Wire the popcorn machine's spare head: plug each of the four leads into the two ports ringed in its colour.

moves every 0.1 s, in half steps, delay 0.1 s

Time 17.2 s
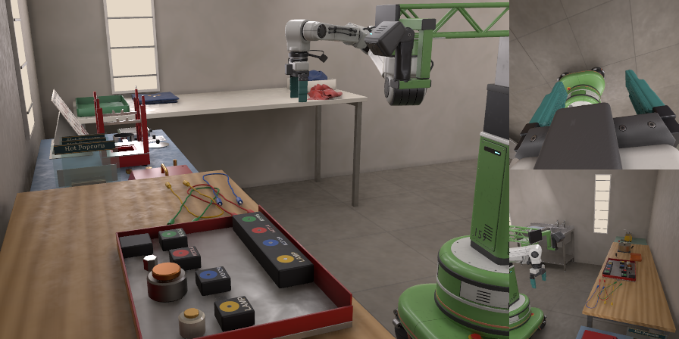C516 R537573715500600500480500598094e611526757

hold
R500496500
R500488500e500490500
R500478500e500478500
R500468500e500466500
R500458500e500460500
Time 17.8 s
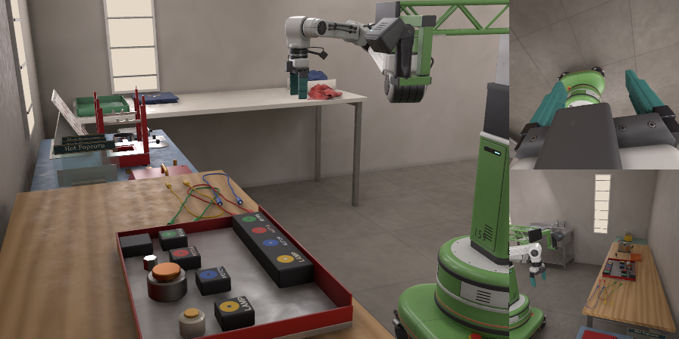C516 R537569715500600500480500598094e611524757

R500448500e501454498
R500450500e501456498
R500460500e500462500
R501464498e499464502
R501460498e500460500
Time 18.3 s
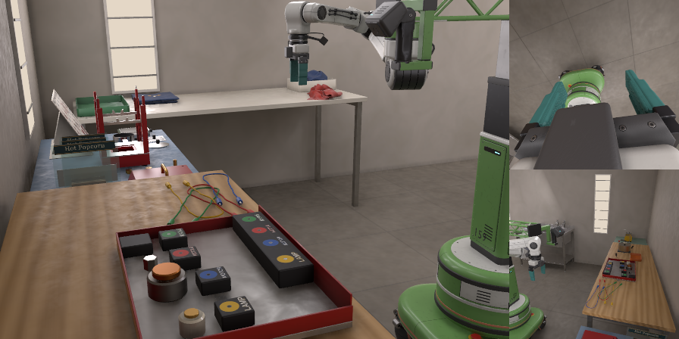C516 R537557715500600500480500598094e611513757

R500460500e500460500
R500460500e500460500
R500460500e500460500
R500462500e500462500
R500462500e500464500
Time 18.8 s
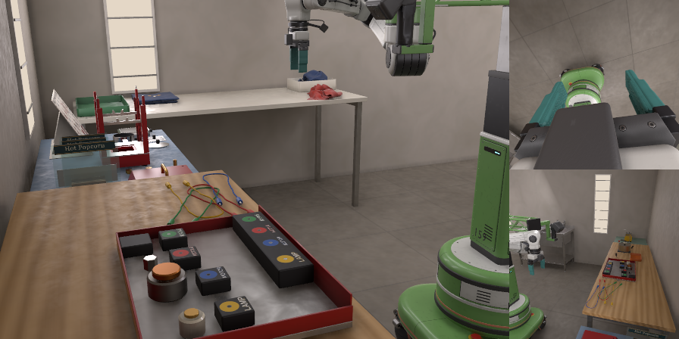C516 R537547715500600500480500598094e611502757

R502462501e500464500
R502464501e500462500
R500462500e500460500
R500460500e500460500
R500460500e500460500
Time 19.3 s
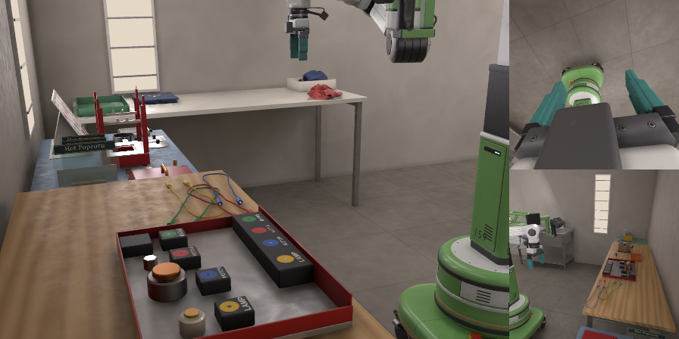C516 R537536715500600500480500598094e611492757

R500460500e500460500
R501460498e500462500
R501460498e500462500
R500462500e500462500
R500466500e499464502
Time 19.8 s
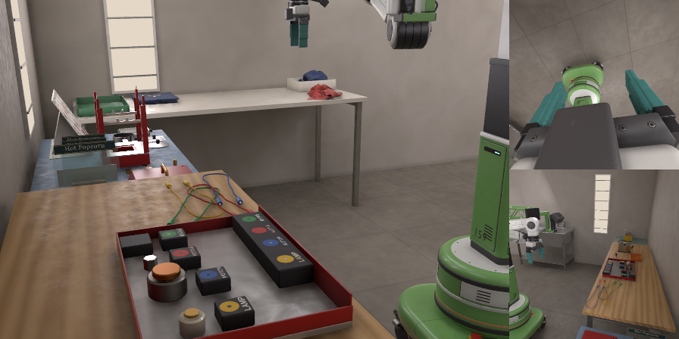C516 R537526715500600500480500598094e611481757

R500474500e501468503
R500484500e499480502
hold
hold
hold
hold
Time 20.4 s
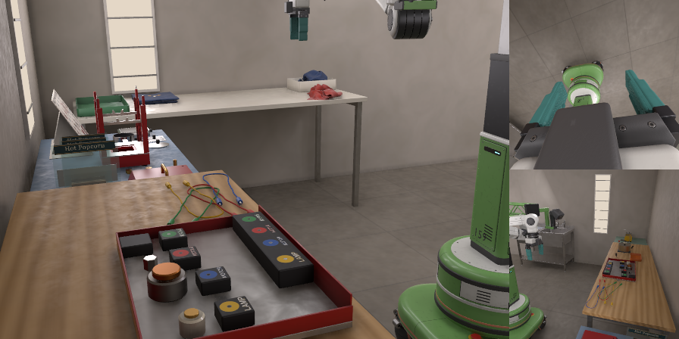C516 R537521715500600500480500598094e611475757

hold
B501501500
B504507500
B509516500
B515525500
B520533500
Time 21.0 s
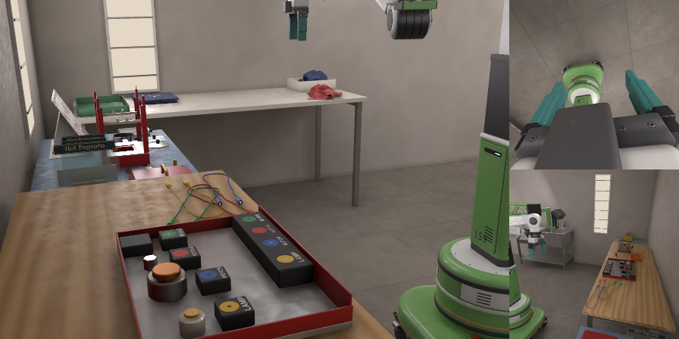C516 R535521710500600500480500598094e610475753

B524540499
B527546499
B529550500
B531553500
B533555500
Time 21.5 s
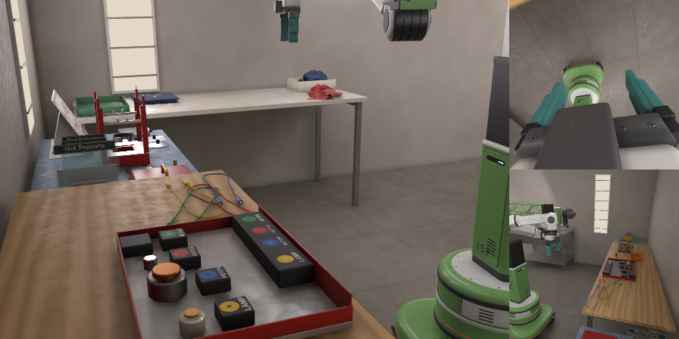C516 R526521683500600500480500598094e601475728

B533556500
B532554500
B530550499
B527545499
B523540500
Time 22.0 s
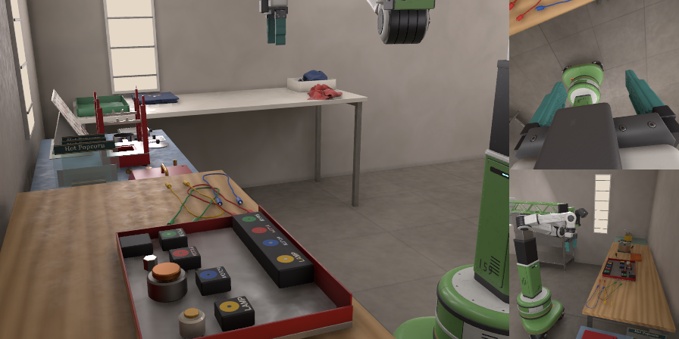C516 R515521650500600500480500598094e590475695

B519533500
B515525500
B510516500
hold
hold
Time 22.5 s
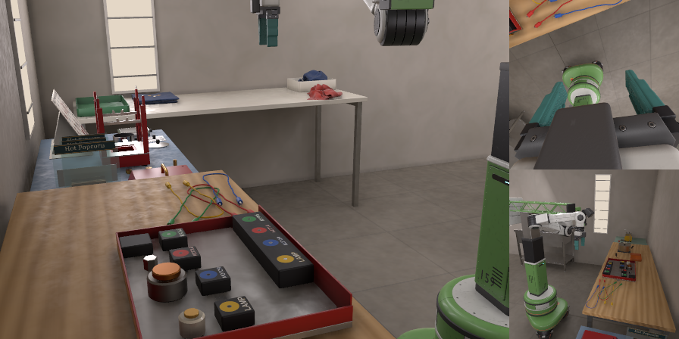C516 R509521634500600500480500598094e583475677

hold
hold
R490518483500500500460
R478538466500502500460
R468558449502506496460
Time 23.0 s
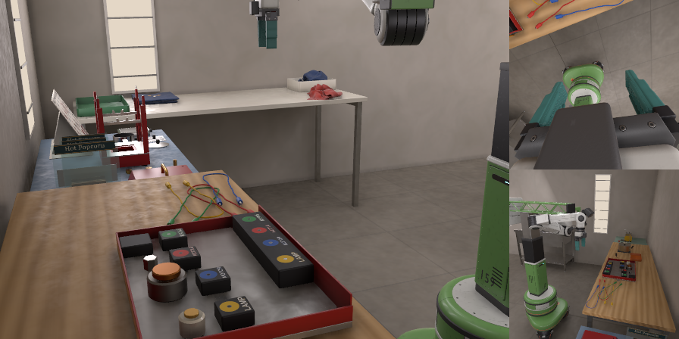C516 R508524632500600500480500598094e582475676

R463566440501514494500
R464564441501524492460
R469556450501532487460e424498478
R477546457500534485468
R481538463499534487500
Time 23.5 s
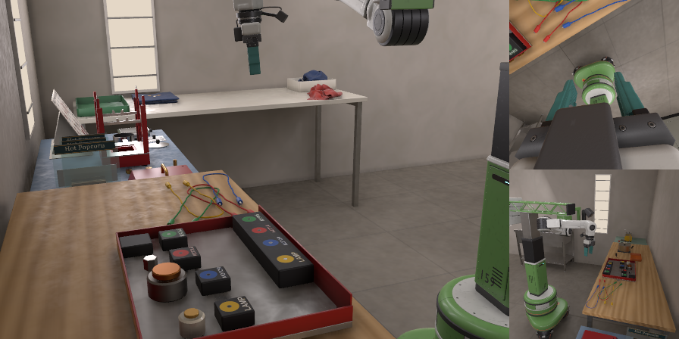C516 R499540618509600500500500600056e562477673

R482536466499534487500
R482534466497534486500
R482534466496534485500
R482534466495534487500
R483536464495534487500
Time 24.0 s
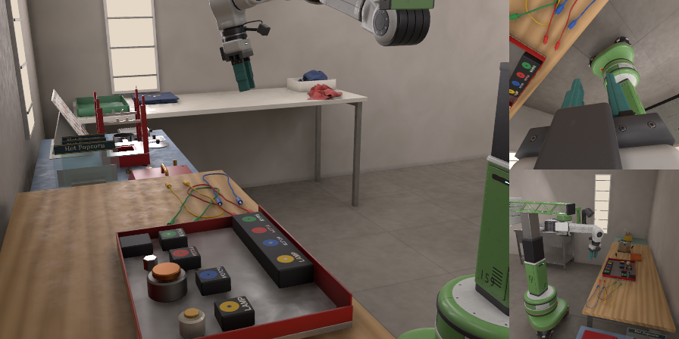C516 R494550609522597493531500595038e548480668

R483534464495534487500
R481534463492534488500
R479534463492534488500e472524488
R481534463492536488500e476524490
R479534463491534490500e478526490
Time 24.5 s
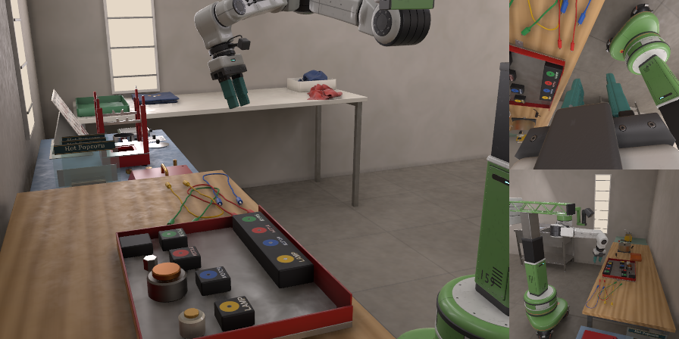C516 R489559599529593479560500580038e538487664

R479534463489534491500
R479534463489534491500
R478534464489536491500
R477534462488534493500
R477532462488534493500
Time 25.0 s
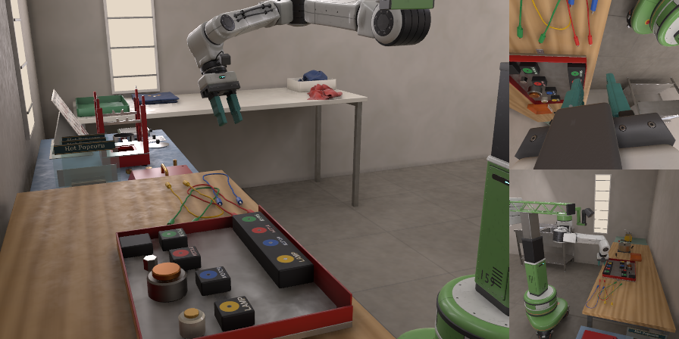C516 R483569589528588461582500557038e534496663

R476532464487534494500
R476534464485536494500
R476534464485536495500e501534503
R475534463486534496500
R474532465486534496500
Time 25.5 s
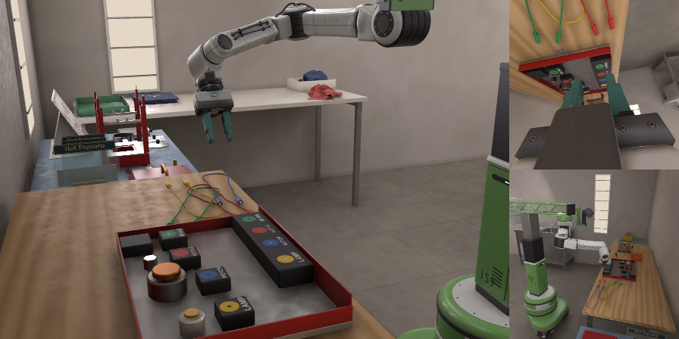C516 R476578580517580443596500528038e532506662

R474532465486534498500
R476534466485534500500
R474536465485534500500
R470540463485536500500
R468552458486534503500
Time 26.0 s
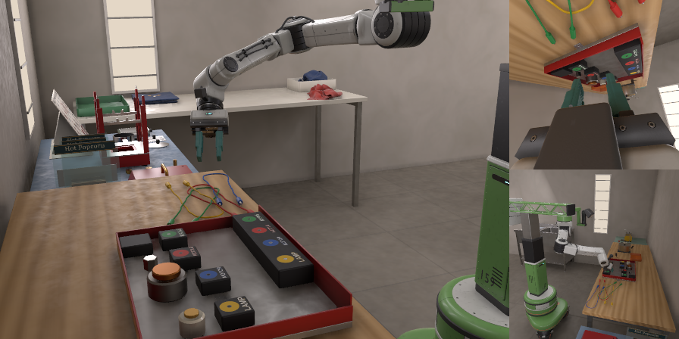C516 R469587570498571430600500497038e533516662

R465564454488532503500
R470576459490522502500e477542468
R477578468495512502500
R488568482
R494552493499502502500
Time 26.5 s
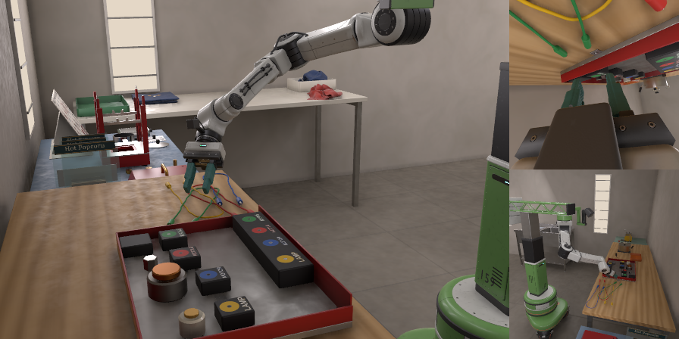C516 R462606560483564426597499477038e529527656

R497526501
hold
hold
hold
hold
R498514495501502498487
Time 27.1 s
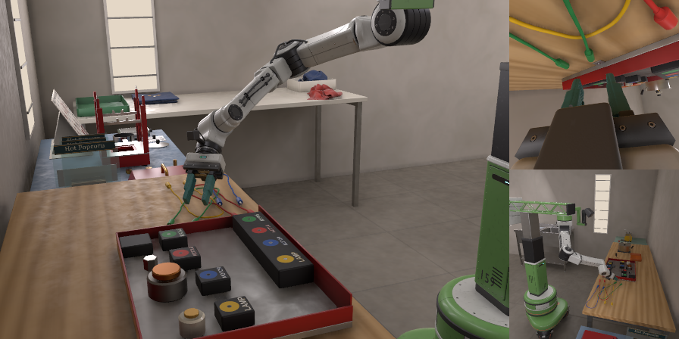C516 R461611560482564425597500476038e529533654

R496532489
R497542488500502500500
R497540492
R499532497
R500522500e495508491
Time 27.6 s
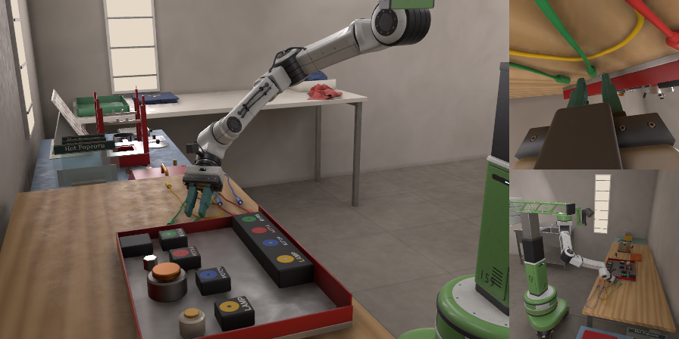C516 R460619558481564426597500475025e528538650

R501512498e495498496
Re498496499
hold
R499498502500500500475
hold
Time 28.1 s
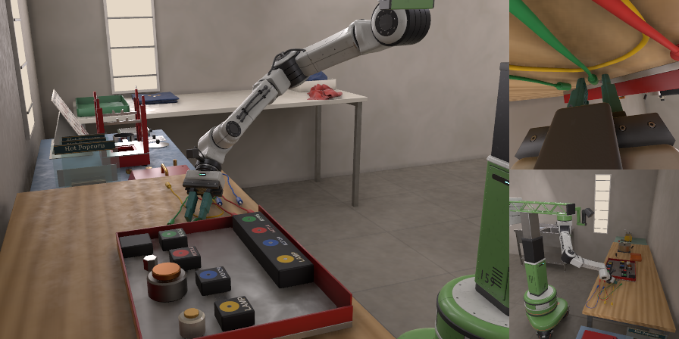C516 R460622557481564426597500475025e527539649

hold
hold
hold
hold
hold
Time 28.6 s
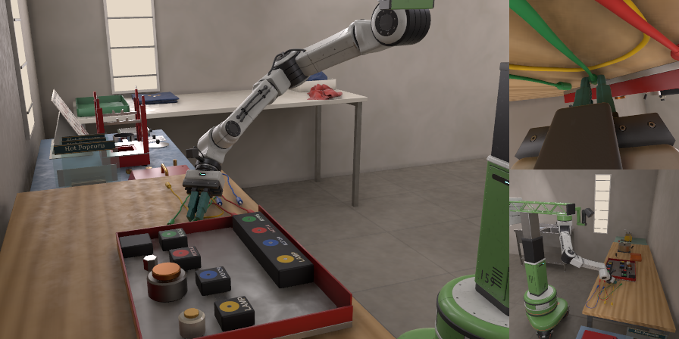C516 R460622557481564426597500475013e527540649

hold
R501474498503500499500
R502448494504498500500
R502436490514492497500
R502440486522484494500
R502450486528480495500
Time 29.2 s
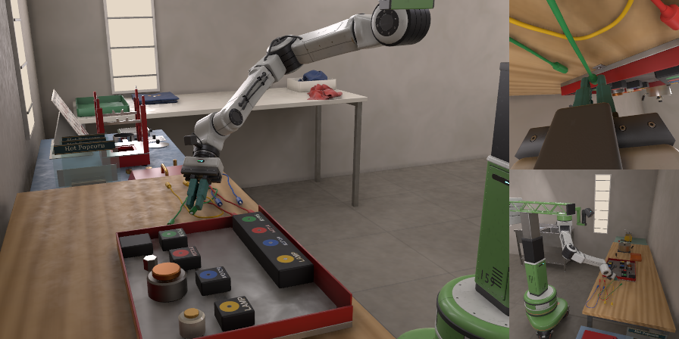C516 R460611556485570430598500479013e523529650

R503464488530480496500
R504472486532478496500
R502476486532478496500
R502478486531480498500
R500480485530480500500
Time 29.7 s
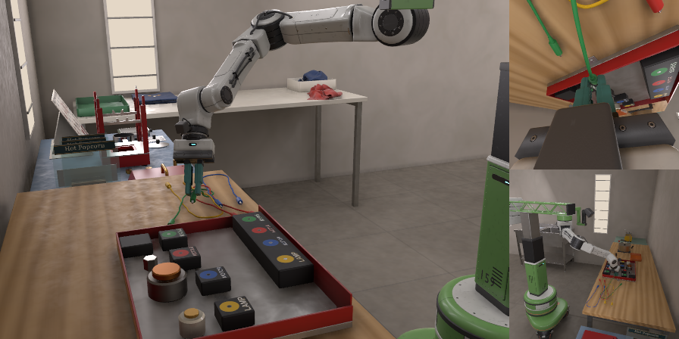C516 R461603552499587451600500498013e512511639

R501480483532480501500e466448433
R499482482532480503500e469448430
R500482480531480505500e472460429
R498484480531480505500e476468429
R497486477532480507500
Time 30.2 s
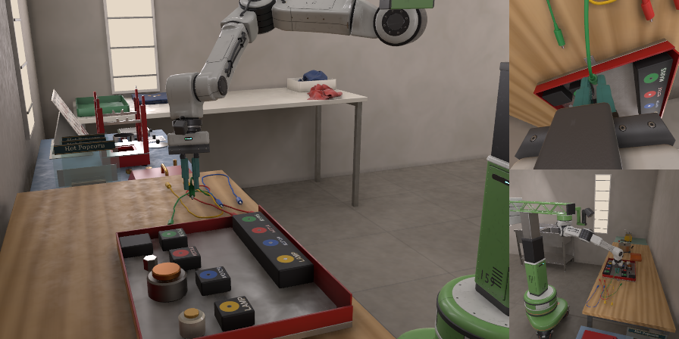C516 R461598548504597478599500516013e503498622

R497488477532480507500
R497490477531480509500
R495490476530480511500
R496492474528478510500
R494494473528478510500
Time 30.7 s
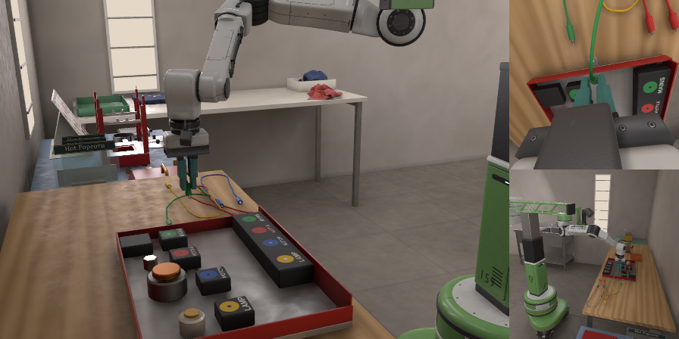C516 R460595541498600507594500535013e499493603

R491496474529480513500
R494496473529480515500
R494496473528480516500e499514441
R492498473528480516500e499532452
R492500473525480517500e498540454
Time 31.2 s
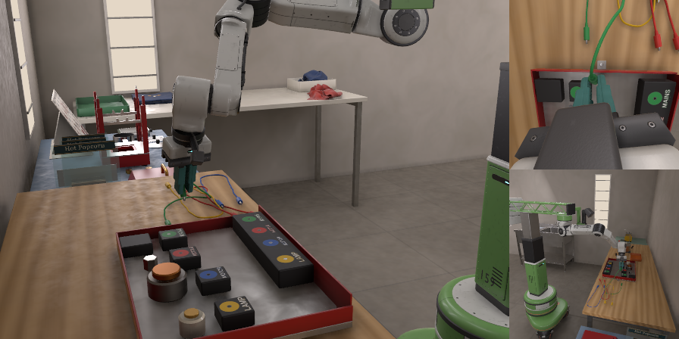C516 R458595534482594531586499552013e498493584

R493500471524480519500e501538452
R493502471524478519500e504536451
R491504470524478519500e505540452
R491508470524480521500e506548455
R492516468523480523500e510558456
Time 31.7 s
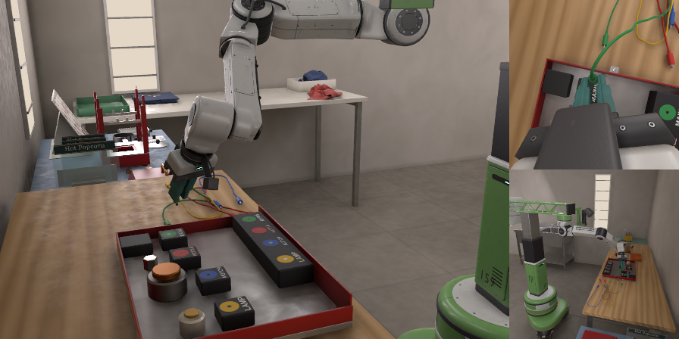C516 R456595526460580545574499567013e498503572

R493534466519482521500e513574460
R494548469514484517500e516582468
R498552480509490510500e515580485
R498540490e512562492
R499526497500500500500e508536501
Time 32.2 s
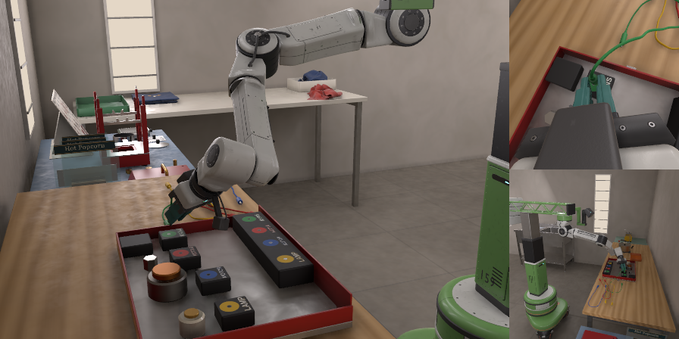C516 R454606519444567549565499576013e502522563

hold
hold
hold
hold
R499500502
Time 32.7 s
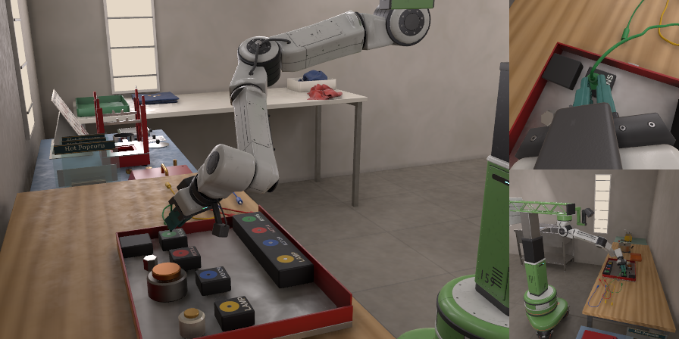C516 R454608519444567549565500576013e503527563

R497500501
R495500502
R495500502
R497502503
R497502503
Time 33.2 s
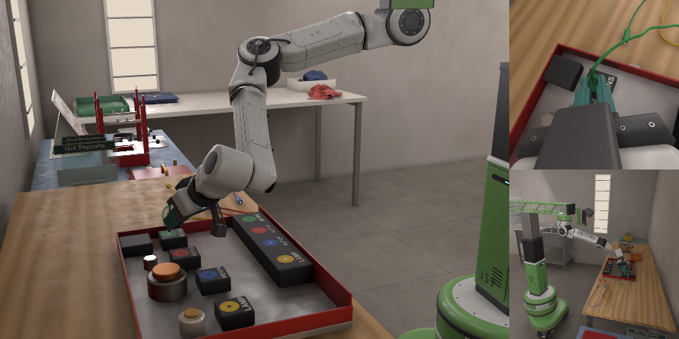C516 R453608520444567549566499576013e503527563

R495500502
R496500500
R497504501
R500506500
R500508500
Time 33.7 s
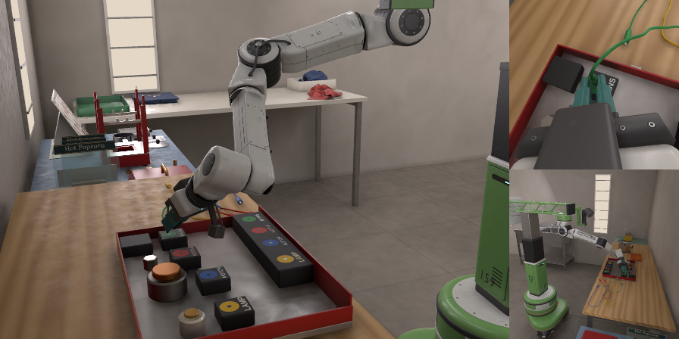C516 R452609520444567549566499576013e503528563

R503510499
hold
hold
R502506501
R502502501
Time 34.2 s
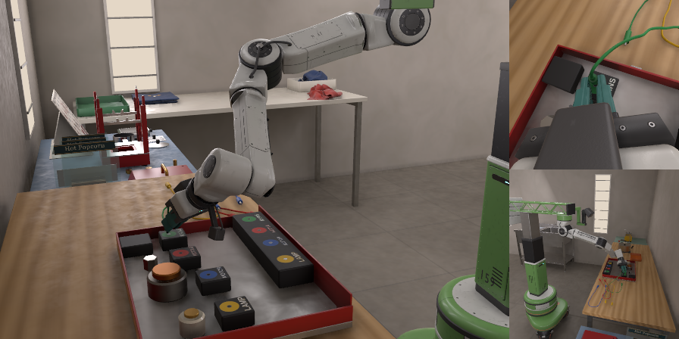C516 R452609520443565550566499575013e503528563

R502498501
R502494501498500499500
R500490500
R500490500
R500494500
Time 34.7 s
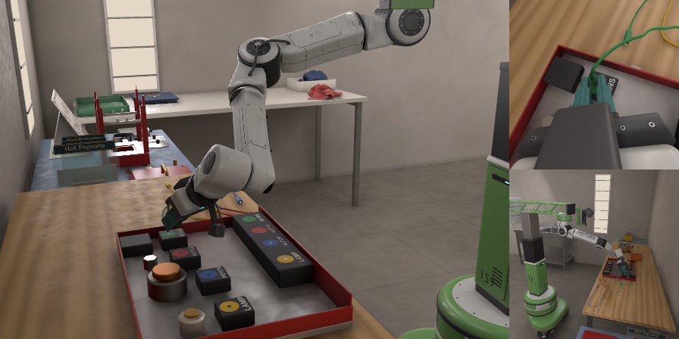C516 R452608520444567549566500576013e503528564

hold
hold
R500498500495500496500
R501498498492500492500
R501498498490500487500
R503500499488498486500e490486518
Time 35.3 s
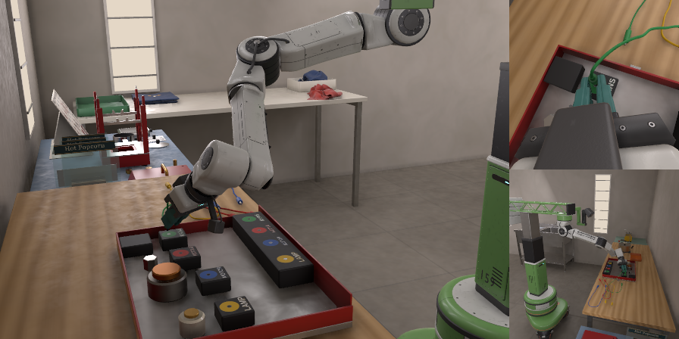C516 R452608520446570547566500575013e502527566

R500498500491500490500
R500500500494500493500
hold
hold
hold
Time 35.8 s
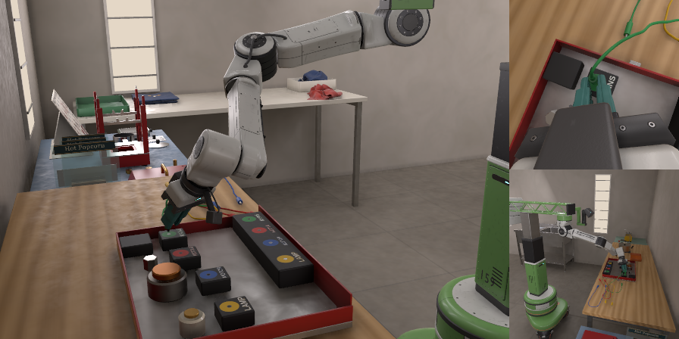C516 R452608520451577542565500576013e501524569

R503500499498500499500
R503504499
R503506499
R502508501501500498500
R502508501
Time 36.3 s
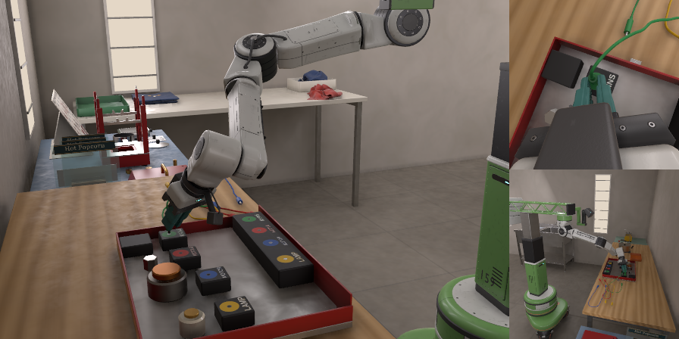C516 R452609519452577541565500576013e501525569

R502508501
R500508500
hold
hold
R502512501
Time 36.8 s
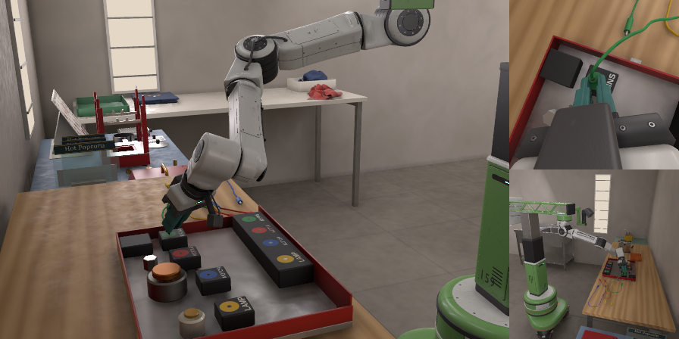C516 R452610519452577542565500576013e501526569

R502520501
R502526501
R502530501
R501526503
R502522501
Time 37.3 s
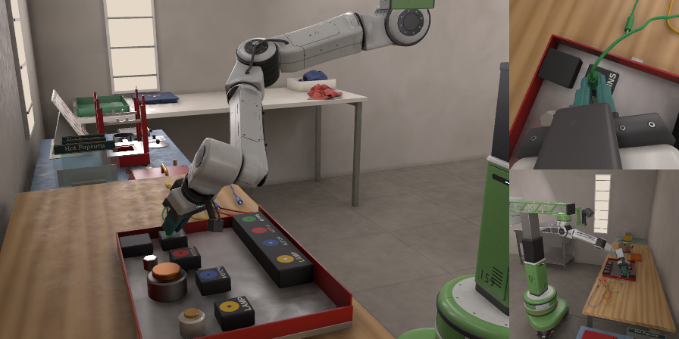C516 R452611519451576543566500575013e502528568

hold
hold
R502516501
R502510501
R502502501
R502498501
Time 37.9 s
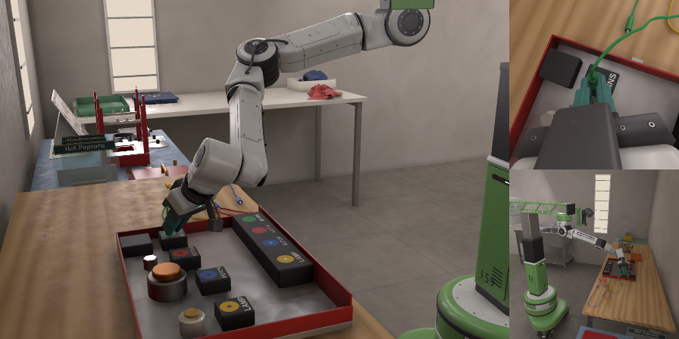C516 R452611519451576542566500576013e502528568

R502496501
hold
hold
R500498500
hold
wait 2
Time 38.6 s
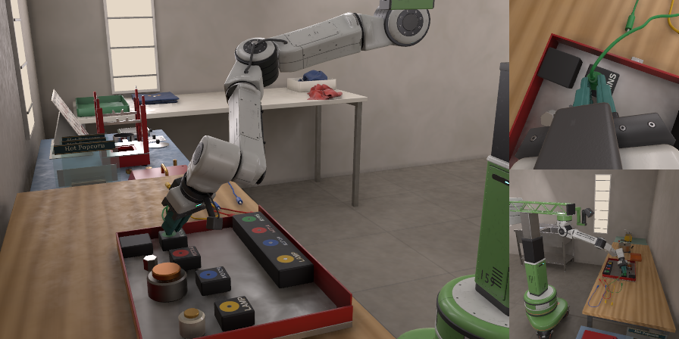C516 R452611519452578541565500576013e501528569

R502498501500500500510
hold
hold
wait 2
R500500500
R505490498500500500516
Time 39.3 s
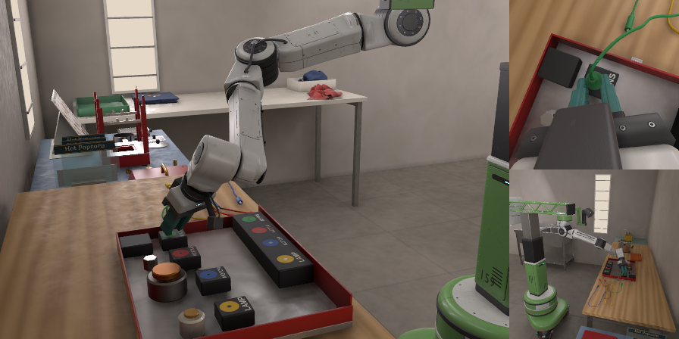C516 R452611520452578541565500576023e501527569

R516468494
R527442499498502499500
R531424520492504492500e480448550
R528424541486506483500e480442583
R523440553480508476500e485456596
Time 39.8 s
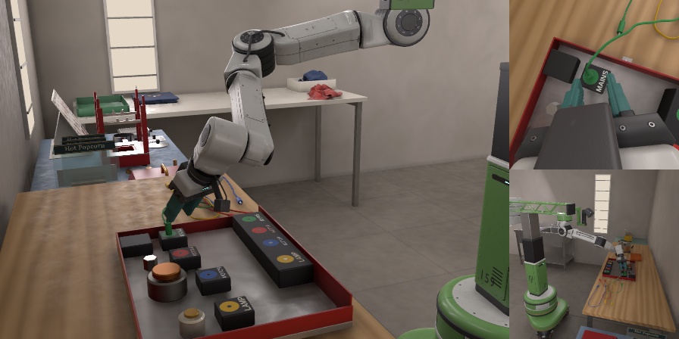C516 R457601520454580540566500575039e499521575

R517460555477510473500e494476600
R514472554475510472500e501486598
R514478554473510473500e506492596
R513484556473510473500
R512488558473510473500
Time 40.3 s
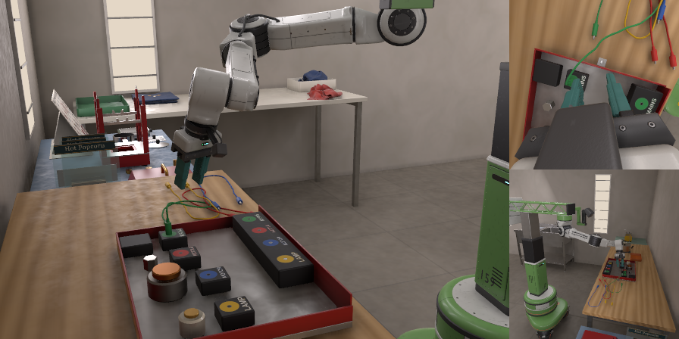C516 R462589534477594523572500570039e498514601

R513490556472508475500
R511492555472508475500
R511494555474510475500e529514578
R511498555473510477500e535520576
R513500556471510477500e541524577
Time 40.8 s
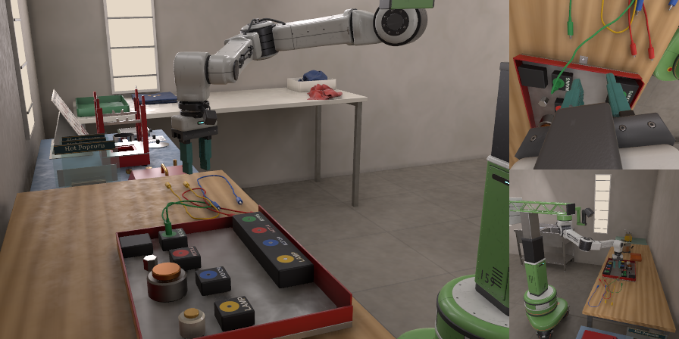C516 R465587549501600499577500563039e505517625

R510502557471510477500
R509506554470508478500
R511508555470508478500
R511510555470510478500
R510514552470510478500
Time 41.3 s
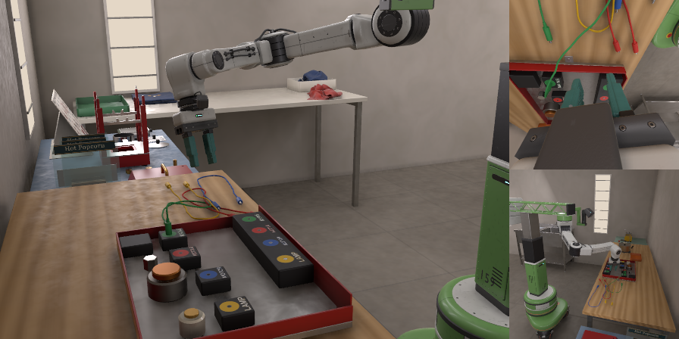C516 R468588564519594471583501556039e516526643

R508518551469508480500
R508524551468508479500
R508536556469508482500
R507550555472508484500e534546508
R505566548481506488500e521542496
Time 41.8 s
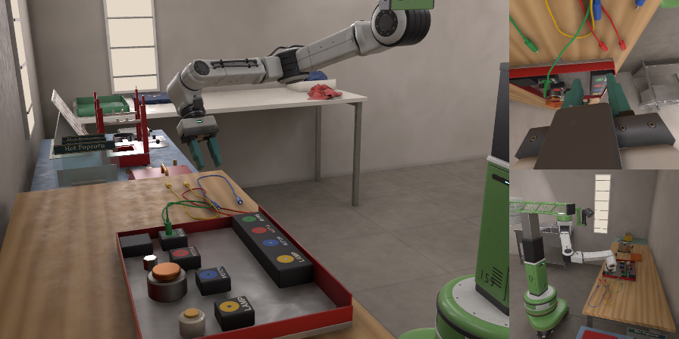C516 R470594578531576444587501549039e528539650

R505572535490504493500e511538490
R503562519
R501542507500500500500
R502520501
hold
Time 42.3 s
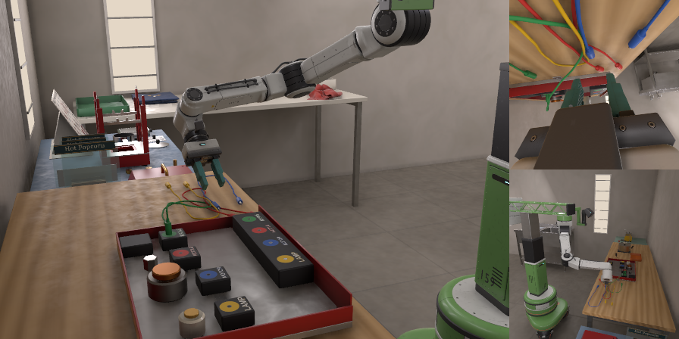C516 R471610586534568435589500546039e531548648

hold
hold
R504516495500500500479
R508532491498498499500
R508536491
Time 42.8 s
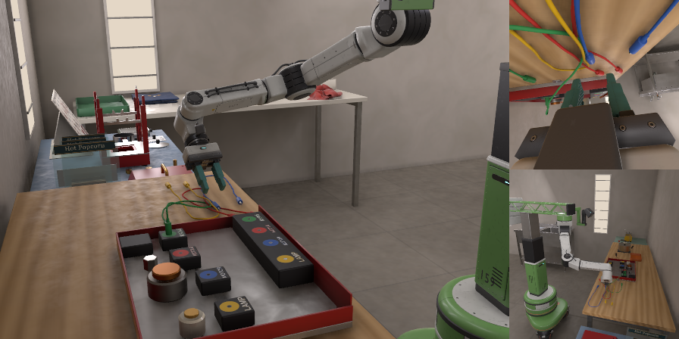C516 R472613586534568436588500547039e531549648

R504528495
R503516499
hold
hold
hold
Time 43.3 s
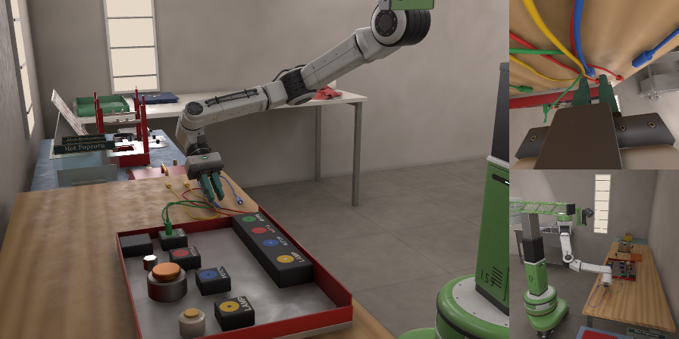C516 R473618585535568435588500547018e531552645

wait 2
R500504500
R500510500500502500500
R500512500
R500510500
R500508500
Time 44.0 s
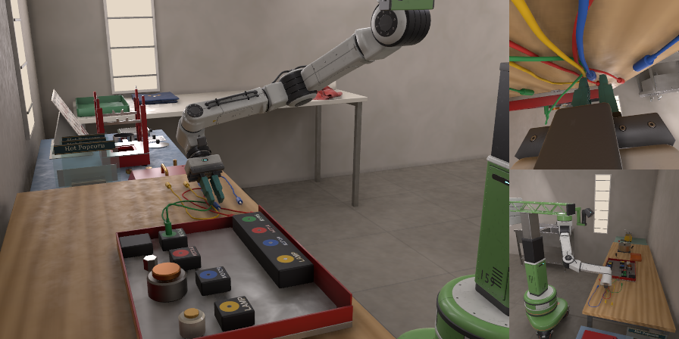C516 R473620585534568435589500547018e531553645

R500506500
hold
hold
R503502499502500501483
hold
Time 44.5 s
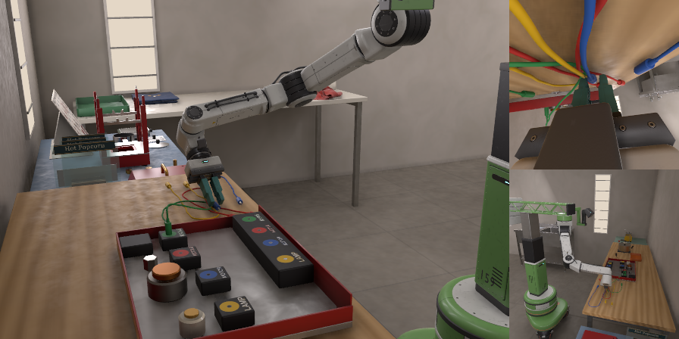C516 R473621585534568435589500547018e531553644

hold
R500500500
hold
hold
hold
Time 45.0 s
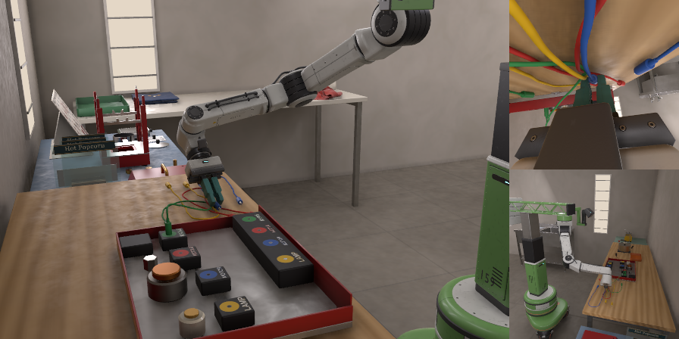C516 R473621585534568435589500547013e531553644

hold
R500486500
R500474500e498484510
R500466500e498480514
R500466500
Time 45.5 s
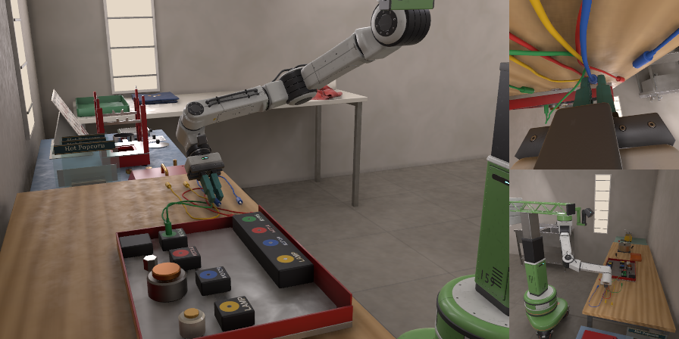C516 R473617585534569436589500547013e531552645

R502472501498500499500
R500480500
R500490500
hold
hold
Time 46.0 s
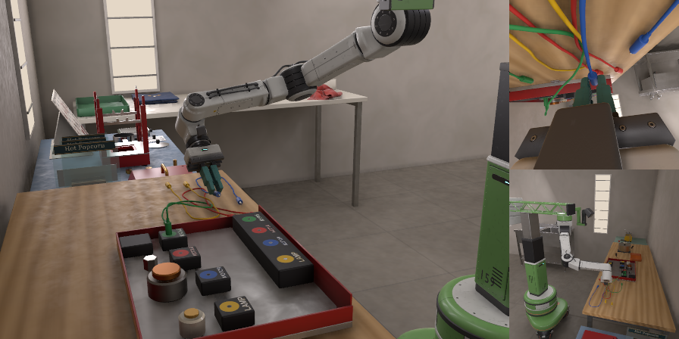C516 R473612585534568435589500547013e532549648

R481482489
R458468475
R435466459
R421470446
R418476432502500501500e423466410
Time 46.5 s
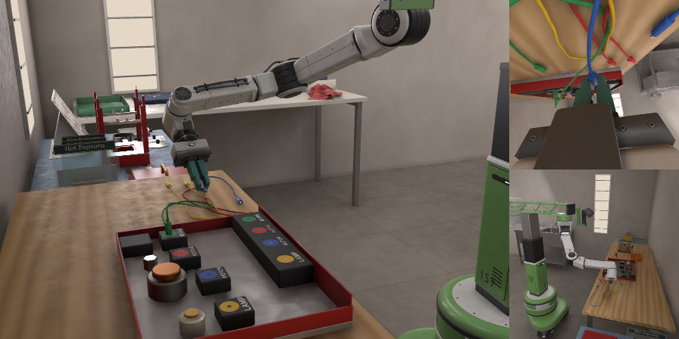C516 R462607579534568435588500547013e524546642

R428480421504498502500e429464402
R445474415510494507500e442462416
R463466414519490512500
R484458426525488517500
R502456440527484518500
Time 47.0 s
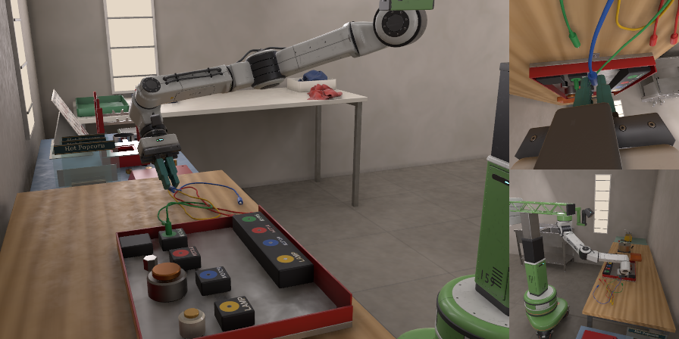C516 R447599558534576444586500552013e507537619

R512460451527484518500
R516464453528482521500
R521470452527482523500e484452487
R521474450525484522500
R524480449525484522500
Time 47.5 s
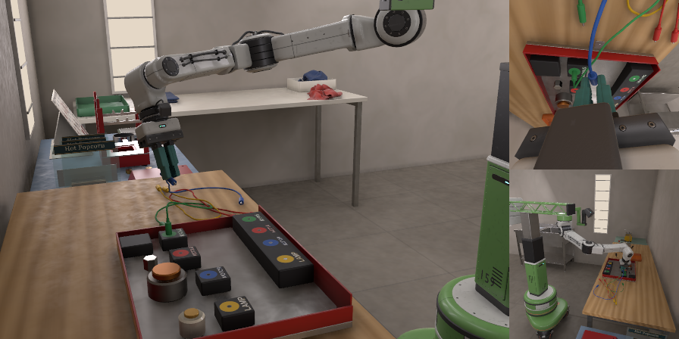C516 R451590544524592471576500564013e503525616

R525482448525482524500
R523486447525482524500
R522488449522484525500
R523492447522484525500e487470449
R524492445521482527500e489470445
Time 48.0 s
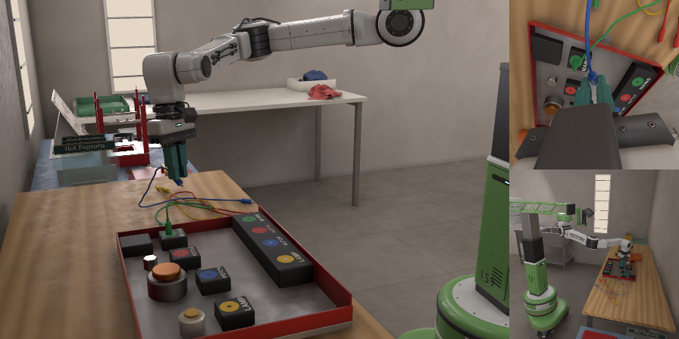C516 R457586530506600495566500575013e499516606

R523494442521482527500e492474442
R522496444520484528500e494480434
R520496443518484529500e496484433
R523498442518482529500e500484430
R523502442518482529500
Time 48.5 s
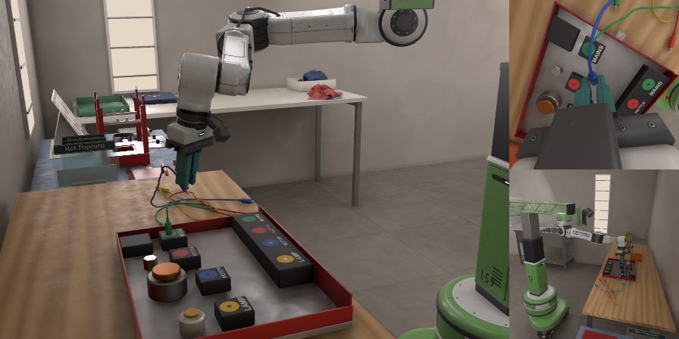C516 R463585514480597512553500585013e497510590

R521500442517482531500
R521502442515482531500
R521504442513484530500
R523508442513484532500e516506422
R522510440512482533500e521508422
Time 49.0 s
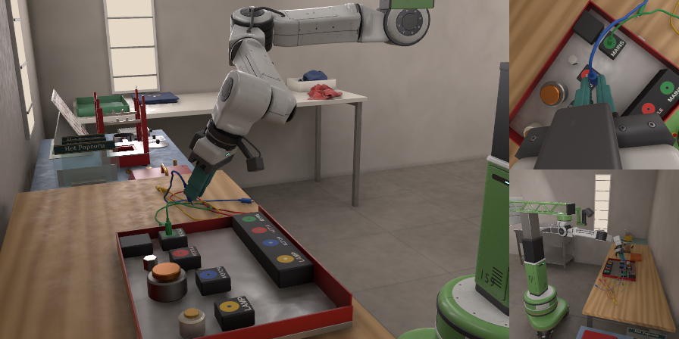C516 R468586499451585520539500592013e499510570

R523512438512482533500e526514420
R524520434510484533500e532522420
R529536428509484530500e541538415
R530550426506486527500e550550410
R527566438504490517500e550558424
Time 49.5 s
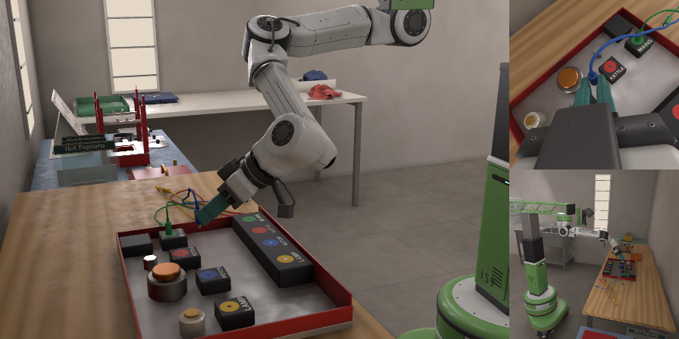C516 R475592481426565519524500597013e506515548

R522574455500494509500e544570454
R512566477e530572480
R506550492
R501526498
hold
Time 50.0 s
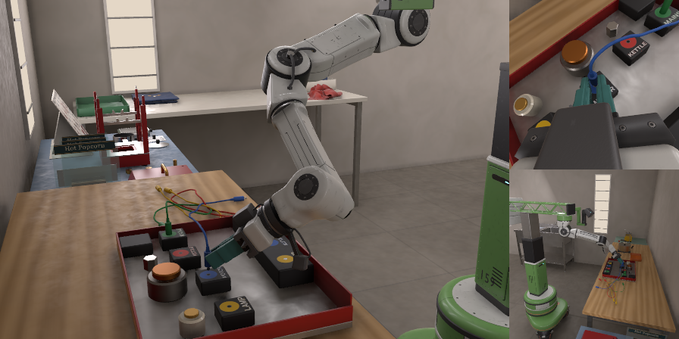C516 R479608472422560517521500598013e516531537

hold
hold
hold
hold
hold
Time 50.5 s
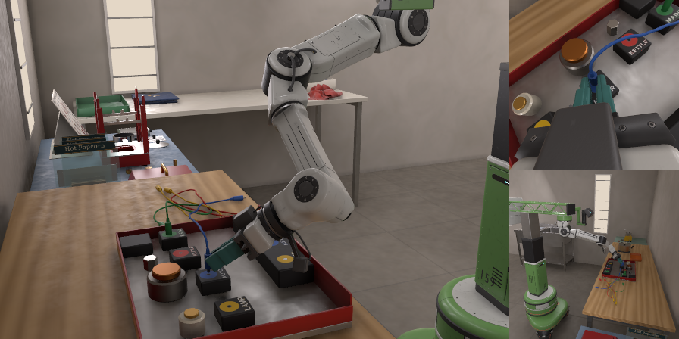C516 R479609472422560516521500598013e517532537

hold
R502502501503500499500
R502504501
R503506499
R501506498
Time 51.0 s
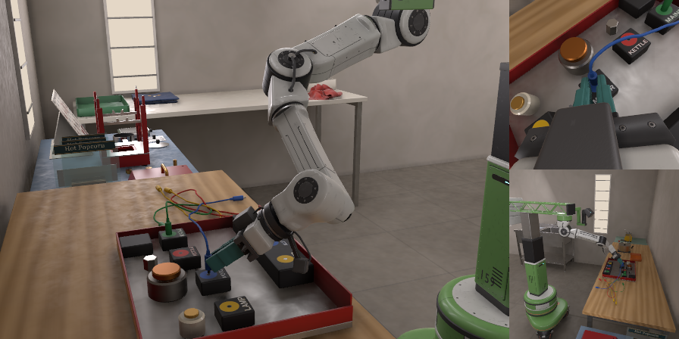C516 R479609472422560517521499598013e517532537

R500508500
R500508500
hold
hold
R499504502499500497500
hold
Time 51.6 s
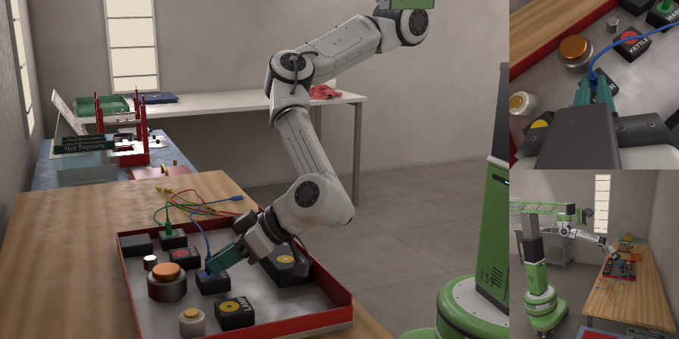C516 R479611472422560517521499598013e518533536

R500506500
R500512500
R500520500
R502526501
R502530501
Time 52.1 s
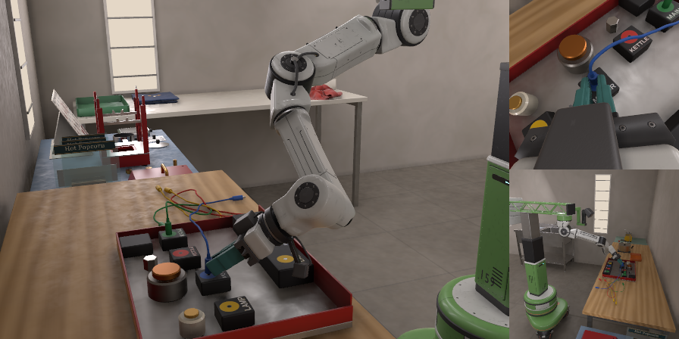C516 R479611472422559518521499598013e519534536

R501530503e504522506
hold
hold
R501518503
R501510503
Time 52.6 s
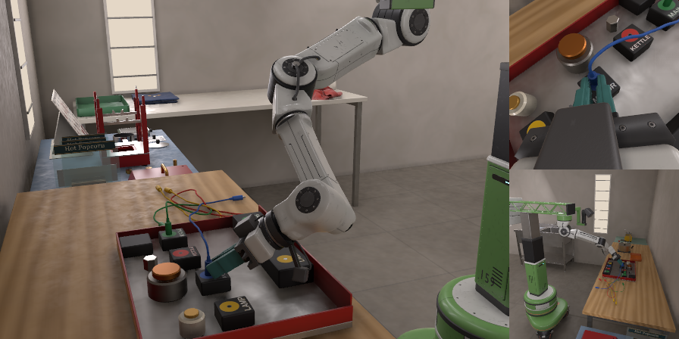C516 R479612472421558518522500598013e519536536

R501504503
R502500501
R502498501
hold
hold
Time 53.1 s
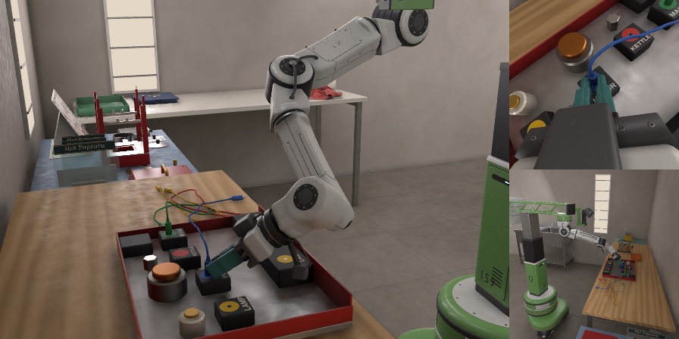C516 R479612472422560517521499598013e518536537

R502498501500500500510
hold
hold
hold
hold
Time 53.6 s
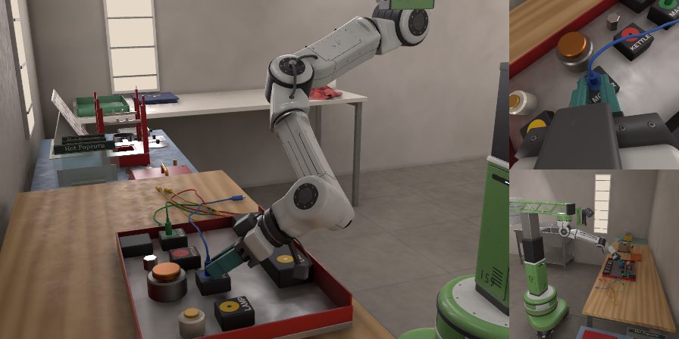C516 R479612472422561517521500598023e518536537

hold
R508486501500500500516
R521462502
R528440516500502496500e472460520
R526424540498504488500e453448547
R516424559495504481500e443446571
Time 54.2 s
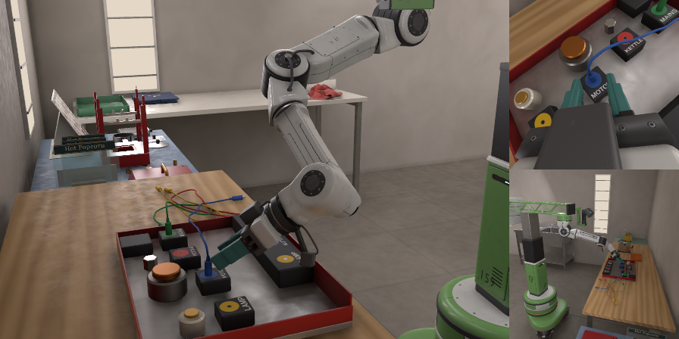C516 R483605473423562517521499598039e515531539

R507442569493506471500e444456589
R503460569492508464500e452470595
R500472565493508462500e462480593
R500480561491508461500e469482591
R500486561490508463500
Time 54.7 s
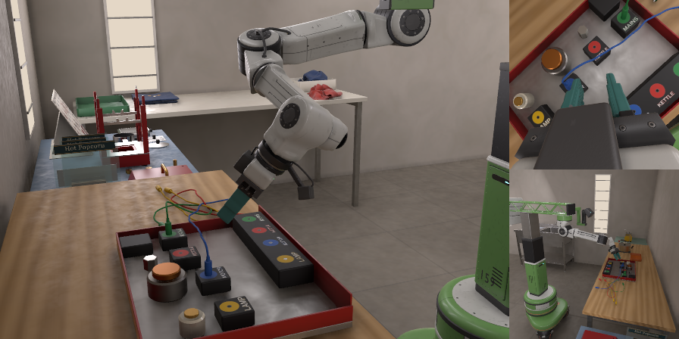C516 R485591490443580516526500597039e502521562

R502488562490508463500
R502492562490508463500
R501494559488508462500e493504586
R500494561488508462500e498508584
R502496562487508464500e503508589
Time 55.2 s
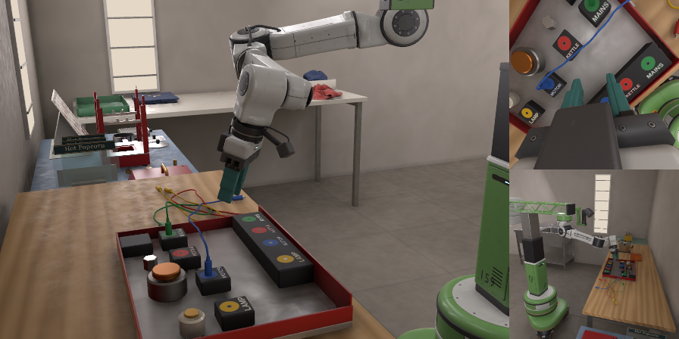C516 R485588506474596509532500595039e498521586

R502498562487508464500
R500498561487508464500
R501498559485508463500
R501500559485508465500
R501502559485508465500
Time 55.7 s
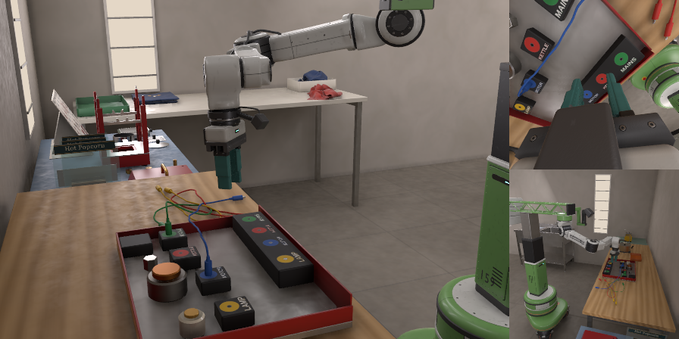C516 R485587522508600497539500592039e500525608

R501504559485508465500
R501506559485506465500e525522554
R501506559485506465500
R499508558484508467500
R500512556482508466500
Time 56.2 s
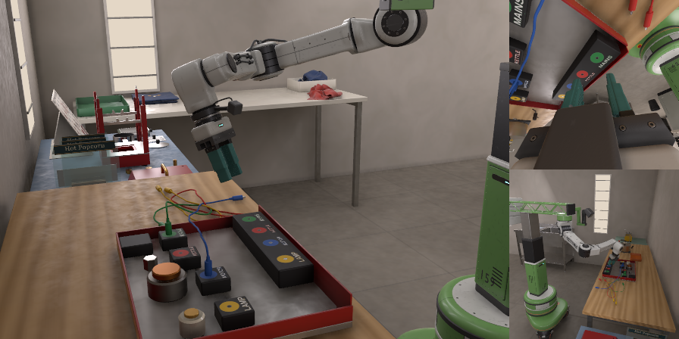C516 R486588538538591481545500589039e507532623

R500514556482506466500
R497524562484506467500
R494536569483508469500
R496554566485506474500
R496570555492504483500e516534498
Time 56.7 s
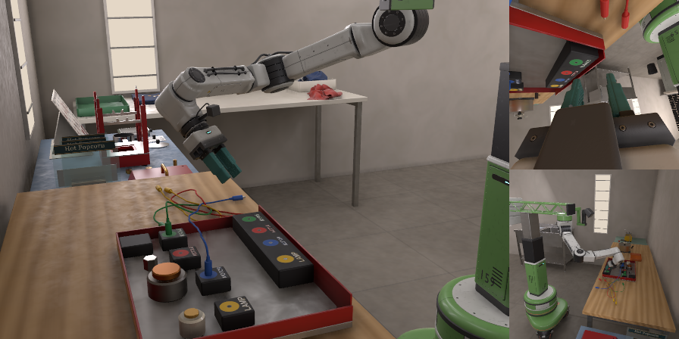C516 R485594555561571464551500586039e514542631

R498572536497502492500e508526491
R498560519
R501540507
hold
R500502500
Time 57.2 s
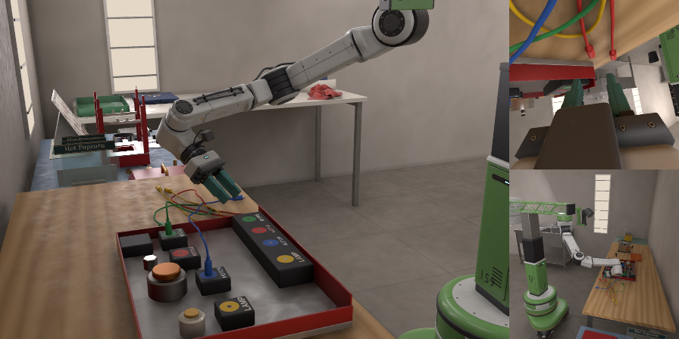C516 R484610563565564459553500585039e517549629

hold
hold
hold
R505516498500498500487
R509532495
R509542495500498500500
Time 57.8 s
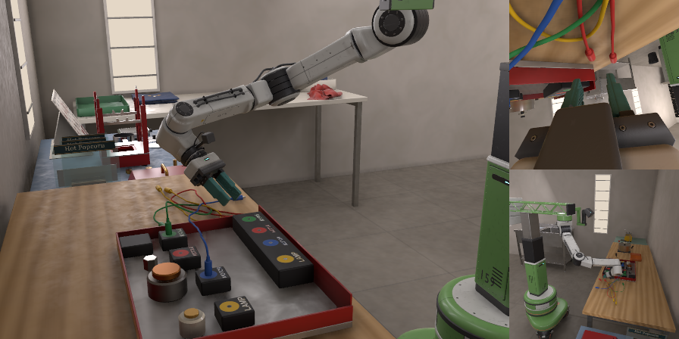C516 R485612563565564460552500585039e517550628

R508542497499498502500
R505536498
R503526499
R500512500
hold
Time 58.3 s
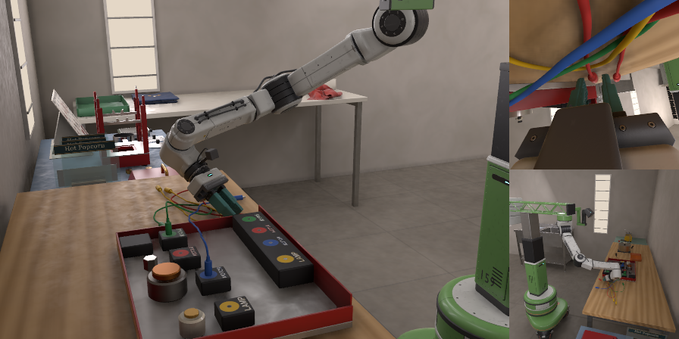C516 R486622562566564461551500586026e518555625

hold
R500500500500500500475
hold
hold
R502498501
hold
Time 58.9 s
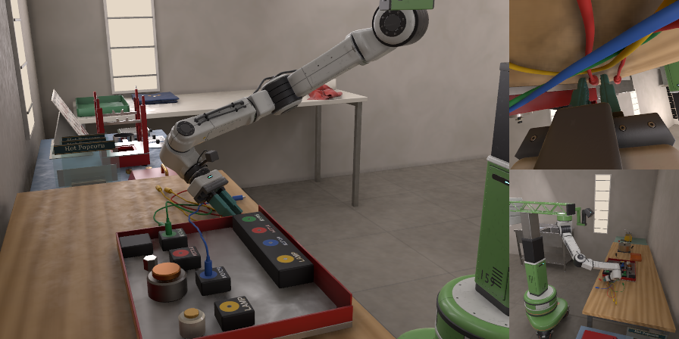C516 R486622562566564461551500586017e518555624

hold
hold
hold
R496472505
R490440509e490468522
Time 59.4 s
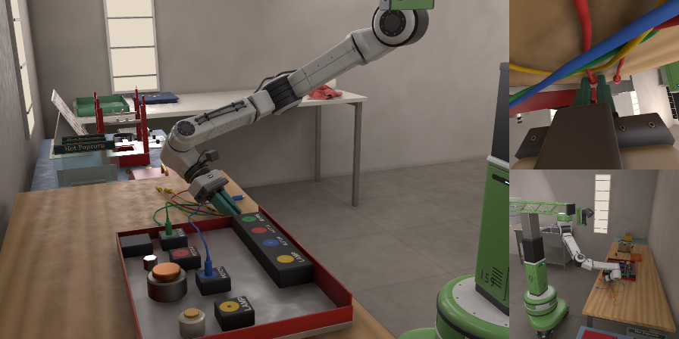C516 R486622562566564461551500586013e518555624

R484412511503498503500
R482400512507494509500
R481398514511490520500
R480404511512488527500e486432533
R480416507515486531500
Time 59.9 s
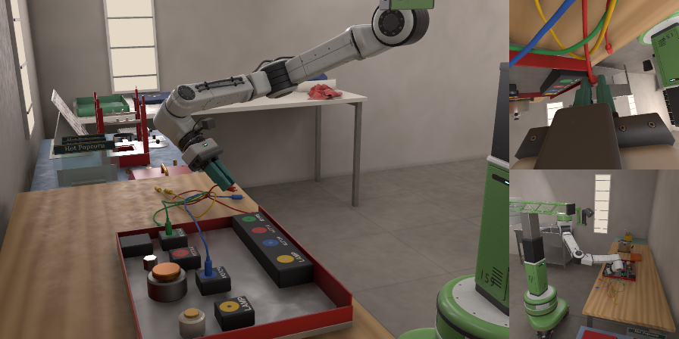C516 R482600565562571466548500588013e516543632

R481426503515486531500
R481432494514486532500
R479436484514486534500
R478450464512484533500
R479470447512484533500
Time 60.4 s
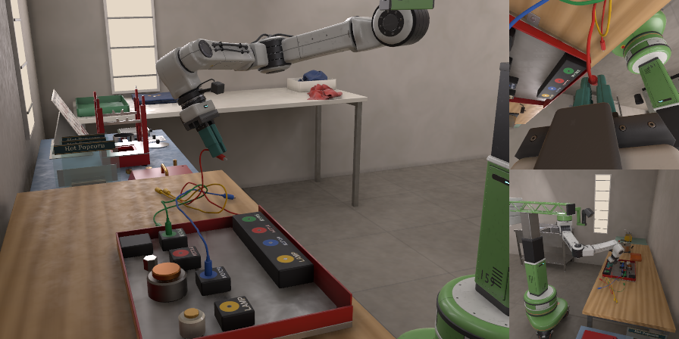C516 R477580565540590484536500593013e512527636

R480492435511486535500e474474460
R484508430509486534500e474484454
R485516428508486536500e477492453
R486516426508486536500e478498449
R486514426506486535500e479496447
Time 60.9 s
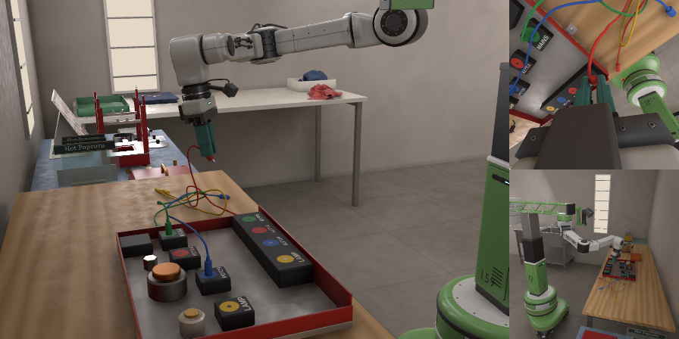C516 R472579548512599497523500597013e505521625

R484514426504486537500
R483514427504484537500
R485514428504484537500
R486518426504486537500
R486520426501486538500e489506439
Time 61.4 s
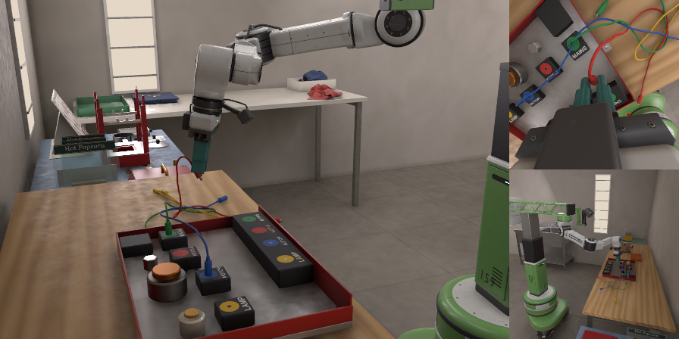C516 R467583528479598502509500600013e500521610

R486522426501486538500
R486526426499486537500
R487540420498486534500
R487556418498488530500e507538424
R491570431499492522500e511542429
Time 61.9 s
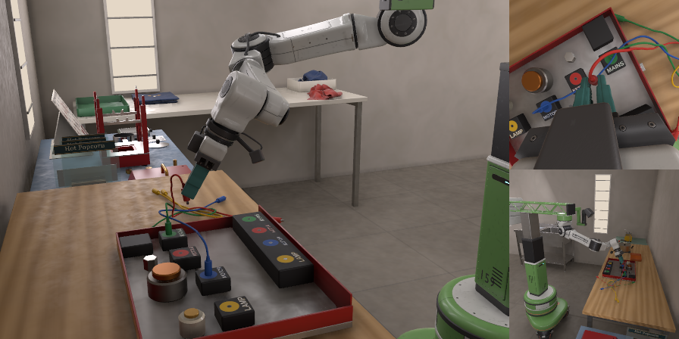C516 R464590508448585498496500600013e499526593

R494578449499496513500e515544445
R497570472
R498552490
R500528500
hold
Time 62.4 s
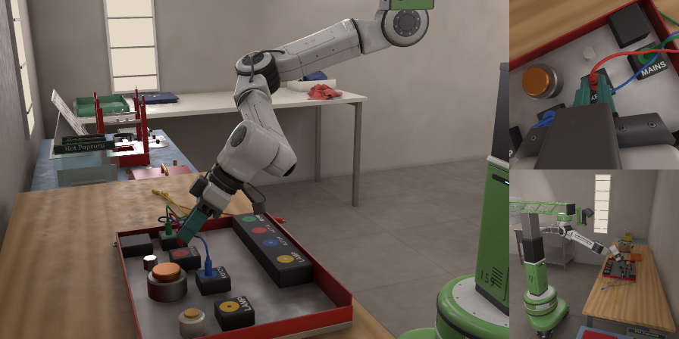C516 R462607496439579496493500600013e502537580

R500500500
hold
hold
hold
R499498502499500502500
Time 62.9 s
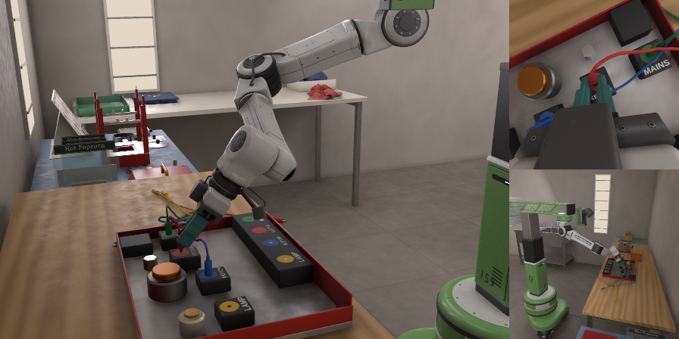C516 R462609496439579496493500600013e502537580

R499500502498500504500
R499504502
R500506500
R500508500
R502510501
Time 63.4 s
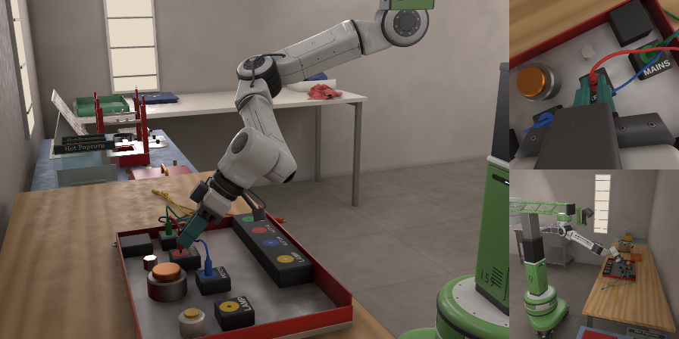C516 R462609496438578495493500600013e503538580

R502514501
R502520501
R504524502
R504528502e504508495
R504524502
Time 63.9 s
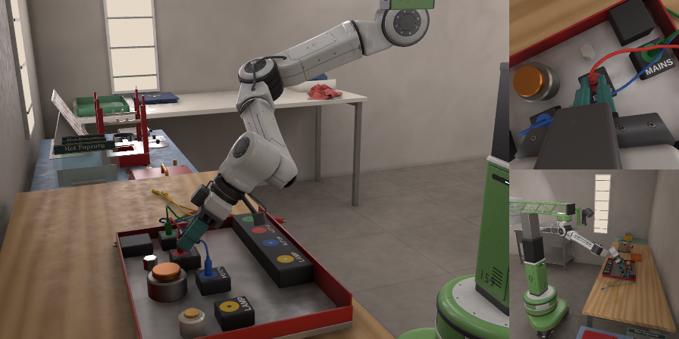C516 R462612496437577495493500600013e503540580

R504522502
hold
hold
hold
R504520502
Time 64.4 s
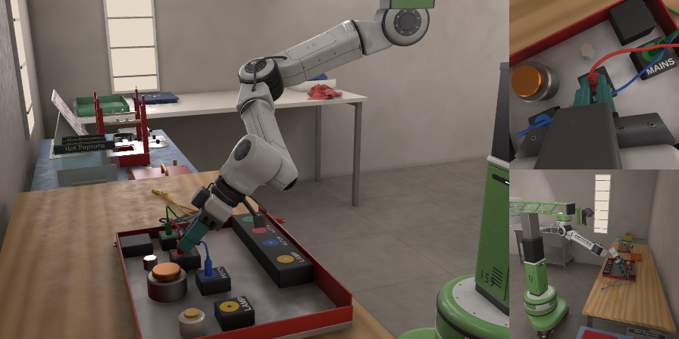C516 R462612496436577495493500600013e503540579

R504516502
R504510502
R504504502
R504498502
R504496502
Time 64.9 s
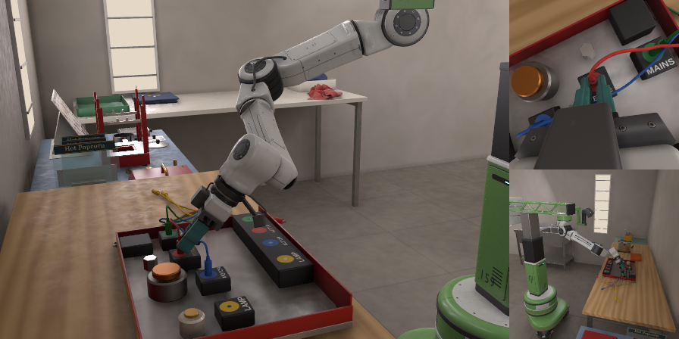C516 R462612496437577495493500600013e503540580

hold
hold
R500498500500500500500
hold
hold
hold
R502498501500500500510
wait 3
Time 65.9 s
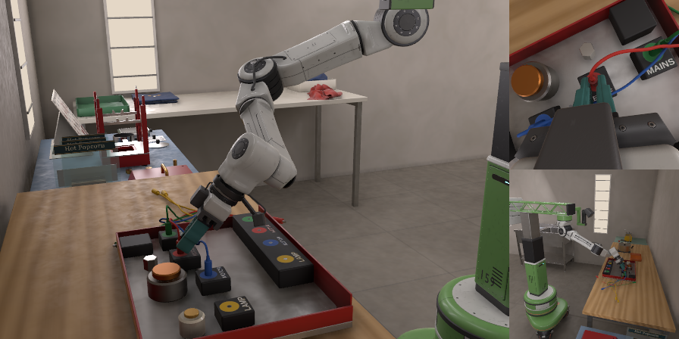C516 R462612496438578495493501600013e503540580

hold
hold
hold
hold
hold
R500500500
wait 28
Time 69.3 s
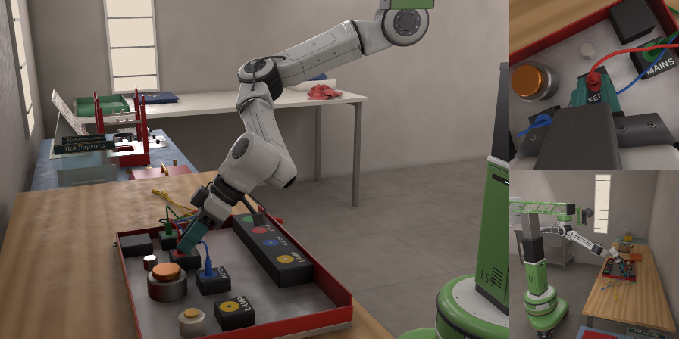C516 R462612496438578495493500600023e503540580

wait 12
R506492502500500500516
R521470507
R535448515502502496500
R546434529501504487500e486466533
R548432540501508478500e484460541
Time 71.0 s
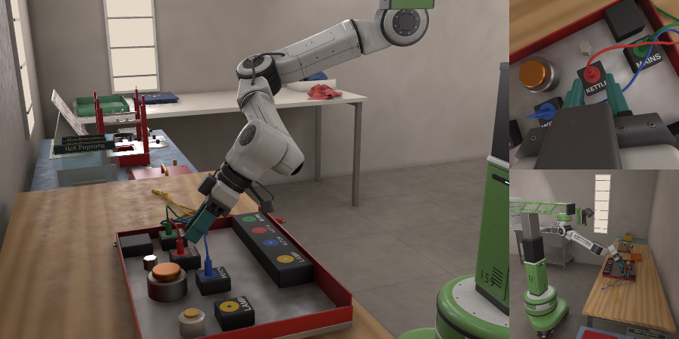C516 R467604498440580496493500600039e502538583

R543444547502512470500
R537460546502512466500
R531468544501512463500
R528472545501514463500
R530476546500514465500e500488539
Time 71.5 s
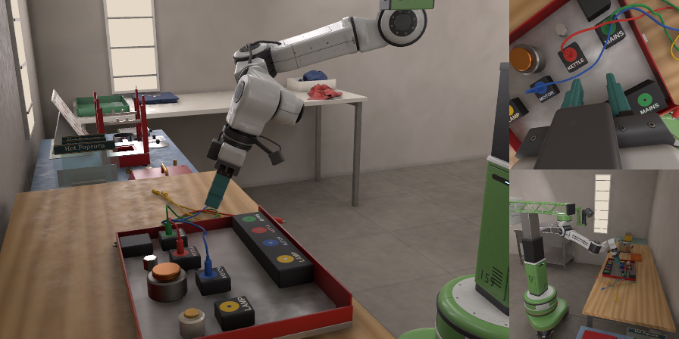C516 R477592510464593501503501600039e500531594

R532480547498514464500e502492545
R531484548498514464500e506500546
R531488548496512463500e510508548
R531488548495512465500e512508549
R533492549495514465500e513510549
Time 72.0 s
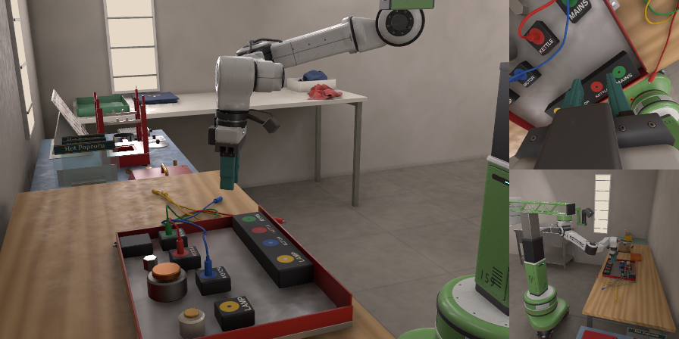C516 R486588523496600500515500599039e501530606

R534494547495514465500
R532498547493512466500
R532500547491512466500
R531504548491514466500
R530506548491514466500
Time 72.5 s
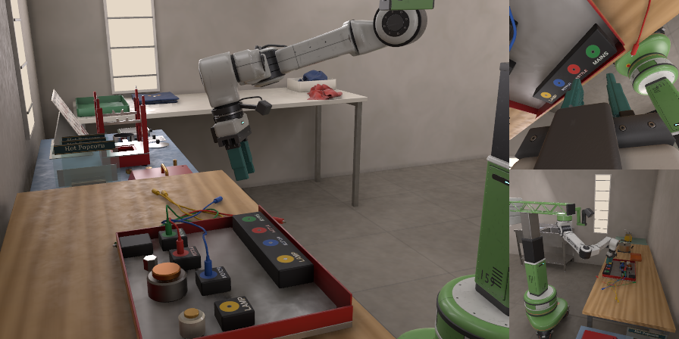C516 R494587536526596492527500596039e507535620

R530508546491512466500
R531512544490512467500
R530514541488512467500
R526518540487512468500
R526524540487512468500
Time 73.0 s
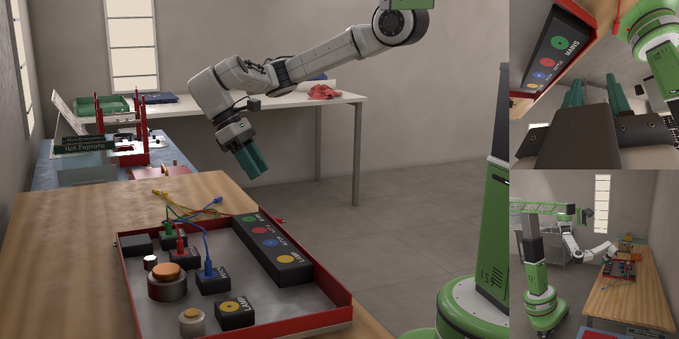C516 R502590547552582478539500592039e516544632

R529536543486514468500
R528550545487512470500e552542531
R523564538491508481500
R516568529496504489500
R510560517
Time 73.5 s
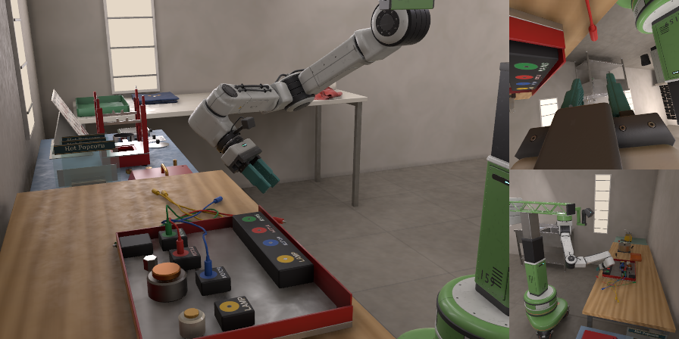C516 R509603558567565464547500588039e529555640

R503540508
R501518503
R500504500500500500500
hold
hold
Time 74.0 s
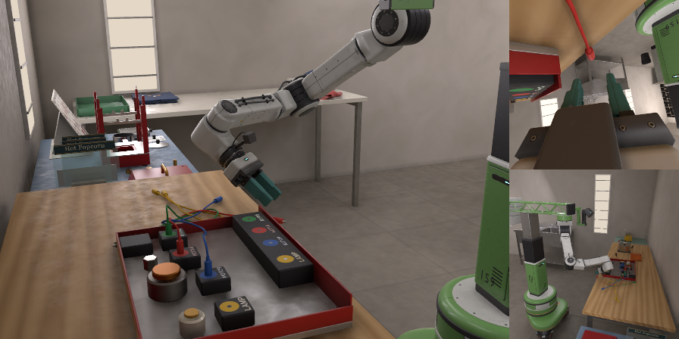C516 R510610560568564464548499588039e532559639

hold
R506516496499500502487
R511534494
R513544495
R511544496
R506538496
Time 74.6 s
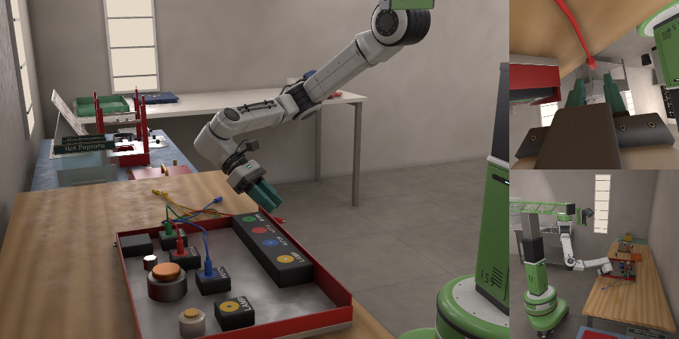C516 R512616559567564464548500588026e534562638

R503526499
R500512500
hold
R500500500
R500500500500500500475
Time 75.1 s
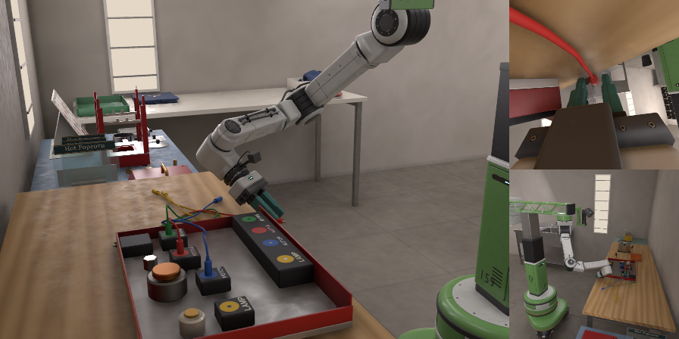C516 R512622558567564463548500588026e535565636

hold
hold
hold
hold
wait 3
R501470498
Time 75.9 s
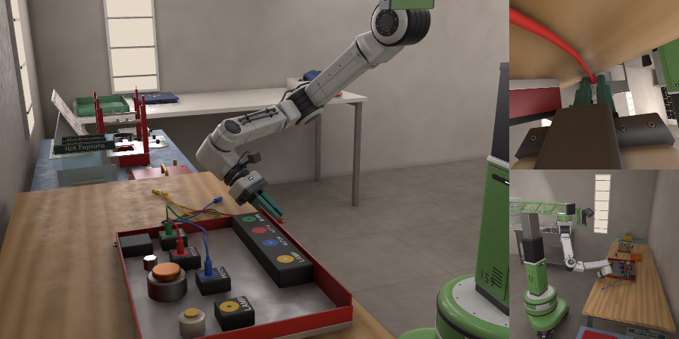C516 R512622558567564463548500588013e535565636

R500442496501498503500e490476518
R497426492505494513500e480460522
R497424488512490523500
R497434488513488530500
R495450487514488532500
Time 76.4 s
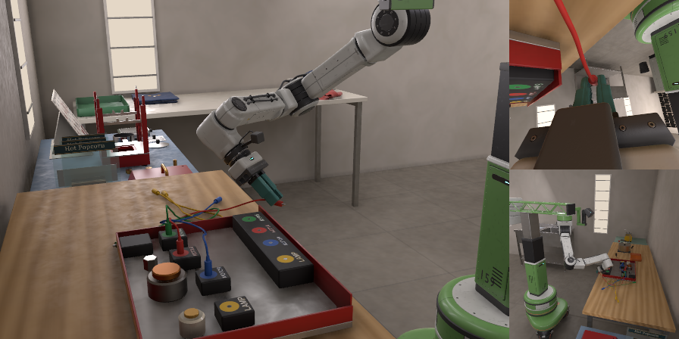C516 R512608556562572469544500590013e531558640

R493460486514488532500
R494462484514486532500
R495462482512486533500
R493462480511488535500
R491464476509488534500
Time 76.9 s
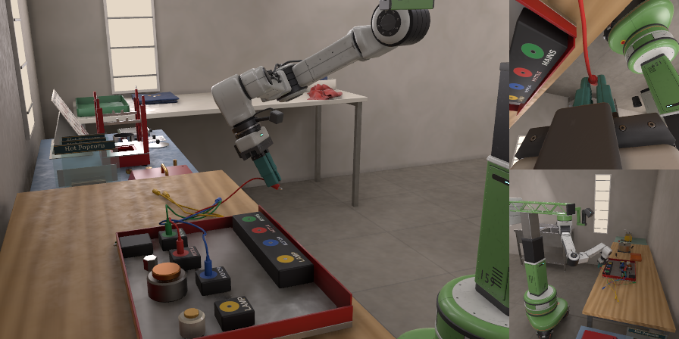C516 R510596552540591486533500594013e523547639

R491464474509486534500
R490466472509486534500
R490470467509488534500
R490476463506488535500
R491480459506486535500
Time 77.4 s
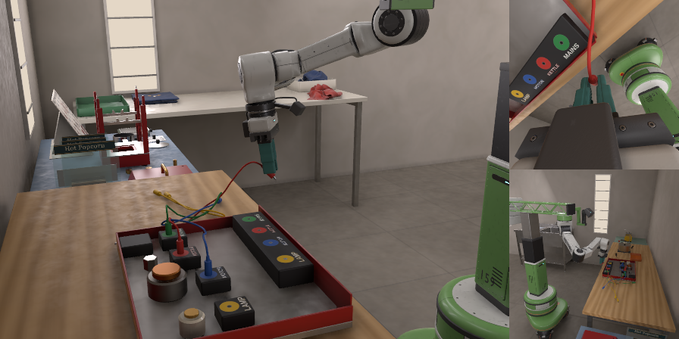C516 R508587545510599498522500598013e513539631

R490488457506486535500e463464449
R489496454504486537500e460446446
R489504454502486536500e467458444
R491510455502486536500e478486440
R490516457502488536500e484502441
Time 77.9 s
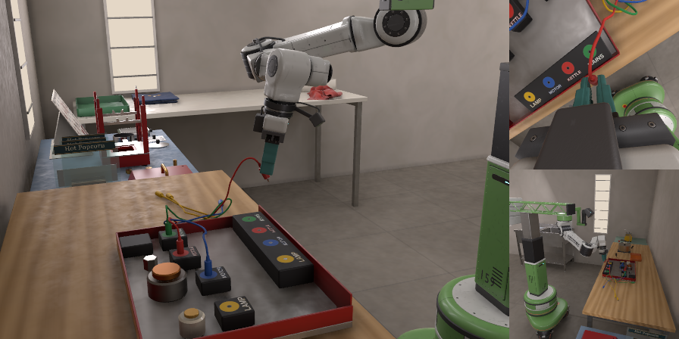C516 R505585534477597502509500600013e504529617

R490522458501488538500e488508442
R491528461499486537500e492510442
R493536460498486534500
R493552462498488530500
R494568469499492523500
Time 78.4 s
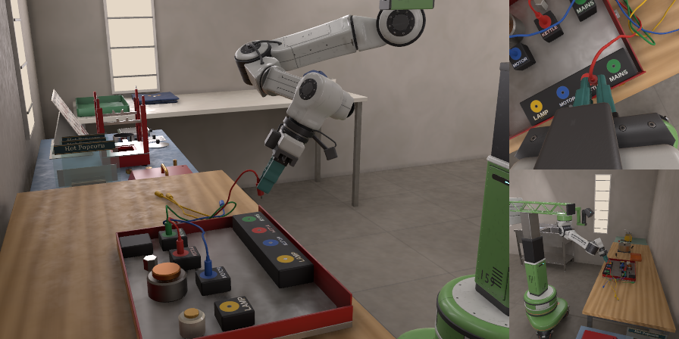C516 R502592522447585498497500600013e501531601

R497564481498496514500
R500548491
R501526498
hold
hold
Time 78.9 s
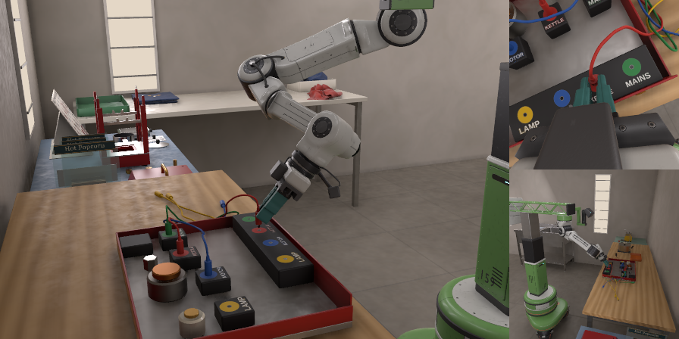C516 R501606518438578495493501600013e503540595

hold
hold
R500502500502500501500
R500504500503500503500
R502506501
R502506501
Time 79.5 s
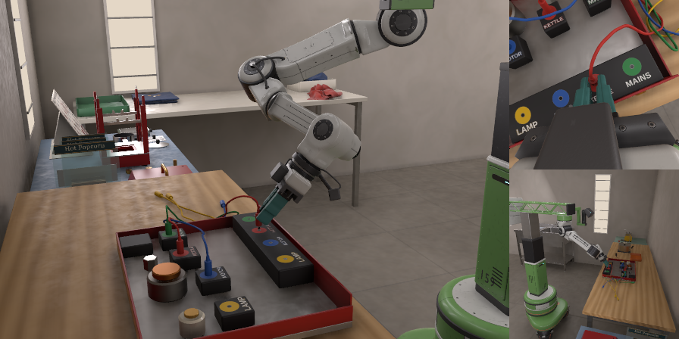C516 R501607518437577496493499600013e503540594

R500508500
R500510500
R500512500
R500514500
R502516501
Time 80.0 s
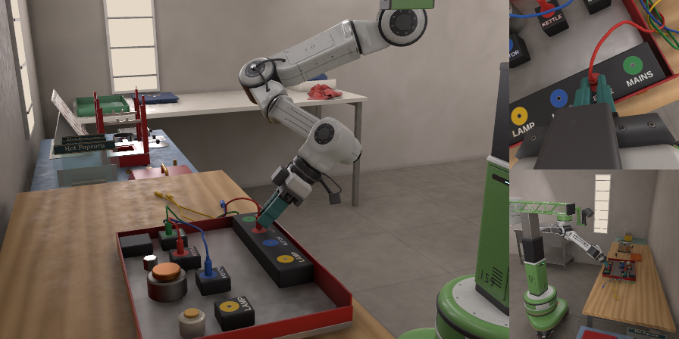C516 R502608518436577496493499600013e504542594

R502520501
R502520501
R502522501
hold
hold
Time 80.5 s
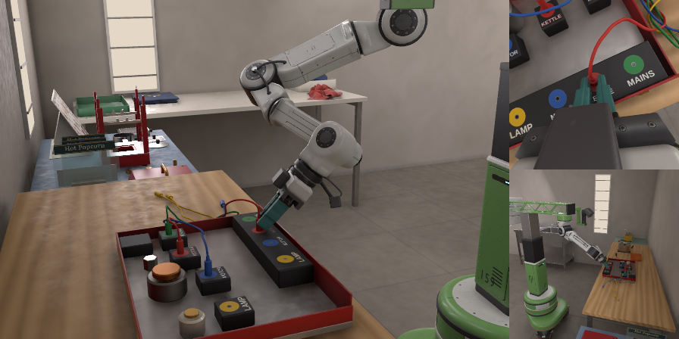C516 R502610518435575496493500600013e504543594

R502516501501498494500
R500510500
R500504500
R500498500
hold
hold
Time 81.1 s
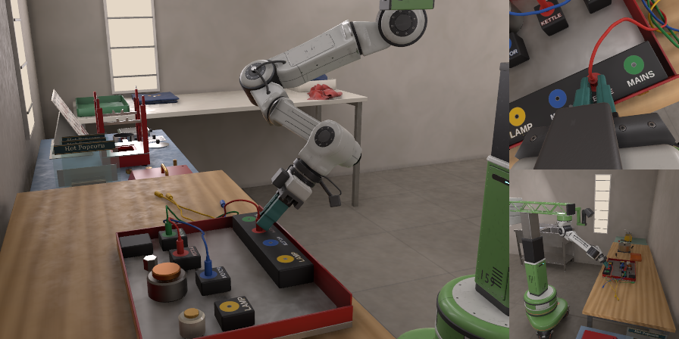C516 R502609518436577496493499600013e504543594

hold
hold
hold
R502496501
hold
hold
R500498500
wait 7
R500500500500500500510
hold
hold
hold
hold
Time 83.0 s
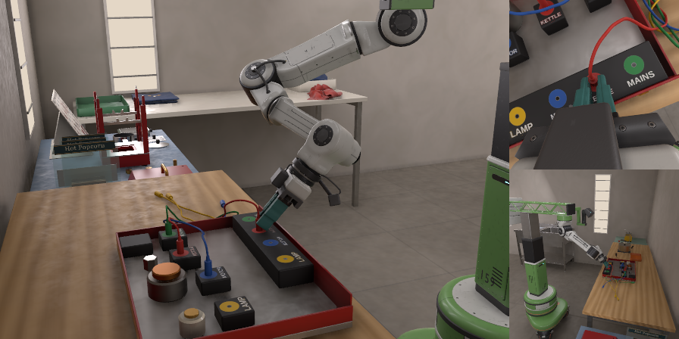C516 R501609518437577496492500600013e504543595

hold
R504492502500500500516
R514470504
R518444503500498500500e492480503
R504428506502486496500e483452523
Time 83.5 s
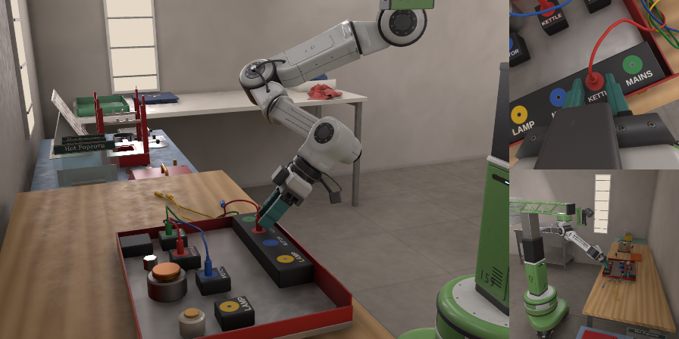C516 R503607518437577495492500600039e504542595

R488426508502476490500e480430546
R479442508504468486500
R477460503504466486500
R477472503504464486500
R480478502504464486500e500440550
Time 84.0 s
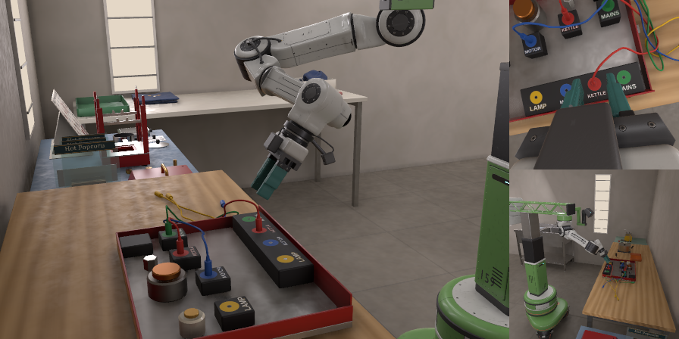C516 R500591519446582484471499596039e500527606

R481482503506464487500
R481486503507464488500
R481486503507464488500
R481488505507464488500
R481488505509464489500e502436512
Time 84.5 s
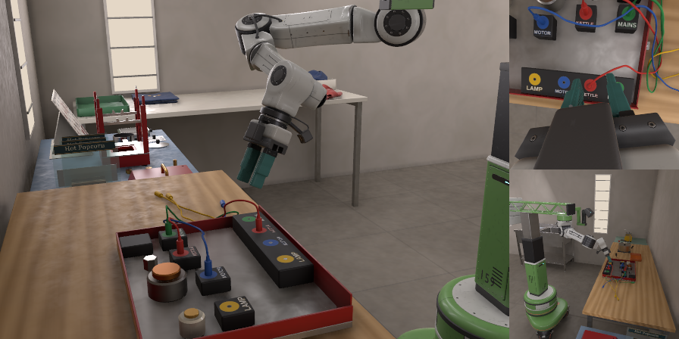C516 R495586520463589474441499580039e501512617

R482488505511464490500e501432498
R481488505510464491500e502434496
R480490507510464491500
R480490507512464492500
R480492507512464492500
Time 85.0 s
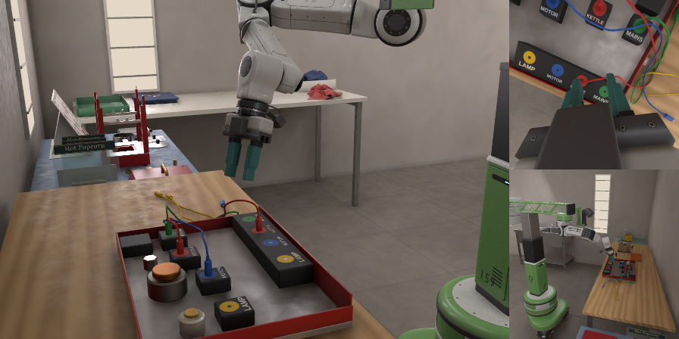C516 R489584522481594472417500556039e502495617

R479494508512464492500
R477492508513464495500
R477492508514464497500
R478494510514464497500
R476496511514462497500
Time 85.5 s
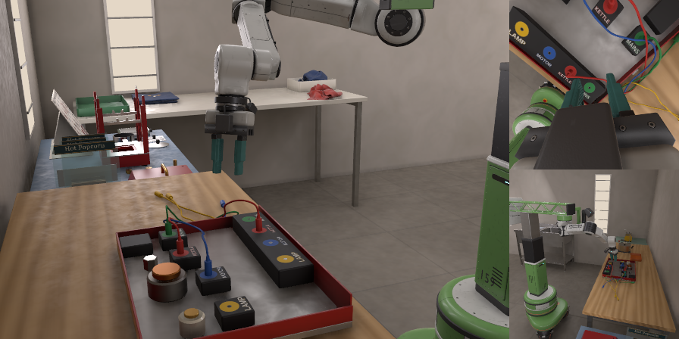C516 R484582524494598480404500526039e502486611

R476496509514462497500e497492472
R476498509515464500500e496494470
R474496509515464500500e496498474
R474498510514464502500e495502476
R474498510514464502500e495504476
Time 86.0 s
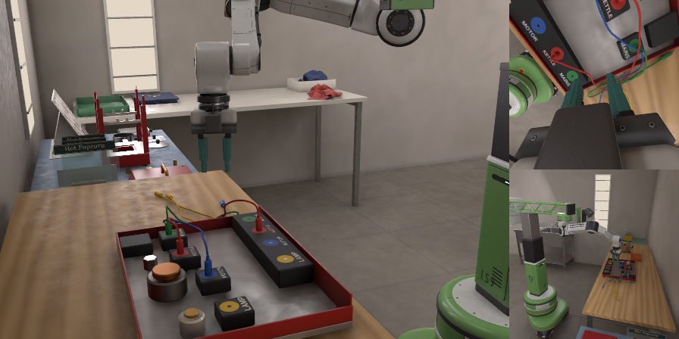C516 R477581526500600492400500493039e501484604

R472500510514464504500e496504479
R473500508514464504500e497502477
R472500510513464506500e497502477
R472500510513464506500e498500480
R471500511512464507500
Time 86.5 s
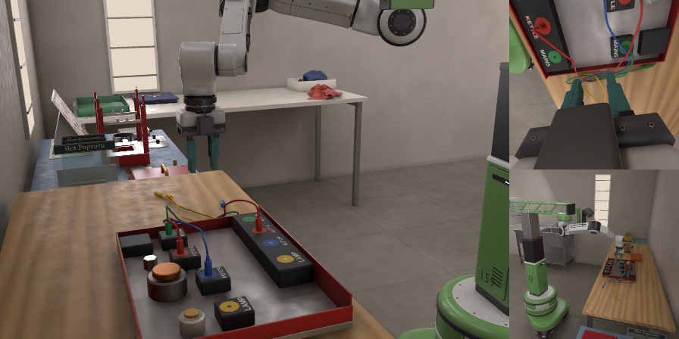C516 R470581529498600504408500460039e499485598

R471500507511464509500
R471502507511464509500
R470504509511464509500
R470504509511464509500e500498489
R469504506509464510500e500496489
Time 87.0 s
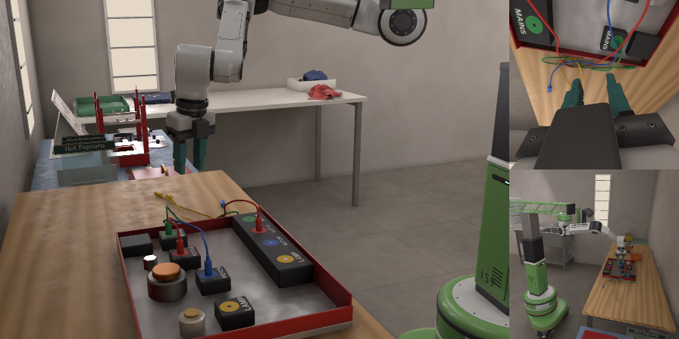C516 R462582531488598513427500432039e499486595

R470504504508464512500
R471504507508466512500
R472506505508464512500
R470508504505464513500
R472508505505464513500e497522523
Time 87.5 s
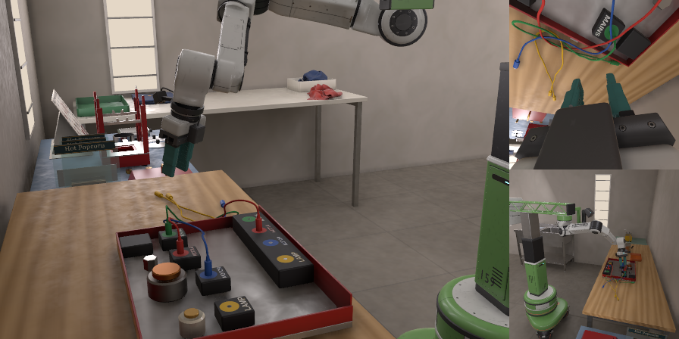C516 R454583533473595514453500412039e499486594

R472508503505464513500e497526527
R473510501503464514500
R472510503503464514500
R473510501501464513500
R473512501501464513500
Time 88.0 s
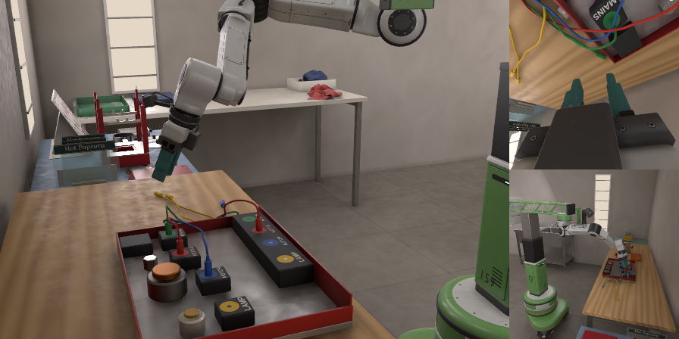C516 R446586534458591507485500401039e498491599

R473512501498464514500
R476514500498464514500e502534540
R476514500498464514500e503542543
R475516498496464514500e505538539
R474518500494464513500e507536540
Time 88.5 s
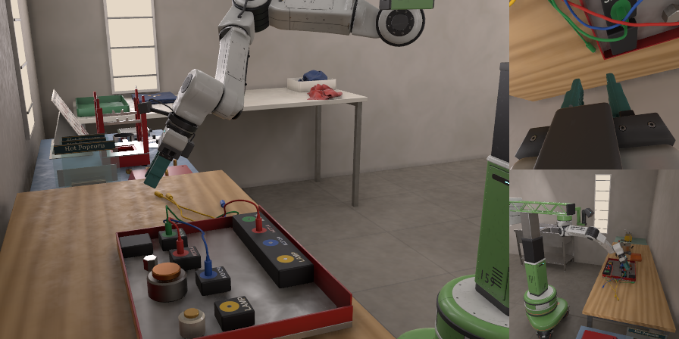C516 R439589534447585490519500402039e499498608

R474522500494464513500e506538535
R473530501494464515500
R471542501493466512500
R471560503493472510500
R473570501495480507500
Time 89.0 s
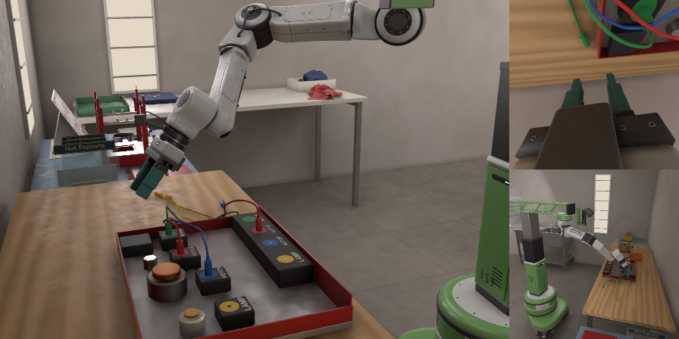C516 R432597534445577469549500413039e501509616

R483566504
R490546502499498502500
R498524499
R500506500
hold
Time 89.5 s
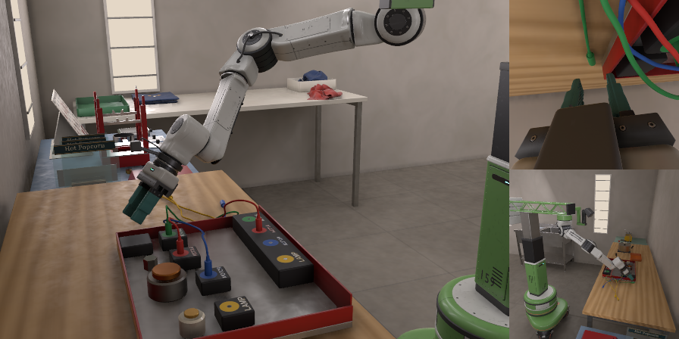C516 R427611534445575462557500418039e502524616

hold
R500500500500500500483
hold
hold
hold
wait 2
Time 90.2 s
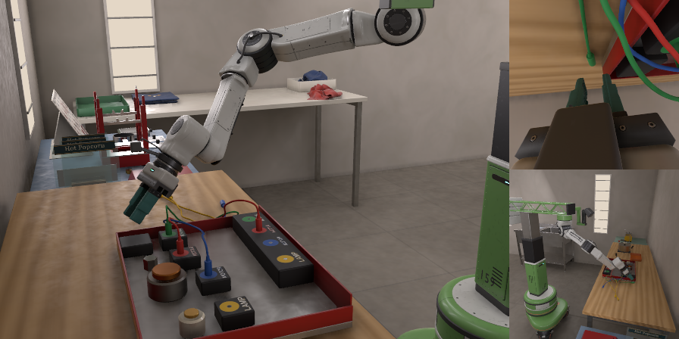C516 R427611534445574462557500418023e502524616

R498500499
R487510494
R479522489498502499500
R484538491
R494546498
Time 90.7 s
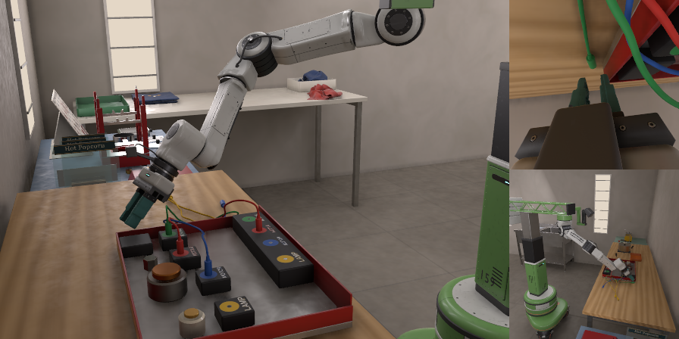C516 R424614533445574462556499417022e502526613

R502542501
R502528501
hold
R499502502
hold
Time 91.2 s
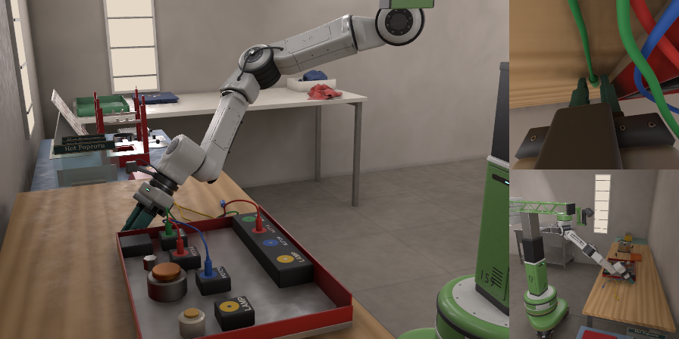C516 R424622533445574462556499417022e503534610

R500500500500500500479
hold
hold
hold
hold
hold
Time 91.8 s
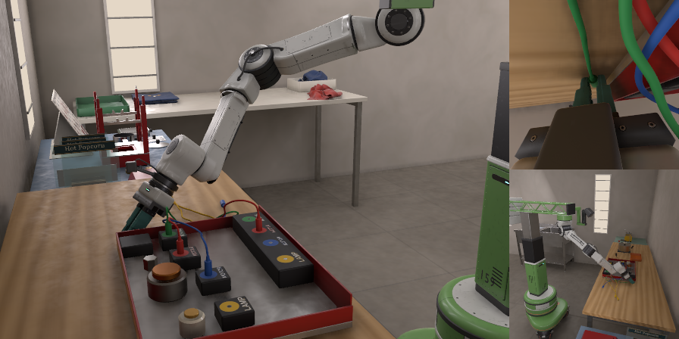C516 R424622533445574462556499417013e503534610

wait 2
R504470502
R508440501500502500500
R514422504504512495500
R522424505507524488500e482416501
R525438507509532484500e486430492
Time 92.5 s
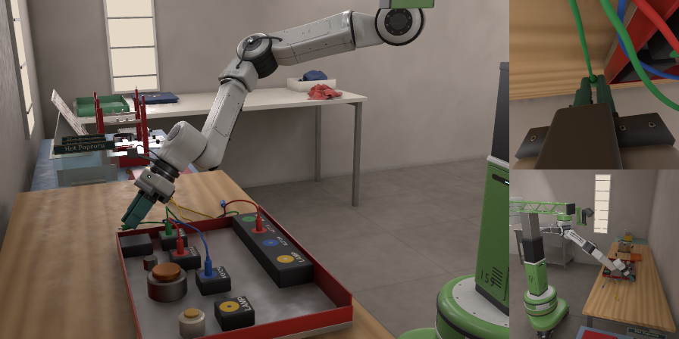C516 R426612533444575465553500415013e502524613

R527454507510534482500e487442479
R524464506509534480500e491446474
R524472506507534479500e490452467
R524476506506534481500
R524476504504534480500
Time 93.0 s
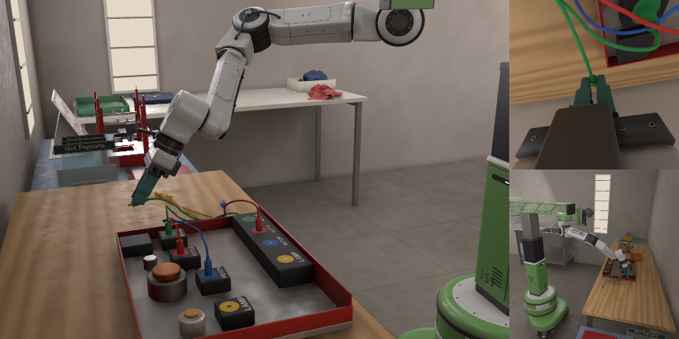C516 R432600535450586486526499403013e499509608

R524474506502534481500
R526478505502534481500
R528480506502534481500
R530478502500534480500
R529478504498534480500
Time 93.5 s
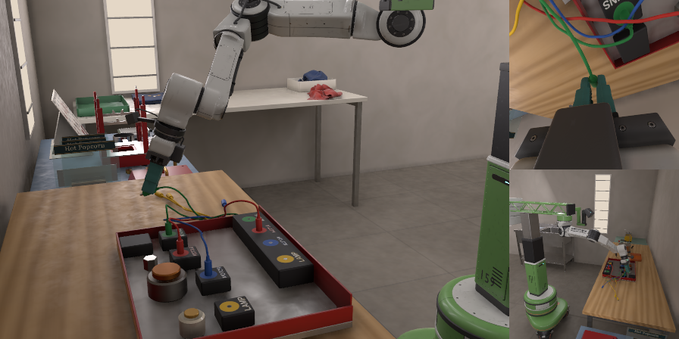C516 R439594536464593501494499400013e498502603

R529480504496534479500
R532482503495534481500e500488496
R534484502495534482500e501484498
R534484502493534482500
R532486501493534482500
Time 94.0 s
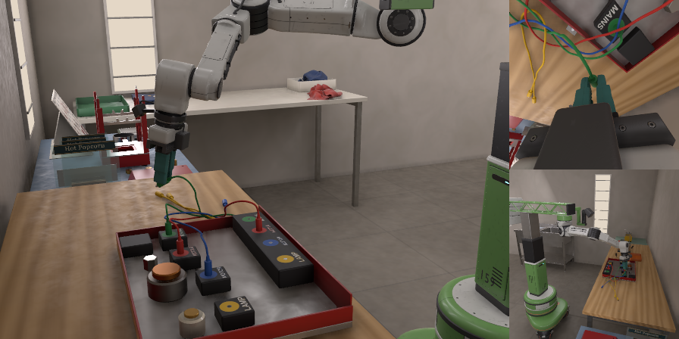C516 R447589537483598506463499407013e498498602

R534486502490534483500
R536488498489534484500
R535490500489534484500
R535492500487532484500e505496524
R536492498487532486500
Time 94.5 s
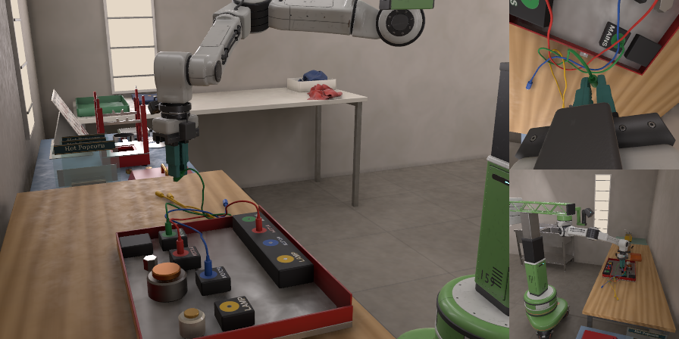C516 R456586537499600500436499423013e499498606

R534492497486534487500
R534496497484534487500
R533498499484534487500
R534498497483534488500
R534498497482534490500e515502546
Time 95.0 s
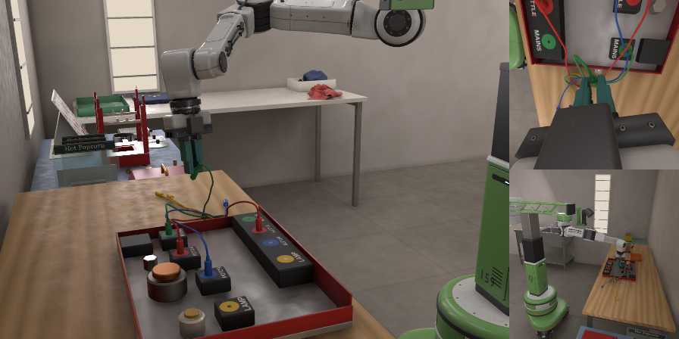C516 R465585536509598485415500447013e501499616

R532498496482532492500
R532500496482532492500
R532502496481534494500
R529504497480534496500
R529504497482534497500
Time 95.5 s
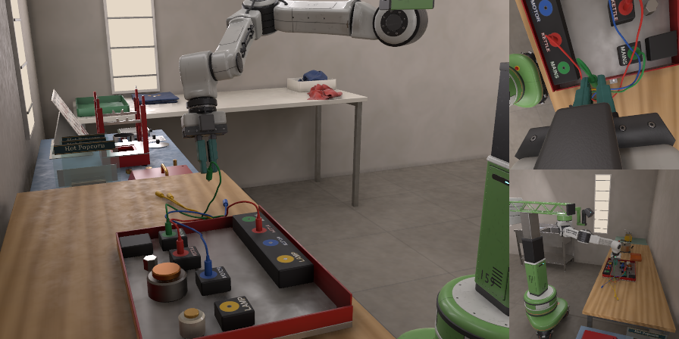C516 R474585535508594466403500475013e505501628

R528506497481534498500
R528506497480534500500e527528549
R527508499478534499500
R527508499480534500500
R527510499480534502500
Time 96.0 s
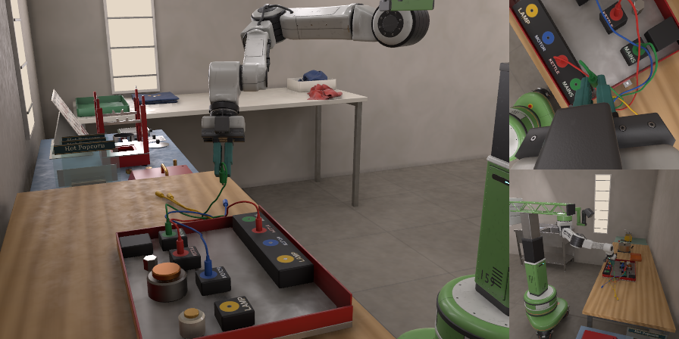C516 R481587535496586449400499507013e512509641

R525512498481532505500
R524516500481534505500
R529522499482534507500
R532530501481532509500
R534548502485528509500
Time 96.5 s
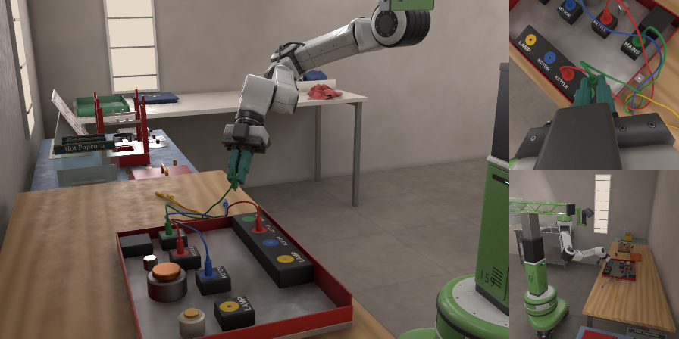C516 R488591535475575439407500537013e528538652

R532564501489522506500
R522562499
R511550500
R504528502
hold
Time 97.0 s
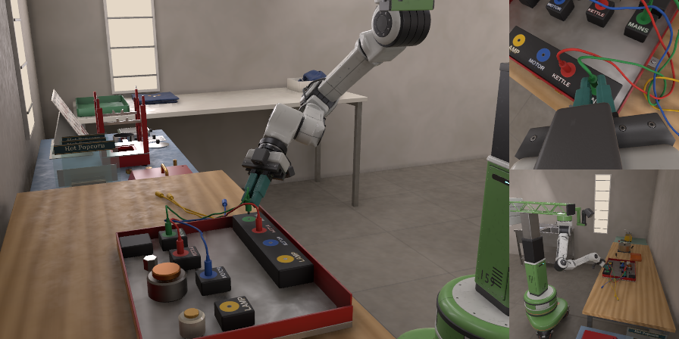C516 R495605535463568437414500551013e548564650

hold
hold
hold
R499500502500502500500
R499504502
R500506500
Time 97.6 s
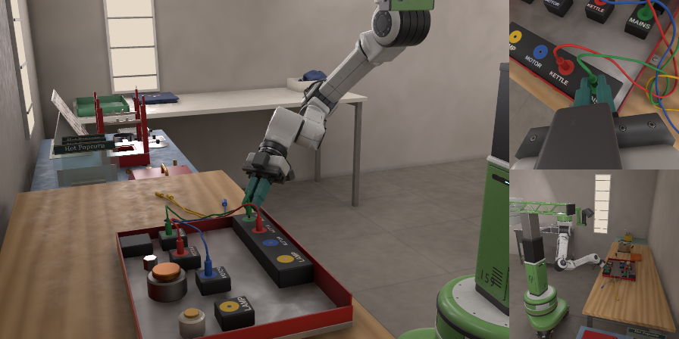C516 R495606535462568438414500551013e549564650

R500508500
R500510500
hold
R500504500500500500500
hold
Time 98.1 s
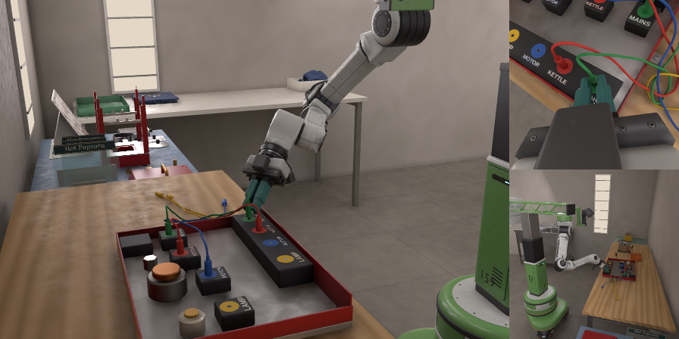C516 R495607535462568437414500552013e550565650

R500504500
R500506500
R500512500
R500520500
R500524500
R500528500
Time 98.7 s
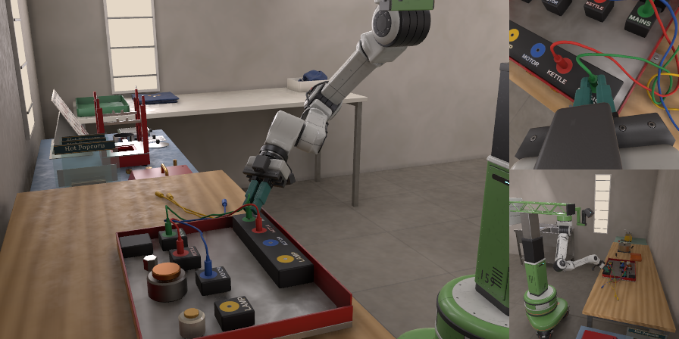C516 R495608535462567437414500552013e551566650

hold
hold
hold
R500516500
R500510500
R500504500
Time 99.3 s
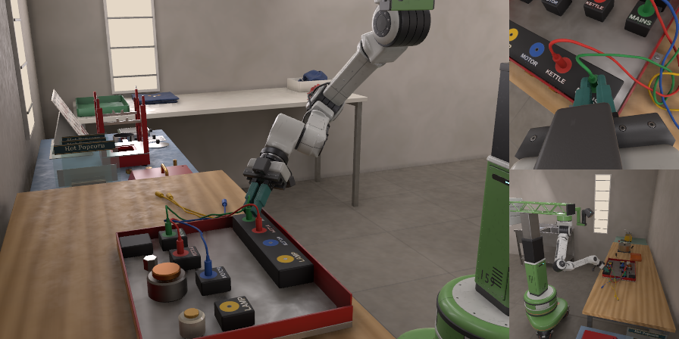C516 R495609535461566436414500552013e552567650

R500498500
R500496500
hold
hold
R500496500500500500510
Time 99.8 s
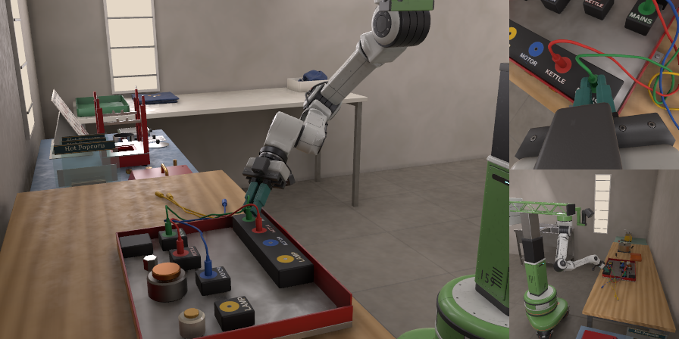C516 R495609535462568438414500552013e550566650

hold
hold
hold
hold
hold
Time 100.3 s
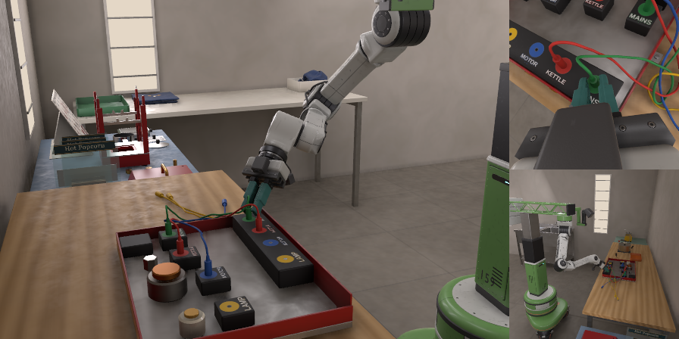C516 R495608535462568438414500552022e550565650

R505490509500500500516
R509468524
R510452537508496497500
R507446544520492489500
R502452545529488484500e415368526
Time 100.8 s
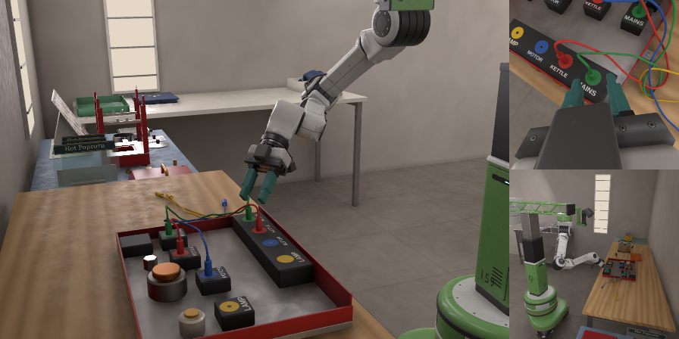C516 R497601541465572440413499550039e549560654

R499462539531486483500
R495470533533486484500
R493476532533486484500
R490476533532486486500
R489478535534488486500
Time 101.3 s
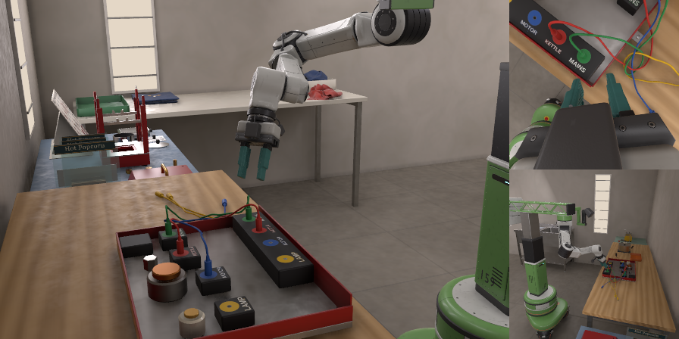C516 R496592551483590460408500539039e528526656

R489480535534488486500
R487482536533486488500
R483484539535486489500
R483488540535486489500
R483490540534486491500e472444453
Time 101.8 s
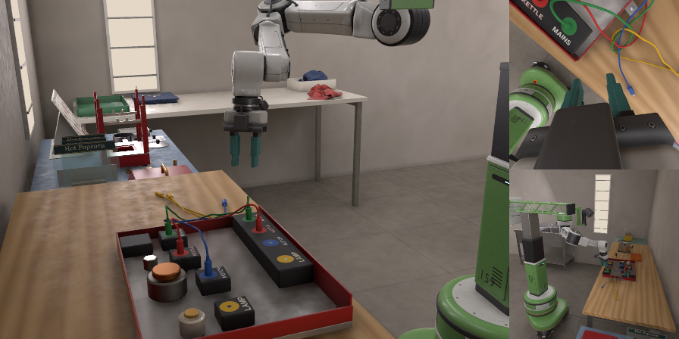C516 R492588560497599489404500527039e516501646

R482496542536488492500e473456451
R479502543535488494500e475464448
R480506541535486494500e475476448
R482508542535486494500
R481512540537486496500
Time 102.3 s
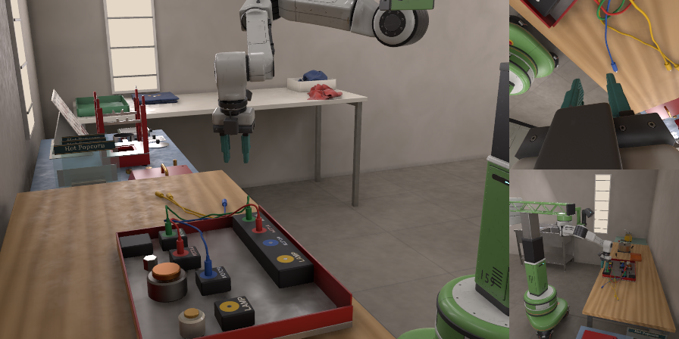C516 R487588571503598521401500515039e509491633

R481516538536486498500
R483518534536488498500
R483520534538488499500
R482522531538486499500
R483524530537486501500
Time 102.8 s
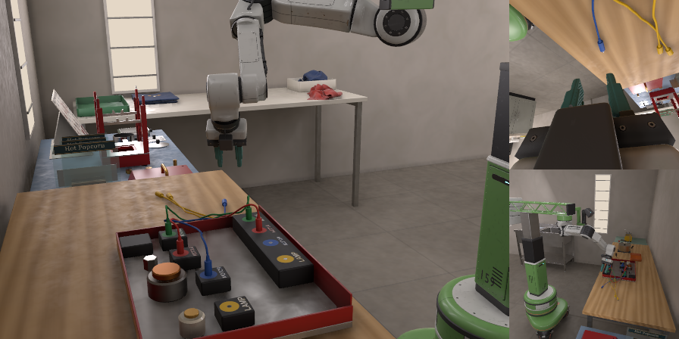C516 R482593581501585553400500503039e503492619

R485528529536486502500e481526437
R484540526532488501500
R484556526528490501500
R489562521521492502500
R495554511e501570503
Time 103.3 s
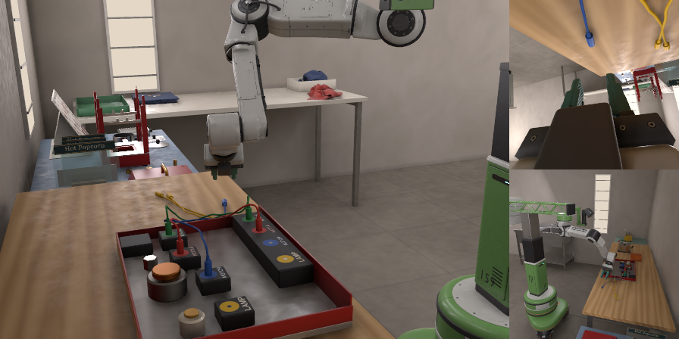C516 R478604589494566575400500492039e498502604

R498536504
hold
hold
hold
R500500500
R500508504500500500487
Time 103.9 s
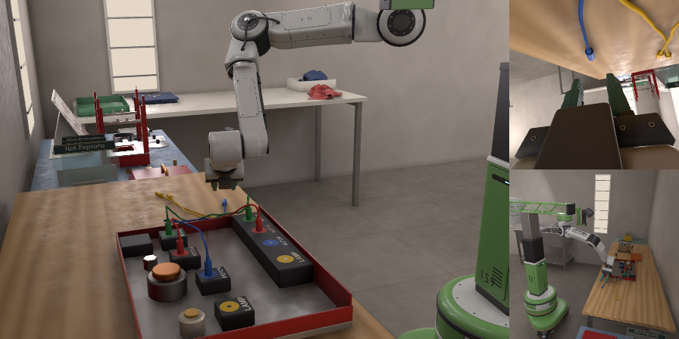C516 R477610589493564576400500491039e498512604

R500524511
R500538515
R499544513
R499540508e508542512
R501532503e510544513
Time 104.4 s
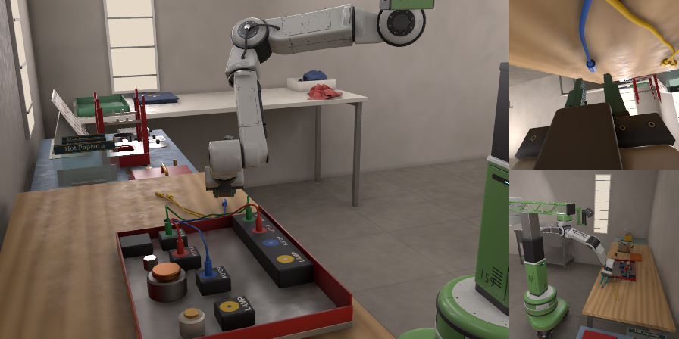C516 R477617592493564576400500491026e499518604

R502520501e507528509
hold
hold
R500498500500500500475
hold
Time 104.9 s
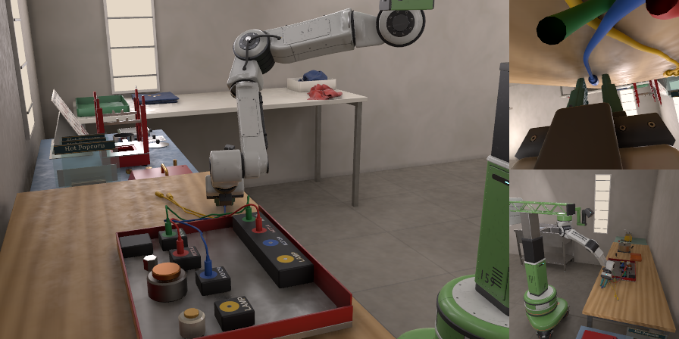C516 R477622592493564576400500491026e500524606

hold
hold
hold
hold
hold
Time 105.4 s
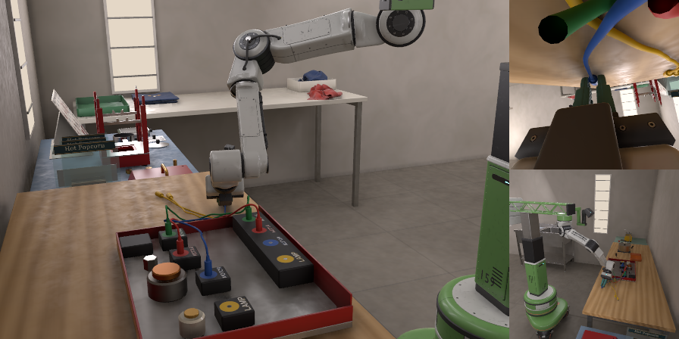C516 R477622592493564576400500491013e500524606

hold
R501470498
R503440493498500499500
R508414482492504499500
R516406468486510498500e499432528
R520414459477516499500e503434529
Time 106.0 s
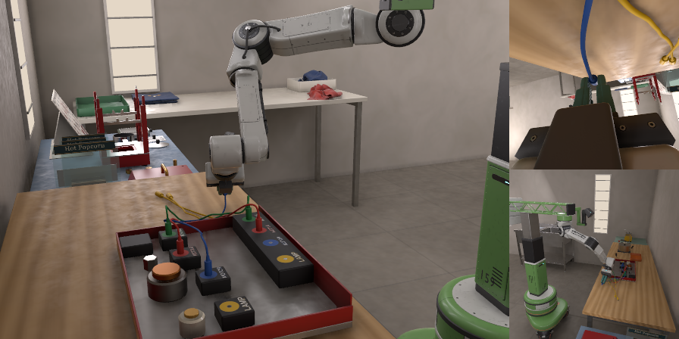C516 R478611590494566575400500491013e499516609

R521432452470520498500
R521448450468522499500
R522460449467522501500
R521464446466522503500
R522468444466520503500
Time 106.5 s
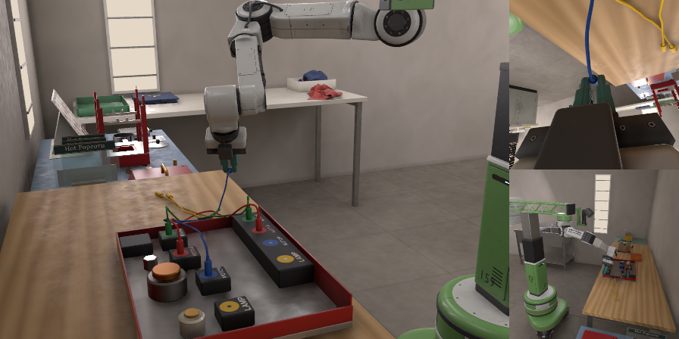C516 R483594578504583555400500508013e501504618

R523474442467520505500e510492526
R522478440466522507500
R523480438466522507500
R523482438468520508500
R521486435467520510500
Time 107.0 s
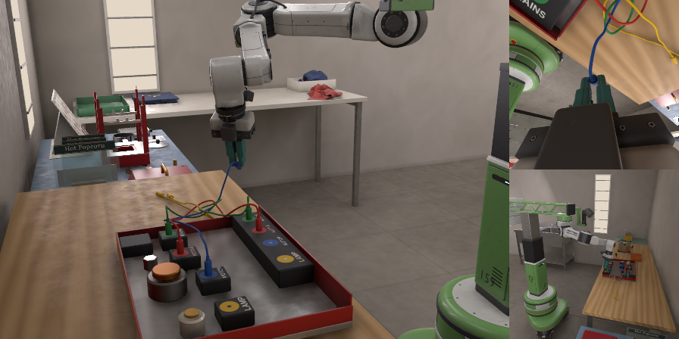C516 R489587562507596526404500528013e504504626

R521490435468520513500
R521492435468520513500e508524517
R520496434468520513500
R520498434469520515500
R520500434471520518500
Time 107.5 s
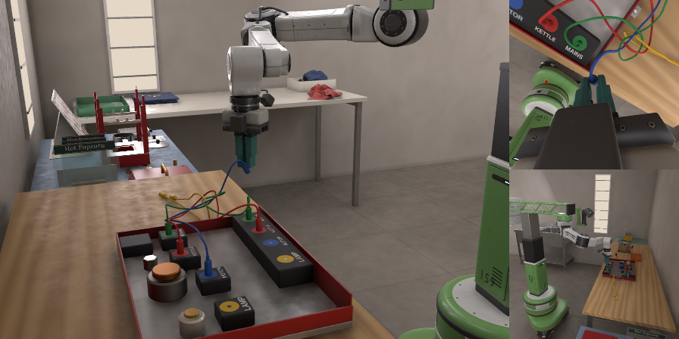C516 R494584545498600497411500545013e506510630

R519500436471520518500
R519502436472520519500
R517506435472520519500
R517508435473520521500e506572476
R515510439473522523500e508572466
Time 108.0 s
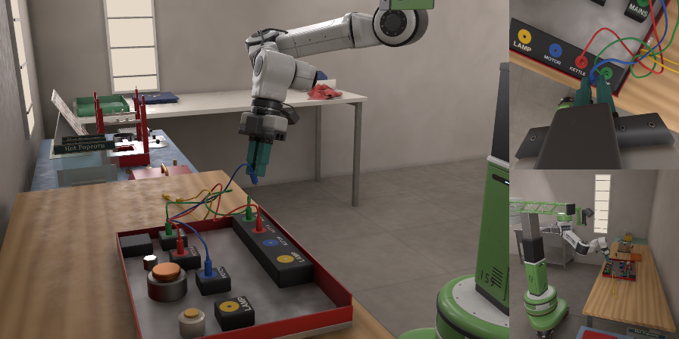C516 R499585527479594473421500561013e508526628

R518512438474522524500e509580458
R521524431476520525500e514590443
R521536426479518524500e518592429
R521556435486514518500e521582435
R520570450491508511500e524566449
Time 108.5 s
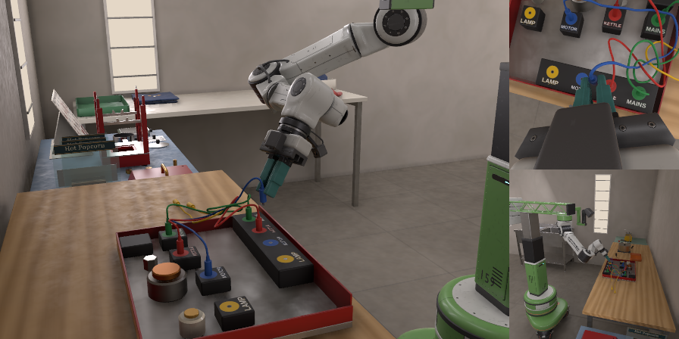C516 R504591509455580460434500575013e510548615

R511566470e520544474
R506550487e515526491
R501526498
R500508500
hold
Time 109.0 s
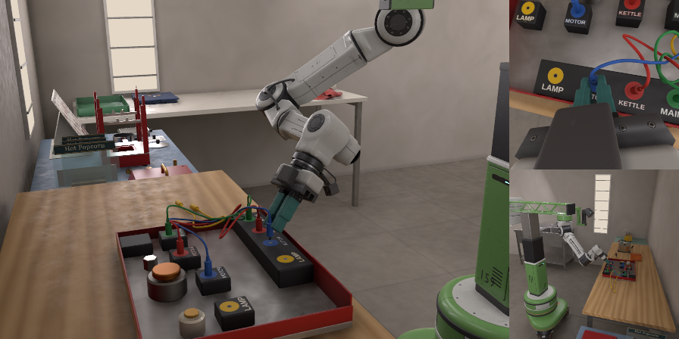C516 R507605502449576459437500578013e515558608

hold
R502502501
R502504501501500498500
R500506500
R500506500
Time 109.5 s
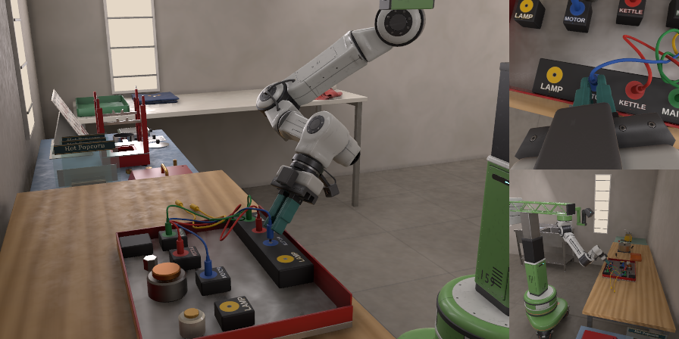C516 R507606502450576459437500578013e515559608

R500508500
R500510500
R500512500
R500516500
R502518501
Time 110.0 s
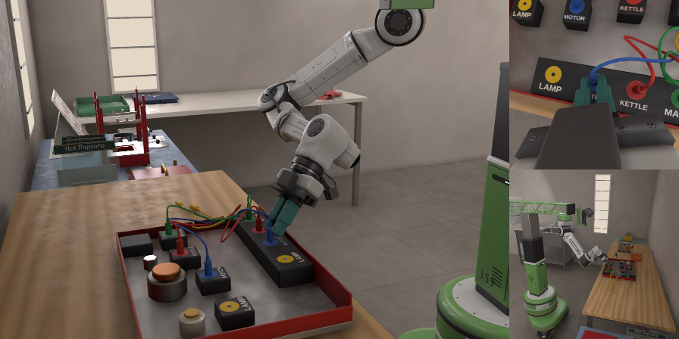C516 R507608502450576459437501578013e516560608

R502522501
R502526501
R502526501
hold
hold
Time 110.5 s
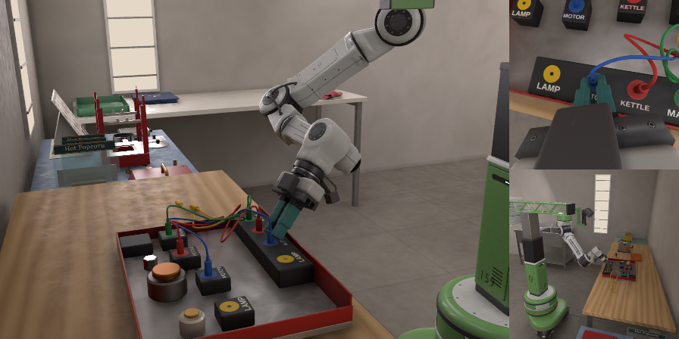C516 R507609502448575458437500578013e517561608

R500516500
R500510500e492492494
R500504500
R500500500
R500498500
hold
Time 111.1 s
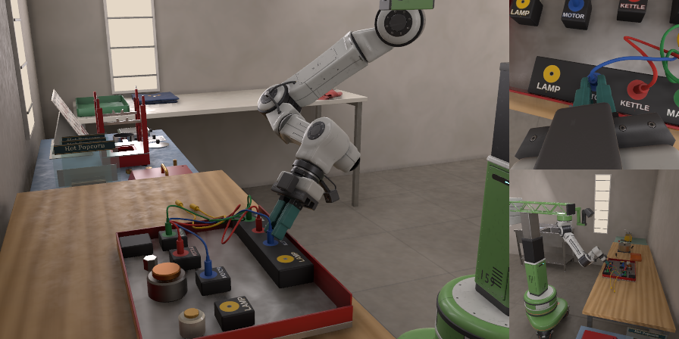C516 R507609502450576459437501578013e516560608

hold
R500498500502500501510
hold
hold
hold
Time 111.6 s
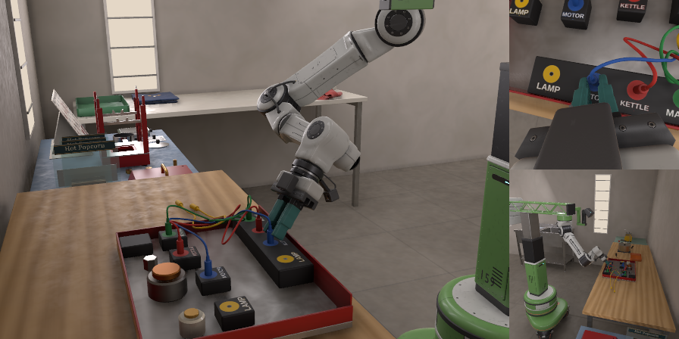C516 R507609502450577460437500578021e516560607

hold
hold
R505488509500500500516
R513464521
R510444537502496496500e487466536
R499432554507488490500e476436555
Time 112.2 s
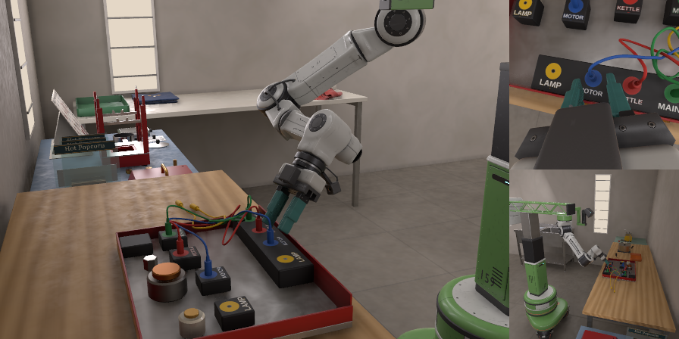C516 R509604505450577459437500577039e515559609

R487436560513480484500e472414564
R481452555519476482500e474406556
R478470547521474481500e475402544
R477480542521474481500
R479482539523472482500
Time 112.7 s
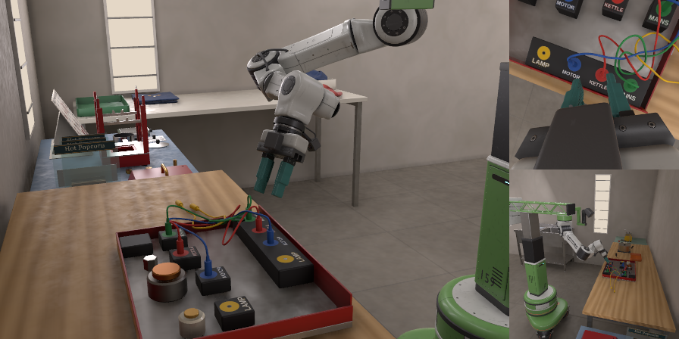C516 R505591519470588464423500564039e509537623

R476486540524472484500
R475488542524474484500
R475490544524474484500
R475490542525474487500
R475492544526474490500
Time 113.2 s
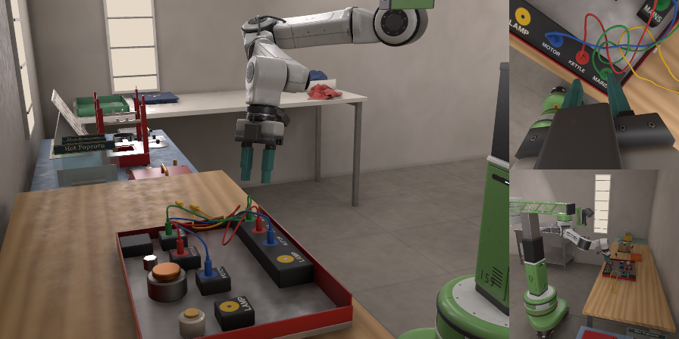C516 R498588530491597479409500542039e505515626

R475494544528472490500
R472494545528472490500e491448476
R472496545527474492500e491456470
R471498546528474495500
R469498546528472497500
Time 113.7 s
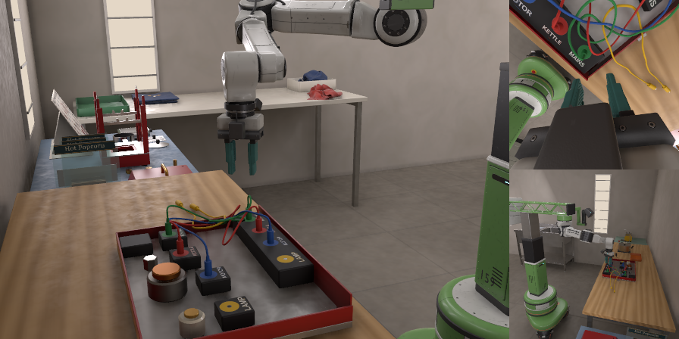C516 R491587542501600503402500519039e502501621

R469498546529472497500
R469500546529474499500
R468502545528474501500
R467502547530474502500e494482469
R468504545529472504500e494486469
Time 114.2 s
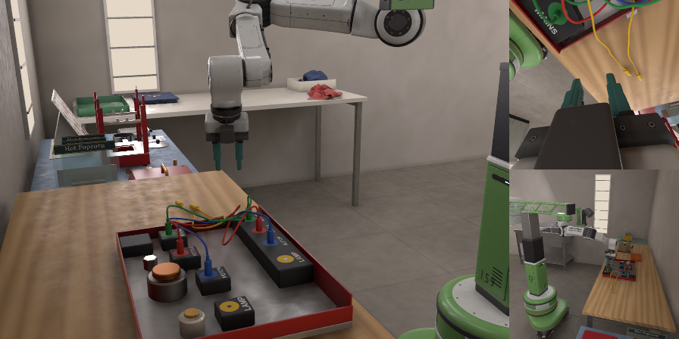C516 R482587554498596529400500494039e501496614

R467504542528472506500e495490472
R467506542528474506500e495494472
R465508541527474507500e496496479
R465510541526472509500e496500483
R465512541526472511500e496504483
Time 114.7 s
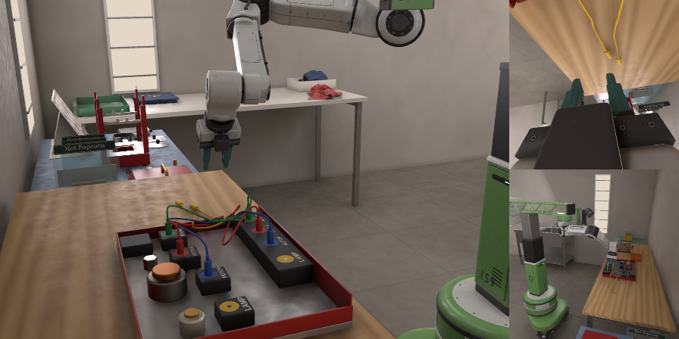C516 R473589565484585550405500469039e499493607

R466514538526474511500e495508481
R463522541525474513500e496524494
R459532543524472515500e497550512
R461550544520476513500e499578528
R465568540516484509500
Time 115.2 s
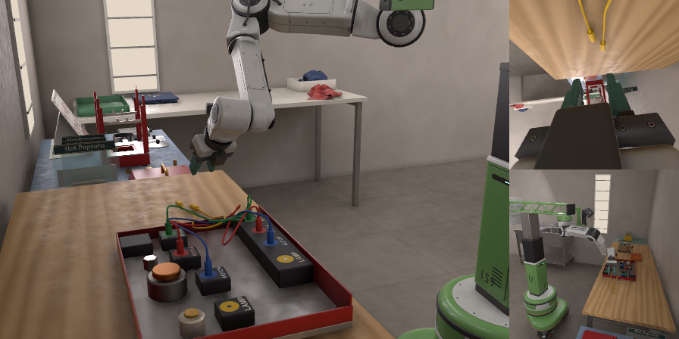C516 R463595577461569561416500446039e498499605

R477574529508490506500e507586520
R487562514e508574517
R497538507e506542511
R499516502
hold
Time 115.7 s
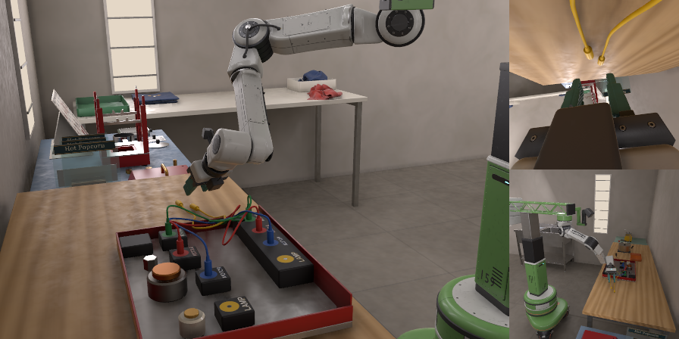C516 R459610582455564562419501441039e499517609

hold
hold
R498516506500500500487e506522511
R495532511e512544518
R494544513e513550514
R497544507497500501500e513548510
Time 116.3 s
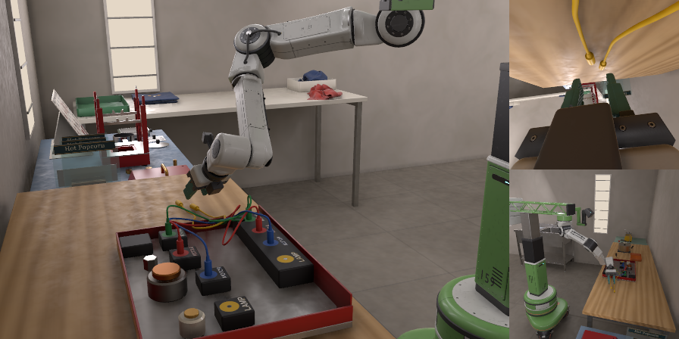C516 R458614583455564562419501441039e501522611

R498536504e512544507
R499524502500500500500e511534505
R500512500e506520501
R501504498500500500500
R500500500
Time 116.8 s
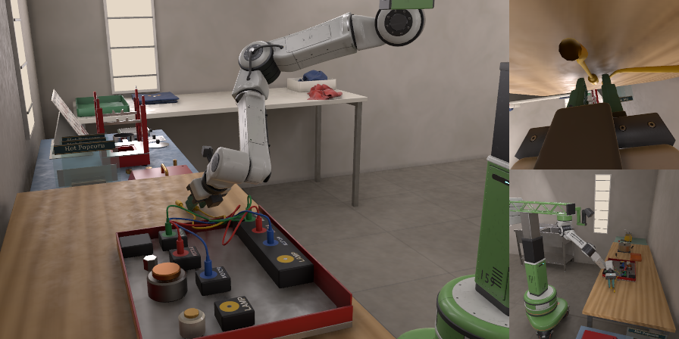C516 R457622584455564562419500442026e503532612

R500500500500500500475
hold
hold
hold
hold
hold
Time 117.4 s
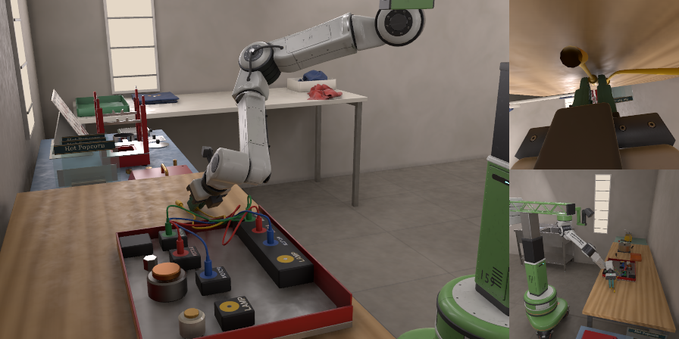C516 R457622584455564562419500442013e503532612

hold
hold
R503470499
R505440493
R512416483496504498500
R520408469492508494500
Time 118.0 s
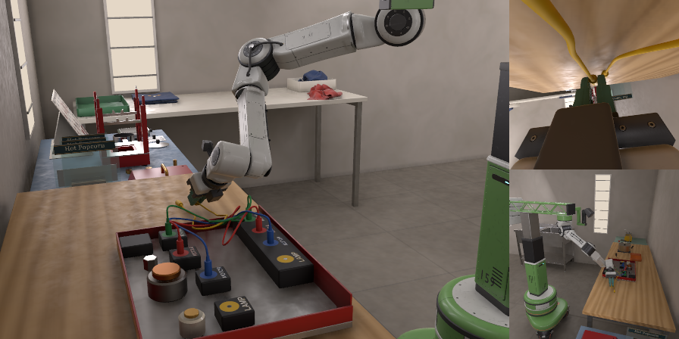C516 R458616584455564562419500441013e503529614

R529412458485514489500e493452510
R534426452480520487500e494458504
R536444448476524485500e492460492
R536458448474524484500e493464491
R536468448471524485500e495468496
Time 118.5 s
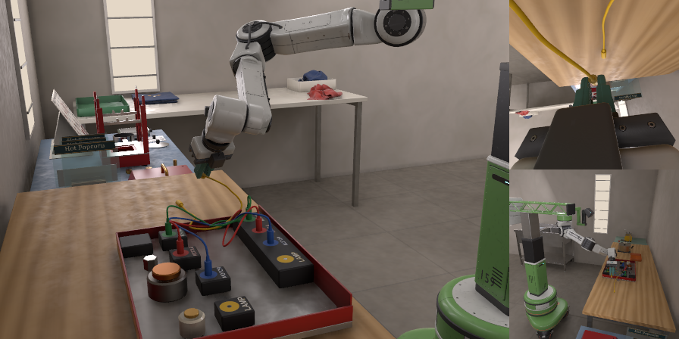C516 R465596573470577556412500453013e501517616

R536474448471524487500e496470498
R535476445472524490500e499478502
R535478443472524490500e500496500
R536482442471524492500e503510508
R536488442470524494500e504516511
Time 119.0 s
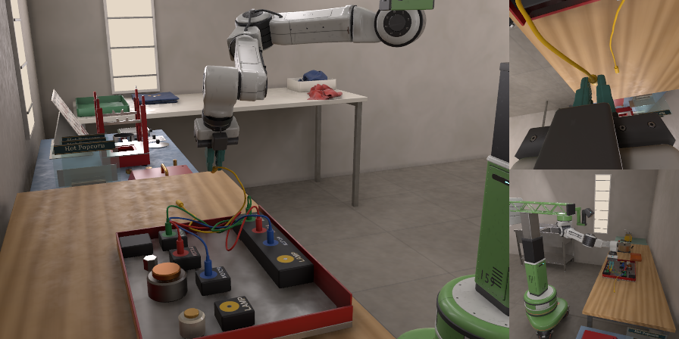C516 R475588558489592539404500474013e501511616

R535488439470524494500
R535490439469524495500
R536492437468524497500
R535494439468522499500
R533496438470522500500
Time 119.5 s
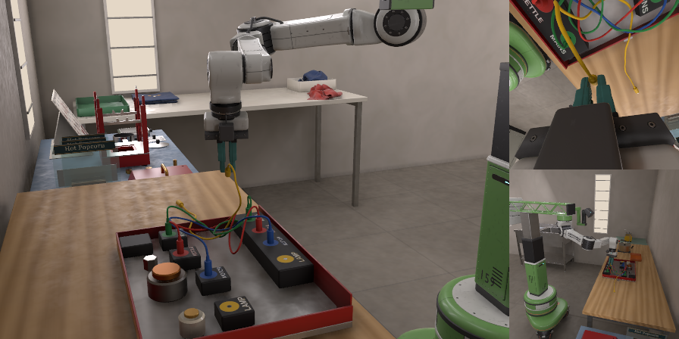C516 R484585542499599513400500496013e502517618

R531496437470524500500e511552505
R532496435471524503500
R531498437470524504500
R533500438469522506500
R531502439469522506500
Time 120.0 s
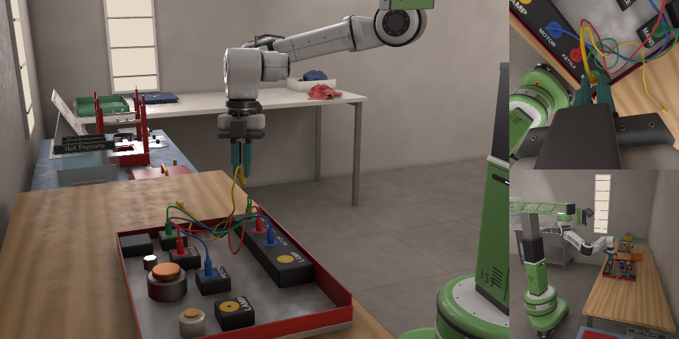C516 R493584525497599485402500518013e505529619

R531502439470524509500
R529504438472524510500
R529506438471522511500
R528506440471522511500
R529508438472524514500e529568469
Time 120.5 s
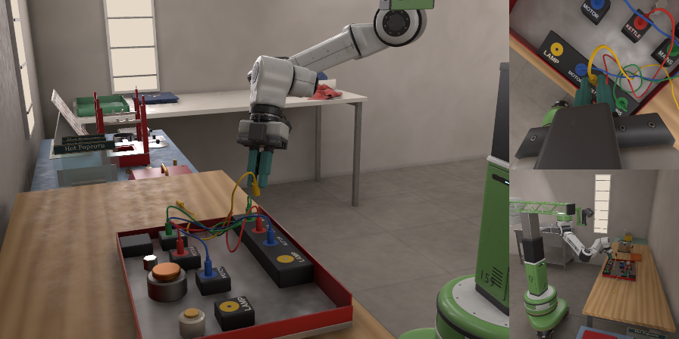C516 R500585508484591461408500538013e510546616

R530514435474524515500e531570459
R535526428474522515500e539576445
R540540423477520514500e544578438
R537556435484512511500
R527568453493506506500
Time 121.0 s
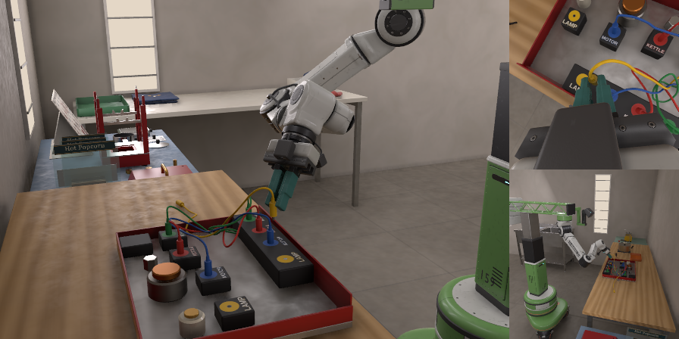C516 R509591490464577447418501557013e519565603

R516564474
R507550488499500502500
R501526498
hold
hold
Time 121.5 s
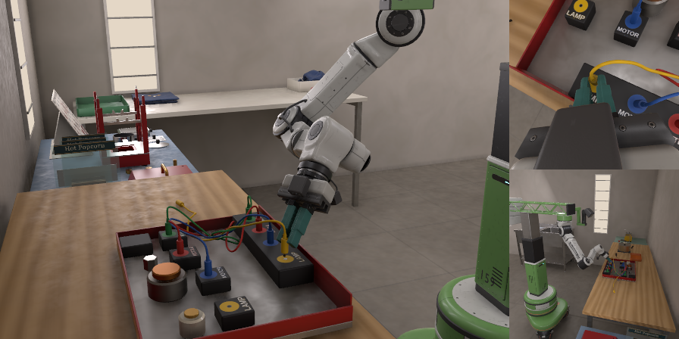C516 R513605483460574445419500559013e526574598

R500498500
hold
R500500500505500498500
R502502501509500495500e485486489
R502504501
R499506502
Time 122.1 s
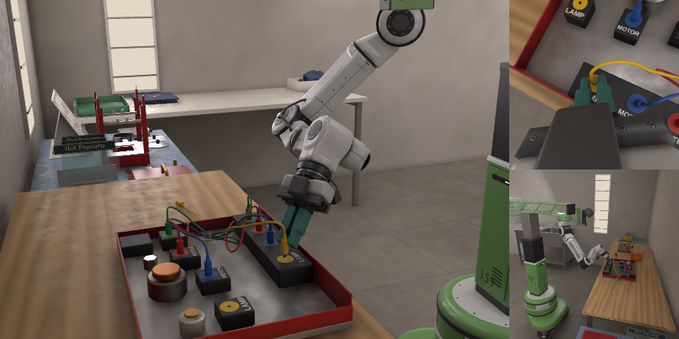C516 R513606483462576448419500559013e525572597

R500510500
R500510500
R500512500
R500516500
R500520500
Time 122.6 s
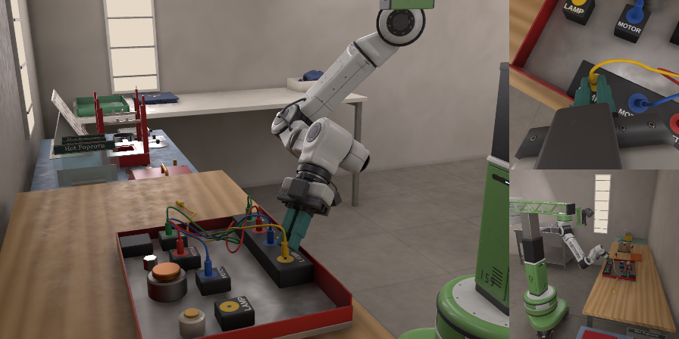C516 R513607483462576448419500559013e525573597

R499522502
R501526503503500497500
R501530503
hold
hold
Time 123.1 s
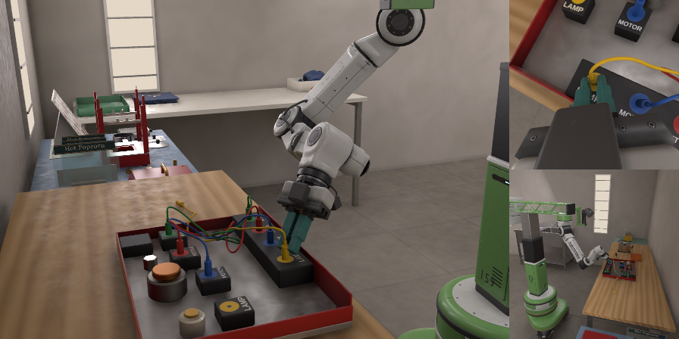C516 R513609483461575446419500559013e527574598

R500516500
R500510500
R500504500
R500498500
hold
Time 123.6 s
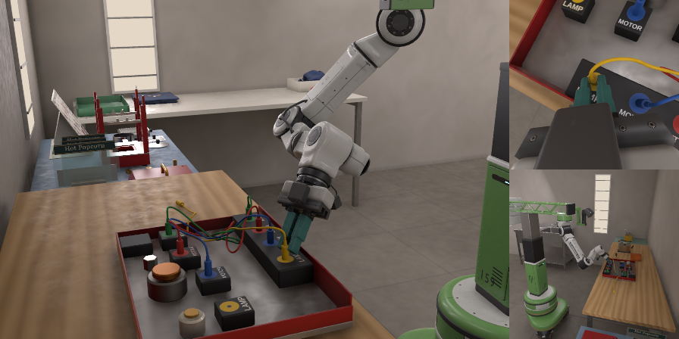C516 R513609483462576448419500559013e526574598

hold
R500498500500500500510
hold
hold
hold
R501496503500500500515
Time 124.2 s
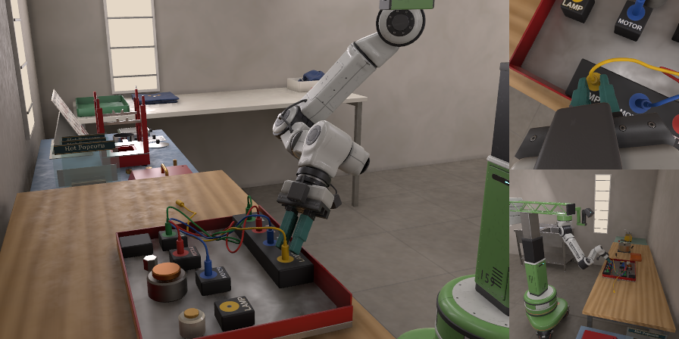C516 R513609483462577448419500559023e526573597

R504478515e491490511
R509456530
R500440550503496497500
R487434566507494494500
R470440574515488491500e460438561
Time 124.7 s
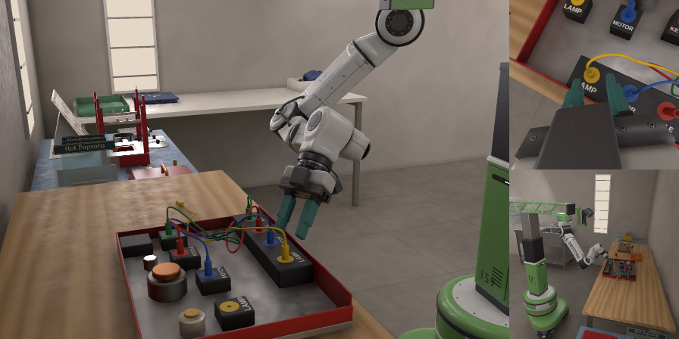C516 R514601489463577448418500558038e523570602

R463456576521482487500e452420560
R459470569526478485500
R462480562528478486500
R466484559528478486500
R466488559527478488500
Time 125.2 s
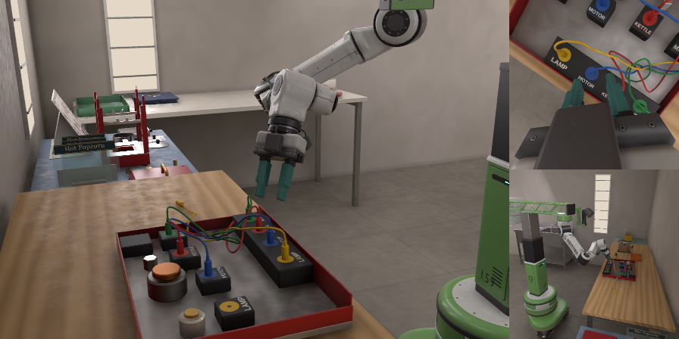C516 R505590508480589459410499544038e513551616

R466490557529478489500
R465492557529478489500
R464492558530478491500e478432506
R463494560529478493500e480436500
R464496558529476493500e483444495
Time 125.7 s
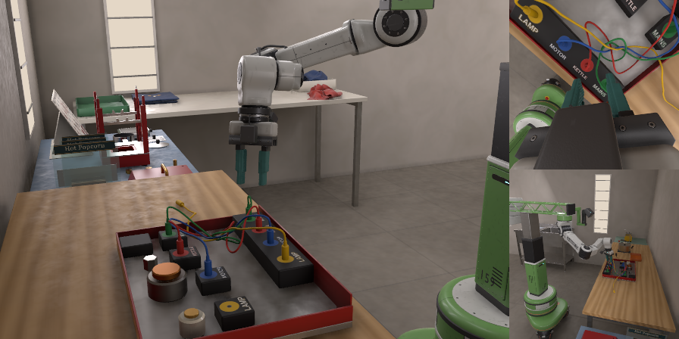C516 R496587524495598481403500525038e506533620

R464498558530478496500
R461496559531478498500
R460498561531478498500
R459498561531478498500
R459500559530478500500
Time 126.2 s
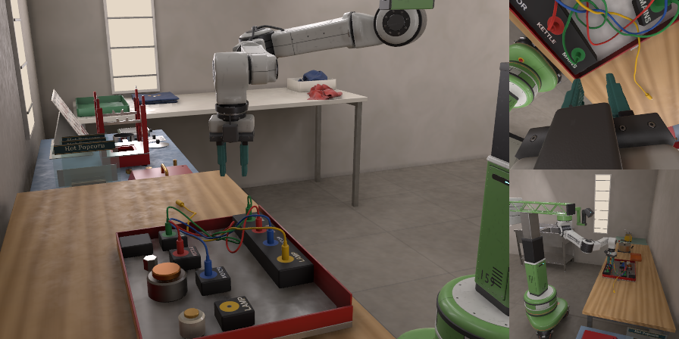C516 R486587540500600509400500504038e503521618

R459500559530478502500e492466488
R459500561529478504500e493464491
R458500558530478506500
R458502558530478506500
R458504558530478506500
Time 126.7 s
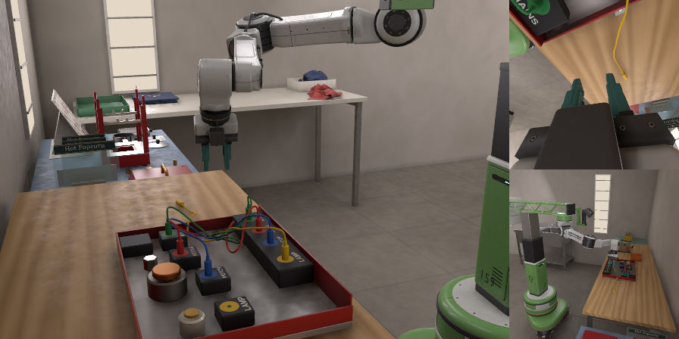C516 R475587556494593535401500483038e501513616

R458506558529478508500
R456506555528476510500
R456508555528476510500
R456514557528478512500e498492495
R452520560527478514500e499496497
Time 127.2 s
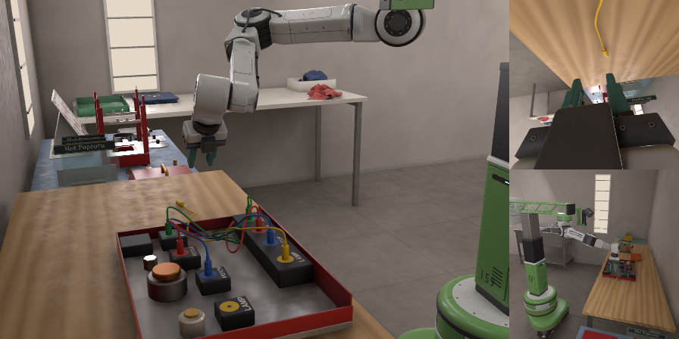C516 R463589571478580556407500463038e500510614

R448532565525480513500
R445548566519482511500
R456566555512488507500
R470572539507494505500
R485566520
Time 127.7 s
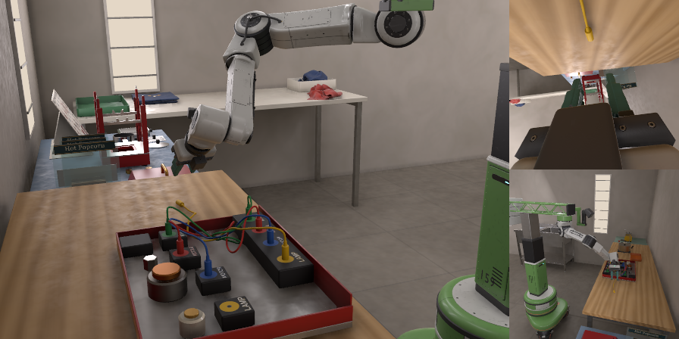C516 R450600587461565565414501448038e500514615

R494548508e508552501
R499526502e508538506
hold
hold
hold
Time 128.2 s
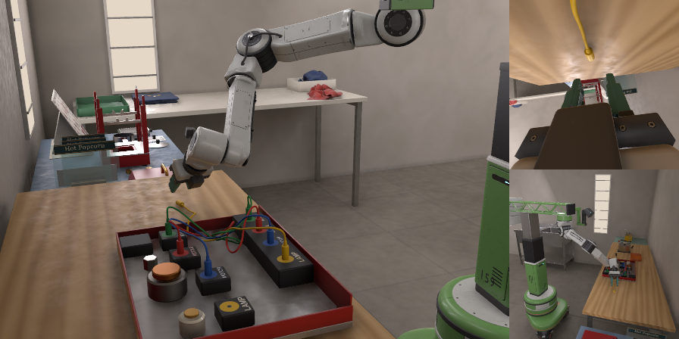C516 R448610590460564566415500447038e502524615

R499516506498500499487
R497532512e508534506
R496544514e516552509
R496544509e515548505
R498536506e510536498
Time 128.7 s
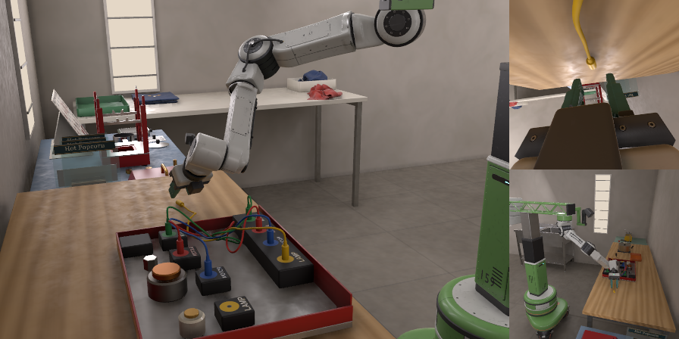C516 R447616592460565565415500448038e504530616

R499524502e509528500
R500512500
hold
hold
R501498498500500500475
hold
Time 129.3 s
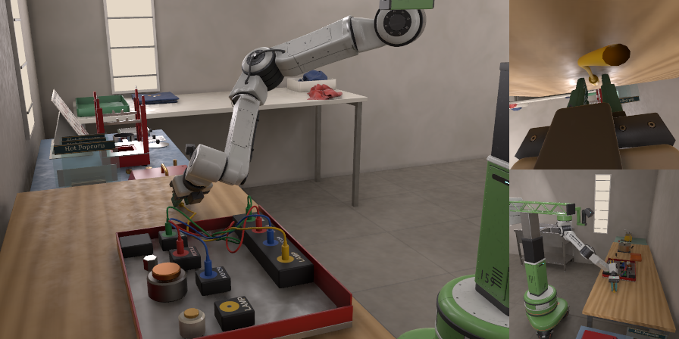C516 R447622593460565565415500448025e506536615

hold
hold
hold
hold
hold
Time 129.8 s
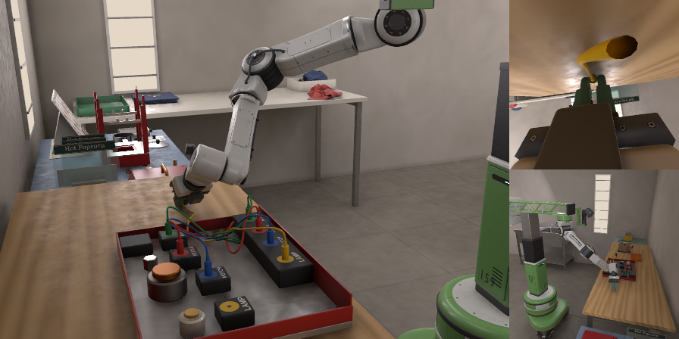C516 R447622593460565565415500448013e506536615

hold
R501472498
R503440493
R507416479498502499500
R514406462496504498500
R521410442492510494500e486452492
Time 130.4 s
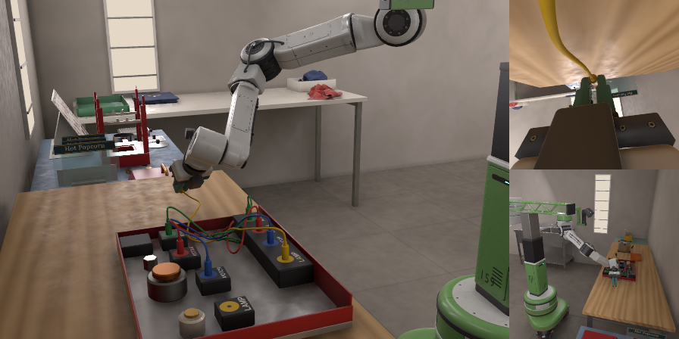C516 R448609589460565565415500448013e505530618

R526422429484516491500e482456475
R530438419479520489500e481452463
R531452418475524487500e479438454
R531466418472526488500e483456458
R530474421472526490500e491470470
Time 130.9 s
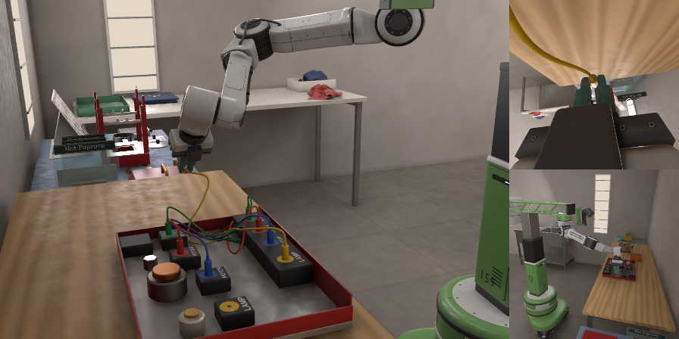C516 R455591570477579557407500463013e500517611

R529480423472526490500e493476471
R529484419471526492500e494486473
R527488418470526494500e496504479
R527488418469526495500e498514484
R527490418469524495500e499516487
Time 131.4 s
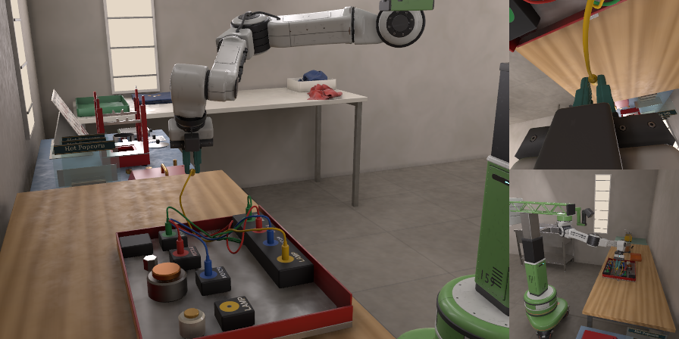C516 R462587548494593537401500486013e498512604

R527494418470524498500e499516487
R526494415470526500500
R526494415470526500500
R525496417471524503500
R523498416470524504500e505540489
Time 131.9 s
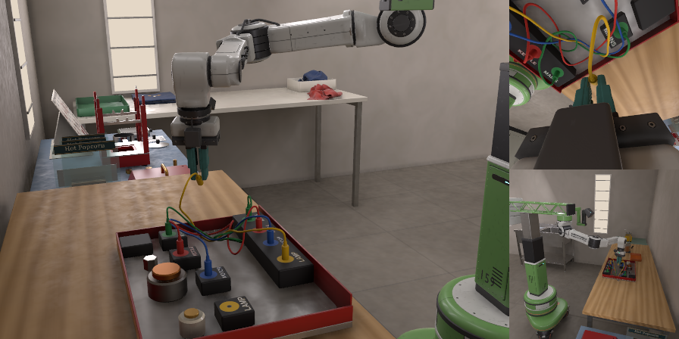C516 R469585526501599511400500510013e498517600

R524498414470524504500
R523498416469526506500
R520500417470526509500
R520500417472524510500
R521502416471524511500e508534477
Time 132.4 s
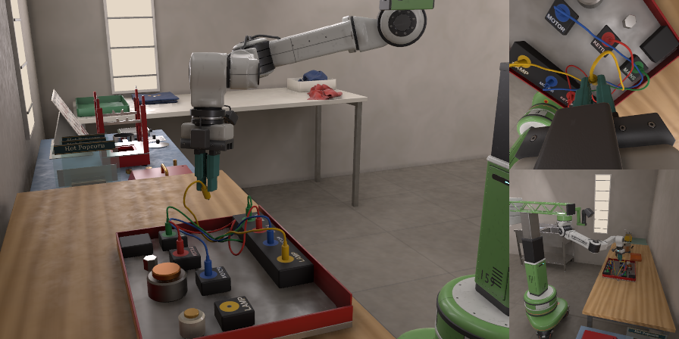C516 R475585503494599484406500533013e499527596

R520502417471526511500e508532475
R520502419472526514500
R520504419474524515500
R518506418475524518500
R518508418475526518500
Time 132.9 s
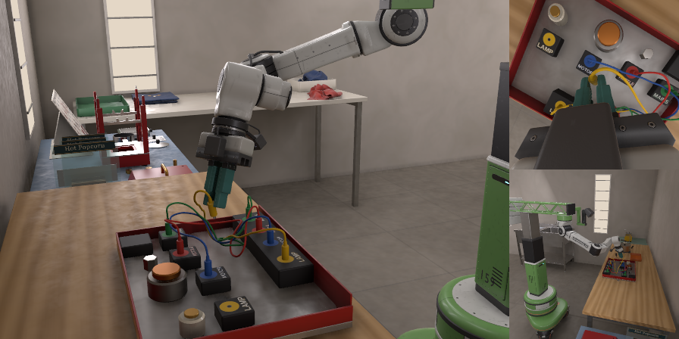C516 R480586481477590464416500554013e502537588

R521512411475524518500e524546439
R523518406477522518500e528542425
R524532404482520516500e535538415
R525546406488516512500e540534413
R522562424492508508500e539530425
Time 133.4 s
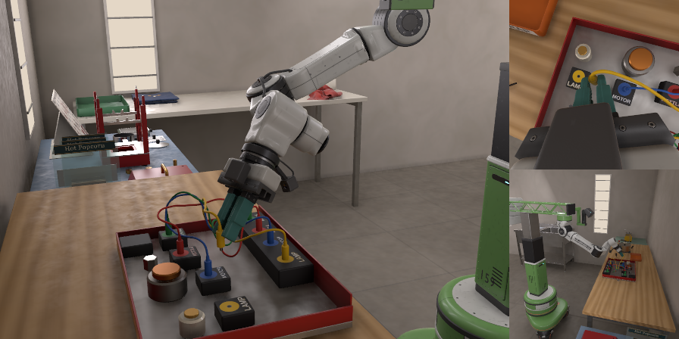C516 R486592456456578455429500570013e509549570

R518574444496502505500e536530446
R508568471e529526469
R503550488e519518486
R499526497
R500510500
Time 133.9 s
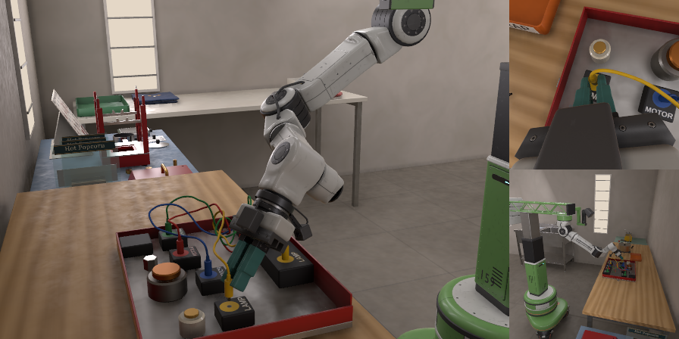C516 R489607446453575454430500572013e517556558

hold
hold
hold
hold
hold
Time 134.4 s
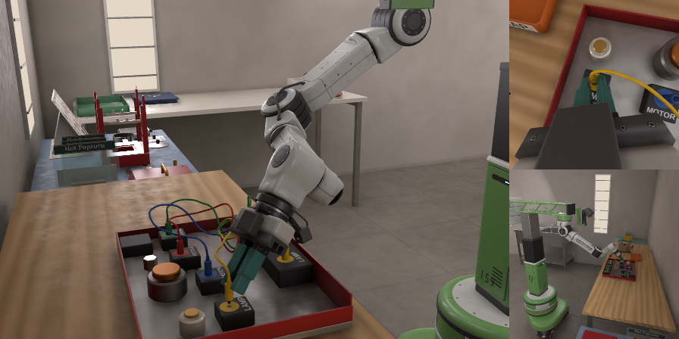C516 R489608446453575454430500572013e518556557

hold
R500500500503500499500
R499502497503502497500
R499504497
R500506500500500500500
R502508501
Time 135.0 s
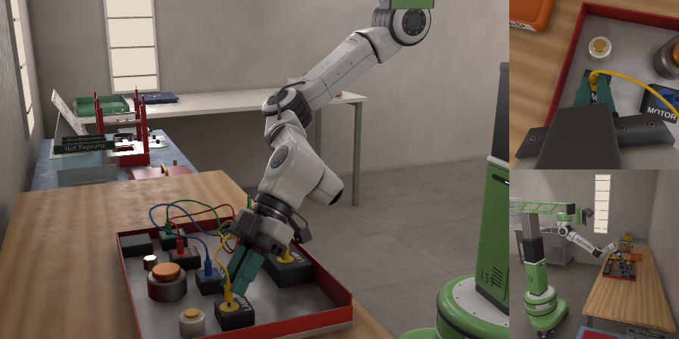C516 R488609445453576455431500572013e518556556

R500510500
R499514502
R501516503
R501518503
R501522503
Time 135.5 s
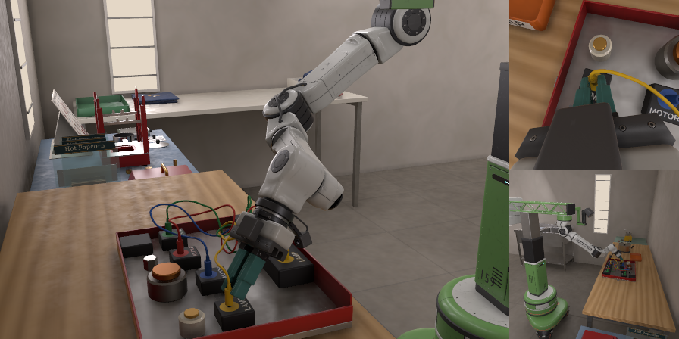C516 R489610445453575454430500572013e519557556

R501526503
R501522503
R501522503
hold
R502516501
R500510500
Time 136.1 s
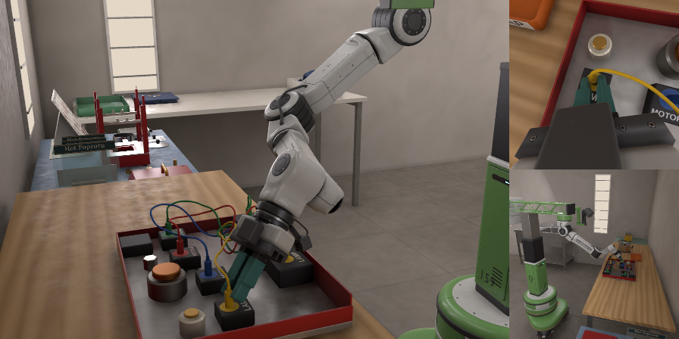C516 R488611445452575454431500572013e520558557

R500504500
R500498500
hold
hold
R502498501500500500510
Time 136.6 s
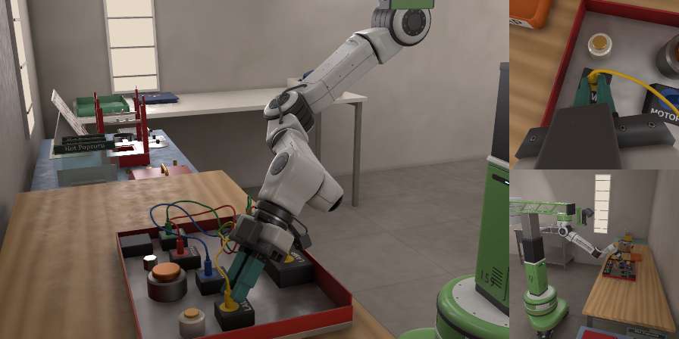C516 R488611445453576455431500572013e519558556

hold
hold
hold
hold
hold
R501494503500500500516
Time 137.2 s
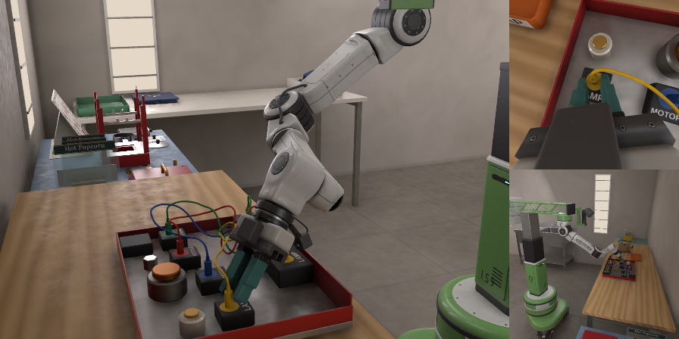C516 R489611445453576455431500572023e519558556

R510474511e486490512
R523450518e481486520
R535426524e477482523
R543410527e478478521
R544402525e479474513
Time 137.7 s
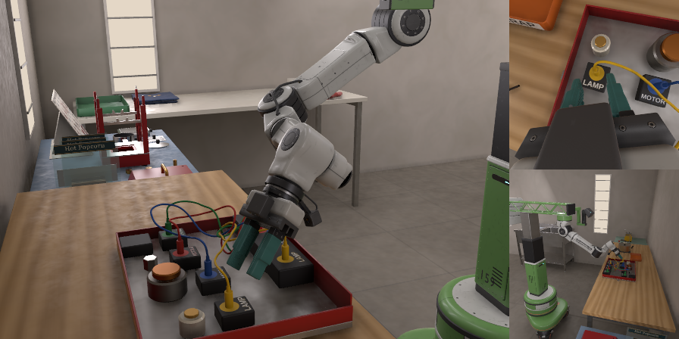C516 R494599450453576455431500572039e516555560

R541406520e481472505
R534422512
R525442508
R514468504
hold
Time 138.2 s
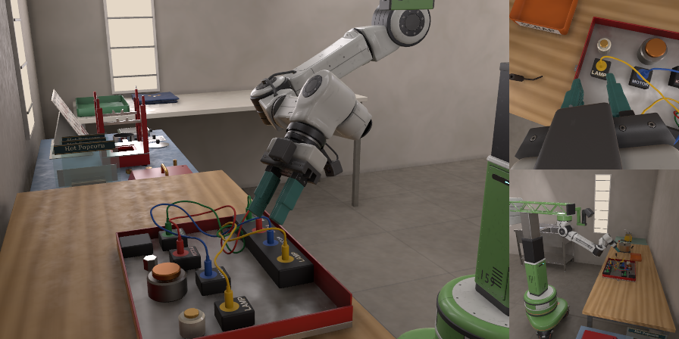C516 R503579454453576455430500572039e512549562

hold
R500500500
hold
hold
hold
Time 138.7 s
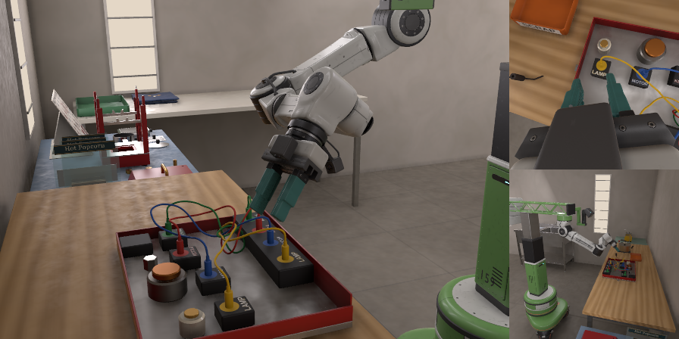C516 R503579454453576455431500572039e511549562

hold
hold
hold
hold
hold
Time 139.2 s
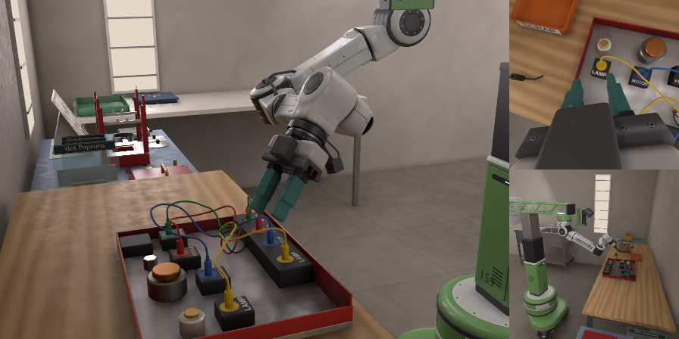C516 R503579454453576455431500572039e511549562

done
